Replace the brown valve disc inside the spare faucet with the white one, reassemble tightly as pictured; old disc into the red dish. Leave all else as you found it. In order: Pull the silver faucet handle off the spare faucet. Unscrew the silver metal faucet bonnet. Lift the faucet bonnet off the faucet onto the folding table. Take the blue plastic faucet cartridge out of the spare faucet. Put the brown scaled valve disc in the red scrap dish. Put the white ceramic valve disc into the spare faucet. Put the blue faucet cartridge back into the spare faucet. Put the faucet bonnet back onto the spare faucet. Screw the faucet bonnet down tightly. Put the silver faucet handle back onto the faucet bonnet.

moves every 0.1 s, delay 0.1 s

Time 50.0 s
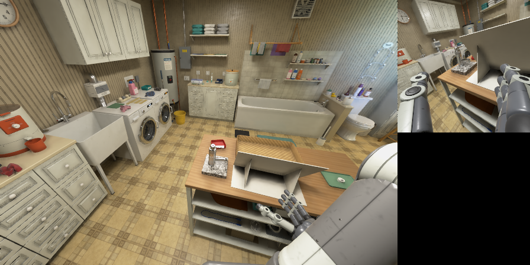C534 R585644327455507589586529541152t500408676i530590678m500590678r470590678e591546284

hold
Ri500503499r500503499
Ri500513494r500513494
Ri500520490r500520490
Ri500527483r500527483
Ri500521485r500521485
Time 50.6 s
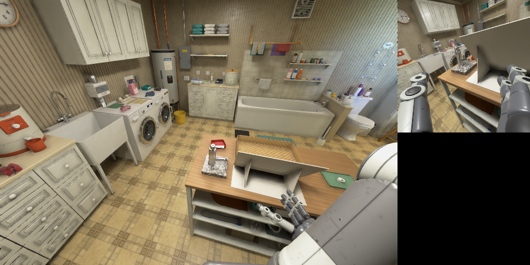C534 R585644327455507589586529541152t500408676i530606671m500590678r470606671e591546284

Ri500513490r500513490
Ri500507494r500507494
hold
Rt500501500m500499500
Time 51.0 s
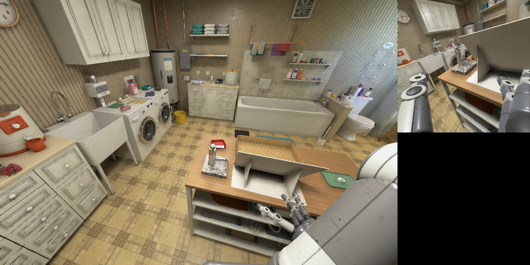C534 R585644327455507589586529541152t500407676i530624658m500590678r470624658e591546284

R500499500499499499500t500509500m500491500
R499498501499498498500t500512500i500502498m500488500r500502498
R498497503498497496500t500511499m500489499
R496495504496496494500t500509499m500490499
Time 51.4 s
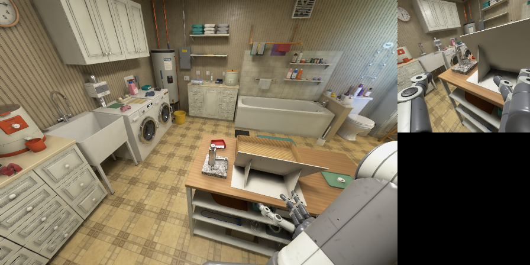C534 R585644328453509588586528543139t500417676i530622659m500579679r470622659e590545284

R493490507495494491500t500507500m500489500
R488486510494493489500t500507500m500488500
R484482514493492488500t500507500m500488500
R481480516492491487500t500507500m500488500
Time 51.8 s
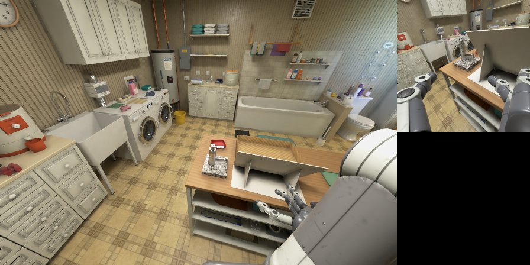C534 R581639331448523582585520549116t500426676i530622660m500565678r470622660e575537281

R479478517493492488500t500508500m500488500
R477478517494493489500t500508499m500488500
R475478517494494489500t500509499m500488500
R470476520493493488500t500509500m500488500
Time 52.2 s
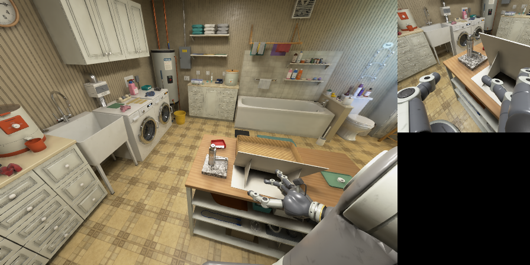C534 R571630339444541572581510558092t500435676i530622660m500550678r470622660e553528262

R465473522493492488500t500510500m500488500
R462473523493493489500t500510500m500495500
R461475522494493489500t500510500m500495500
R460476522495493490500t500511500
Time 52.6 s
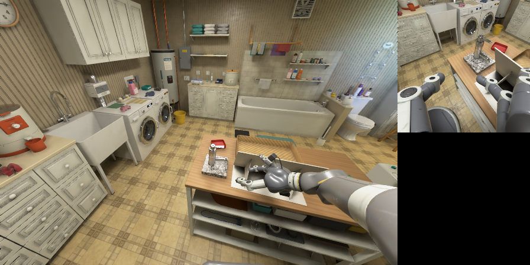C534 R555619348445558560575503566070t500446676i530622660m500539678r470622660e542529241

R459476522495493490500t500512500
R459478521494494490500t500502500
R458480520494494491500t500506499i500501499m500488498r500501499
R456481520495493491500t500503500i500503497m500499500r500503497
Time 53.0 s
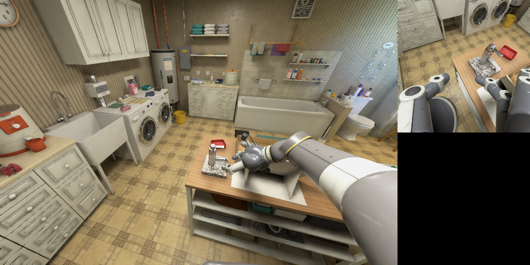C534 R537609357449572548568498574058t500455676i530622660m500536678r470622660e539530236

R455482520495493491500t500505500m500503500
R455484519495494491500t500502500m500501500
R454486518495494491500t500503500i500505496m500503500r500505496
R453489516495493491500
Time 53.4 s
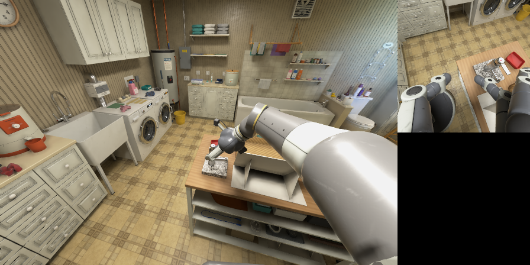C534 R517602366456582537559496580052t500459676i530621660m500534678r470621660e539529242

R453491514495493491500i500503497r500503497
R458495512496494492500
R463498509496495493500
R471501506497496494500
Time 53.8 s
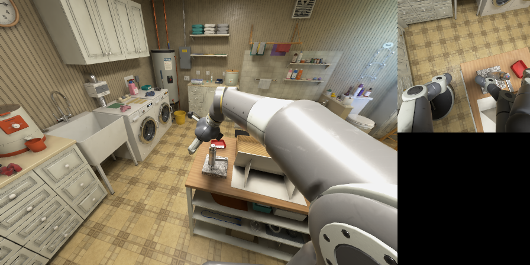C534 R497599371465590526551495586052t500461676i530625657m500536678r470625657e540528255

R477502503498496495500
R485502501498497497500
R491501500
hold
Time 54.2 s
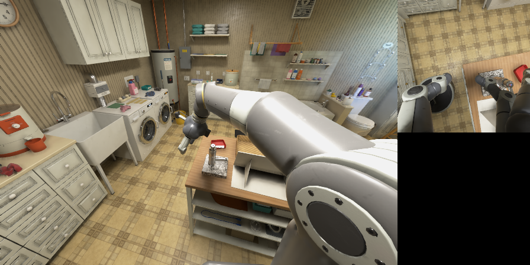C534 R488600372470593521546495589052t500461676i530625657m500536678r470625657e540528264

hold
R500500500500500500500
hold
hold
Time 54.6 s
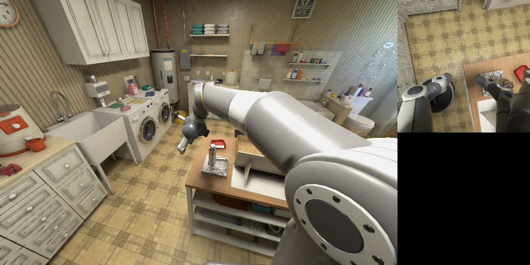C534 R487600372470593521546495589052t500461676i530625657m500536678r470625657e540528264

B501500499
B509500491
B523500476
R502501504 B537499461
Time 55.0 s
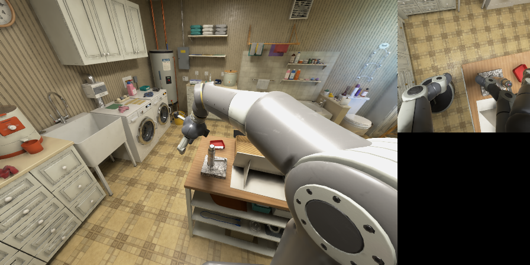C534 R487600373470593521546494589052t500461676i530625657m500536678r470625657e540528264

B547498449
B552497445
R501500500 B551497447
R501500500 B545498455
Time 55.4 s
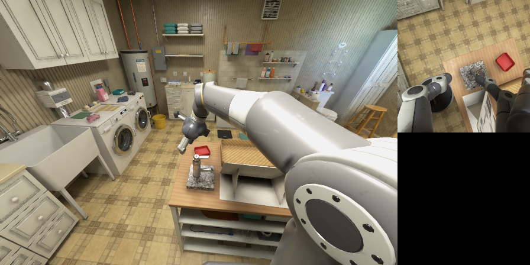C534 R488600372470593521546495589052t500461676i530625657m500536678r470625657e539528261

B533499468
B517500483
R498498496
hold
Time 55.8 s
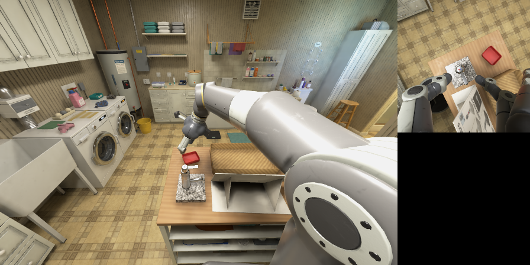C534 R488600372470593520546495589052t500461676i530625657m500536678r470625657e540528264

R499500499
hold
hold
hold
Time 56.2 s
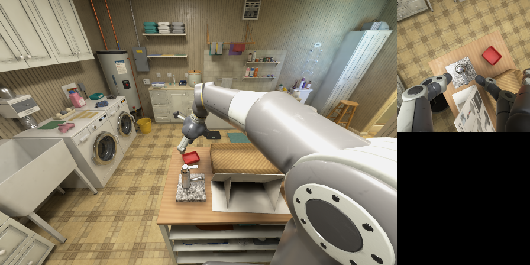C534 R487600372470593521546495589052t500461676i530625657m500536678r470625657e540528264

R500501500
R500505500e500505500
R500512500e500513500
R500519500e500519500
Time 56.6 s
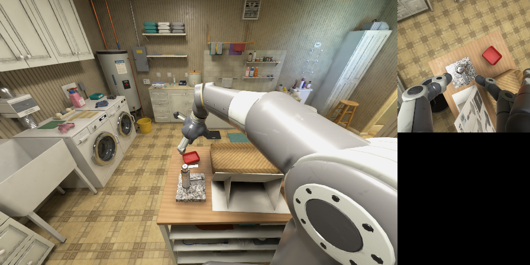C534 R487600372470593521546495589052t500461676i530625657m500536678r470625657e540527265

R500525500e500521500
R500526500e500521500
R500522500e500520500
R501520500e500520500
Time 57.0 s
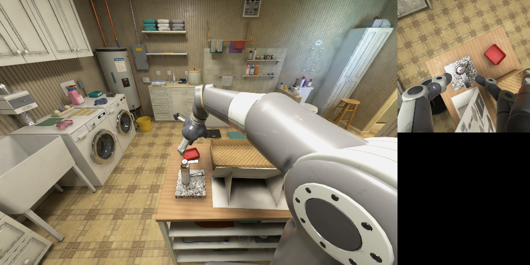C534 R487602372470593521546495589052t500461676i530625657m500536678r470625657e540527265

R501519500e500520500
R500519500e500520500
R500516500e500520500
R500509500e500516499
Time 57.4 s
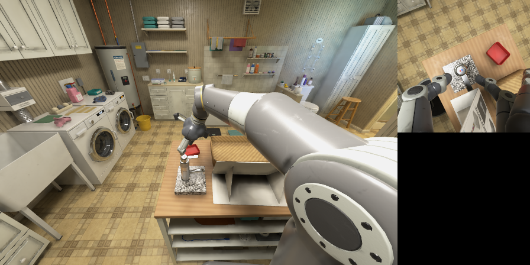C534 R487602372470593521546495589052t500461676i530625657m500536678r470625657e540527265

hold
hold
hold
hold
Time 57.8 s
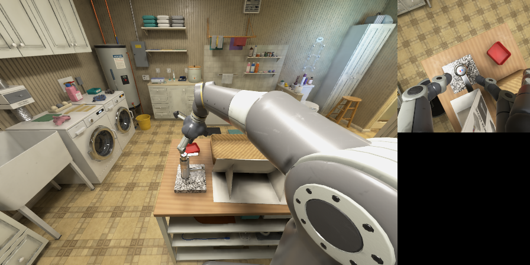C534 R487600372470593521546495589052t500461676i530625657m500536678r470625657e540528265

hold
R500502499500499500500
R499505499500497500500
R497514500500494500500
R496522501500492500500
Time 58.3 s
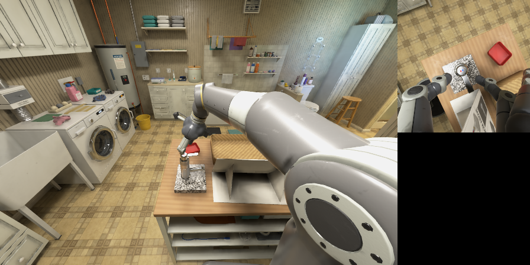C534 R487601372470593520544495590052t500461676i530625657m500536678r470625657e540528265

R496525501500492500500
R496522501500494500500
R496518502500497500500
R495516502t500504500m500497500
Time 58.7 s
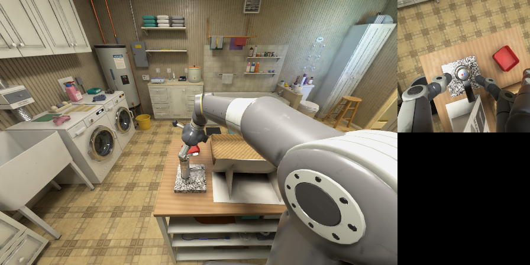C534 R485611373468593517534495594052t500461676i530625657m500536678r470625657e540529269

R496511502t500512500m500489500
R498506501t500512500m500489500
Rt500511500m500489500
R500501500t500505499i500498502m500493498r500498502
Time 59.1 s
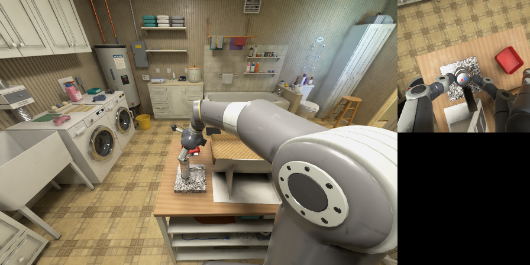C534 R484616373468593516533495594036t500469676i530625657m500528678r470625657e540529272

Rt500514495i500493506m500478492r500493506
Rt500523490i500493506m500464483r500493506
Rt500525489i500492506m500462482r500492506
R500500500t500527489i500492506m500460481r500492506
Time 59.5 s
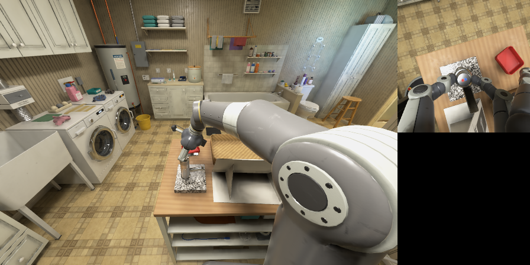C534 R484616373468593516533495594031t500472675i530620661m500526677r470620661e540529272

Ri500492506r500492506
Ri500492505r500492505
R500499500i500492505r500492505
R500495500i500492505r500492505
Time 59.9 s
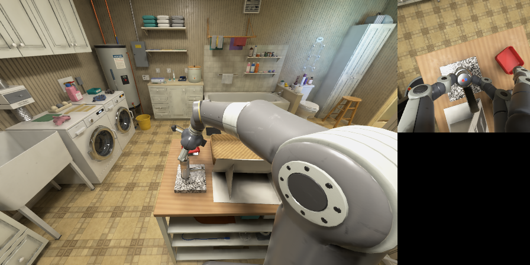C534 R484616373468593516533495594030t500473675i530610668m500526677r470610668e540529272

R500491500i500492505r500492505
R500485500i500492504r500493504
R501483499
R500483499500501500500
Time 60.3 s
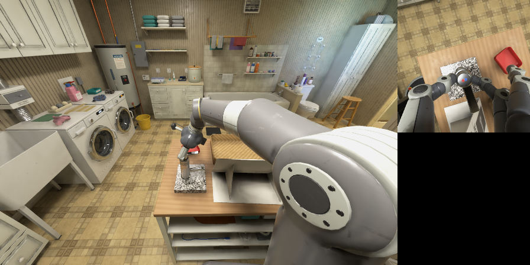C534 R483613373468593517533495594030t500472675i530600674m500526677r470600674e540529271

R500482495500504500500i500497501r500498501
R499487482500509500500
R498497468500515500500
R497511458500522500500
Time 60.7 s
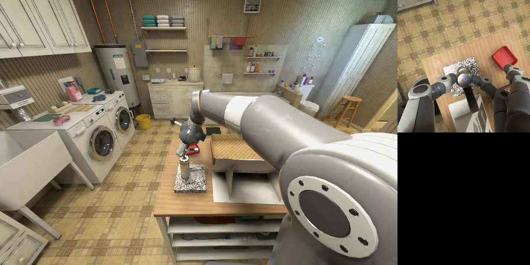C534 R483606370469593519540495592030t500472675i530595676m500526677r470598675e539528265

R498523454500529500500
R498530459500531500500e490503454
R498533467499530499500e487504467
R498535474499528499500e488504480
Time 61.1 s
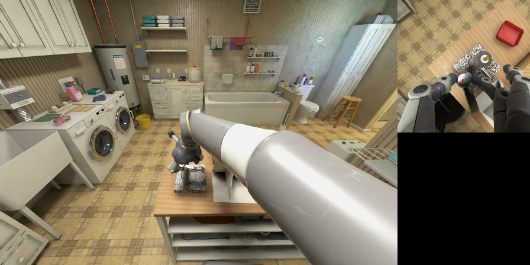C534 R482615352478593530573495568030t500472675i530595676m500526677r470598676e537529243

R498534480500526500500e492503491
R498533483500525500500
R498534486500524500500
R499535489500523500500
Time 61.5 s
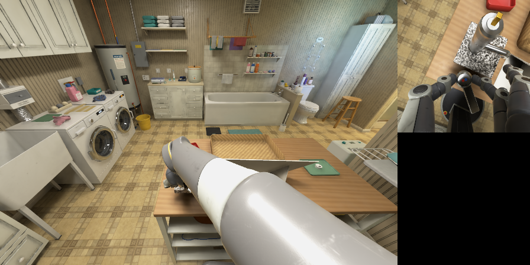C534 R482631342492593535594495533030t500472675i530595676m500526677r470598676e532530238

R499535491500522500500
R499529494500517500500e497498526
R500521497500511500500e505497529
R500516498500508500500e511497532
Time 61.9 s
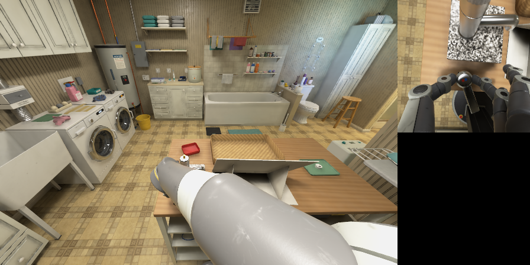C534 R482646338504593536600495502030t500472675i530595676m500526677r470597676e529529246

R500516498500508500500
R499517499500508500500e527501554
R499518500500507501500e527505558
R499519500500505501500t500516495m500474491
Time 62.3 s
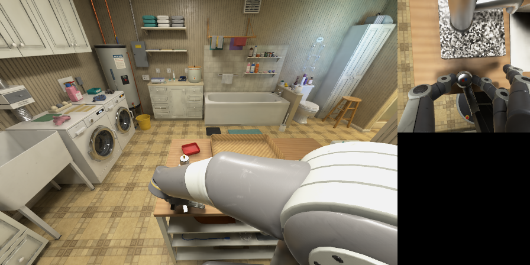C534 R482653338509593535599494489030t500472675i530595676m500526677r470597676e537528265

R499515500500503500500t500503499m500495499
R499509499t500499500m500501500
Rt500498500m500502500
Rt500495500m500501499
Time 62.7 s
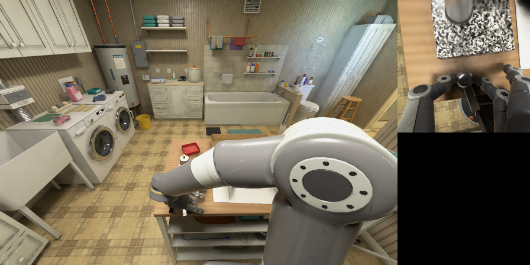C534 R481660338510593534599495484033t500472675i530595676m500529678r470597676e541531279

Rt500492500i500505497m500504499r500505497
Rt500488501i500516491m500507499r500515491
Rt500487502i500517491m500506500r500516490
Rt500487502i500520487m500503501r500516489
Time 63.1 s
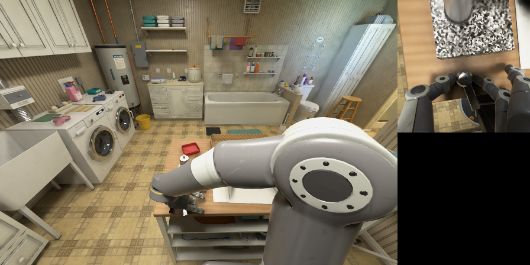C534 R481660338510593535599495484042t500469674i530601673m500534677r470603672e541531279

R501499500t500483502i500515490m500505501r500513490
R501494500t500483501i500510492r500510492
R500484501499502500500t500487501i500505495r500506495
R499471505498506500500t500499500i500503498
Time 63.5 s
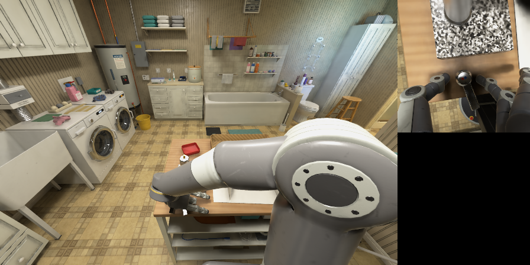C534 R482659337510593534599495484063t500453676i530622660m500539678r470621660e541530277

R497460512495511501500t500506500r500502499e500497487
R494453522492517503500t500507500e509502512
R494450532490521505500t500505500e516507535
R494451539490524506500t500503500e516512548
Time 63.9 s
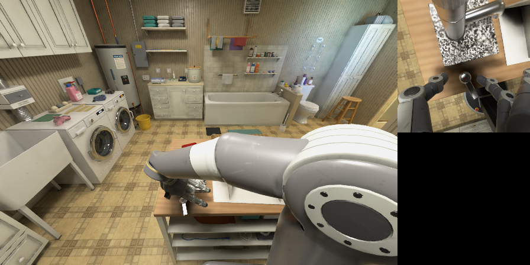C534 R480642343512596526595496468064t500454676i530625657m500540678r470625657e541529272

R494454543490525507500
R496460543491523507500
R500465541493520507500
R504470536495517506500
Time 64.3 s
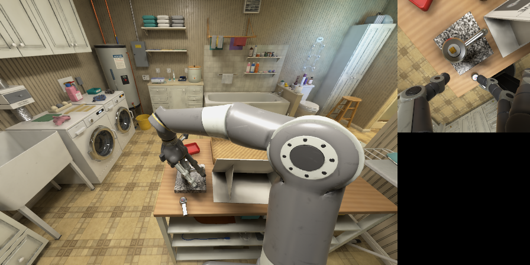C534 R477622360508599508578498437061t500456676i530624657m500541678r470625657e546535292

R508476528497513505500
R513485519498509503500e506505510
R514494511499506502500
R509502505500504502500
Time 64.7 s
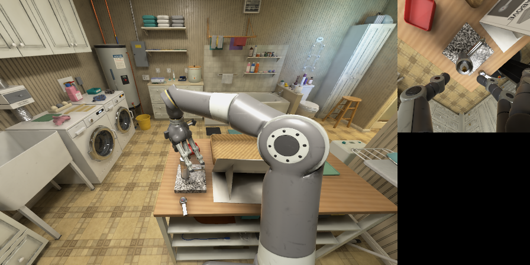C534 R480611372502600500563499423061t500456676i530624657m500541678r470625657e547539300

R503505500500502501500
R501503499
hold
hold
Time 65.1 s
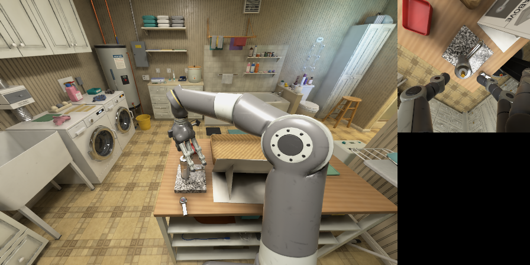C534 R483612373500600500560500420061t500456676i530624657m500541678r470625657e549539300

R500500500
R500503501
R500509501
R500516500
R500520500
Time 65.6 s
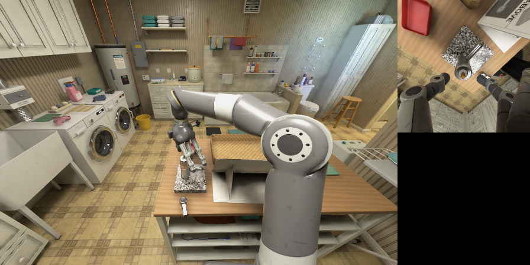C534 R483614373500600500560500420061t500456676i530624657m500541678r470625657e549539300

R500519501
R500516500
R501513499t500507500m500493500e503503505
R501508500500500500500t500512500m500488500
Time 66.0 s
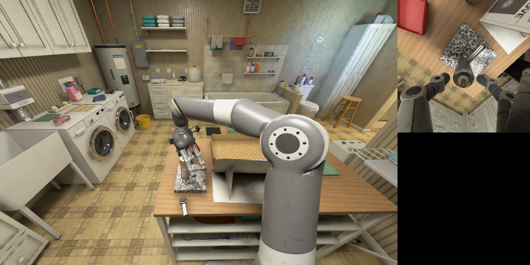C534 R483622374500600500560500420061t500456676i530624657m500541678r470625657e549540302

R501504501t500513500m500488500
Rt500506499i500499501m500492498r500499501
Rt500514496i500496503m500478493r500495504
Rt500524491i500493506m500464485r500493506
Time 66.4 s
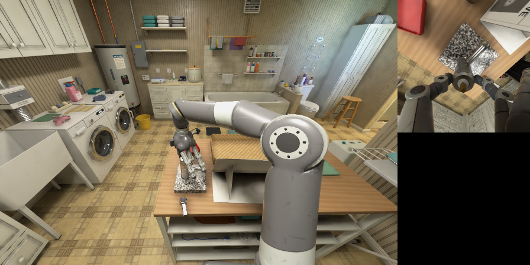C534 R483625374500600500560500420044t500465677i530624657m500532679r470625657e550541303

Rt500528490i500492506m500460482r500493506
Rt500529490i500492506m500458482r500492506
Ri500492506r500492506
Ri500492505r500492506
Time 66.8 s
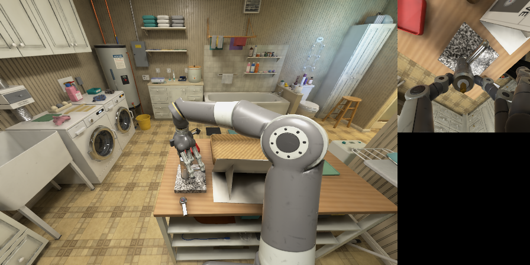C534 R483625374500600500560500420041t500466676i530615665m500530678r470616664e550541303

Ri500492505r500492505
R500499499500492500500i500492505
R500499499500472500500i500492505r500497502
R500499499500455500500i500492504m500459482r500495503e509506508
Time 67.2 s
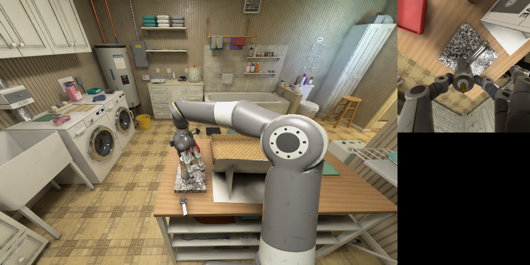C534 R483625374500600500564500423041t500466676i530606671m500530678r470606671e550541303

R500499499500450500500
R500499500499449500500i500496502r500498501
R501499500499449500500i500496501r500499500e510507510
R501499500500449500500
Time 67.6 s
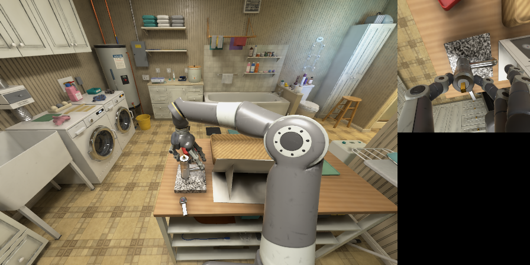C534 R483625374500600500599500484041t500466676i530598675m500530678r470602674e554543306

R501499499500450500500r500498501e510508509
R501499500500450500500r500496502
R501499500499450500500
R501499500500450500500e508508509
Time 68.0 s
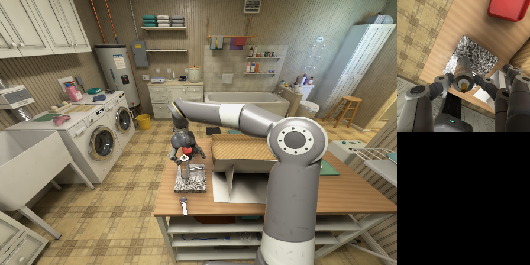C534 R483625374500600500581500558041t500466676i530594676m500530678r470600674e558547310

R501500500499449500500
R501499500499450500500
R501499500500451500500e509511510
R501499500500452500500
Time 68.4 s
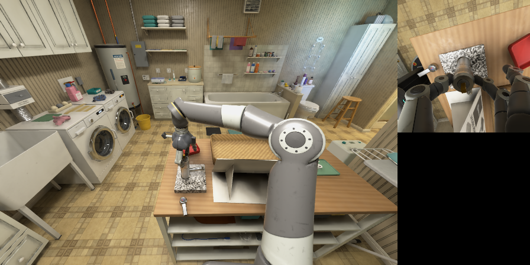C534 R482625374500600500517500599041t500466676i530594676m500530678r470598675e560550314

R501499501499453500500e507509509
R501499501500453500500
R501499501500453500500e504507506
R501499501500453500500
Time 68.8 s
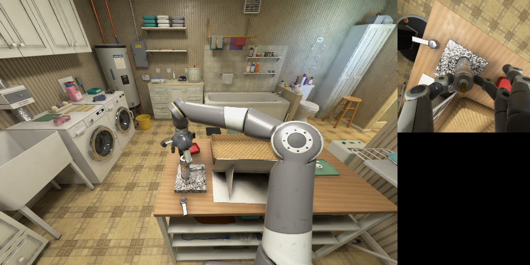C534 R482625374500600500446500584041t500466676i530594676m500530678r470598675e564554318

R501499501499452500500
R501499501500453499500e501505506
R500499501500453499500
R500499501500452500500
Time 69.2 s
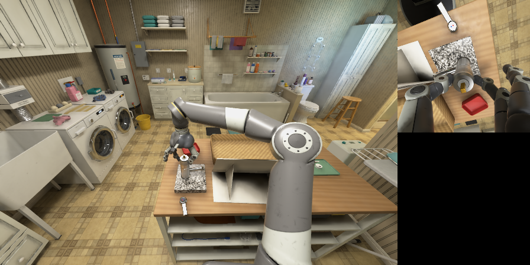C534 R482624374500600500403500526041t500466676i530594676m500530678r470598675e566556320

R500499501500452500500t500526491m500462485r500499500e502505504
R500499501500453500500t500512497m500482495
R500499501500453500500t500499500m500500501r500501500
R500500501500461499500t500498500m500501500r500501500e500503503
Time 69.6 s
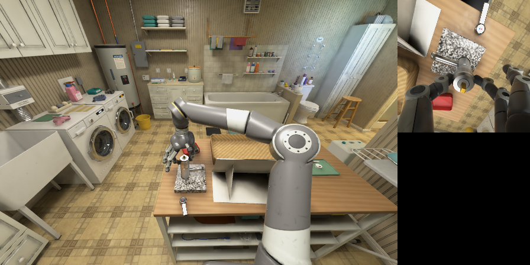C534 R482624373500600500411499454042t500466676i530594676m500531678r470596676e567558322

R499500501500477499500t500497500m500502500
R499500500500502500500t500496500m500503499e494491493
R500500499500530500500t500495500i500511495m500505500r500510494e485474478
R500500499500547499500i500520489m500505500r500515491e475464467
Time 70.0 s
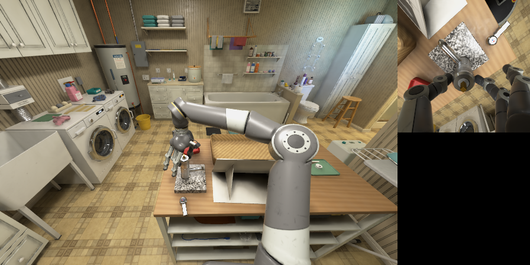C534 R482625373500600499431500428049t500463676i530594676m500534678r470598675e566558321

R499500500500552500500t500498500m500503500r500520487e467464463
R500499501501553500500i500515490r500515489e470472467
R501498501501552500500i500511492r500511491
R501499501501550501500i500509493
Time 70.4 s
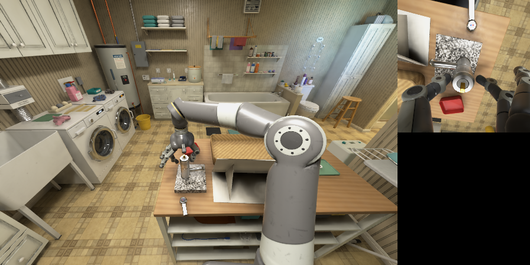C534 R482625374501600499400501496056t500459676i530614665m500539678r470618663e553543307

R501500501501550500500i500506495r500504497
R500499500500550500500r500502498
R500499500500550500500r500501499
R501500501500550500500i500501499
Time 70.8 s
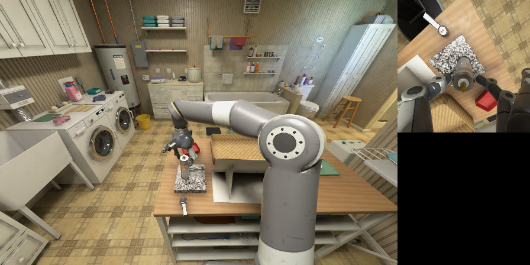C534 R482624374501600500427501568056t500459676i530624658m500539678r470624657e548540302

R500500500501550500500e494497494
R500500500501550500500
R501500500500550500500
R501500500500550500500
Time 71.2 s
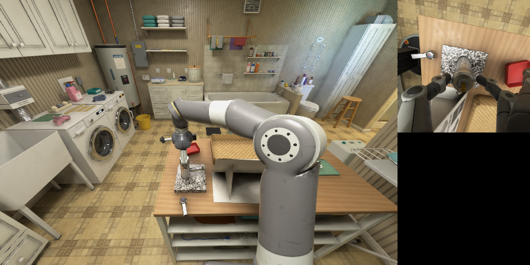C534 R483624374501600500496500600056t500459676i530624657m500539678r470624657e545539300

R500500499501550500500
R500500499501550500500
R501499500501550500500e496497496
R501500500500550500500
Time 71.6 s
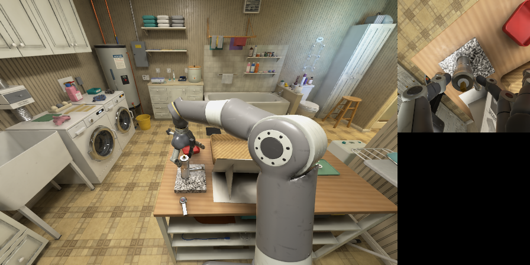C534 R483624374501600500568500573056t500459676i530624657m500539678r470624657e541537296

R501500499500549500500
R499500499500549500500
R500500499501548500500
R500500500501548500500
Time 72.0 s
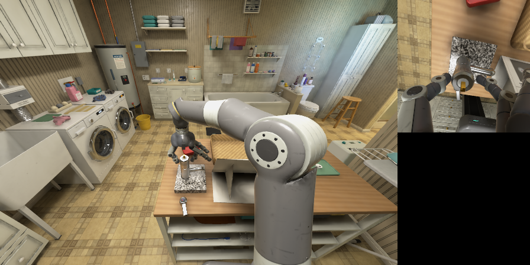C534 R483625374500600499600500505056t500459676i530624657m500539678r470624657e539536295

R500499500500548500500t500507500m500493500
R500500500500548500500t500502500m500498500
R500500500500543499500t500510498i500497503m500485497r500497503
R500500499500525500500t500501500i500501500m500495500r500501500e500501500
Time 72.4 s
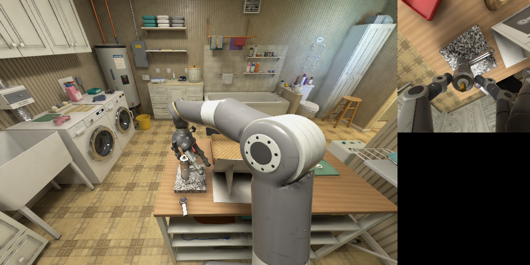C534 R483625374500600500576500436049t500462676i530624657m500535678r470624657e536536293

Rt500499500m500501500
R501500500500500500500t500510498i500498502m500486497r500499501
R500500500t500522494i500494505m500470490r500495504
R500500500500495500500t500529490i500492507m500460483r500491507
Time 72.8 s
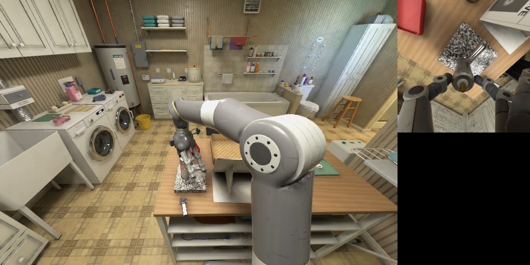C534 R483624374500600500560500420044t500463676i530623658m500531677r470624658e536536293

R500499500500476500500i500492507r500492506
R500499500500458500500t500529490i500492506m500460482r500492506
R500499500500451500500i500493505m500460483r500492505
R501499500500450500500i500496503r500492505
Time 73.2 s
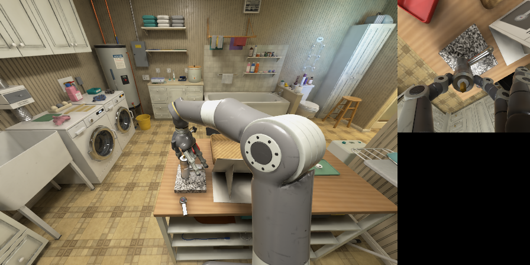C534 R483624374500600500584499445041t500465675i530613667m500530677r470614665e537536293

R501499500500450500500i500499500r500492505
R501499500500450501500r500492505e509501505
R501499500500451501500r500492505
R501499500499451500500i500495503r500493504
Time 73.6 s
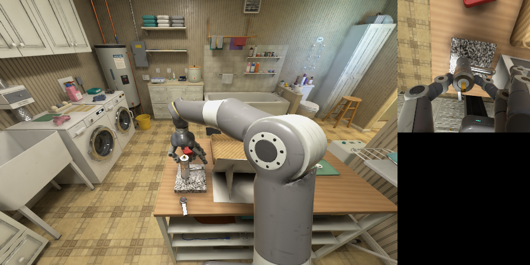C534 R483624374500600500598500520041t500466675i530607671m500530677r470604672e539536295

R500499500500450500500i500492504r500496502
R501499500500450500500
R501499500500450500500i500495502r500499500e509503507
R501499500499451500500i500495502r500498500
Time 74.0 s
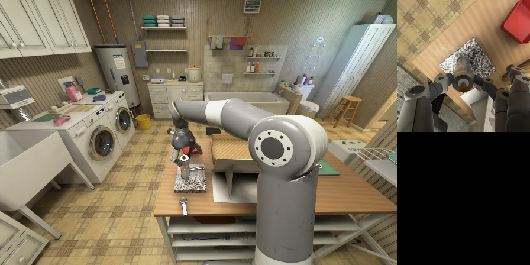C534 R483624374500600500556499583041t500466675i530600674m500530677r470597675e542537297

R501499500499451500500
R501499500499450500500i500497502r500498501
R501499500499450500500
R501499500499451500500
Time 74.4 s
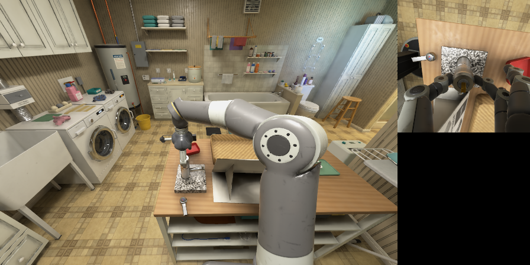C534 R483624374501600500482500598041t500466675i530596676m500530677r470595676e545539300

R501499500500451500500e511506509
R501499501499450500500
R501499501499450500500
R500499501500451500500
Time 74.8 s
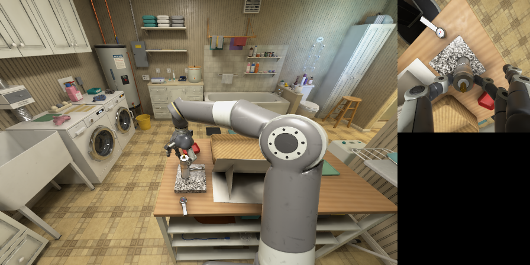C534 R482624374500600500418500558041t500466675i530595677m500530677r470595676e549541303

R500499500500450500500
R500499500499450499500
R500499500500450499500t500521493m500469488e509508511
R500499500500451500500t500507498m500489497
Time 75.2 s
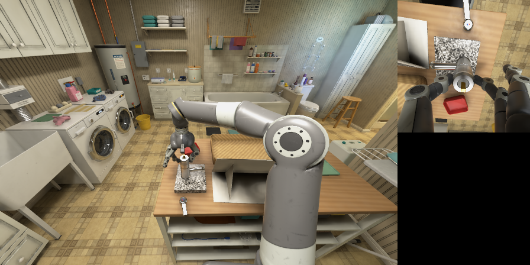C534 R482624373500600500401500484041t500466675i530595677m500530677r470594677e553543306

R500499501500453500500t500499500m500501500
R500499500500466499500t500498500m500501500
R500500500500485499500t500497500m500502500
R499501500500513499500t500496500m500503500e487491490
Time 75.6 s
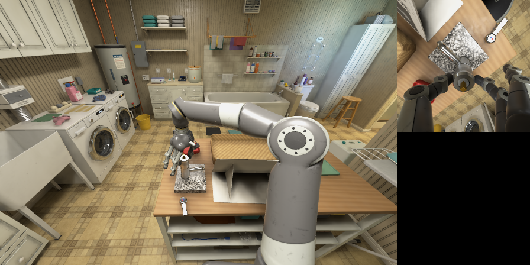C534 R483624374500600500432500427046t500464675i530595677m500533678r470594677e557545309

R500500500500538500500t500495500i500514492m500505500r500515492e477484480
R499498499500549500500t500497500i500521488m500505500r500517491
R500499500500551500500i500522486m500503500r500516490
R501501502500551500500i500514490r500515489
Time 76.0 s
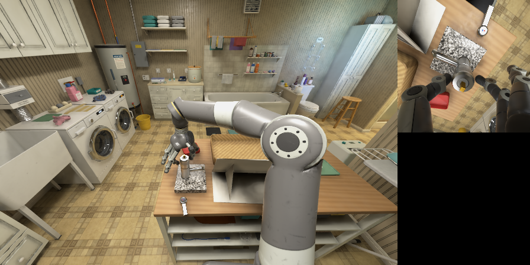C534 R482624374500600500407500463054t500460675i530607670m500538678r470606671e550541304

R500500501501550500500r500513490
R500499500501550500500i500505496r500510492
R501499500500550500500i500505496
R501500500500550500500e494498496
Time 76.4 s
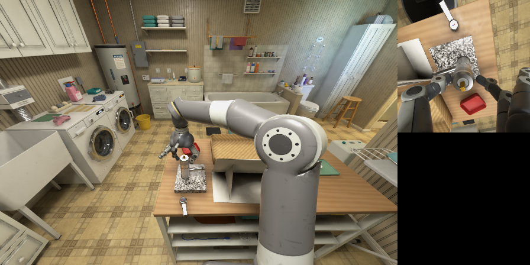C534 R482624374500600500408500540056t500460675i530621661m500539678r470622659e545539300

R501500500500550500500r500501499
R501500500500550500500
R500500500501550500500
R500500500501550500500
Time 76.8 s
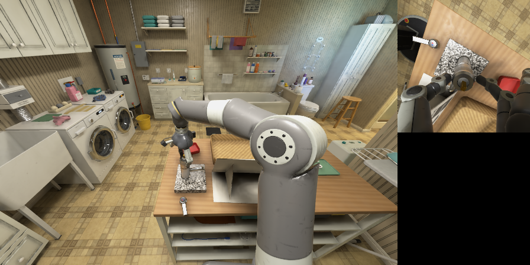C534 R483624374500600499463501593056t500460675i530624657m500539678r470624657e542538298

R501500500500550500500
R501500500500550500500
R500500500500551500500
R500499499501550500500e497498497
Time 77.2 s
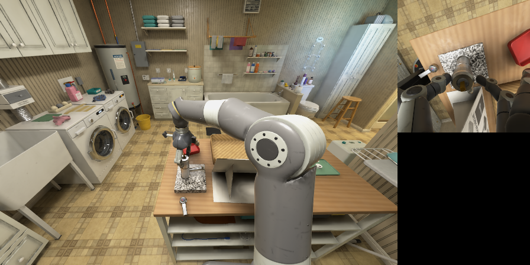C534 R483624374500600500540500592056t500460675i530624657m500539678r470624657e539537295

R500499499501549500500
R501500500500548500500
R500500500500548500500
R500500500500548500500
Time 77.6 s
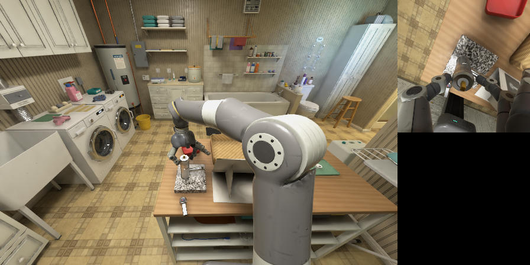C534 R483624374500600500593500538056t500460675i530625657m500539678r470624657e537536294

R501500499500548500500
R500500499501547500500
R499500499501547499500t500508500m500492500
R500500499500548499500t500502500m500496500
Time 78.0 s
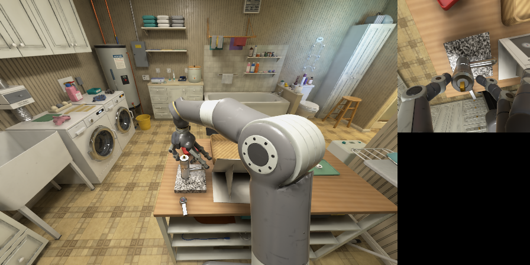C534 R483624374500600500594500465056t500460675i530625657m500539678r470624657e535535292

R500500500500541500500m500499500
R501500500500521500500m500496500
R501500500500505500500
R500500500
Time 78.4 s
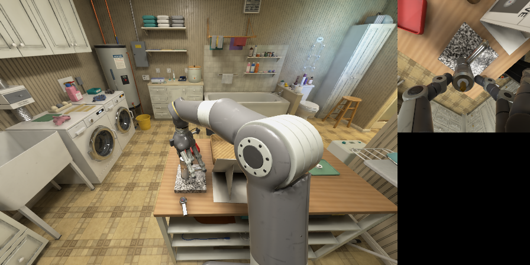C534 R483624373500600500560500420049t500462675i530625657m500534678r470624657e533535291

Rt500502500
Rt500512498i500496503m500481495r500496504
Rt500523494i500493506m500467487r500493506
R500500500500492500500t500527491i500492506m500460482r500493506
R500500501500472500500i500492506r500492506
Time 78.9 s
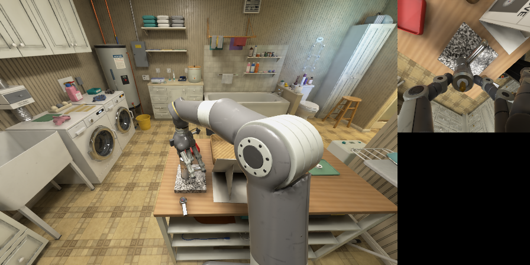C534 R483624373500600500560500420043t500464675i530621660m500530678r470621660e533535291

R500499501500456500500t500528491i500492506m500459482r500492506e507501505
R500499500500451500500i500492505r500492506
R500499500500450501500t500527491i500492505r500492505
R500499500500450500500i500492505r500492505
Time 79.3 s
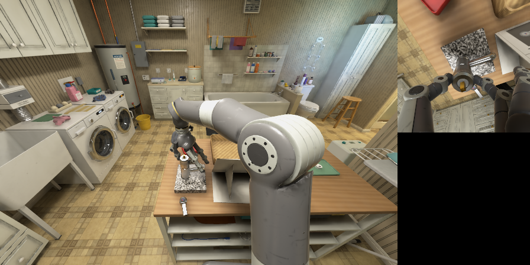C534 R483624374501600500594499466041t500465675i530611668m500530677r470612667e535535292

R500499500500451500500i500492505r500492505
R500499500499451500500i500492505r500492504
R500499500499450500500i500493503r500495503
R500499500500450501500
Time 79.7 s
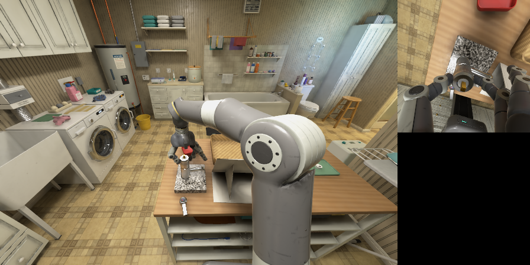C534 R483624374501600500591499542042t500465675i530601674m500530677r470602673e537536294

R500499500500450501500i500497501r500497501e509502504
R500499500500450500500i500498501r500499500
R500499500499451500500r500499500
R500499500499451500500r500497501
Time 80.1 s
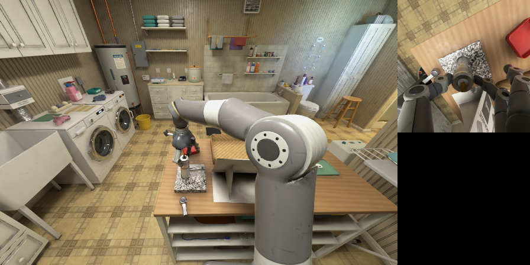C534 R483624374500600500535500594041t500465675i530596676m500529677r470597675e540537295

R501499500499451500500
R501499500500450500500
R501499500500450500500e509503506
R501499500499450500500
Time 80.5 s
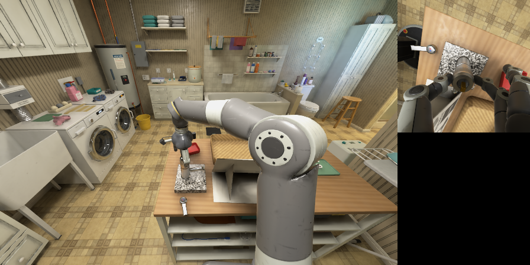C534 R482624374500600500460500592041t500465675i530595676m500530677r470595676e542537297

R501499500499451500500
R501499500499451500500
R501499500499450500500
R501499500500450500500
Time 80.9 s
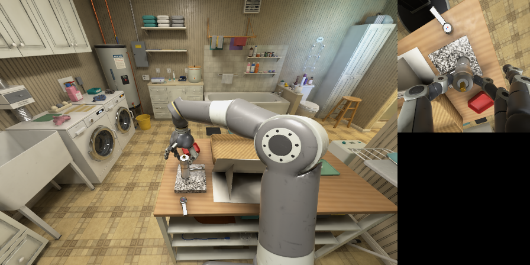C534 R482624374500600500407500538041t500465675i530595676m500530677r470595676e546539300

R501499500500450500500e510505508
R501499500500450499500t500518495m500472490
R501499500500451499500t500504499m500493498
R501499500500455500500t500499500m500501500
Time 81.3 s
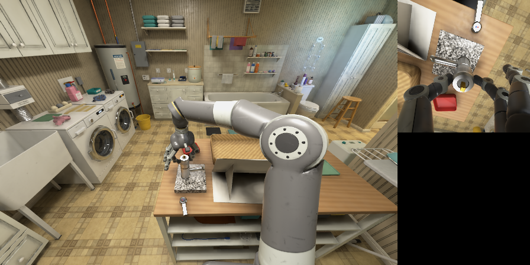C534 R482624373500600500408500462042t500465675i530595676m500530677r470595676e550541303

R501500501500470500500t500498500m500502500
R500500501500490499500t500497500m500502500
R499500500500518499500t500495500i500504498m500504500r500504498e498500500
R500500500500541500500t500497500i500516492m500505500r500515492
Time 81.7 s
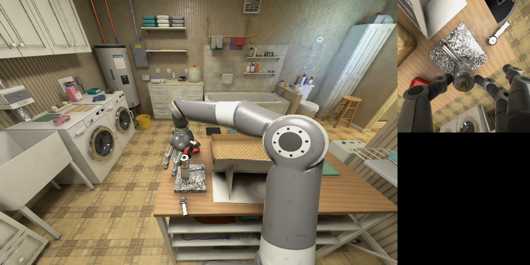C534 R482624374500600500434500425048t500463675i530595676m500534678r470595676e552542305

R500500500500550500500i500517491r500517491
R499500500500551500500t500499501i500516490m500502500r500516490
R500500500500551500500i500512491r500515489
R501500500500550500500i500511491r500512491
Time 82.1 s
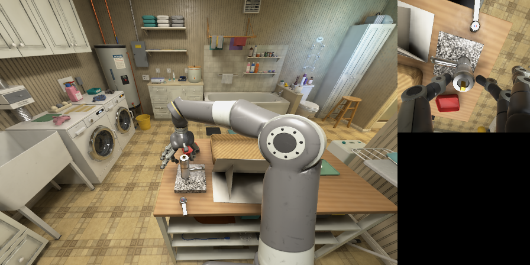C534 R482624374500600500401500486055t500460675i530612667m500538678r470612667e548540302

R501499500501550500500i500508493r500508493e494496494
R500499500501550500500i500505495
R501500500500550500500
R500500500500550500500i500502499
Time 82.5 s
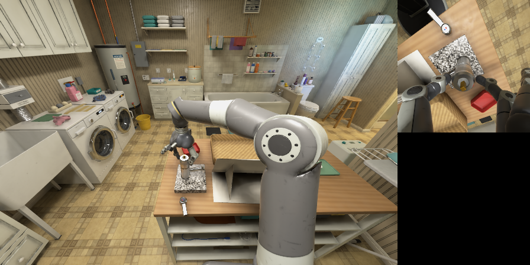C534 R483624374500600500420500560056t500459676i530623658m500538678r470623658e545538299

R500500501500551500500
R501500500500550500500r500501500
R501500500501550500500
R500500500501550500500
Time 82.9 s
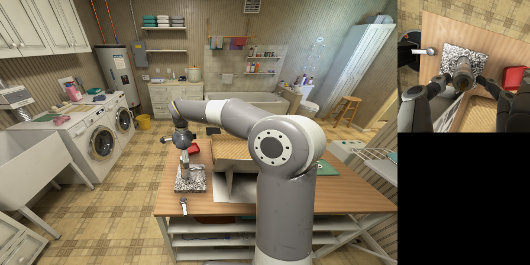C534 R483624374501600499486501599056t500459676i530625657m500538678r470625657e541537297

R500500500500550500500
R501499500500549500500e497499497
R501499499501548500500
R501500499501547500500
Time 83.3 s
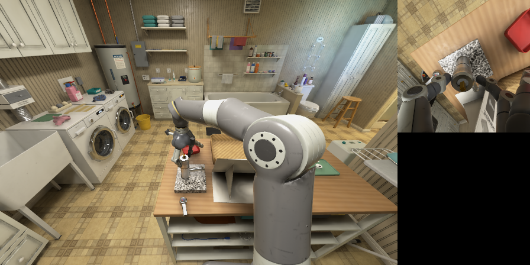C534 R483624374500600500560500580056t500459676i530625657m500538678r470625657e538536295

R500500499500547500500
R500500500500548500500
R500500500500548500500
R500500499500548500500
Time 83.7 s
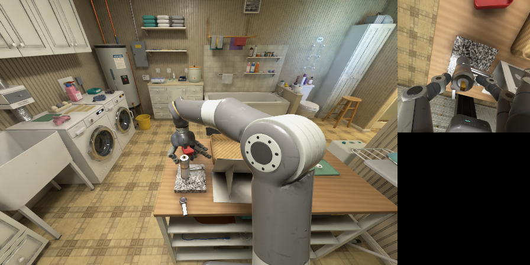C534 R483624374500600500598500518056t500459676i530625657m500538678r470625657e536536293

R500500499500548500500t500501500m500499500
R500499500501548499500t500510500m500491500
R500500500501548499500t500504499m500495499
R499500500500538500500t500502500m500499500e500500500
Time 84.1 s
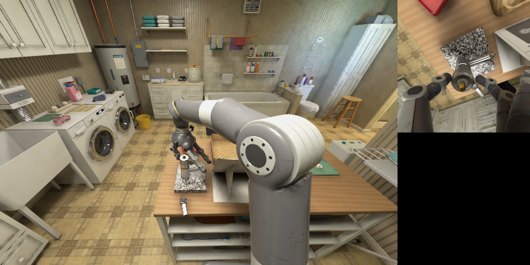C534 R483624374500600500584500446051t500461676i530625657m500536678r470625657e534535291

R500500500500519500500m500500501
Rt500512497i500498502m500484496r500498502
R500500499t500522493i500494505m500468489r500494505
Rt500529490i500492507m500459482r500492507
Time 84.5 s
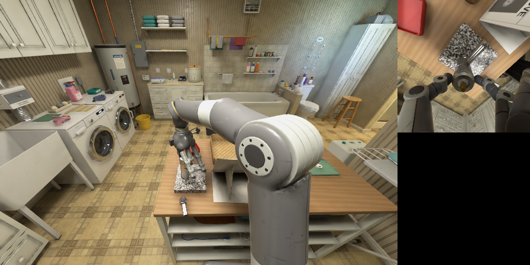C534 R483624374500600500560500420045t500464676i530624657m500532678r470624657e533535291

R500499500500490500500i500492506m500461483r500492506
R500499500500471500500t500528490i500492506m500460483r500492506
R500499500500456500500i500492506r500492506
R501499500500452500500i500492505r500492505
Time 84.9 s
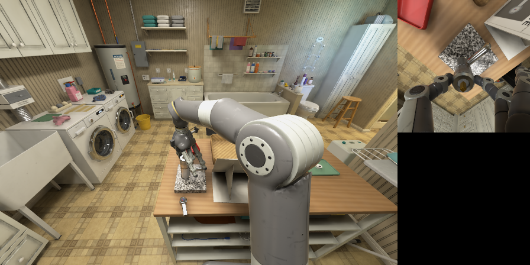C534 R483624374501600500575500434042t500466675i530614665m500531677r470614665e534535291

R501499500499452500500i500492505r500492505
R501499500499452500500
R501499500500452501500i500494504r500494504
R501499499500452501500
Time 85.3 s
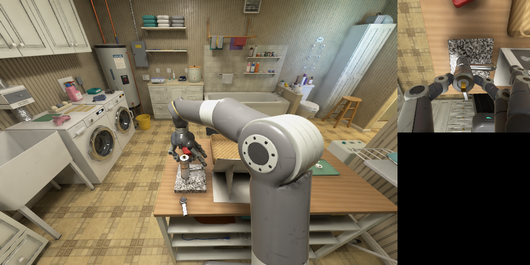C534 R483624374501600500600499503042t500466675i530606671m500531677r470606671e536536293

R501499500500452500500e508501505
R501499500500452500500i500500499r500500499
R501499500499451500500
R501499500499451500500i500500499r500500499
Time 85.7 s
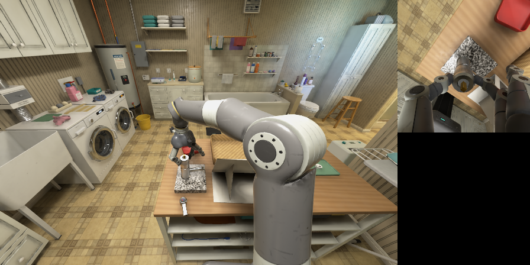C534 R483624374500600500571500570042t500466675i530601674m500531677r470601674e538536294

R501499500500451500500i500495502r500495502
R501499500500450500500
R501499500499450500500i500495503r500495503
R501499501499450500500
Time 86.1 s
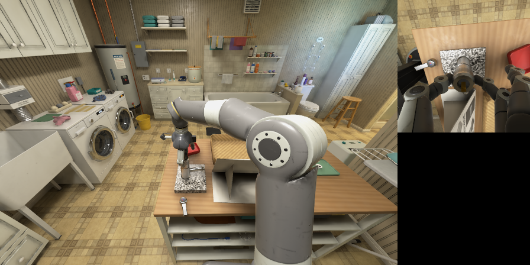C534 R482624374501600500502500600042t500466675i530598675m500531677r470598675e540537296

R501499501500450500500e510504507
R501499501500450500500
R501498501499450500500
R501498501499449500500
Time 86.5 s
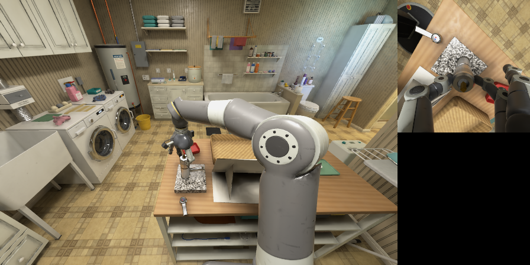C534 R482624374500600500431500572042t500466675i530595677m500531677r470595677e544538298

R501497501499449500500
R500497501500450500500
R500496501500450500500e510504508
R500496501500449500500e510505509
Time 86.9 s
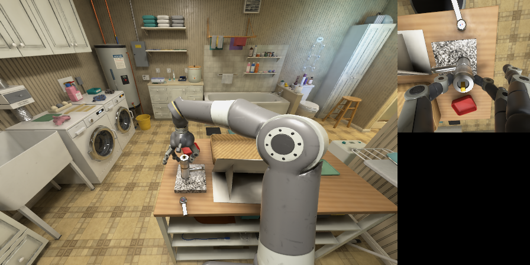C534 R482624373500600499400500502042t500466675i530595677m500531677r470595677e547539301

R500495501500449500500e509505507
R500495500501451500500e508505507
R500498500500465499500
R501500500500486499500
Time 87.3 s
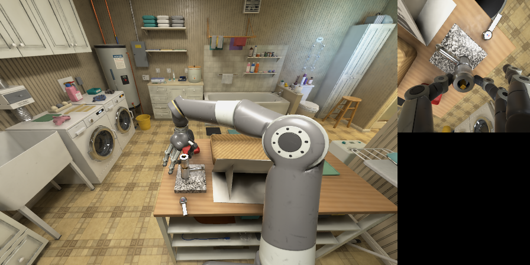C534 R482622374500600500428500431042t500466675i530595677m500531677r470595677e552542304

hold
hold
R500493500
R500486500
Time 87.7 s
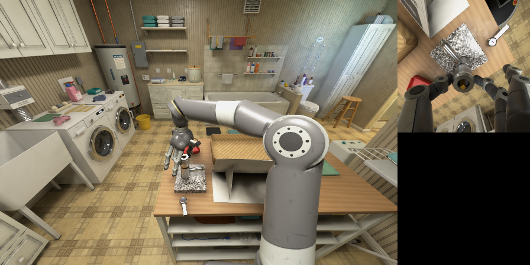C534 R483623374500600500437500423042t500466675i530595677m500531677r470595677e552542305

R500476499
R500467500
R499461499500502500500
R497459496500506500500
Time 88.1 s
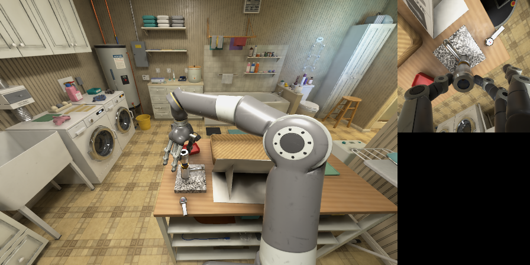C534 R483613374500600500437500423042t500466675i530595677m500531677r470595677e551540302

R491465485500514500500
R483474473500522500500
R477491463499529499500
R476506459499533499500
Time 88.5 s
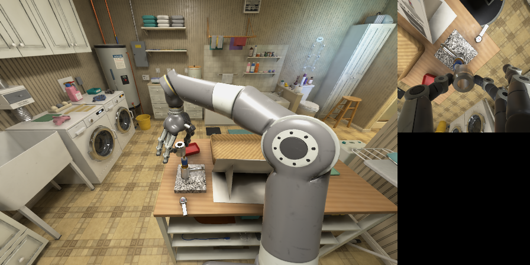C534 R478597367500600500422500437042t500466675i530595677m500531677r470595677e546537295

R478519463500535500500e492491477
R480527467500536500500
R484533474500536500500
R487536478500535501500
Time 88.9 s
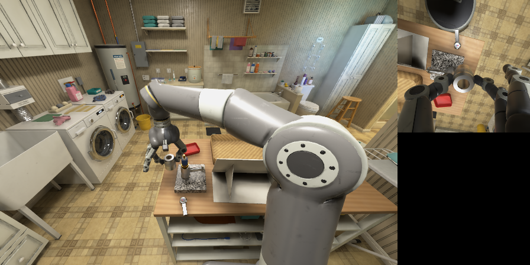C534 R468605351501600500401501486042t500466675i530595677m500531677r470595677e542533286

R489539481500535501500
R492542485500535501500
R493546489500535501500
R494548491500535501500
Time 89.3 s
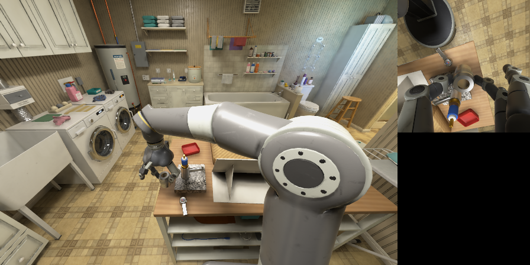C534 R463622342501600499409501540042t500466675i530595677m500531677r470595677e539532283

R496547493501531501500
R498544496501526501500
R499537497500520501500
R500529499500513501500
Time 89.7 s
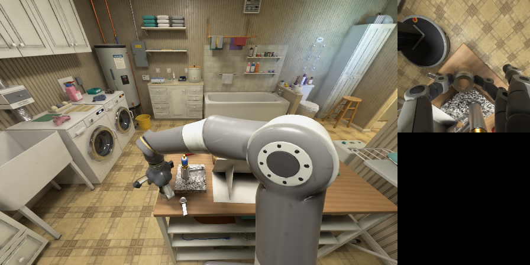C534 R462643339501600499438501578042t500466675i530595677m500531677r470595677e536534289

R500522500501508501500t500514496m500478493
R500515500t500499500m500499500
R500508500500500500500t500498500m500501500
Rt500498500m500502500
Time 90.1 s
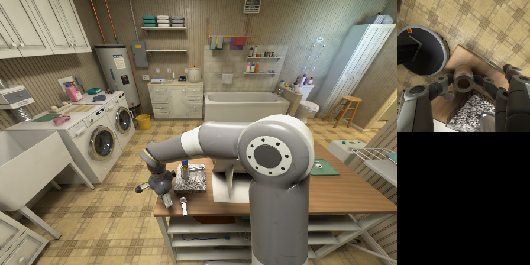C534 R461654338500600500450500586044t500465675i530595677m500532678r470595677e534536293

Rt500497500m500503500
Rt500493500i500508496m500507500r500508496
Rt500493500i500517491m500507500r500517491
Rt500496500i500517490r500517490
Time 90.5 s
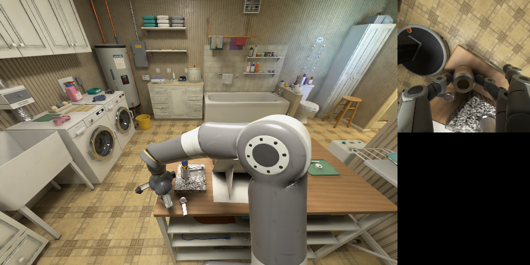C534 R461654338500600499449501586052t500461675i530597676m500536678r470597676e534536294

R501499500i500513491r500513491
R501494500i500506495r500506495e504499499
R500487501500501500500i500508494r500508494
R499476503500505501500i500507495r500506495
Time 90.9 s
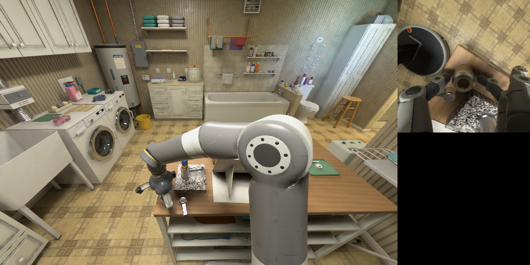C534 R462653338500600499449501586060t500457675i530611668m500541678r470612668e535536293

R497466508499511503500t500504500i500512490m500495500r500512490
R495460520499521506500
R494460532499529508500t500504500
R494464538499533509500t500504500m500497500
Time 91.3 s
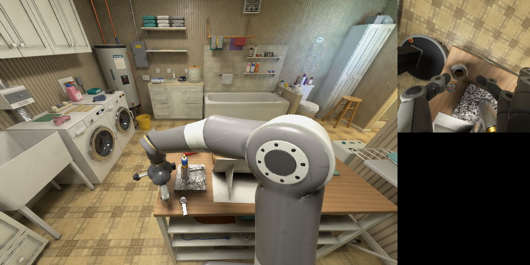C534 R460639343495600499466499594055t500459675i530623659m500537678r470623659e536534288

R496468539500535509500m500494499
R499470538502535509500t500512498i500497503m500481495r500497503
R504471536504535509500t500504500i500499500m500494499r500499500
R512471532506535508500t500499501i500501499m500505502r500501499
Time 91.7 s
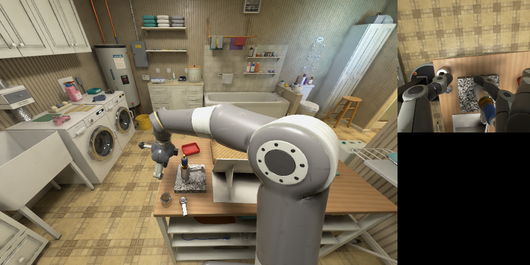C534 R458624360483598506519498598041t500465675i530624658m500529676r470624658e537533287

R521472526506534508500i500502498m500510503
R531476514507533507500
R538481503507531505500
R537488494506526503500
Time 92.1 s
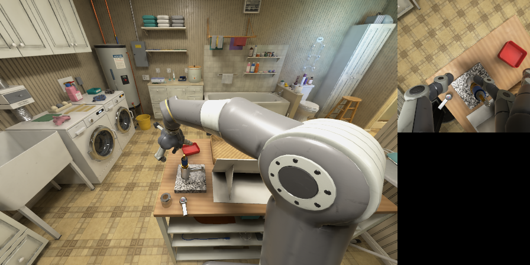C534 R467612371479595525567496574045t500464676i530624657m500533678r470625657e538530275

R533494489505520502500
R527499489504515501500
R520502490503511500500
R512505495502507500500
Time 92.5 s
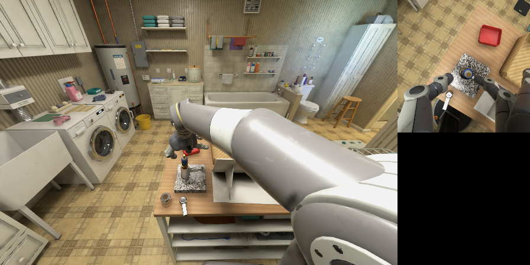C534 R482609368485591538587494548046t500464676i530624657m500533678r470625657e537528256

R506505498501503500500
hold
hold
R500502500
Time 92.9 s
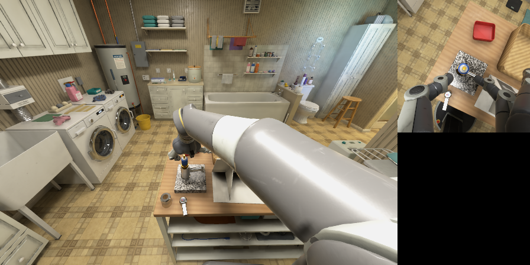C534 R485610367487590541591494542046t500464676i530624657m500533678r470625657e537528252

R500509503
R500516506500501500500
R499521509
R498522510
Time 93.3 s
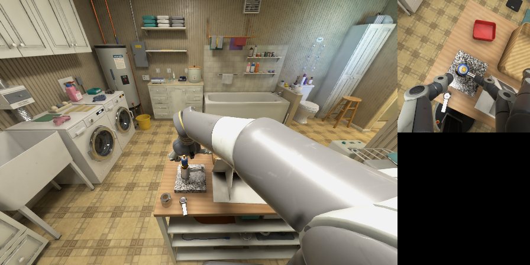C534 R485614368488590541591494542046t500464676i530624657m500533678r470625657e537528254

R498519509
R498515507t500504500m500496500
R498510504t500512500m500488500
R499506502500500500500t500512500m500488500
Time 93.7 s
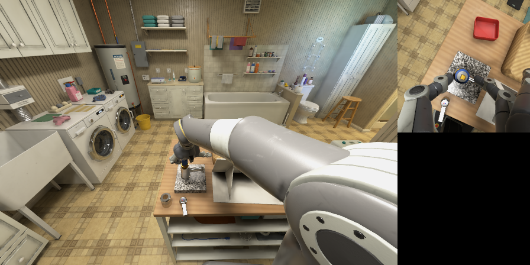C534 R484623372488591541591494541045t500465676i530624657m500533678r470625657e538528262

Rt500503499m500496499r500499501
Rt500508497i500495504m500488495r500496504
Rt500518492i500493506m500473487r500493506
Rt500526489i500492506m500465482r500492507
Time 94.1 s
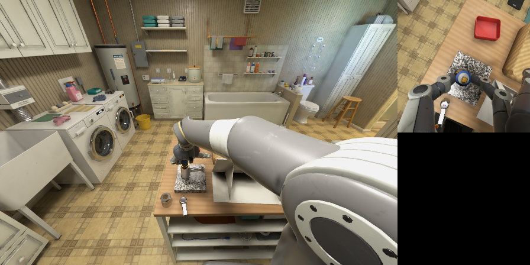C534 R484624373488591541591494541030t500471676i530623658m500524677r470624658e538528264

Rt500525490i500492506m500466484r500491507
Rt500527490i500492506m500464483r500493505
Ri500492505r500494504
R501494500i500492505r500494504
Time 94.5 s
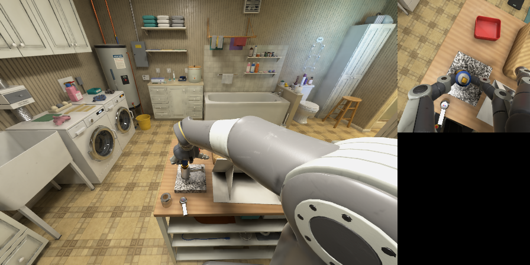C534 R484624373488591541591494542027t500472675i530613666m500522676r470612667e538528264

R501488499i500492505r500494504
R498482494500503499500t500526489i500492505r500495503
R494482487500507500500i500492504m500463482
R488497478500511500500i500492504r500498501
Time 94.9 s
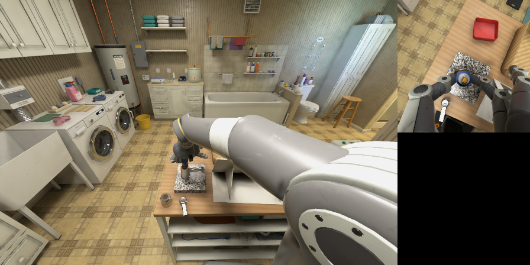C534 R483620372489591541592494540027t500473675i530603672m500523677r470605672e538528261

R485515472500514500500i500494503r500497501
R487530477500517499500
R491538483500518499500r500497502
R493541487500517500500r500495502
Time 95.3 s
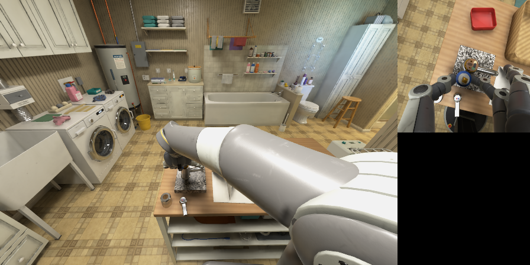C534 R478625362498591542598493520027t500473675i530595676m500523677r470601673e537528259

R495542491500516500500
R497539495500514500500r500498501
R498533498500510500500r500498501e499507533
R499523498500505501500t500516494m500477491e500506523
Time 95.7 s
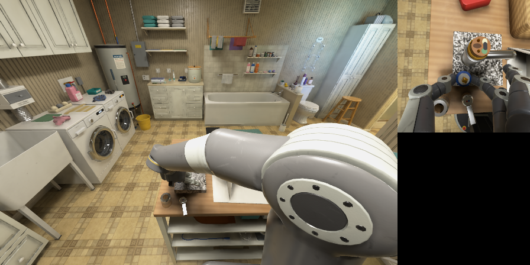C534 R476643357508591541600493495027t500473675i530595676m500523677r470597675e535530274

R501515499500502501500t500503499m500496499r500499500
R501509500t500499500m500501500r500501499
R500504500t500498500m500502500
Rt500497500m500502500
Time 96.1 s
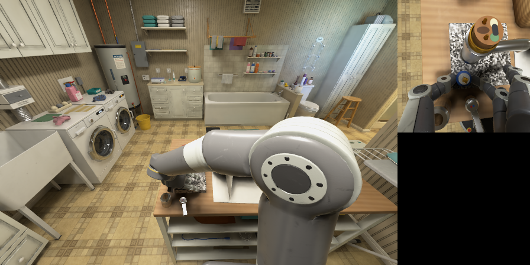C534 R476651357510591541599493491030t500472675i530595676m500525677r470596676e535532281

Rt500493500i500505497m500506500r500505498
Rt500493500i500516491m500508500r500516491
Ri500520488m500506501r500520488
Ri500519488r500518488
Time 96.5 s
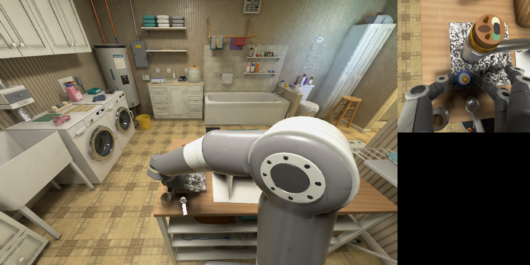C534 R476651357510591541599494491041t500466675i530601673m500531677r470603672e535532281

R500498500t500499501i500514490r500512491
R500493500i500509493r500508494
R500486500
R500477500i500503497r500502498
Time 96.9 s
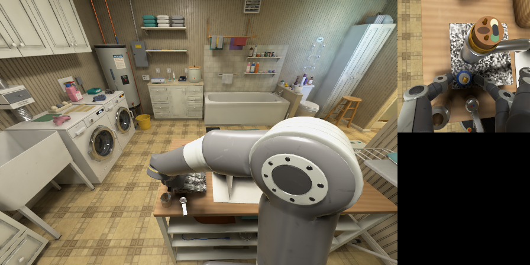C534 R476650357510591541599494491047t500464676i530621660m500534678r470622659e535531280

R502470501500497500500r500501498
R505469503500489500500r500503497
R507472505500482500500r500503497
R509474506500479501500t500501500r500503497
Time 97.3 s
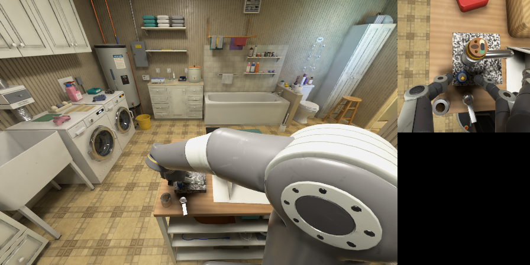C534 R477638358506591542600494498047t500464676i530624657m500534678r470621660e536529269

R510477507500479501500r500503497
R511479509501479501500r500503497e502499478
R511480511501479501500r500503497e507499487
R511481512500479502500e508500494
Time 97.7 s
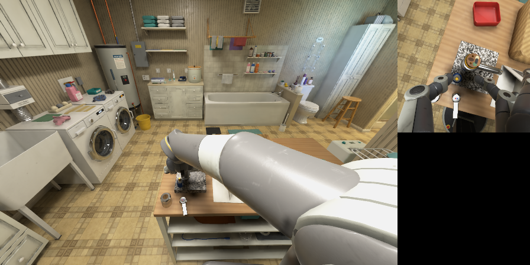C534 R481627361492590542595495530046t500464676i530624657m500534678r470620661e537528255

R512483514500480501500r500503497e507500501
R512489515500483501500r500503497e506500507
R508496514500488501500r500503497
R504502509500493500500r500503497
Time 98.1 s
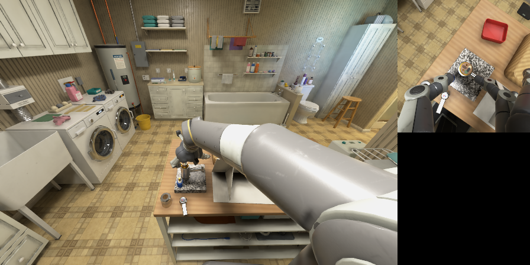C534 R485620367478590538582496557046t500464676i530624657m500534678r470617663e540528255

R501504505500496500500r500504496
hold
Rr500506495
hold
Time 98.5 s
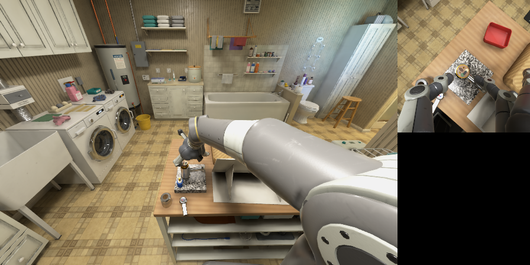C534 R486621369475590536578497563046t500464676i530624657m500534678r470615665e540528258

hold
R498505502r500505496
R496510504r500505496
R495513506r500505496
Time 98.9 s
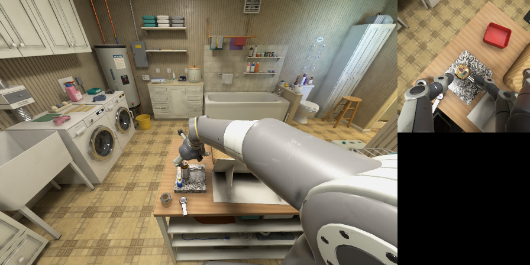C534 R486622370475590537578496562046t500464676i530624657m500534678r470619662e540528259

R496514506r500504496
R497513505
R497510504t500505500m500496500
R498506502t500513500m500488500
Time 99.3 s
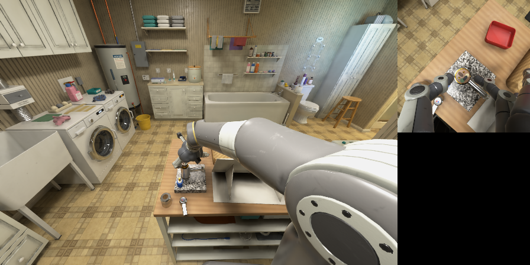C534 R484628372475590536578496563046t500464676i530624657m500534678r470623658e539528264

R499503501m500488500
Rt500503499i500500501m500496499
Rt500503498i500497503m500496498r500497503
Ri500495505r500495504
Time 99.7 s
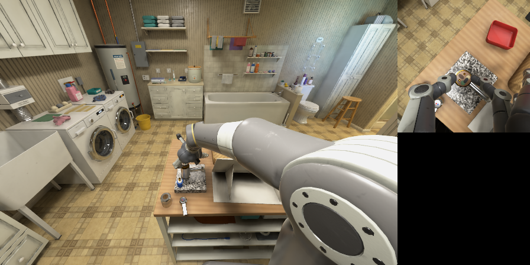C534 R483629373475590536578497563031t500472677i530625657m500526679r470624657e539528265

Rt500508498i500494505m500492498r500494505
Ri500497503
Rt500509498m500491498r500497503
Rt500509498i500498501m500490497r500497503
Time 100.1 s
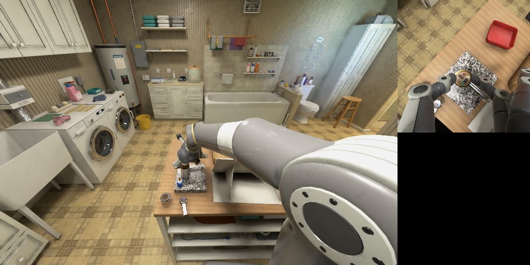C534 R483630373475590536578497563030t500472676i530619662m500525678r470619662e539528265

R500496500t500510498i500499501m500489497r500496503
R500491501i500498501m500488496r500500499
R500486501t500510497i500497502m500486496r500501499
R501484503500499500500t500511496i500496503m500485495r500496503
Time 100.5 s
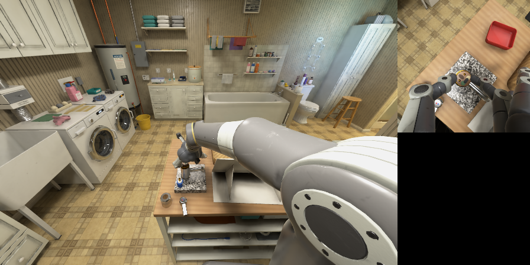C534 R483628373475590536578497562029t500473676i530618663m500525678r470615665e539528265

R501487513500498500500t500512496i500493505m500484494r500492505
R501493525500497500500t500512496m500483494r500494504
R502502538499496499500t500513496i500494504m500481494r500494504
R503507548498494498500i500494504m500480493r500492505
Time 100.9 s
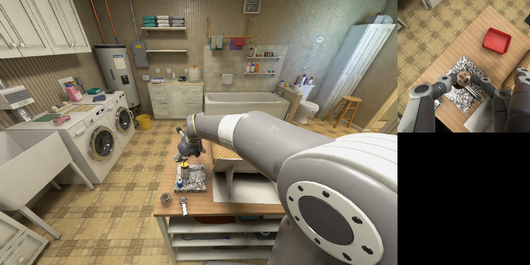C534 R484623379474590536576496565028t500473676i530611668m500525678r470610668e538529268

R503512554498492498500i500493504r500492505
R502516556498491499500t500515495i500494503m500478492r500493504
R502518556498491499500t500516495i500495502m500477492r500495502
R502519555499492498500i500496502m500476491r500497501
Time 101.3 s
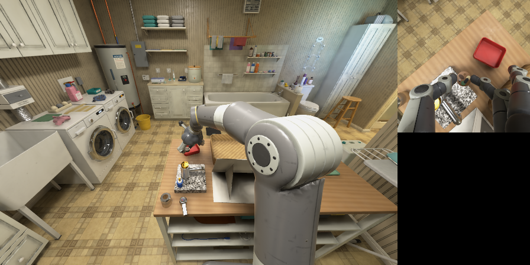C534 R485628401473592529568497573028t500474676i530603673m500525678r470602673e537536293

R502520551500492498500t500517494m500474490
R502520545500493499500i500499500m500473490r500502499
R502519538500494499500t500518494i500502499m500472489r500503499
R501518532500496499500t500519493m500471488r500503498
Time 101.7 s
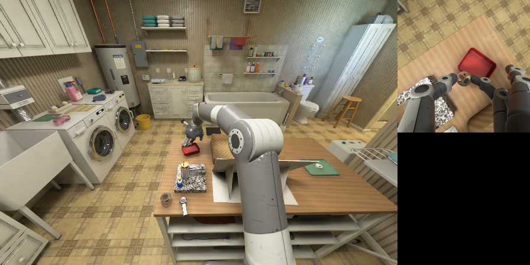C534 R485637424473593523558497581027t500474676i530599674m500525678r470599674e535550317

R500516524500497499500t500520493m500470488
R501514517501498500500i500499500r500499500
R501510510501499500500t500514495i500494503m500478492r500495503
R500506504t500512496m500480493r500494503
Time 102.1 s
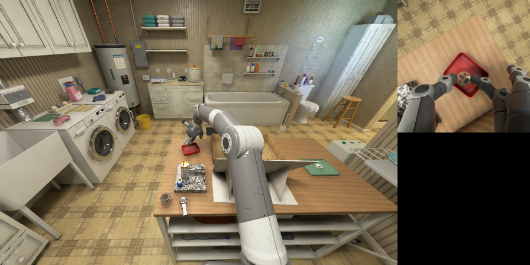C534 R486644435473594520553497584027t500474676i530601673m500525678r470601673e534562328

Ri500495502
hold
R501499500
hold
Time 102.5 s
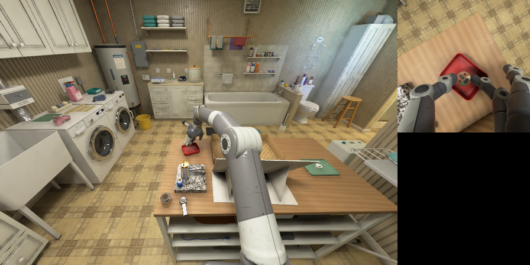C534 R486646436473594521553497585028t500474676i530595676m500525678r470596676e533563329

hold
hold
R501503500
R503507501
R503514501
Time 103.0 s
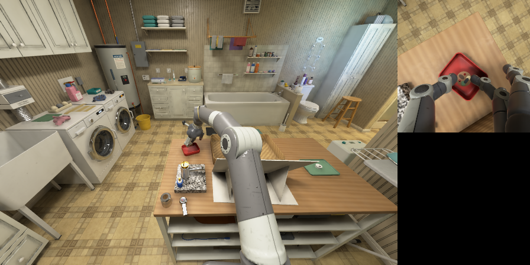C534 R486647436473594521553497585028t500474676i530594676m500525678r470595676e533563329

R502518501
R501520500
R500518500t500510497m500485495
R500514500t500503499m500495499
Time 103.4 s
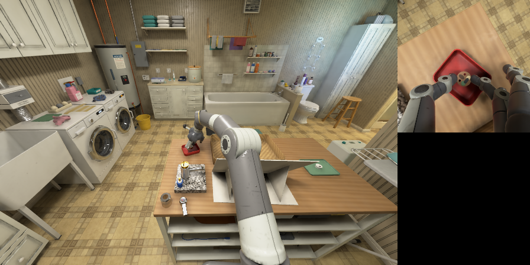C534 R487655437473594521553497585028t500474676i530594676m500525678r470595676e534565331

R500509500t500499500m500501500
R500504500t500498500m500502500
Rt500497500m500502500
Rt500495500m500503500
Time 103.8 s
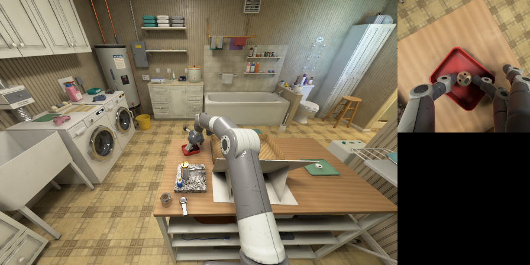C534 R487658437473594521553497584032t500472676i530594676m500528678r470595676e534566332

Rt500493500i500514493m500505500r500514493
Rt500492500i500520489m500503500r500517491
Rr500516490
Rt500494500i500514490m500502500r500516489
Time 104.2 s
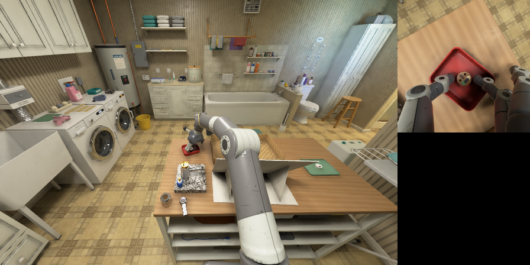C534 R487658437473594521553497584042t500466676i530610668m500532678r470609669e534566332

R500495500t500495500i500511491r500513490
R500488499i500509493
R501476499500501500500t500501500r500503497
R505465499500502500500t500503500i500503498r500504496
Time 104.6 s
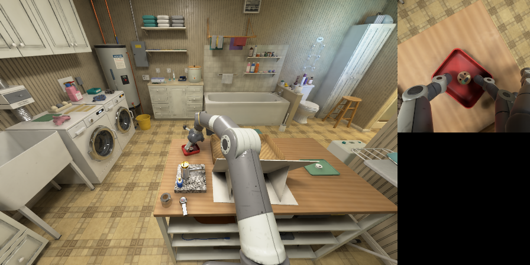C534 R487655437473594521554497584049t500461676i530623658m500533679r470621660e534565331

R518459495500505500500
R532458491500507501500r500505496
R544463488500509501500r500503497
R551470486500510501500r500503497e522475474
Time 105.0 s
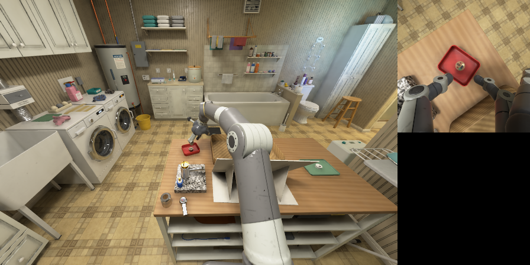C534 R497637434474594524561497579046t500464676i530625657m500533679r470623658e537557324

R555477485500511501500r500501499e522477474
R557481484500511500500e518480474
R557485484500512500500
R558487484499513501500
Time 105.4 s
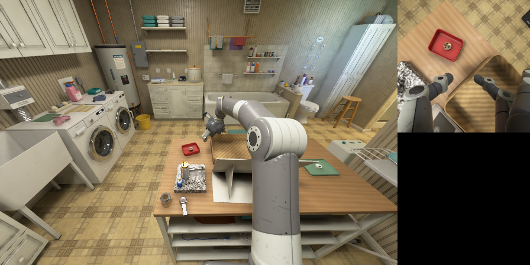C534 R522627428478593529574497568046t500464676i530625657m500533679r470625657e546546312

R559489484499513501500
R558491484500513500500
R558493484500514500500
R559494484500514501500
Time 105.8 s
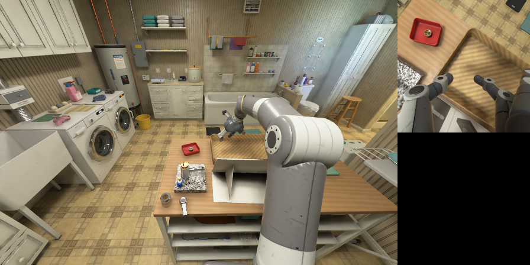C534 R548622421483593534586497551046t500464676i530625657m500533679r470625657e551540302

R560495484501514501500
R559496484501515500500
R559497484500515500500
R559498484500515500500
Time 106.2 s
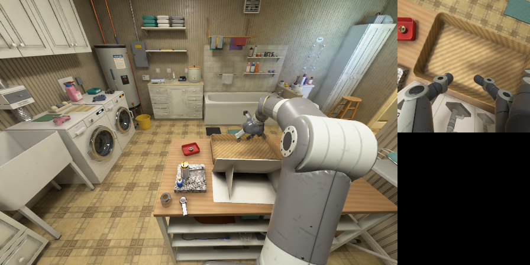C534 R575620414490592538595498530046t500464676i530625657m500533679r470625657e556537295

R559500484501515500500
R559500484501515500500
R559502485501515500500
R560503485501515500500
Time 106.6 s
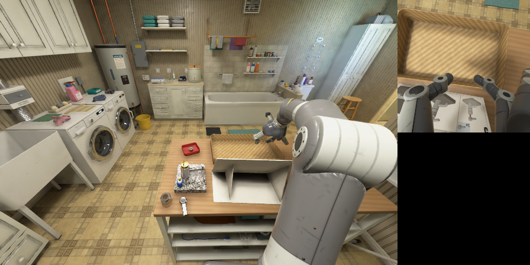C534 R602620407498591541600499507046t500464676i530625657m500534679r470625657e560537292

R559504484501514500500
R558504484501514500500
R559506485501514499500
R559508485501514499500
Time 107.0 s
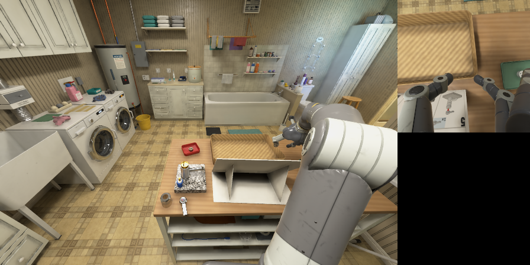C534 R628622400506591541599500485046t500464676i530625657m500534679r470625657e566538293

R558510486501514499500e522510507
R558511486501513499500
R558514486501512500500
R557516486501512500500
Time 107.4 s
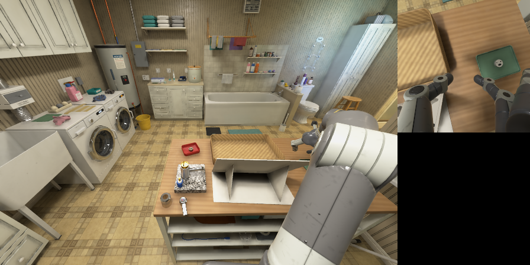C534 R655627394515590540594500465046t500464676i530625657m500534679r470625657e575543297

R554519487501511499500
R549522489501509498500
R541524492501508499500
R532525494501507499500
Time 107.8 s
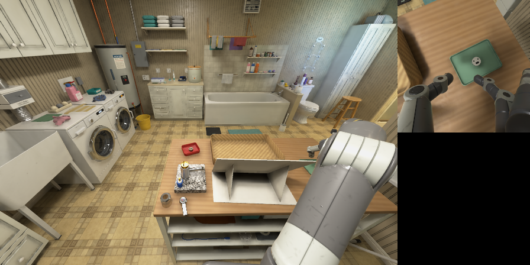C534 R678636389521590538587500451046t500464676i530625657m500534679r470625657e586552302

R522523496501505499500
R513521499501503499500
R506516501501502499500
R502510501500502499500
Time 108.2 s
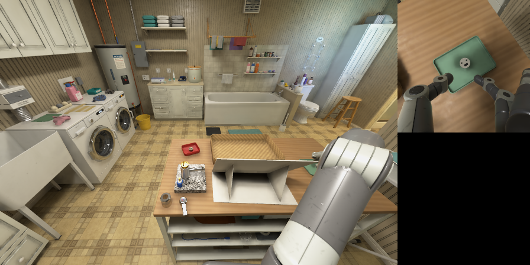C534 R687646387524590537584500445046t500464676i530625657m500534679r470625657e593558305

R500504500
hold
hold
hold
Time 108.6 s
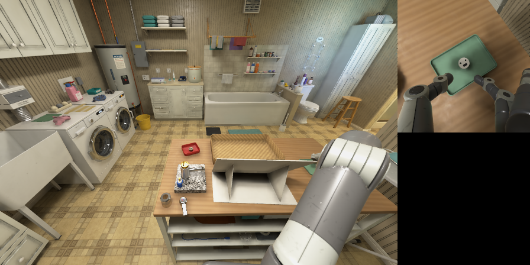C534 R687648387525590537583500444046t500464676i530625657m500534679r470625657e593559306

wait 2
R503500504
R506501508
R510510514
R512519517
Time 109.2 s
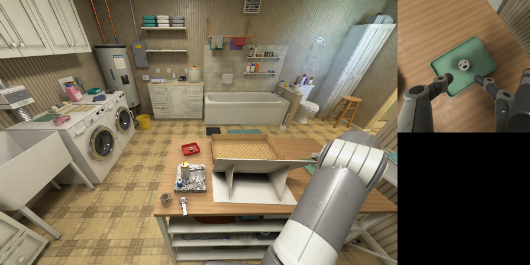C534 R689648389525590537583500444046t500464676i530625657m500534679r470625657e594561307

R510523515
R507519510501499500500t500504500m500495499
R504513506t500511500m500487499
R503509504t500511500
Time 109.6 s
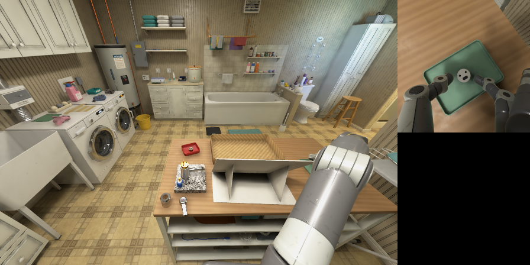C534 R693657395524590537583500445045t500465676i530625657m500533678r470625657e599571312

Rt500501500m500499500
Rt500506498i500498501m500490496r500497503
Rt500516494i500495504m500474489r500493506
Rt500526489i500493506m500461481r500493506
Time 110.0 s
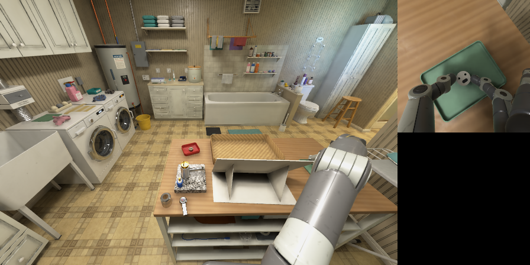C534 R694659397524590537584500445030t500471676i530624658m500525677r470624657e600572313

Ri500492506m500463482r500492506
R500501500t500526489i500492506m500463482r500492506
R500500500t500526490i500492506r500492506
R500495499i500492505r500492505
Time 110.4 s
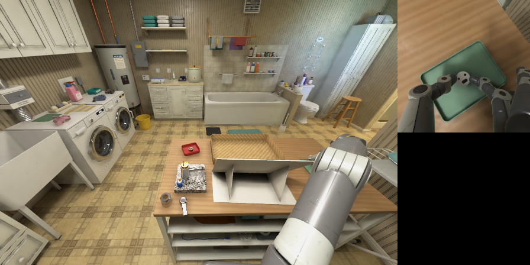C534 R694659397524589537583500445026t500473675i530615665m500522677r470615665e600572313

R499488500i500492505r500492505
R494480502500497500500i500492505m500470485r500493504
R489466506500492500500t500522491i500492505r500493504
R476458508500487500500i500492504r500494503
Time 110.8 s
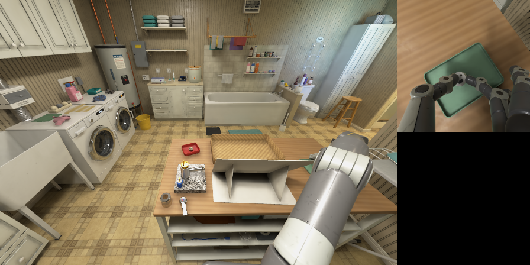C534 R692654397524589538584500447013t500477674i530605671m500513674r470605672e599570312

R463461512500484500500t500522491i500495502r500495502
R453467515500482500500t500521491i500497501m500473486r500496502
R448472514500480500500t500520491i500497501m500475487r500496502
R444477512499478501500t500519492m500476488
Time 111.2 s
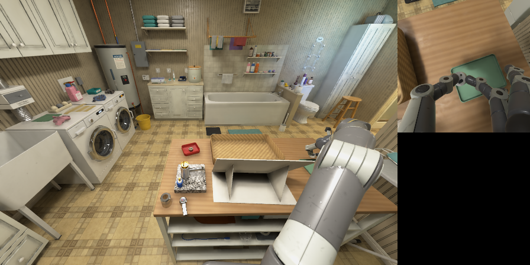C534 R678637402515589543594500467013t500477674i530597675m500513674r470598675e593561308

R442480510499477501500m500477489r500497501
R441483509500477501500t500518493
R441485507500476501500
R441487505500475501500
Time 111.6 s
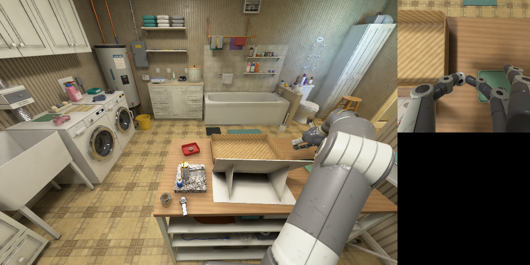C534 R652628406500589545600499501013t500477674i530595676m500513674r470594677e586552303

R440489503499475501500t500517493m500479490
R439490501499475501500m500480491
R439491500500475501500t500516493m500481491
R439493499500476501500t500515494e491492493
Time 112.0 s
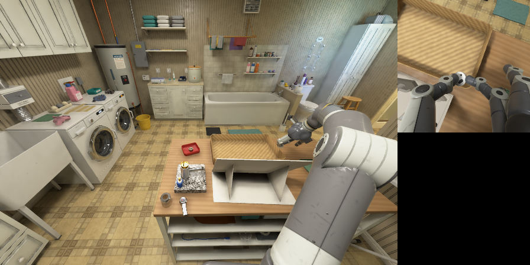C534 R625623407484589542593499537013t500477675i530595676m500513674r470594677e579546299

R439493498499478501500m500482492e491493494
R439494496499479501500
R438495494499479501500
R438495493500481501500
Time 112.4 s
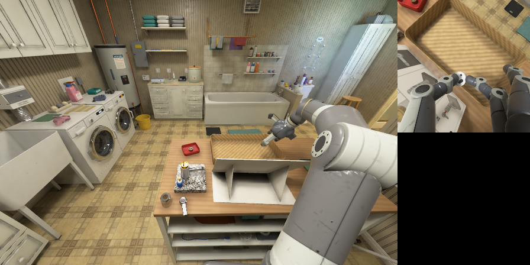C534 R598620406471589534575499567013t500477675i530595676m500513674r470594677e574542296

R440496492500484501500
R439496490499488501500
R439496489499493500500
R439497487
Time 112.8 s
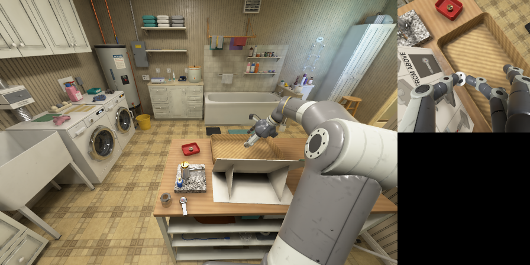C534 R571618402463589525556500583013t500477675i530595676m500514674r470594677e566538292

R440498486
R441499485
R441499484
R441499483
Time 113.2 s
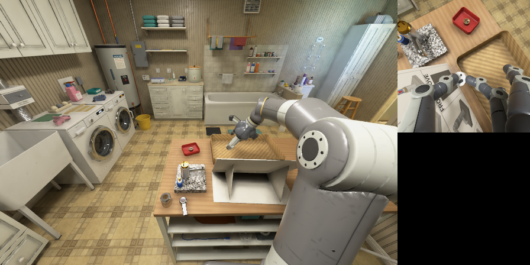C534 R544617396463590524554500584013t500477675i530595676m500514674r470594677e555533284

R441500481
R442500480
R443501480
R445502479
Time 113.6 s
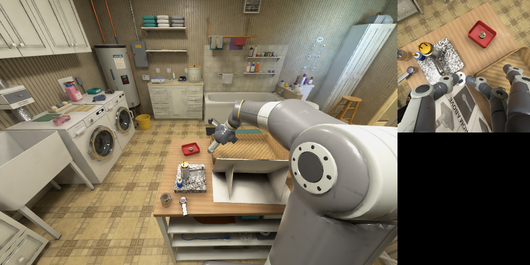C534 R517617387463590524555500584013t500477675i530595676m500514674r470594677e547530275

R449503480
R456503481
R463504483
R471504486
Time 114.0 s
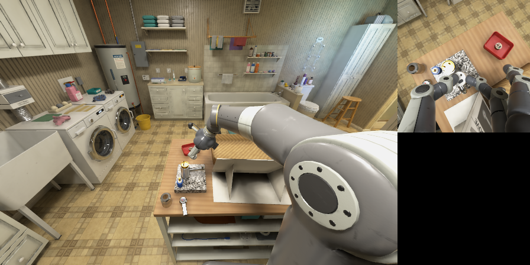C534 R495619378463590524555500584013t500477675i530595676m500514674r470594677e542529269

R479504490
R486504493
R492504496
hold
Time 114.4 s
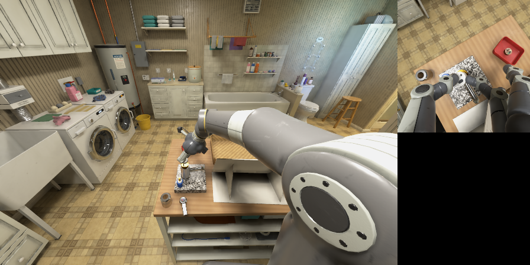C534 R485621373463590524554500584013t500477675i530595676m500514674r470594677e540528267

hold
hold
hold
R501500501497500502500
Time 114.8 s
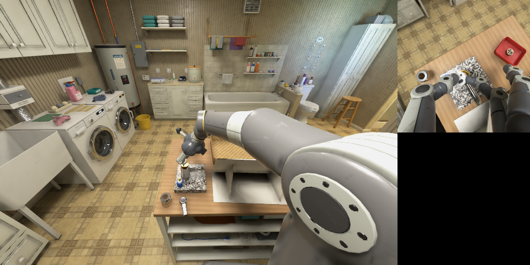C534 R484621373462589524554500584013t500477675i530595676m500514674r470594677e540528267

R502501503494500504500
R503501505491500505500
R502501505489500506500
R502502505488500507500
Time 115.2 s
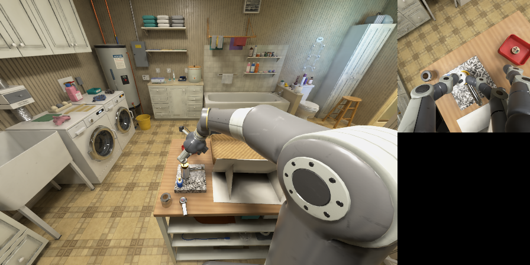C534 R484621374457589515554512583013t500477675i530595676m500514674r470594677e542529273

R503502505488500507500
R503501505489500506500
R502501504490500505500e512507523
R502502503493500504500
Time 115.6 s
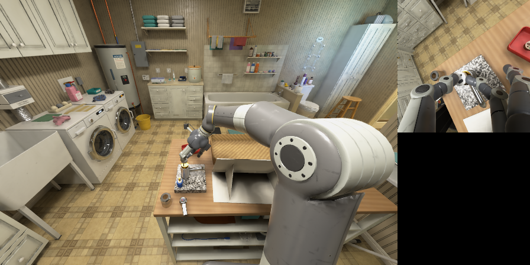C534 R485622376449586500552531579013t500477675i530595676m500514674r470594677e545532284

R502501502496500503500
R500500500498500502500
hold
hold
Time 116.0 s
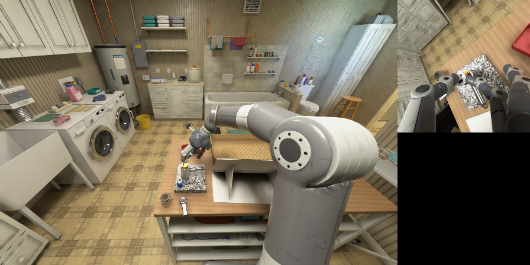C534 R486623376446584495551538577013t500477675i530595676m500514674r470594677e548534290

R500500500
R500501500500500499500
R500503500
R500505500500500499500
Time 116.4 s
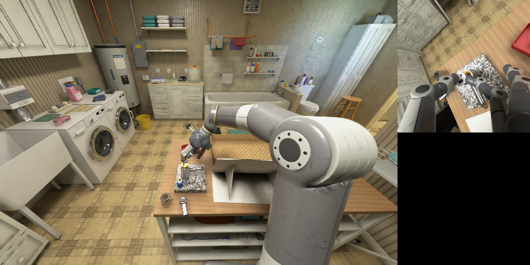C534 R486623377447584495551537577013t500477675i530595676m500514674r470594677e548534290

R500506499
R500505499
R500505500
R500505500
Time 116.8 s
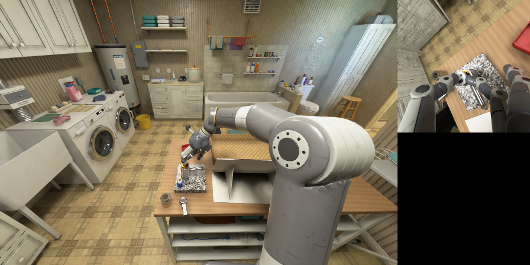C534 R486625376447585495552537577013t500477675i530595676m500514674r470594677e548534290

R500505500
R500504500
R500503500
hold
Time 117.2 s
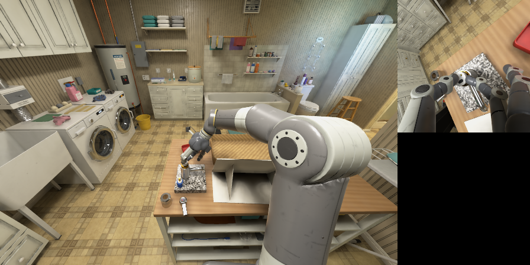C534 R485628377447585495552537577013t500477675i530595676m500514674r470594677e548535291

hold
R501500500500501500500t500514495m500483493r500501500
R501500500500502500500t500508497i500507497m500491497r500508496
Rt500496500i500517491m500507502r500517491
R500500500t500488501i500522487m500519503r500522486
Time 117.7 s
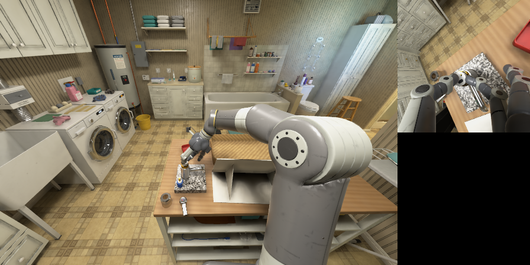C534 R486628377447585495553537576013t500477675i530597675m500513675r470596676e548535291

Rt500487501m500521503r500520486
Rt500493502i500514489m500509502r500514489
R500494500t500494501m500506501r500508493
R499486498501500499500t500497500r500504497
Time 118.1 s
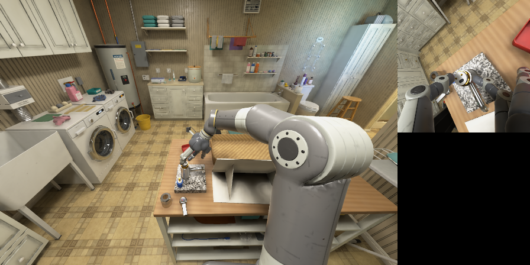C534 R486628377447585496553537576042t500467676i530619662m500532678r470621660e548535291

R497476491504508497500
R493471482506518495500m500501500
R489478473507523494500
R487490469506524493500
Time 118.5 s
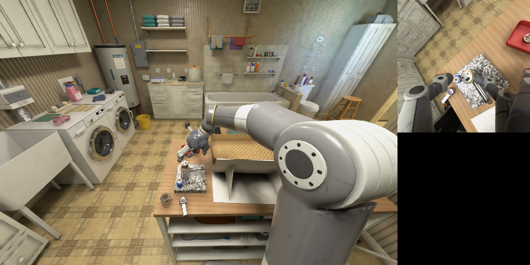C534 R484619373451587507564531570047t500464676i530624657m500534678r470625657e544530277

R487496469506524492500
R488502472506524492500e482501448
R490510476505522492500e483503462
R491516479503521492500e484504474
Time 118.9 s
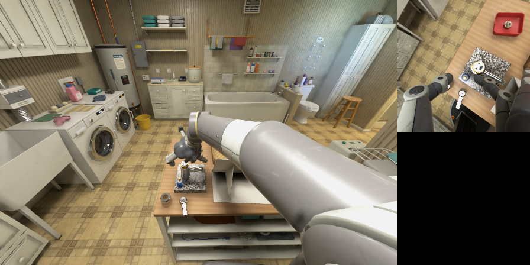C534 R479616360468589531588517544047t500464676i530625657m500534678r470625657e536528250

R491517482503521492500
R492519486503519492500
R494522490501518493500
R496523493501517494500e494499517
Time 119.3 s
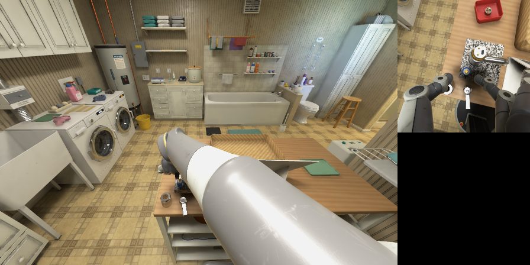C534 R476624353490590542599504515047t500464676i530625657m500534678r470625657e528530242

R498517496501512495500
R499511499501507497500
R499510500500506498500e498500514
R499511500500506498500e499500516
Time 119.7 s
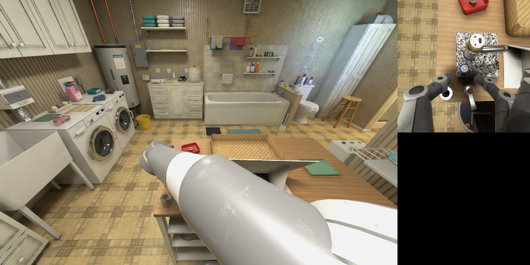C534 R475632351505590544600497496047t500464676i530625657m500534678r470625657e526529248

R500509501500505498500e498500513
R499507500500504499500e490501503
R499507500500503499500e484503496
R499505500e489503497
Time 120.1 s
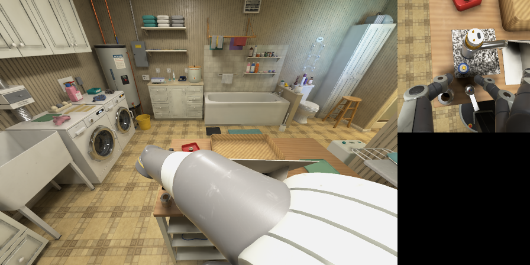C534 R475636351511590543599494487047t500464676i530625657m500534678r470625657e524530253

R500502500500501500500e497501499
hold
hold
R501507505
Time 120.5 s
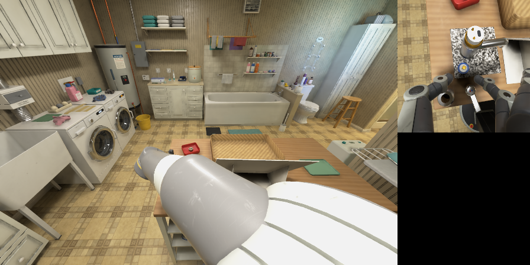C534 R475637351512589543599493485047t500464676i530625657m500534678r470625657e521530252

R503515509500499500500
R502519511e484504506
R503520511e487504510
R504519510501500501500e489503511
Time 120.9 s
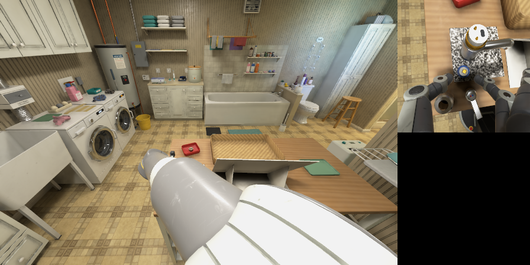C534 R475643354512589543599493486047t500464676i530625657m500534678r470625657e515532253

R502516507t500504500m500495500e493502510
R501510504t500512500m500488500
R501505503m500488500
Rt500501500m500498500
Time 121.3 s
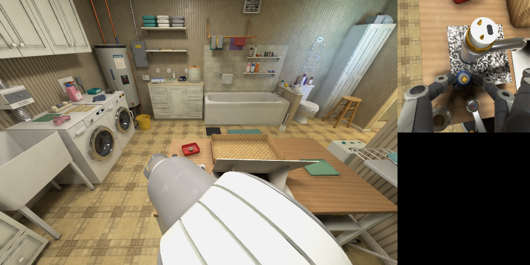C534 R476650357512589544599494486038t500468676i530625657m500529678r470625657e510533257

Rt500506498i500497502m500488496r500498501
Rt500517494i500494505m500472488r500495504
Rt500527489i500493506m500461480r500493506
R500500500i500492506m500463481r500492506
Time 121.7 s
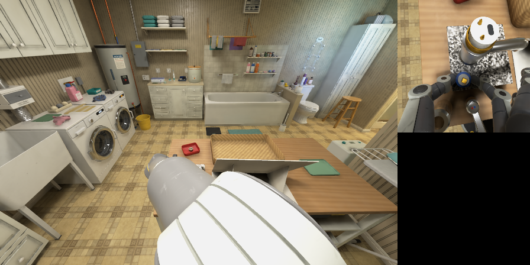C534 R476651358512589544599494486028t500472676i530621659m500523677r470622659e510533257

Rt500528489i500492506m500462482r500492506
R500499500t500527489i500492506m500462481r500492506
R500495500i500492505r500492505
R500489500i500492505r500492505
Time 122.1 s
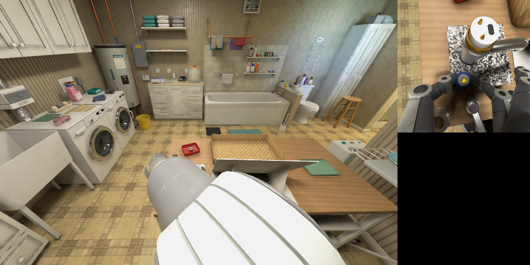C534 R476651358512589544599494486027t500473675i530612667m500523677r470613666e510533257

R501478500500496500500i500492505r500492505
R501468501500492500500i500492505r500492505
R503463503499488500500i500493503r500492504e553489512
R503461505499485500500
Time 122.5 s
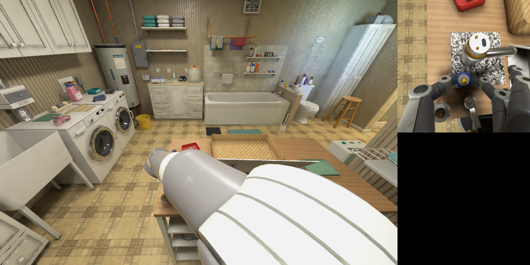C534 R476641358509589545600494493027t500473675i530602673m500523677r470603673e520530257

R505459509500483500500i500497501r500497501
R508458514501482500500i500497501r500497501e556501518
R510463520500482500500e540503513
R511474524500485499500e524503510
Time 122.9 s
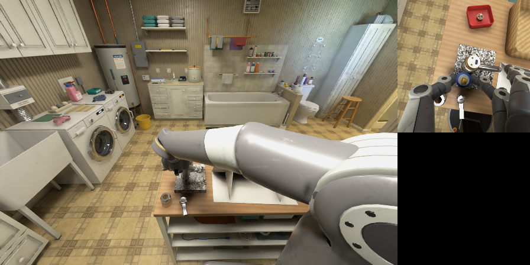C534 R478623362497589545598494518027t500473675i530596675m500523677r470596676e548528266

R510488523500488500500e510502508
R507502518500492500500e502501506
R505509511501495500500e498501505
R502509505501497500500
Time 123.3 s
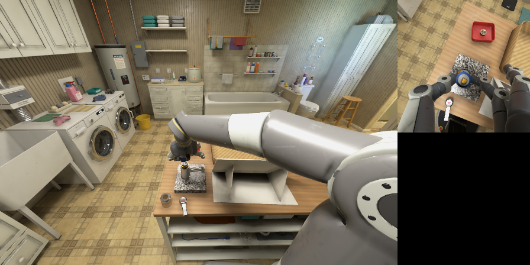C534 R483617371489589544593494537027t500473675i530595676m500523677r470595676e554529270

R501506502
R500503500500500500500
R500501500
hold
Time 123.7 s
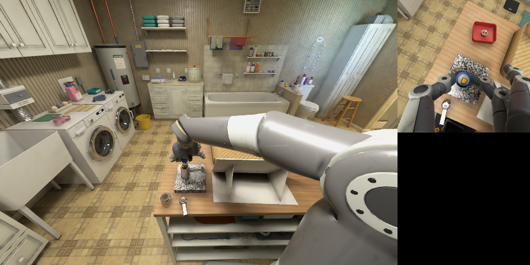C534 R483620373487589544592493540027t500473675i530595676m500523677r470595676e553529271

hold
R500500500500499501500
R500503500499498502500
R501505501498498502500
R500505501
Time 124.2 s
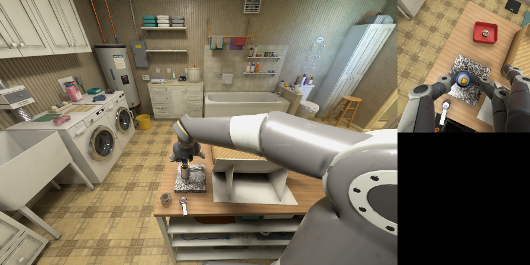C534 R483621373486589543591495541027t500473675i530595676m500523677r470595676e555530272

R500505500500499501500
R501505499
R501504500
R500503501
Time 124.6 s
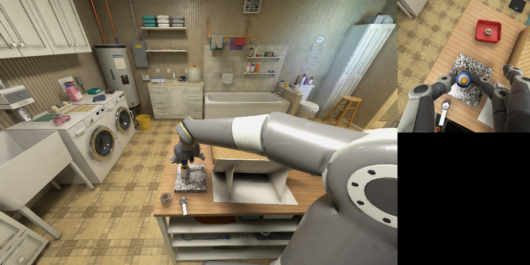C534 R483623373483589542590497542027t500473675i530595676m500523677r470595676e556530273

R500503500
R500502500
hold
hold
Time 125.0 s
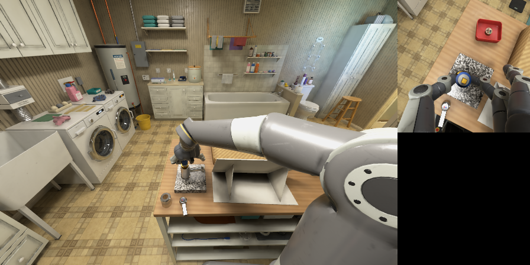C534 R483624373483589542591497542027t500473675i530595676m500523677r470595676e555530273

R500501500500501500500t500517494m500476491
R500501500500502500500t500503499m500495499
Rt500499500m500501500
Rt500498500m500502500
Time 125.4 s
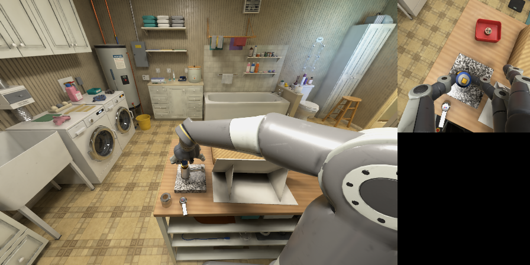C534 R483624373484589542591497541028t500472675i530595676m500524677r470595676e554530273

Rt500497500m500503500
R500499500t500499500m500499500
R500494500500499500500t500492500i500509496m500507500r500508496
R501487500500498500500t500487500i500519490m500514500r500516491
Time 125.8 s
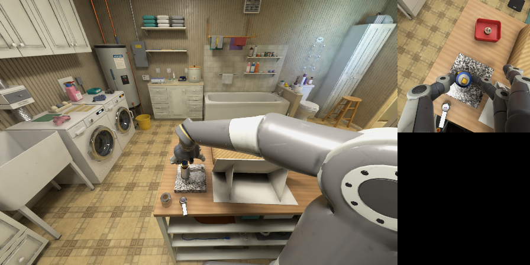C534 R483624373484589542591497541033t500470675i530595676m500526678r470595676e554530273

R501476500t500489500i500520488r500517490
R500466499499497499500i500516489r500516490
R495458492496488498500i500512491r500512492
R490455484494478497500i500508493m500502500r500510492
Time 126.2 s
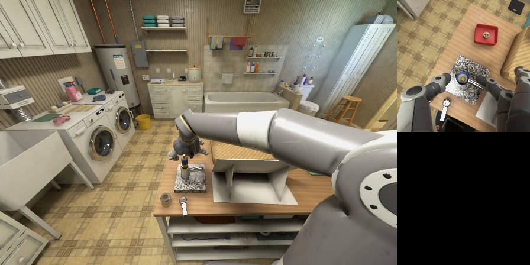C534 R483614373483589542590496544057t500459675i530616664m500539678r470613666e559530272

R482465472492471495500i500504496r500507494
R474480461492467493500i500502498
R471501457492465492500
R473518458492464491500i500501499
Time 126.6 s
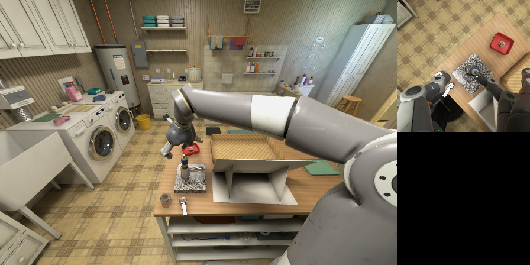C534 R476599361477594524565496576060t500458675i530623658m500541678r470624658e566533279

R477532465494464490500e489508531
R480540472495464490500e484507529
R485546479497466490500e477504523
R488548483499468491500
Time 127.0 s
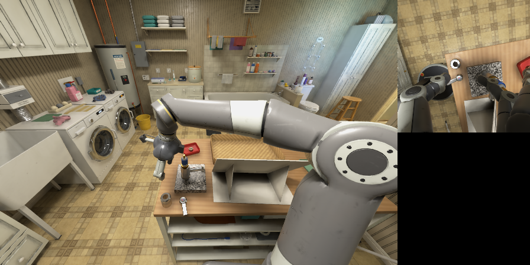C534 R465612345484599504514498599060t500458675i530624657m500541678r470624657e561536290

R492546488500473492500
R496540494500479494500
R497532497501485496500
R499524498501490497500
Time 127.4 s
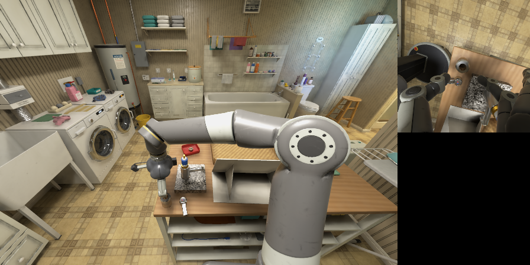C534 R462632339496600499472500596060t500458675i530624657m500541678r470624657e553540302

R500517499501494498500
R499511500501496500500e500505507
R500505500
hold
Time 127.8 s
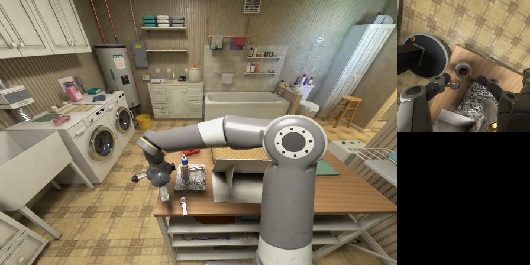C534 R461641339500600500461500592060t500458675i530624657m500541678r470624657e551543306

R500500500500500500500
R500500500
hold
R501506499
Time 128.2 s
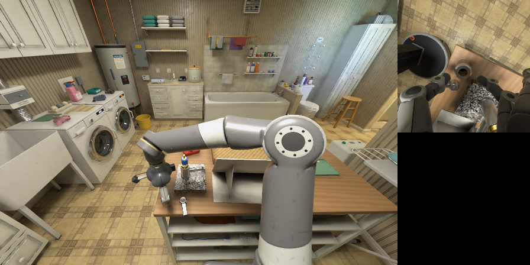C534 R461641339499600500460500592060t500458675i530624657m500541678r470624657e551543307

R501514499500500499500
R500519500
R500520500
R501518500
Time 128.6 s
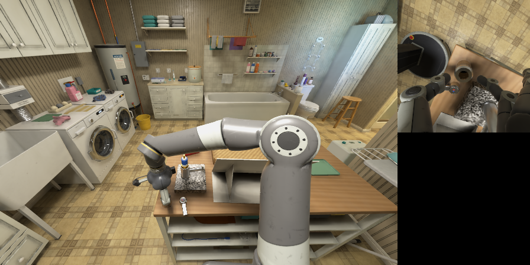C534 R462646338501600500460501592060t500458675i530624657m500541678r470624657e550544309

R500514500t500503500m500497500
R500510500t500511500m500489500
R500506500t500511500m500489500
Rt500503500m500498500
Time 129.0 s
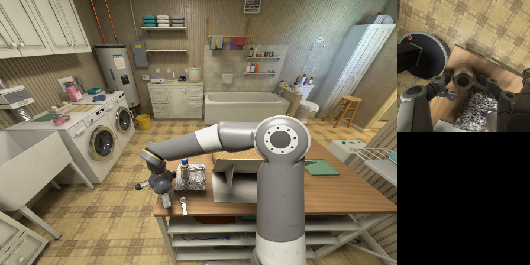C534 R462653338501600500460501592053t500461676i530624657m500537678r470624657e549546311

R500500500t500505499i500498502m500491498r500498502
Rt500516495i500496504m500475492r500493506
Rt500526491i500493506m500462484
Rt500526491i500492506m500462484r500492506
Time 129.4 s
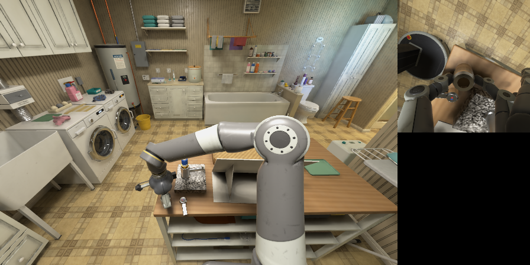C534 R462654338500600500460500592042t500466675i530622659m500531677r470620661e548546312

Rt500528491i500492506m500460484r500492506
Ri500492506r500492506
Ri500492505r500492505
R500499500i500492505m500460483r500492505
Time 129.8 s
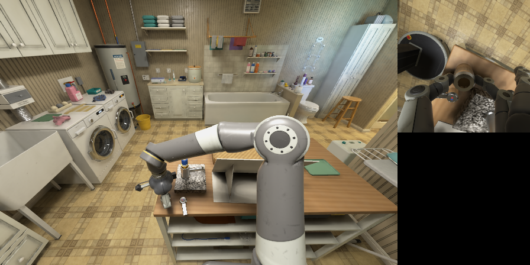C534 R462654338500600500460500592041t500467675i530612667m500532677r470611668e548546312

R500495500t500526491i500492505m500459483r500492505e503500500
R500488500500499500500i500492505r500492505e504498498
R501477501500491500500i500492504r500494503e506496494
R502467502500481500500i500493503
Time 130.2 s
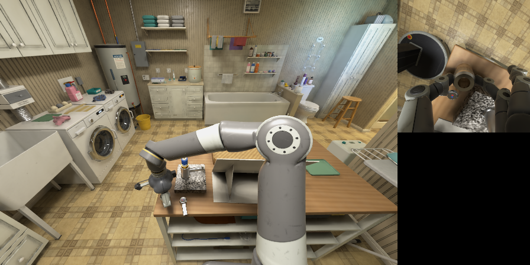C534 R462650338500600500458500591041t500467675i530602673m500532677r470601674e549546311

R503461505500473500500i500494503r500498501
R505460509500467500500r500497501
R506462512500464499500e510502501
R508464513499463499500
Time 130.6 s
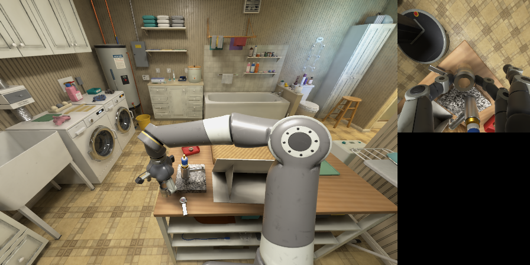C534 R464633342500600501423499564041t500467675i530595676m500532677r470597676e554544307

R509468515499463499500r500498501
R510470516500463499500
R511472518500463499500
R512473520500464499500e504504506
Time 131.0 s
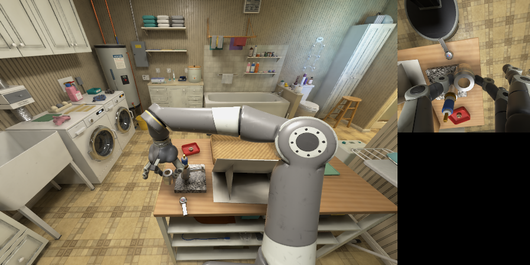C534 R468619348500600500401500511041t500467675i530595677m500532677r470594677e558545308

R512475521500464499500e503505507
R513478523500465499500
R514479524500466499500
R515480525500467499500
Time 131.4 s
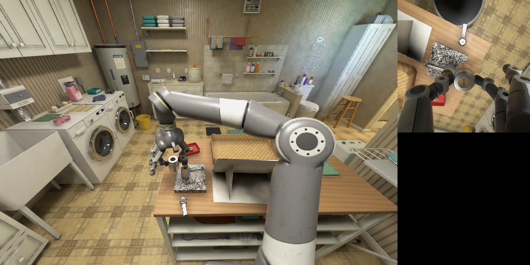C534 R473608358500600500410500457041t500467675i530595677m500532677r470594677e560547310

R515484525500470500500
R514488525500475500500
R513494523501480499500e499506508
R511499519501484499500
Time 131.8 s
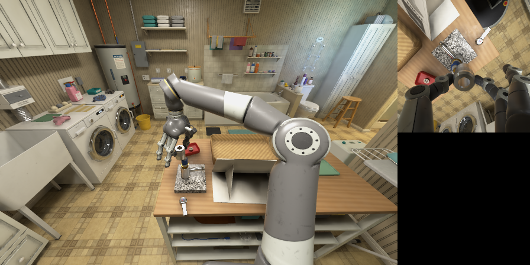C534 R480602369500600500436500423041t500467675i530595677m500532677r470594677e559548312

R508503513500489499500
R504505506500494500500
R501503502501498500500
hold
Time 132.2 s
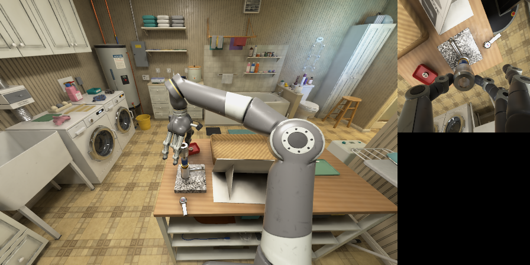C534 R483603374500600500448500415041t500467675i530595677m500532677r470594677e560550315

R500499499
hold
R500500500
R500504500
R500510500499499500500
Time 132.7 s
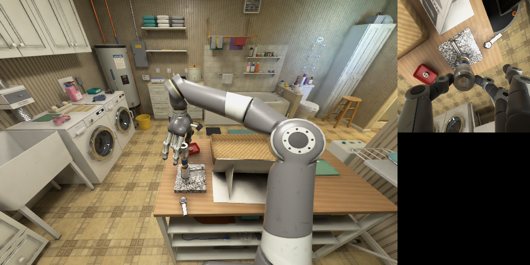C534 R482603374500600500448501415041t500467675i530595677m500532677r470594677e560550315

R501516500
R500520501
R500522500
R500523500e510510508
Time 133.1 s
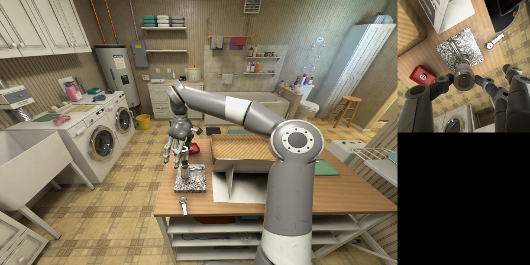C534 R483610374500600500449500414041t500467675i530595677m500532677r470594677e562552317

R500521500
R500518500
R500514499
R500511499
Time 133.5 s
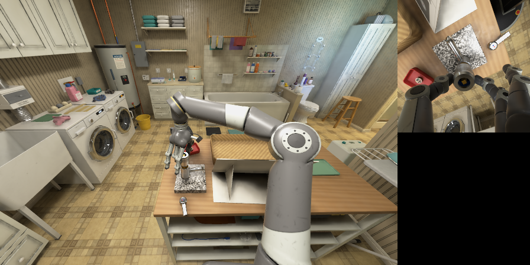C534 R482620374501600500448500414041t500467675i530595677m500532677r470594677e564556320

R501508500
R501505500
R500502500
hold
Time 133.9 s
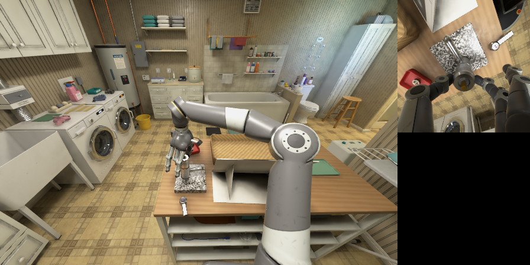C534 R482624374500600500449500414041t500467675i530595677m500532677r470594677e565557321

hold
R500502499500523500500e492484485
R500502498500545500500e478467468
R500502498500551500500e474467466
R500502499500551500500
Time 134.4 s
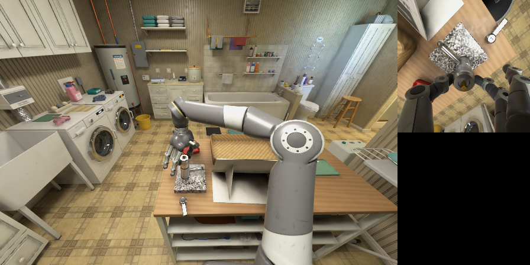C534 R482624374500600500423500436041t500467675i530595677m500531677r470594677e561550314

R500502499500551500500
R500502499500551500500
R499502499500551500500
R499502500500550500500e492495493
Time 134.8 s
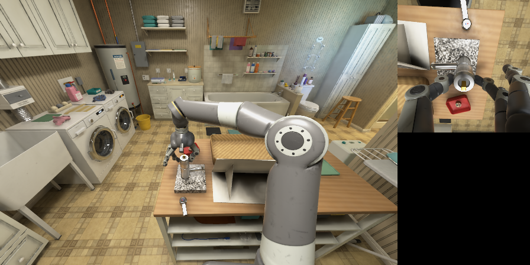C534 R482624374500600500400500509041t500467675i530595677m500531677r470594677e554543307

R499502500500550500500
R499502500500550500500
R499502500500550500500
R500501500500550500500e492496494
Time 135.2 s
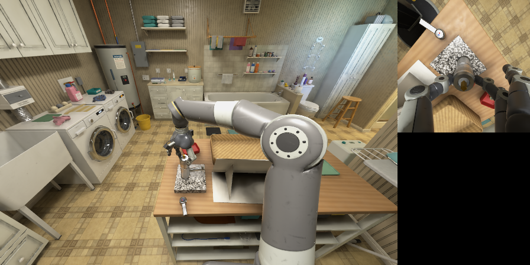C534 R483624374500600500435500576041t500467675i530595677m500531677r470594677e550541303

R500501501500550500500
R500502501500550500500
R500502501500551500500
R500501501500551500500
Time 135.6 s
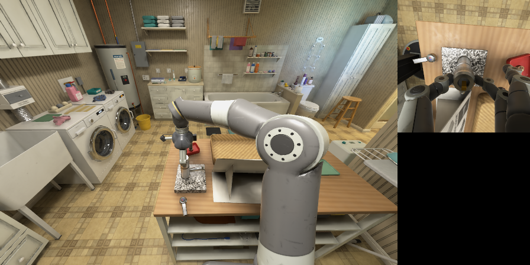C534 R483624374500600500506500600041t500467675i530595677m500531677r470594677e546539300

R500501501500550500500e494498496
R501501501500550500500
R501501501500551500500
R501501501500550500500
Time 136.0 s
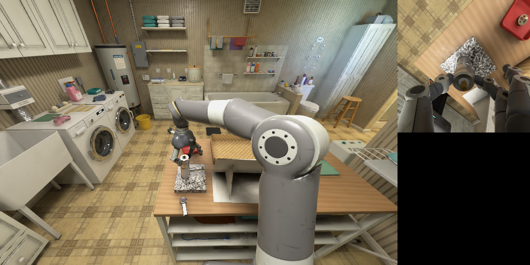C534 R483624374500600500574500567041t500467675i530595677m500531677r470594677e543537297

R501502500500550500500
R501501500500551500500e496499497
R501502500500550500500t500520494m500469489
R502502500500550500500t500507498m500489497
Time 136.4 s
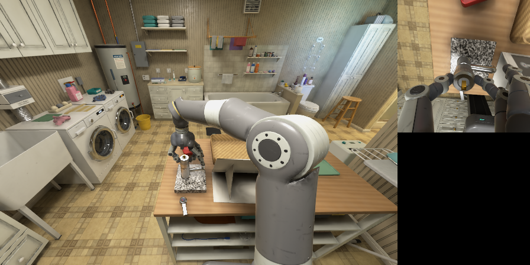C534 R483624374500600500600500495041t500467675i530595677m500531677r470594677e540536295

R502502500500549499500t500499500m500501500
R501502500500534499500t500498500m500502500
R501502500500515500500t500498500m500503500
R501500500500488500500t500497500m500504500
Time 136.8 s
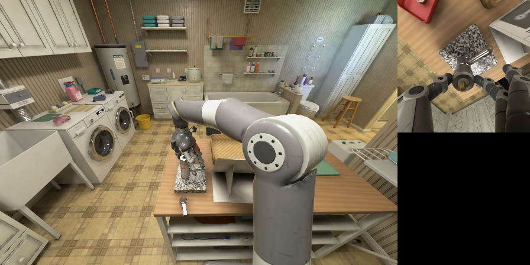C534 R483624373500600500576500434046t500464675i530595677m500533677r470594677e537536293

R501499500500464500500t500496500i500515492m500505500r500515492
R500500500500454500500t500496500i500519489r500517491
R500500501500452500500i500519489r500517490e508502506
R500500501500451500500t500499501i500516489m500501501r500516489
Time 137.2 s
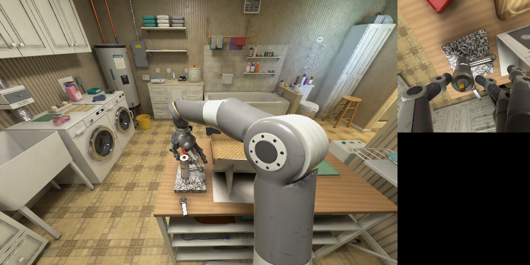C534 R483624373500600500596500471054t500460675i530606670m500537677r470606671e538536294

R501500501499450500500i500511491r500513490
R500500500499449500500i500507494r500509493
R499500500500450501500r500504496
R500500500500450501500i500502498e509503506
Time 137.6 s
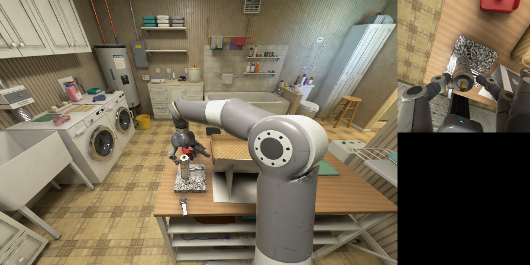C534 R483624374500600500589500546057t500459676i530622659m500539678r470622660e541537296

R500500500500450500500
R500500501500450500500
R499500500500450500500
R500500500500450500500e510504508
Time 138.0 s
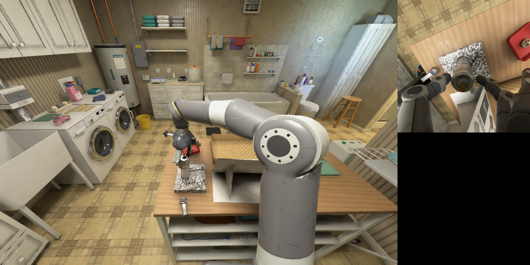C534 R483624374500600500530500595056t500459676i530624657m500538678r470624657e545538299

R500500500500450500500
R500500500499450500500
R499500499500450500500
R499500500500450500500e510506508
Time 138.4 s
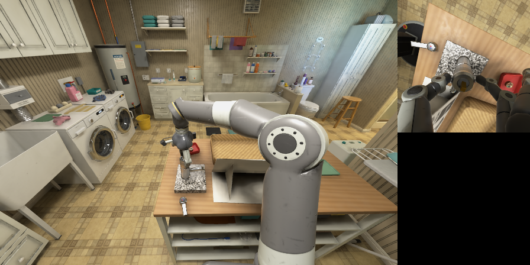C534 R483624374500600500454500589056t500459676i530624657m500538678r470624657e549540302

R500500499500450500500
R500500500500450500500
R500500499500449499500e509507510
R500500499500449499500
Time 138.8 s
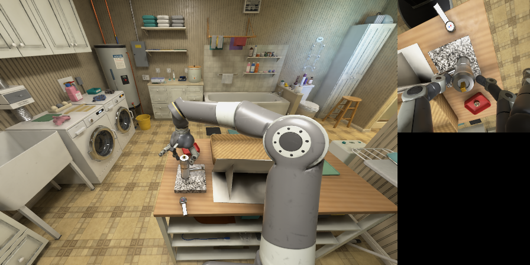C534 R482624374499600500405499530056t500459676i530624657m500538678r470624657e553542305

R501500500500450500500
R500500499500451500500t500501500m500499500
R500500499500451500500t500510500m500490500e510510511
R500500500500451500500t500504499i500500501m500494499r500499501e512513515
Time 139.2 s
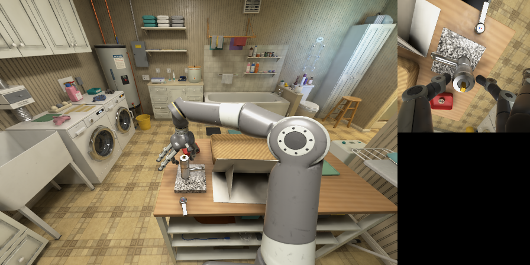C534 R482624373500600500411500454056t500459676i530624657m500538678r470625657e557545309

R501500501500461500500t500502500i500501500m500498500r500501500
R500500499500481499500t500504499m500494499
Rt500515496i500497503m500477493r500495504
Rt500525492i500493506m500464486r500493506
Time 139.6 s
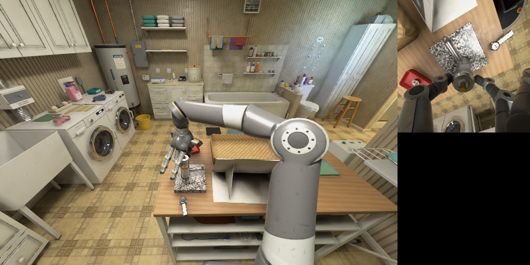C534 R483624373500600500449500414046t500463676i530625657m500533678r470625656e560549313

Rt500529490i500493506m500459482r500492507
R500500500500510500500i500492506r500494505e495495495
R500500500500530500500t500528490i500492506r500495504e489489489
R500499500500545500500i500492506r500495504
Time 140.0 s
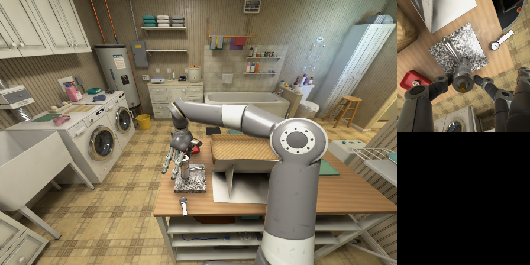C534 R482624373500600500443500417042t500466675i530617663m500530677r470614666e559548312

R500499500500550500500i500492505
R500499501500550500500i500492505r500497502
R500499501500550500500i500493504
R500499501501549500500i500493504e493494492
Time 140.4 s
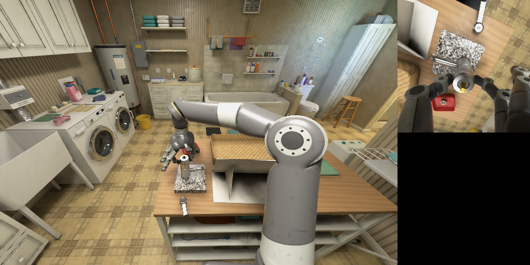C534 R482625373500600499403500477042t500466675i530607670m500531677r470607671e554544307

R500499501501549500500
R501499501500550500500i500495502
R501499501500550500500
R501499501500550500500i500496501
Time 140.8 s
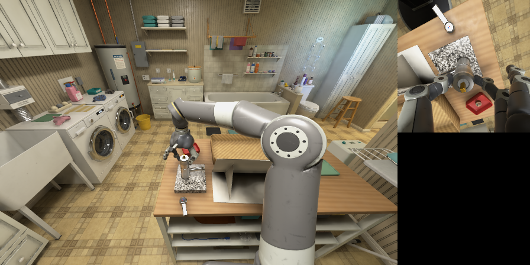C534 R482625374500600500414500551042t500466675i530600674m500531677r470606672e550541304

R501499500500550500500i500496502e493497493
R501499500500550500500
R501499500500549499500
R501499500500550499500
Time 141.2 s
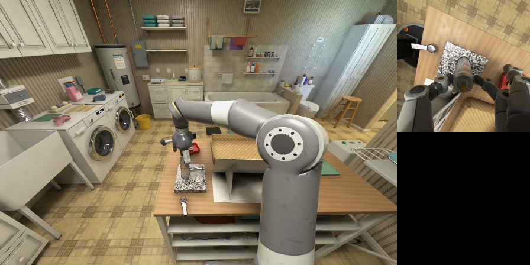C534 R482624374499600500475500597042t500466675i530595676m500530677r470606672e547539300

R502499500500550500500
R502499500500549500500e495497495
R502499500500549500500
R502499499500550500500
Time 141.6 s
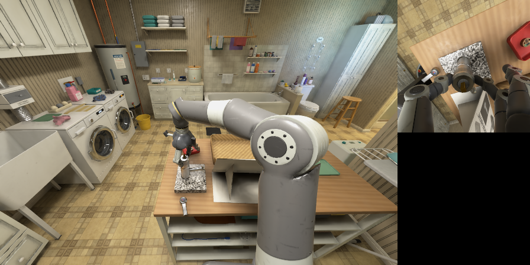C534 R483624374500600500549500587042t500466675i530594677m500530677r470606672e543538298

R501499499500550500500
R501499499500550500500
R501499499500550500500e496498496
R501499499500549500500
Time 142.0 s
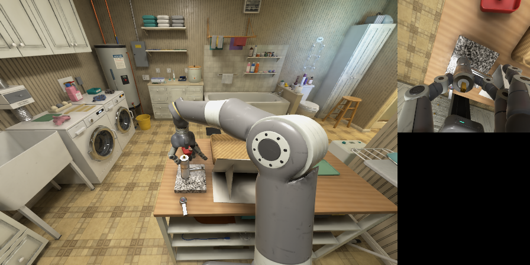C534 R483625374500600500596500527041t500466675i530594677m500530677r470606672e539536295

R501499499500550500500t500517495m500474491r500501499
R501499499500550499500t500503499m500495499r500501500
R501499499500544500500t500499500m500501500r500501500
R500499499500528500500t500498500m500502500
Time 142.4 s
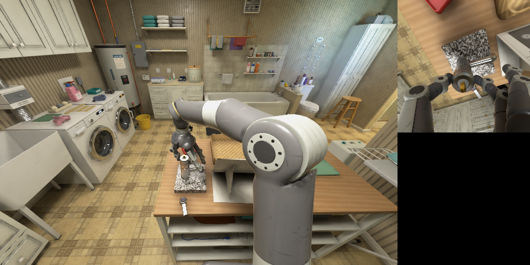C534 R483625374500600500588500452043t500464675i530594677m500531678r470605672e537536293

R500499499500507500500t500497500m500503500
R500500500500480500500t500496500i500506497m500506500r500503498
R501500500500459500500t500496500i500517491r500511492e507502504
R501500500500452500500t500498500i500523486r500509493
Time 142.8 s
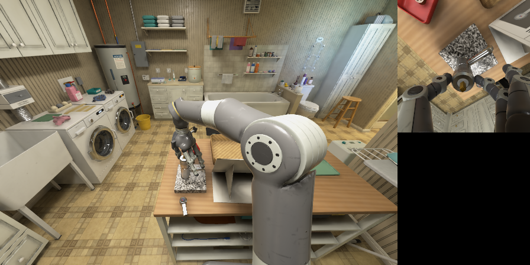C534 R483624373500600500582500443050t500461675i530595676m500535678r470606672e536536293

R500500501500452500500i500516490r500513489
R499500501500452500500i500513490r500512491
R500501500499452500500i500508493r500512491
R501500500499451500500i500506495r500508493
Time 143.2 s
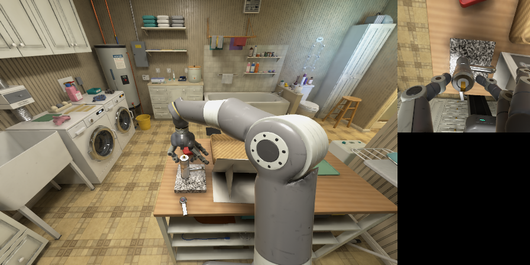C534 R483624374500600500599500514055t500459675i530618663m500538678r470616665e539536295

R500499501500450501500i500504497r500504496e509502506
R499500500500450501500r500503497
R500501500500450500500r500504496
R499500500500450500500
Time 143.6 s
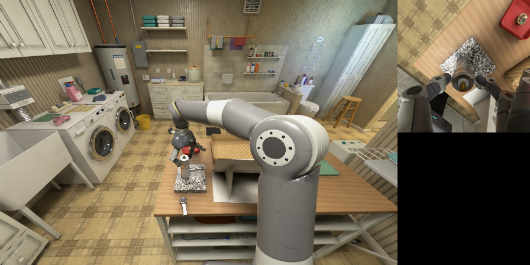C534 R483624374500600500561500579056t500459675i530625657m500538678r470621660e542537297

R500499500500450500500e509504507
R500500500500450500500r500505496
R500500500500450500500
R499500499500450500500r500503498
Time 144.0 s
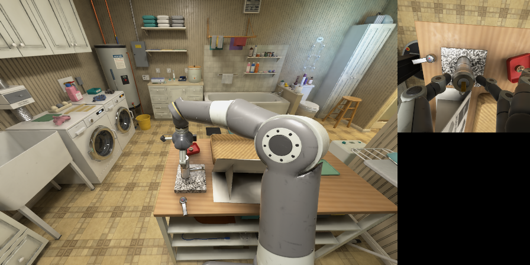C534 R483624374500600500488500599056t500459675i530624658m500538678r470622659e546539300

R500500500499450500500e510505509
R500500500499450500500
R500500500500450500500
R499500499500450500500e510506508
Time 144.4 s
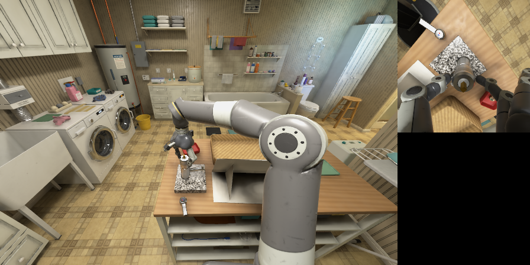C534 R482625374500600500421500561056t500459675i530624658m500538678r470624657e550541303

R500500499500449500500
R501500500500450500500
R500500499500450500500e509507509
R500500499500450500500t500502500m500498500
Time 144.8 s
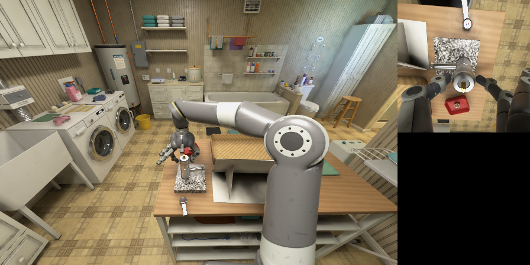C534 R482624374499600500401499487056t500459675i530624658m500538678r470624658e554543306

R500500500500450500500t500510500m500489500
R500500500500451500500t500505500m500492499r500500499e510510511
R500500500500466499500m500497500r500501499e510510512
R500500500500486500500t500506499m500491498r500501499
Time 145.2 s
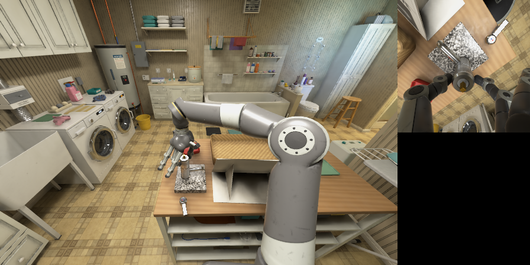C534 R483624373499600500438499421045t500464676i530624658m500532678r470623659e558547311

Rt500517496i500497503m500474492r500499500
Rt500526491i500493506m500461484r500495504
R500500500500501499500t500528490i500490508m500460482r500493506
R500500500500516499500t500529490i500491507m500459482r500494504e490492490
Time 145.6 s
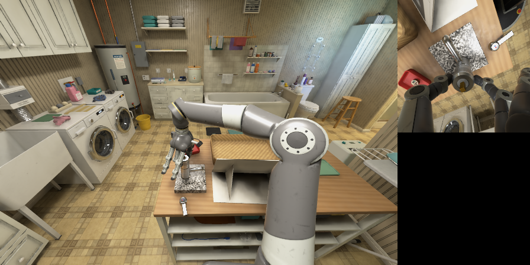C534 R482625373500600500449500414042t500465676i530621660m500530678r470617664e560548312

R500500500500536500500i500492506r500496503
R500500500501547500500i500492505r500496503
R500500500500550500500r500494504
R500499500500551500500i500496503r500497502
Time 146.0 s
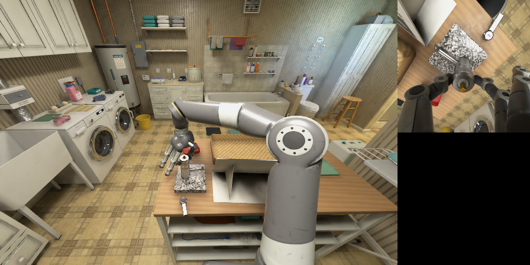C534 R482625373500600500416500446041t500466675i530610669m500530677r470611668e555544308

R500499500500550500500i500494503
R500500500501549500500i500496502r500499500
R500500501501550500500i500501499r500499500e492495493
R501499501500550500500r500498501
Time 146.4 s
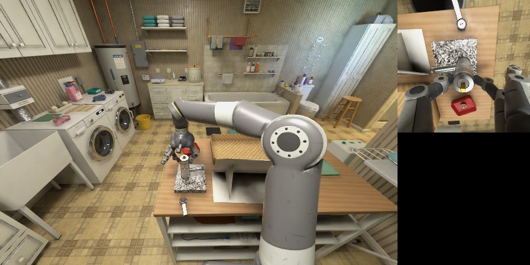C534 R482625374500600500402500521041t500466675i530600675m500530677r470607671e551541303

R501499501500549500500r500495503
R501500500500550500500
R501499500500550500500
R501499500500549500500
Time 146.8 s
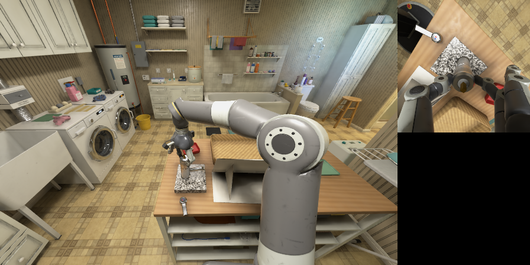C534 R483625374500600500445500583041t500466675i530602674m500530677r470602673e547539300

R501499500500549499500e494498497
R501500500500550500500
R501500500500550500500
R501499500500550500500
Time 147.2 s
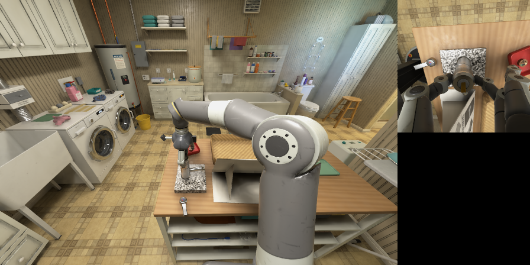C534 R483625374500600500519500598041t500466675i530603674m500530677r470601674e544538298

R501499500500549500500
R501499499500549500500
R501499499500550500500
R501499499500550500500
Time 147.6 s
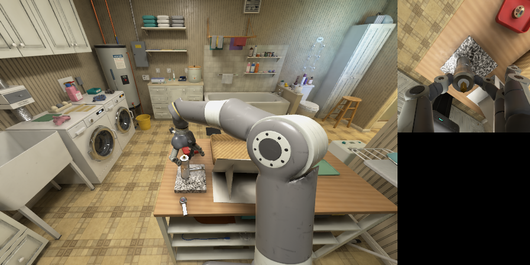C534 R483625374500600500582500557041t500466675i530603674m500530677r470601674e540536295

R501499499500549500500e497499498
R501499499500550500500t500527491m500461484
R501499499500550500500t500513497i500503499m500480494
R501499499500549500500t500500499i500501500m500500501
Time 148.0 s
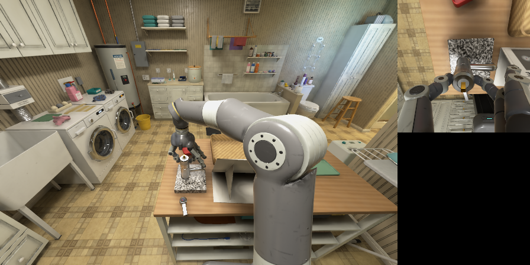C534 R483625374500600500599500483041t500466675i530603674m500530677r470601674e538536294

R501499499500540500500t500499500m500501500
R500500499500524500500t500498500i500499501m500503500
R500500500500499500500t500498500m500504500
R501500500500472500500t500496500i500507495m500506500r500508495
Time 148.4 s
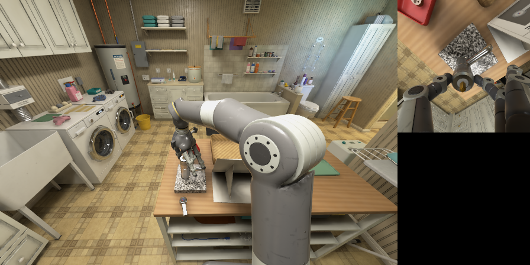C534 R483625373500600500573500432046t500463676i530603674m500532678r470601674e536535292

R501500500500456500500t500495500i500515490r500513491
R500500500500451500500t500495500i500515489r500514491e508502505
R500500501500451500500t500499500i500512491r500514490
R500500501500452501500t500501500i500509493r500511491
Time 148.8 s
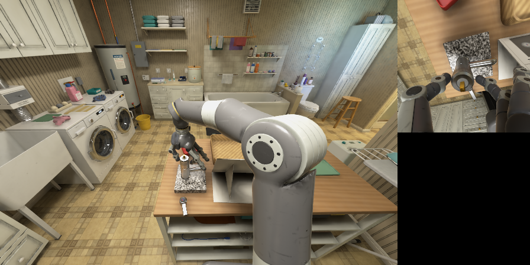C534 R483625373500600500598500482056t500458676i530615665m500538678r470613667e538536294

R499500500500452501500i500506495
R500500500500451500500i500503497r500504496
R500500501500450500500r500505496
R500500501500450500500i500502498e508503507
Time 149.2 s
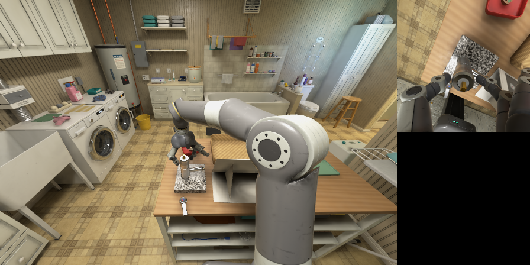C534 R483625374500600500584500555056t500459676i530623659m500538678r470620661e540536295

R500500500500450500500i500504496
R500500500499450500500
R499500499499450500500
R499500500500450500500
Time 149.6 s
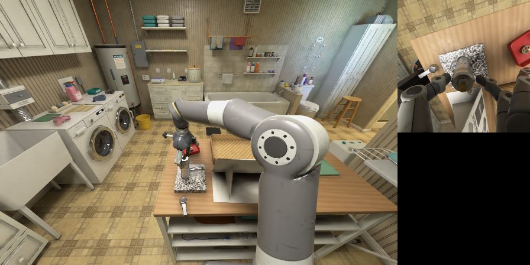C534 R483625374500600500521500598056t500459676i530622660m500538678r470625657e543538298

R500500500500450500500e510504507
R500499500500450500500
R500500500500450500500
R499500499500450500500
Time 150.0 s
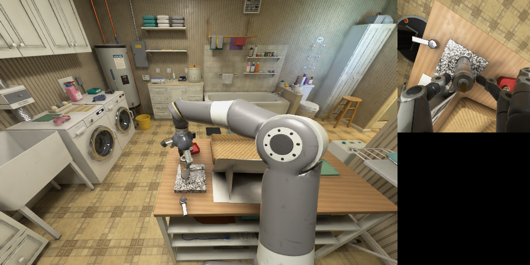C534 R483625374500600500446500584056t500459676i530622660m500538678r470625657e547539300

R500500499500449500500e510506509
R500500500500449500500
R501500500500450500500
R500500499500451500500
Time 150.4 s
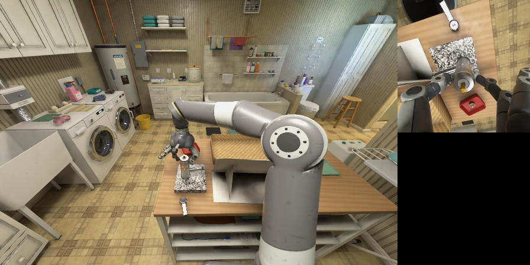C534 R482625374500600500402500520056t500459676i530622660m500538678r470625657e551541304

R500500499500450500500e510507510
R500500500500450499500t500505500i500503497m500495500
R501500500500450499500t500508500m500493500
R500500499500453500500t500508499i500502498m500488498r500497502
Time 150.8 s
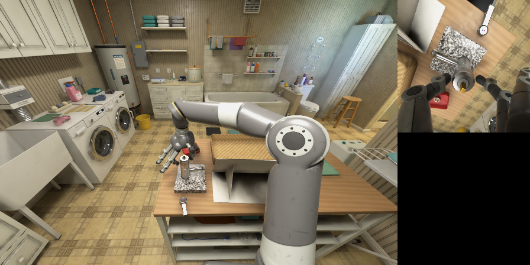C534 R482625373500600500416500445054t500460676i530622660m500537678r470625657e555544307

R500500500500471500500t500505500i500504497m500495500r500499500
R500500500m500494499
Rt500514496i500500499m500478493r500497503
Rt500524492i500494505m500463485r500496504
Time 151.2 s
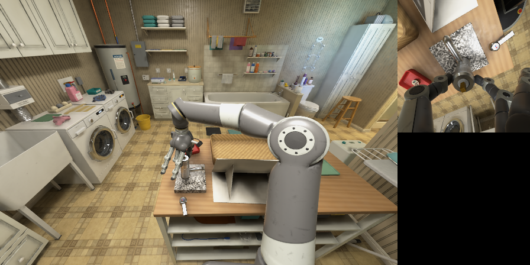C534 R483624373500600500449500414045t500464676i530623658m500532678r470623657e557545309

R500500500500504500500t500528490i500492506m500459482r500492506
R500500500500522500500t500528490i500492506m500459482r500492506e498499499
R499500500500541500500i500492506r500492506
R499500500500549500500i500492505r500492505
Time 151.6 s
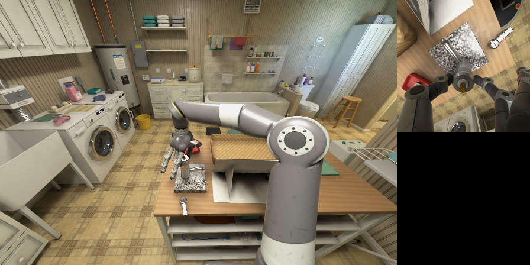C534 R483625373500600500436500423041t500466675i530615664m500530677r470616664e557545309

R500499500500550500500t500527491i500492505r500492505
R500499501500550500500i500492505r500492505e492494493
R500500501500551500500i500492505r500492505
R500500501501551500500i500492505r500492504
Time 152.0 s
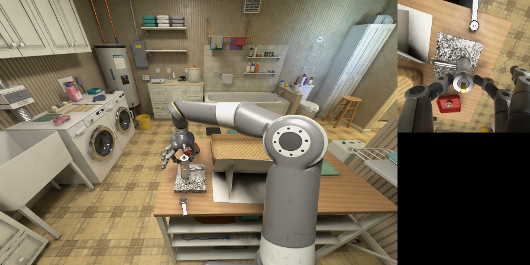C534 R482625374500600499401500489041t500466675i530606670m500530677r470606670e552542305

R500500501501550500500i500493504r500491504
R501500501500550500500e493496494
R501500501500550500500
R501500501500550500500
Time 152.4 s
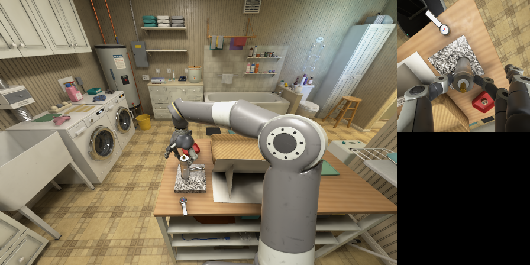C534 R482625374500600500422500563041t500466675i530598676m500531677r470596675e548540302

R501499501500551500500
R501500500500551500500
R501500500500550500500e494498495
R502500500500550500500
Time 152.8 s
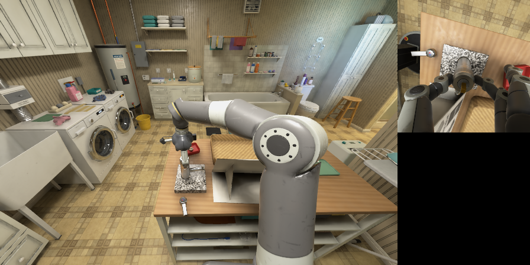C534 R482625374500600500489500599041t500466675i530597676m500531677r470595675e544538299

R502500500500551500500
R502499500500551499500
R502499499500550500500
R502500499500550500500
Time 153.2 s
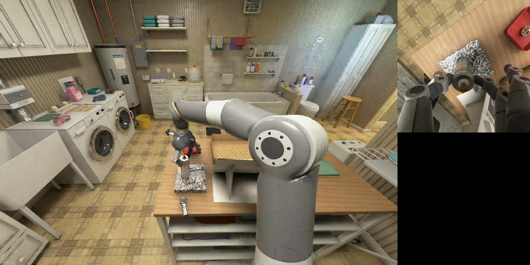C534 R483625374500600500563500578041t500466675i530597676m500530677r470595675e541537296

R502500499500550500500e496499497
R501499499500549500500
R501499499500548500500
R501500499500544500500
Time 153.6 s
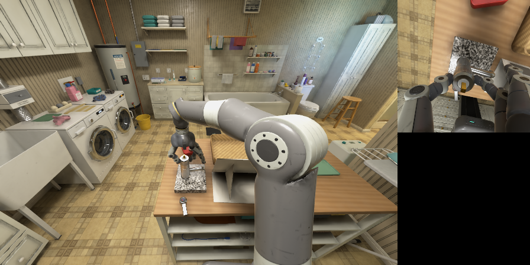C534 R483625374500600500599500512041t500466675i530597676m500530677r470595675e539536294

R501500499500538500500
R501499499500533500500
R501499499500528500500
R501500499500524500500
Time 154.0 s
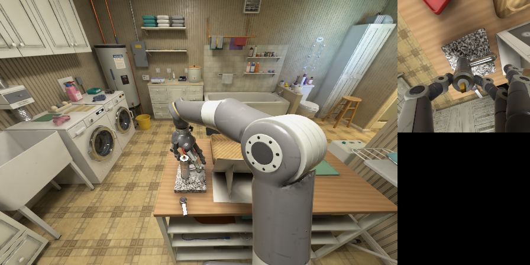C534 R483625374500600500588500453041t500466675i530597676m500530677r470595675e536535293

R501500499500520500500
R501500500500512500500
hold
hold
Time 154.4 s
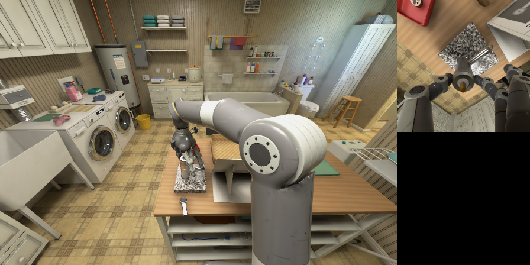C534 R483625373500600500573500431042t500466675i530597676m500530677r470595675e535535292

R502500500500503500500t500523493m500467487
R502500500500504500500t500509498m500487497
Rt500499500m500501500
R502500501t500498500m500502500
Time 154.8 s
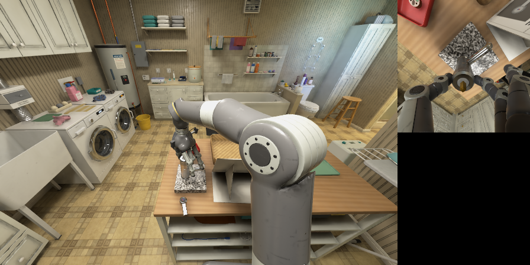C534 R483625373500600500571500430042t500465675i530597676m500531678r470595675e535535292

Rt500498500m500503500
R501499500t500497500m500503500
R500494499t500493500i500513493m500508500r500513494
R500488500500499500500t500492500i500520488r500516491
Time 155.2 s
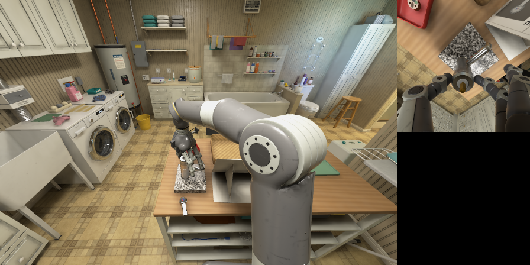C534 R483625373500600500570500429049t500461676i530597676m500534678r470595675e535535292

R500480500t500496500i500519487r500519488
R499475499500499500500t500499500i500514489r500517488
R499479490500497499500t500501500i500509492r500513491
R498488481502494497500t500504500i500509492m500496500r500508494
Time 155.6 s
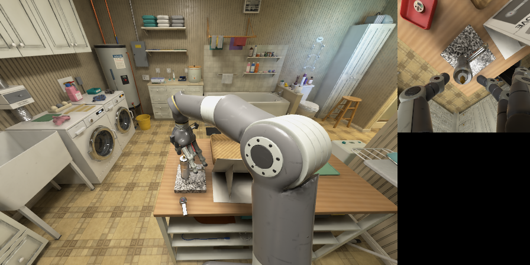C534 R483616373500600500571501430062t500456676i530616665m500541678r470616663e535534290

R497501467504490495500t500505500
R496512455505485494500t500501500m500499500
R496522449508481493500t500507499i500503497m500490498r500499500
R496530448510479492500t500502500i500505496m500499500r500502498
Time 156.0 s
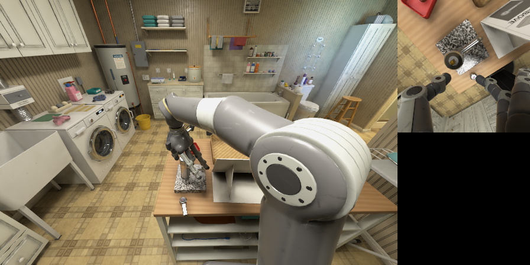C534 R482616360505600506581499442056t500459676i530620661m500538678r470623659e536530277

R497535452510479492500t500508499i500503497m500490498r500501499
R498538459509480494500t500500501i500505496m500503501r500505496
R499537470508484496500i500505496
R499534479506487497500
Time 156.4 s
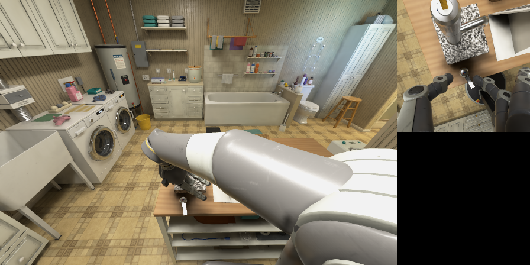C534 R481632339511596524595496470044t500464675i530620661m500531677r470621660e537528257

R500530488504491498500i500503497
R501524495503494499500i500501499
R500516498502496500500
R500509499501498500500
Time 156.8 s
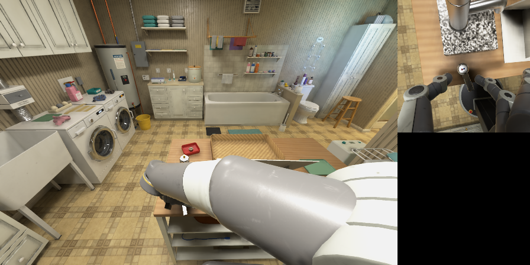C534 R481645333510594534599495485050t500462676i530625657m500536678r470625657e537528255

R500504500
hold
hold
hold
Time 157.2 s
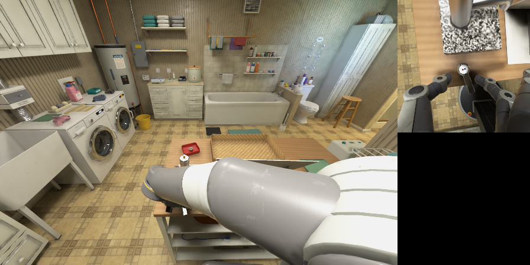C534 R481647333510593535599495486050t500462676i530625657m500536678r470625657e536528256

R502506504
R502513508
R502518509
R502519508
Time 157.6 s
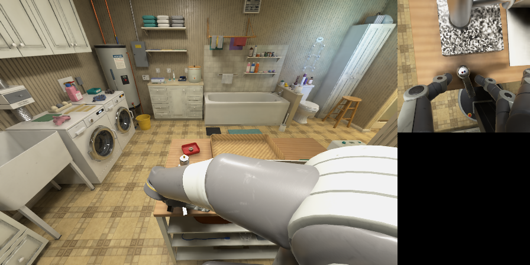C534 R481651335510593534599495486051t500462676i530625657m500536678r470625657e536528259

R502516506
R502513505t500505499m500496500
R501509503t500513499m500488500
R501505501t500513500
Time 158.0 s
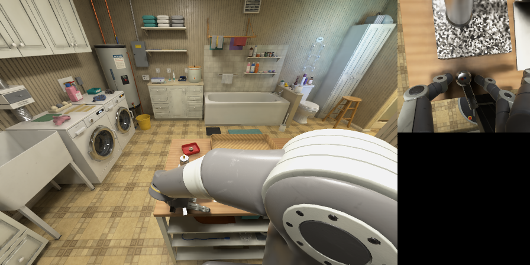C534 R482658338510593534599495486046t500464676i530625657m500534678r470625657e534529267

Rt500503500m500498500
Rt500506498i500497503m500490497r500498502
Rt500516494i500493506m500474490r500494505
Rt500526489i500493506m500461481r500493506
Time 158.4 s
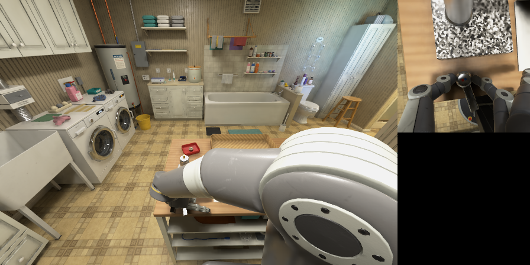C534 R482659338510593535599495486033t500471676i530624658m500527678r470624658e534529268

Ri500492506m500462482r500493506
Rt500527490i500492506m500461482r500492506
Rt500526490i500492506r500492506
Ri500492505r500492506
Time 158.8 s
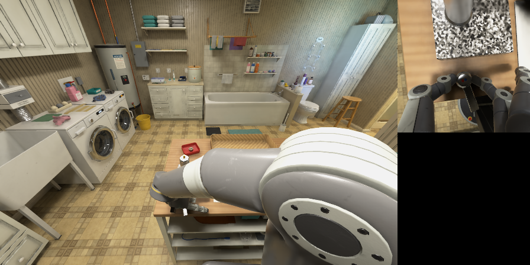C534 R482659338510593535599495486031t500472675i530614666m500526677r470614666e534529269

R500499501i500492505m500460482r500492505
R500495500i500492505r500495503
R500488500i500492504
R500477501500495500500r500496502
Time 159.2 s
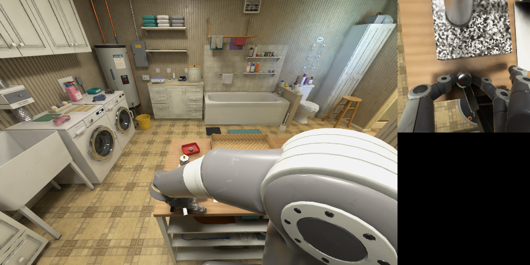C534 R482658338510593535599495486031t500472675i530604672m500526677r470606671e534529268

R501468502500488500500
R502463505500483500500i500495502r500495503
R501462508500480500500r500495502
R501463510500478500500e513500475
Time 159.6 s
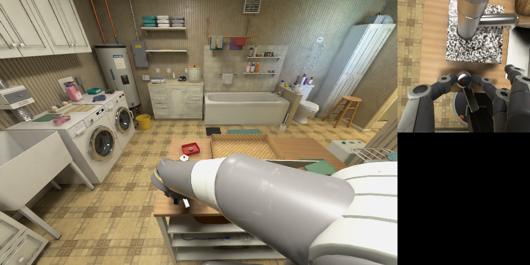C534 R482643340503593536600495506031t500472675i530597675m500526677r470601674e537528255

R502464513500476500500e516500486
R502465516500475500500r500496502e515500494
R503467519499475500500
R503470521499475500500
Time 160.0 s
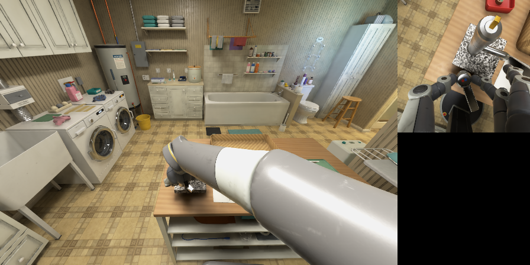C534 R482628346489593535591495542031t500472675i530595676m500526677r470596676e543528247

R502471523500474500500
R502472526500474500500
R503472530500474500500
R503475532500475500500
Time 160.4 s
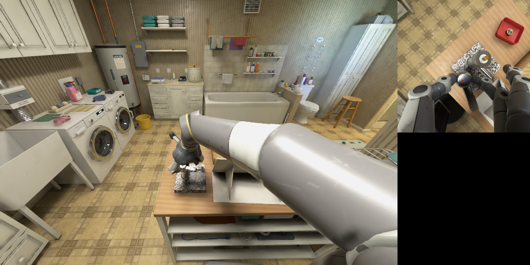C534 R483615357477593527567495574030t500472675i530595676m500526677r470594677e544528251

R502480533500478500500
R502487530501483500500
R502495525501488500500
R501500517500492500500
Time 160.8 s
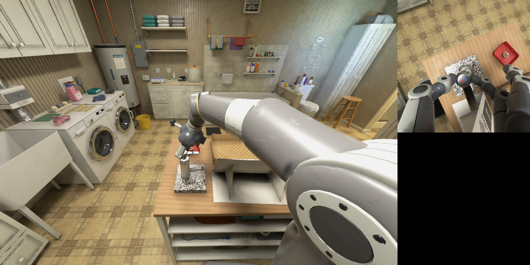C534 R484607370470593520542495591030t500472675i530595676m500526677r470594677e540528263

R501504509500495500500
R500504503
R500502500
hold
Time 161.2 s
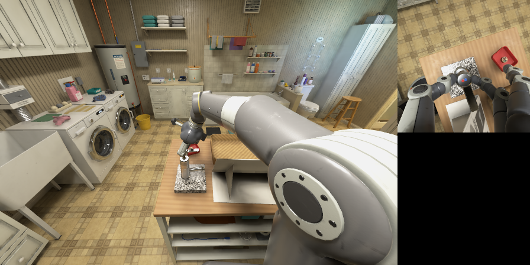C534 R484608374468593517536495593030t500472675i530595676m500526677r470594677e537529270

hold
hold
R500500499
R498502498
R497503498
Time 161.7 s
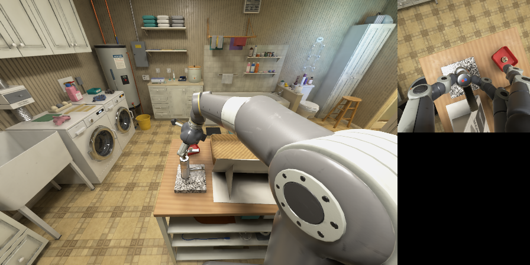C534 R484609374468593517536495593030t500472675i530595676m500526677r470594677e537529269

R499504499
R500505500
R501505500
R500505500
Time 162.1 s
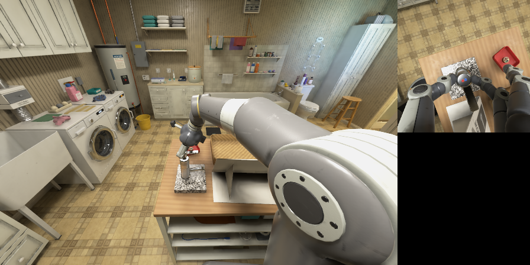C534 R483611373468593517536495593030t500472675i530595676m500526677r470594677e537529269

R500505500
R500506500
R501505500
R501504500
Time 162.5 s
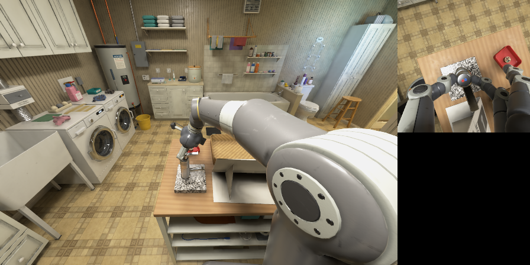C534 R483614373468593517536495593030t500472675i530595676m500526677r470594677e537529270

R500505500
R500505500
R500505499
R500507499
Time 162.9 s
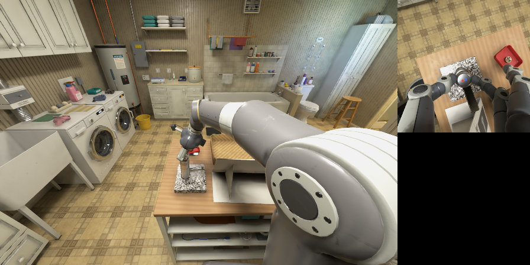C534 R483615373468593518536495593030t500473675i530595676m500526677r470594677e537529270

R500509500
R500511500
R500513500
R500514500
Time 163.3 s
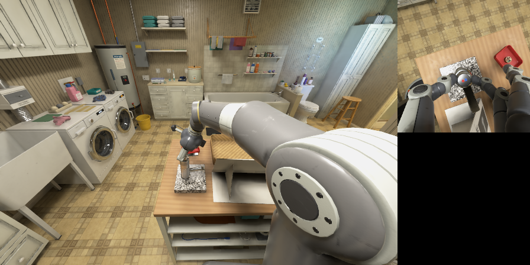C534 R483616374468593518536494593030t500473675i530595676m500526677r470594677e537529271

hold
hold
R500507500
R500502500
R500499500
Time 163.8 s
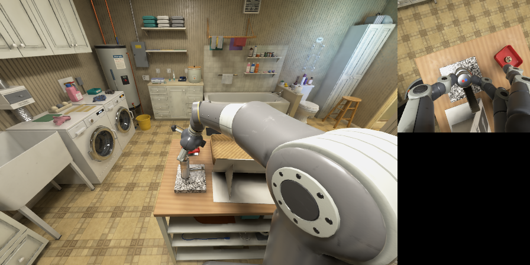C534 R483616374468593518537494593030t500473674i530595676m500526677r470594677e537529270

R500497500
R500497500
hold
hold
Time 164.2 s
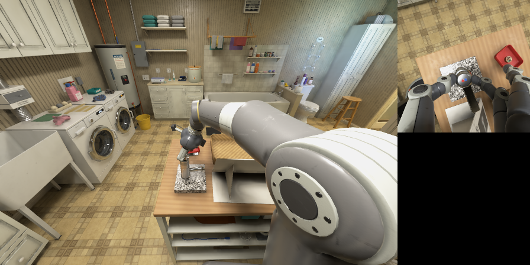C534 R483616373469593517536495593030t500473675i530595676m500526677r470594677e537529270

R500499500
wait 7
R500499500500501500500t500519494m500471489
R500498499t500506499m500491498
R500497499500501500500t500499500m500501500
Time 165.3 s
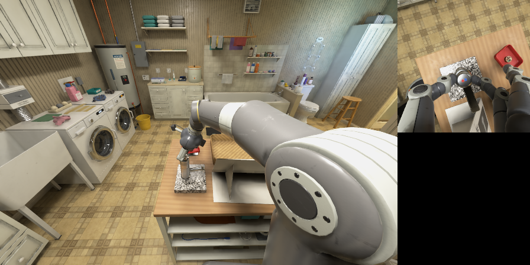C534 R483616373469593518537495593031t500472675i530595676m500526678r470594677e537529270

Rt500498500m500502500
Rt500497499m500502499
Rt500501499m500498499
R501496500500499500500t500495500i500504498m500504500r500504498
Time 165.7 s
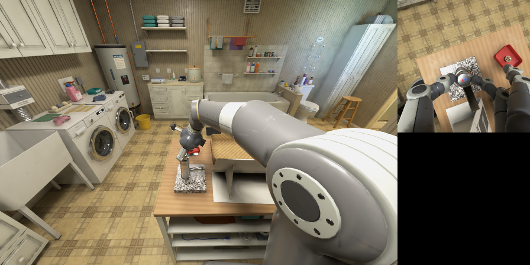C534 R483615373469593518538495593037t500469675i530595676m500529678r470594677e537529270

R501491500500498500500t500486500i500515492m500514500r500517491
R501485500t500482500i500520489m500517500r500520488
R501480499t500487500i500519488m500512500r500520487
R506473494i500514489r500514490
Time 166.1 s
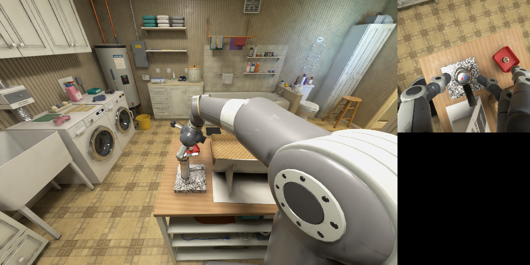C534 R483610373468593518536495593063t500456675i530612667m500543678r470611667e537529269

R512466489i500509492r500509492
R518461484t500499501i500506495r500504496
R520461482i500504497r500505496
R519467484r500505496
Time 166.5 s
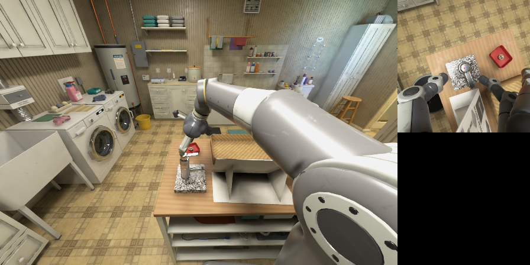C534 R489594368468593518536494593070t500452676i530624658m500545678r470620661e541528262

R515474487r500504496
R509482492
R505490495r500502498
R502496498r500503497
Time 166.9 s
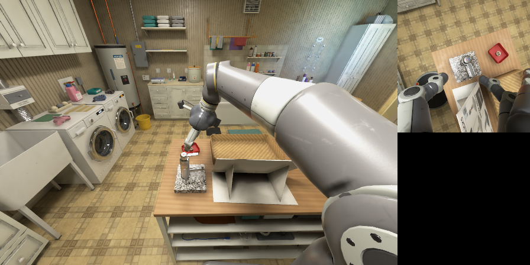C534 R495584363468593518536494593070t500452676i530625657m500545678r470621660e544528256

hold
Rr500504496
hold
Rr500503497
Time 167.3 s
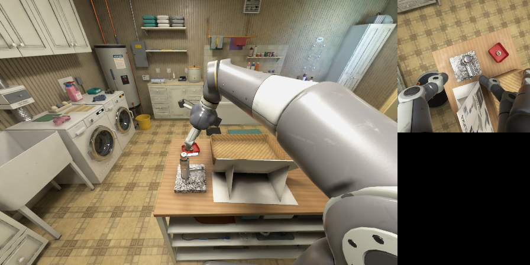C534 R495584362469593518536495593070t500452676i530625657m500545678r470621660e544528255

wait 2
Rr500503497
hold
Rr500503497
Rr500503497
Rr500503497
Rr500503497
Rr500503497
hold
Rr500505496
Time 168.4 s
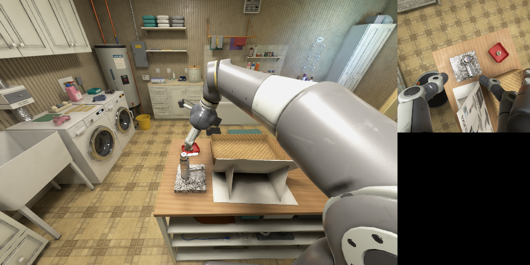C534 R495584362469593517536495593070t500452676i530625657m500545678r470616664e544528255

hold
Rr500506495
Rr500505496
Rr500504496
Rr500503497
done
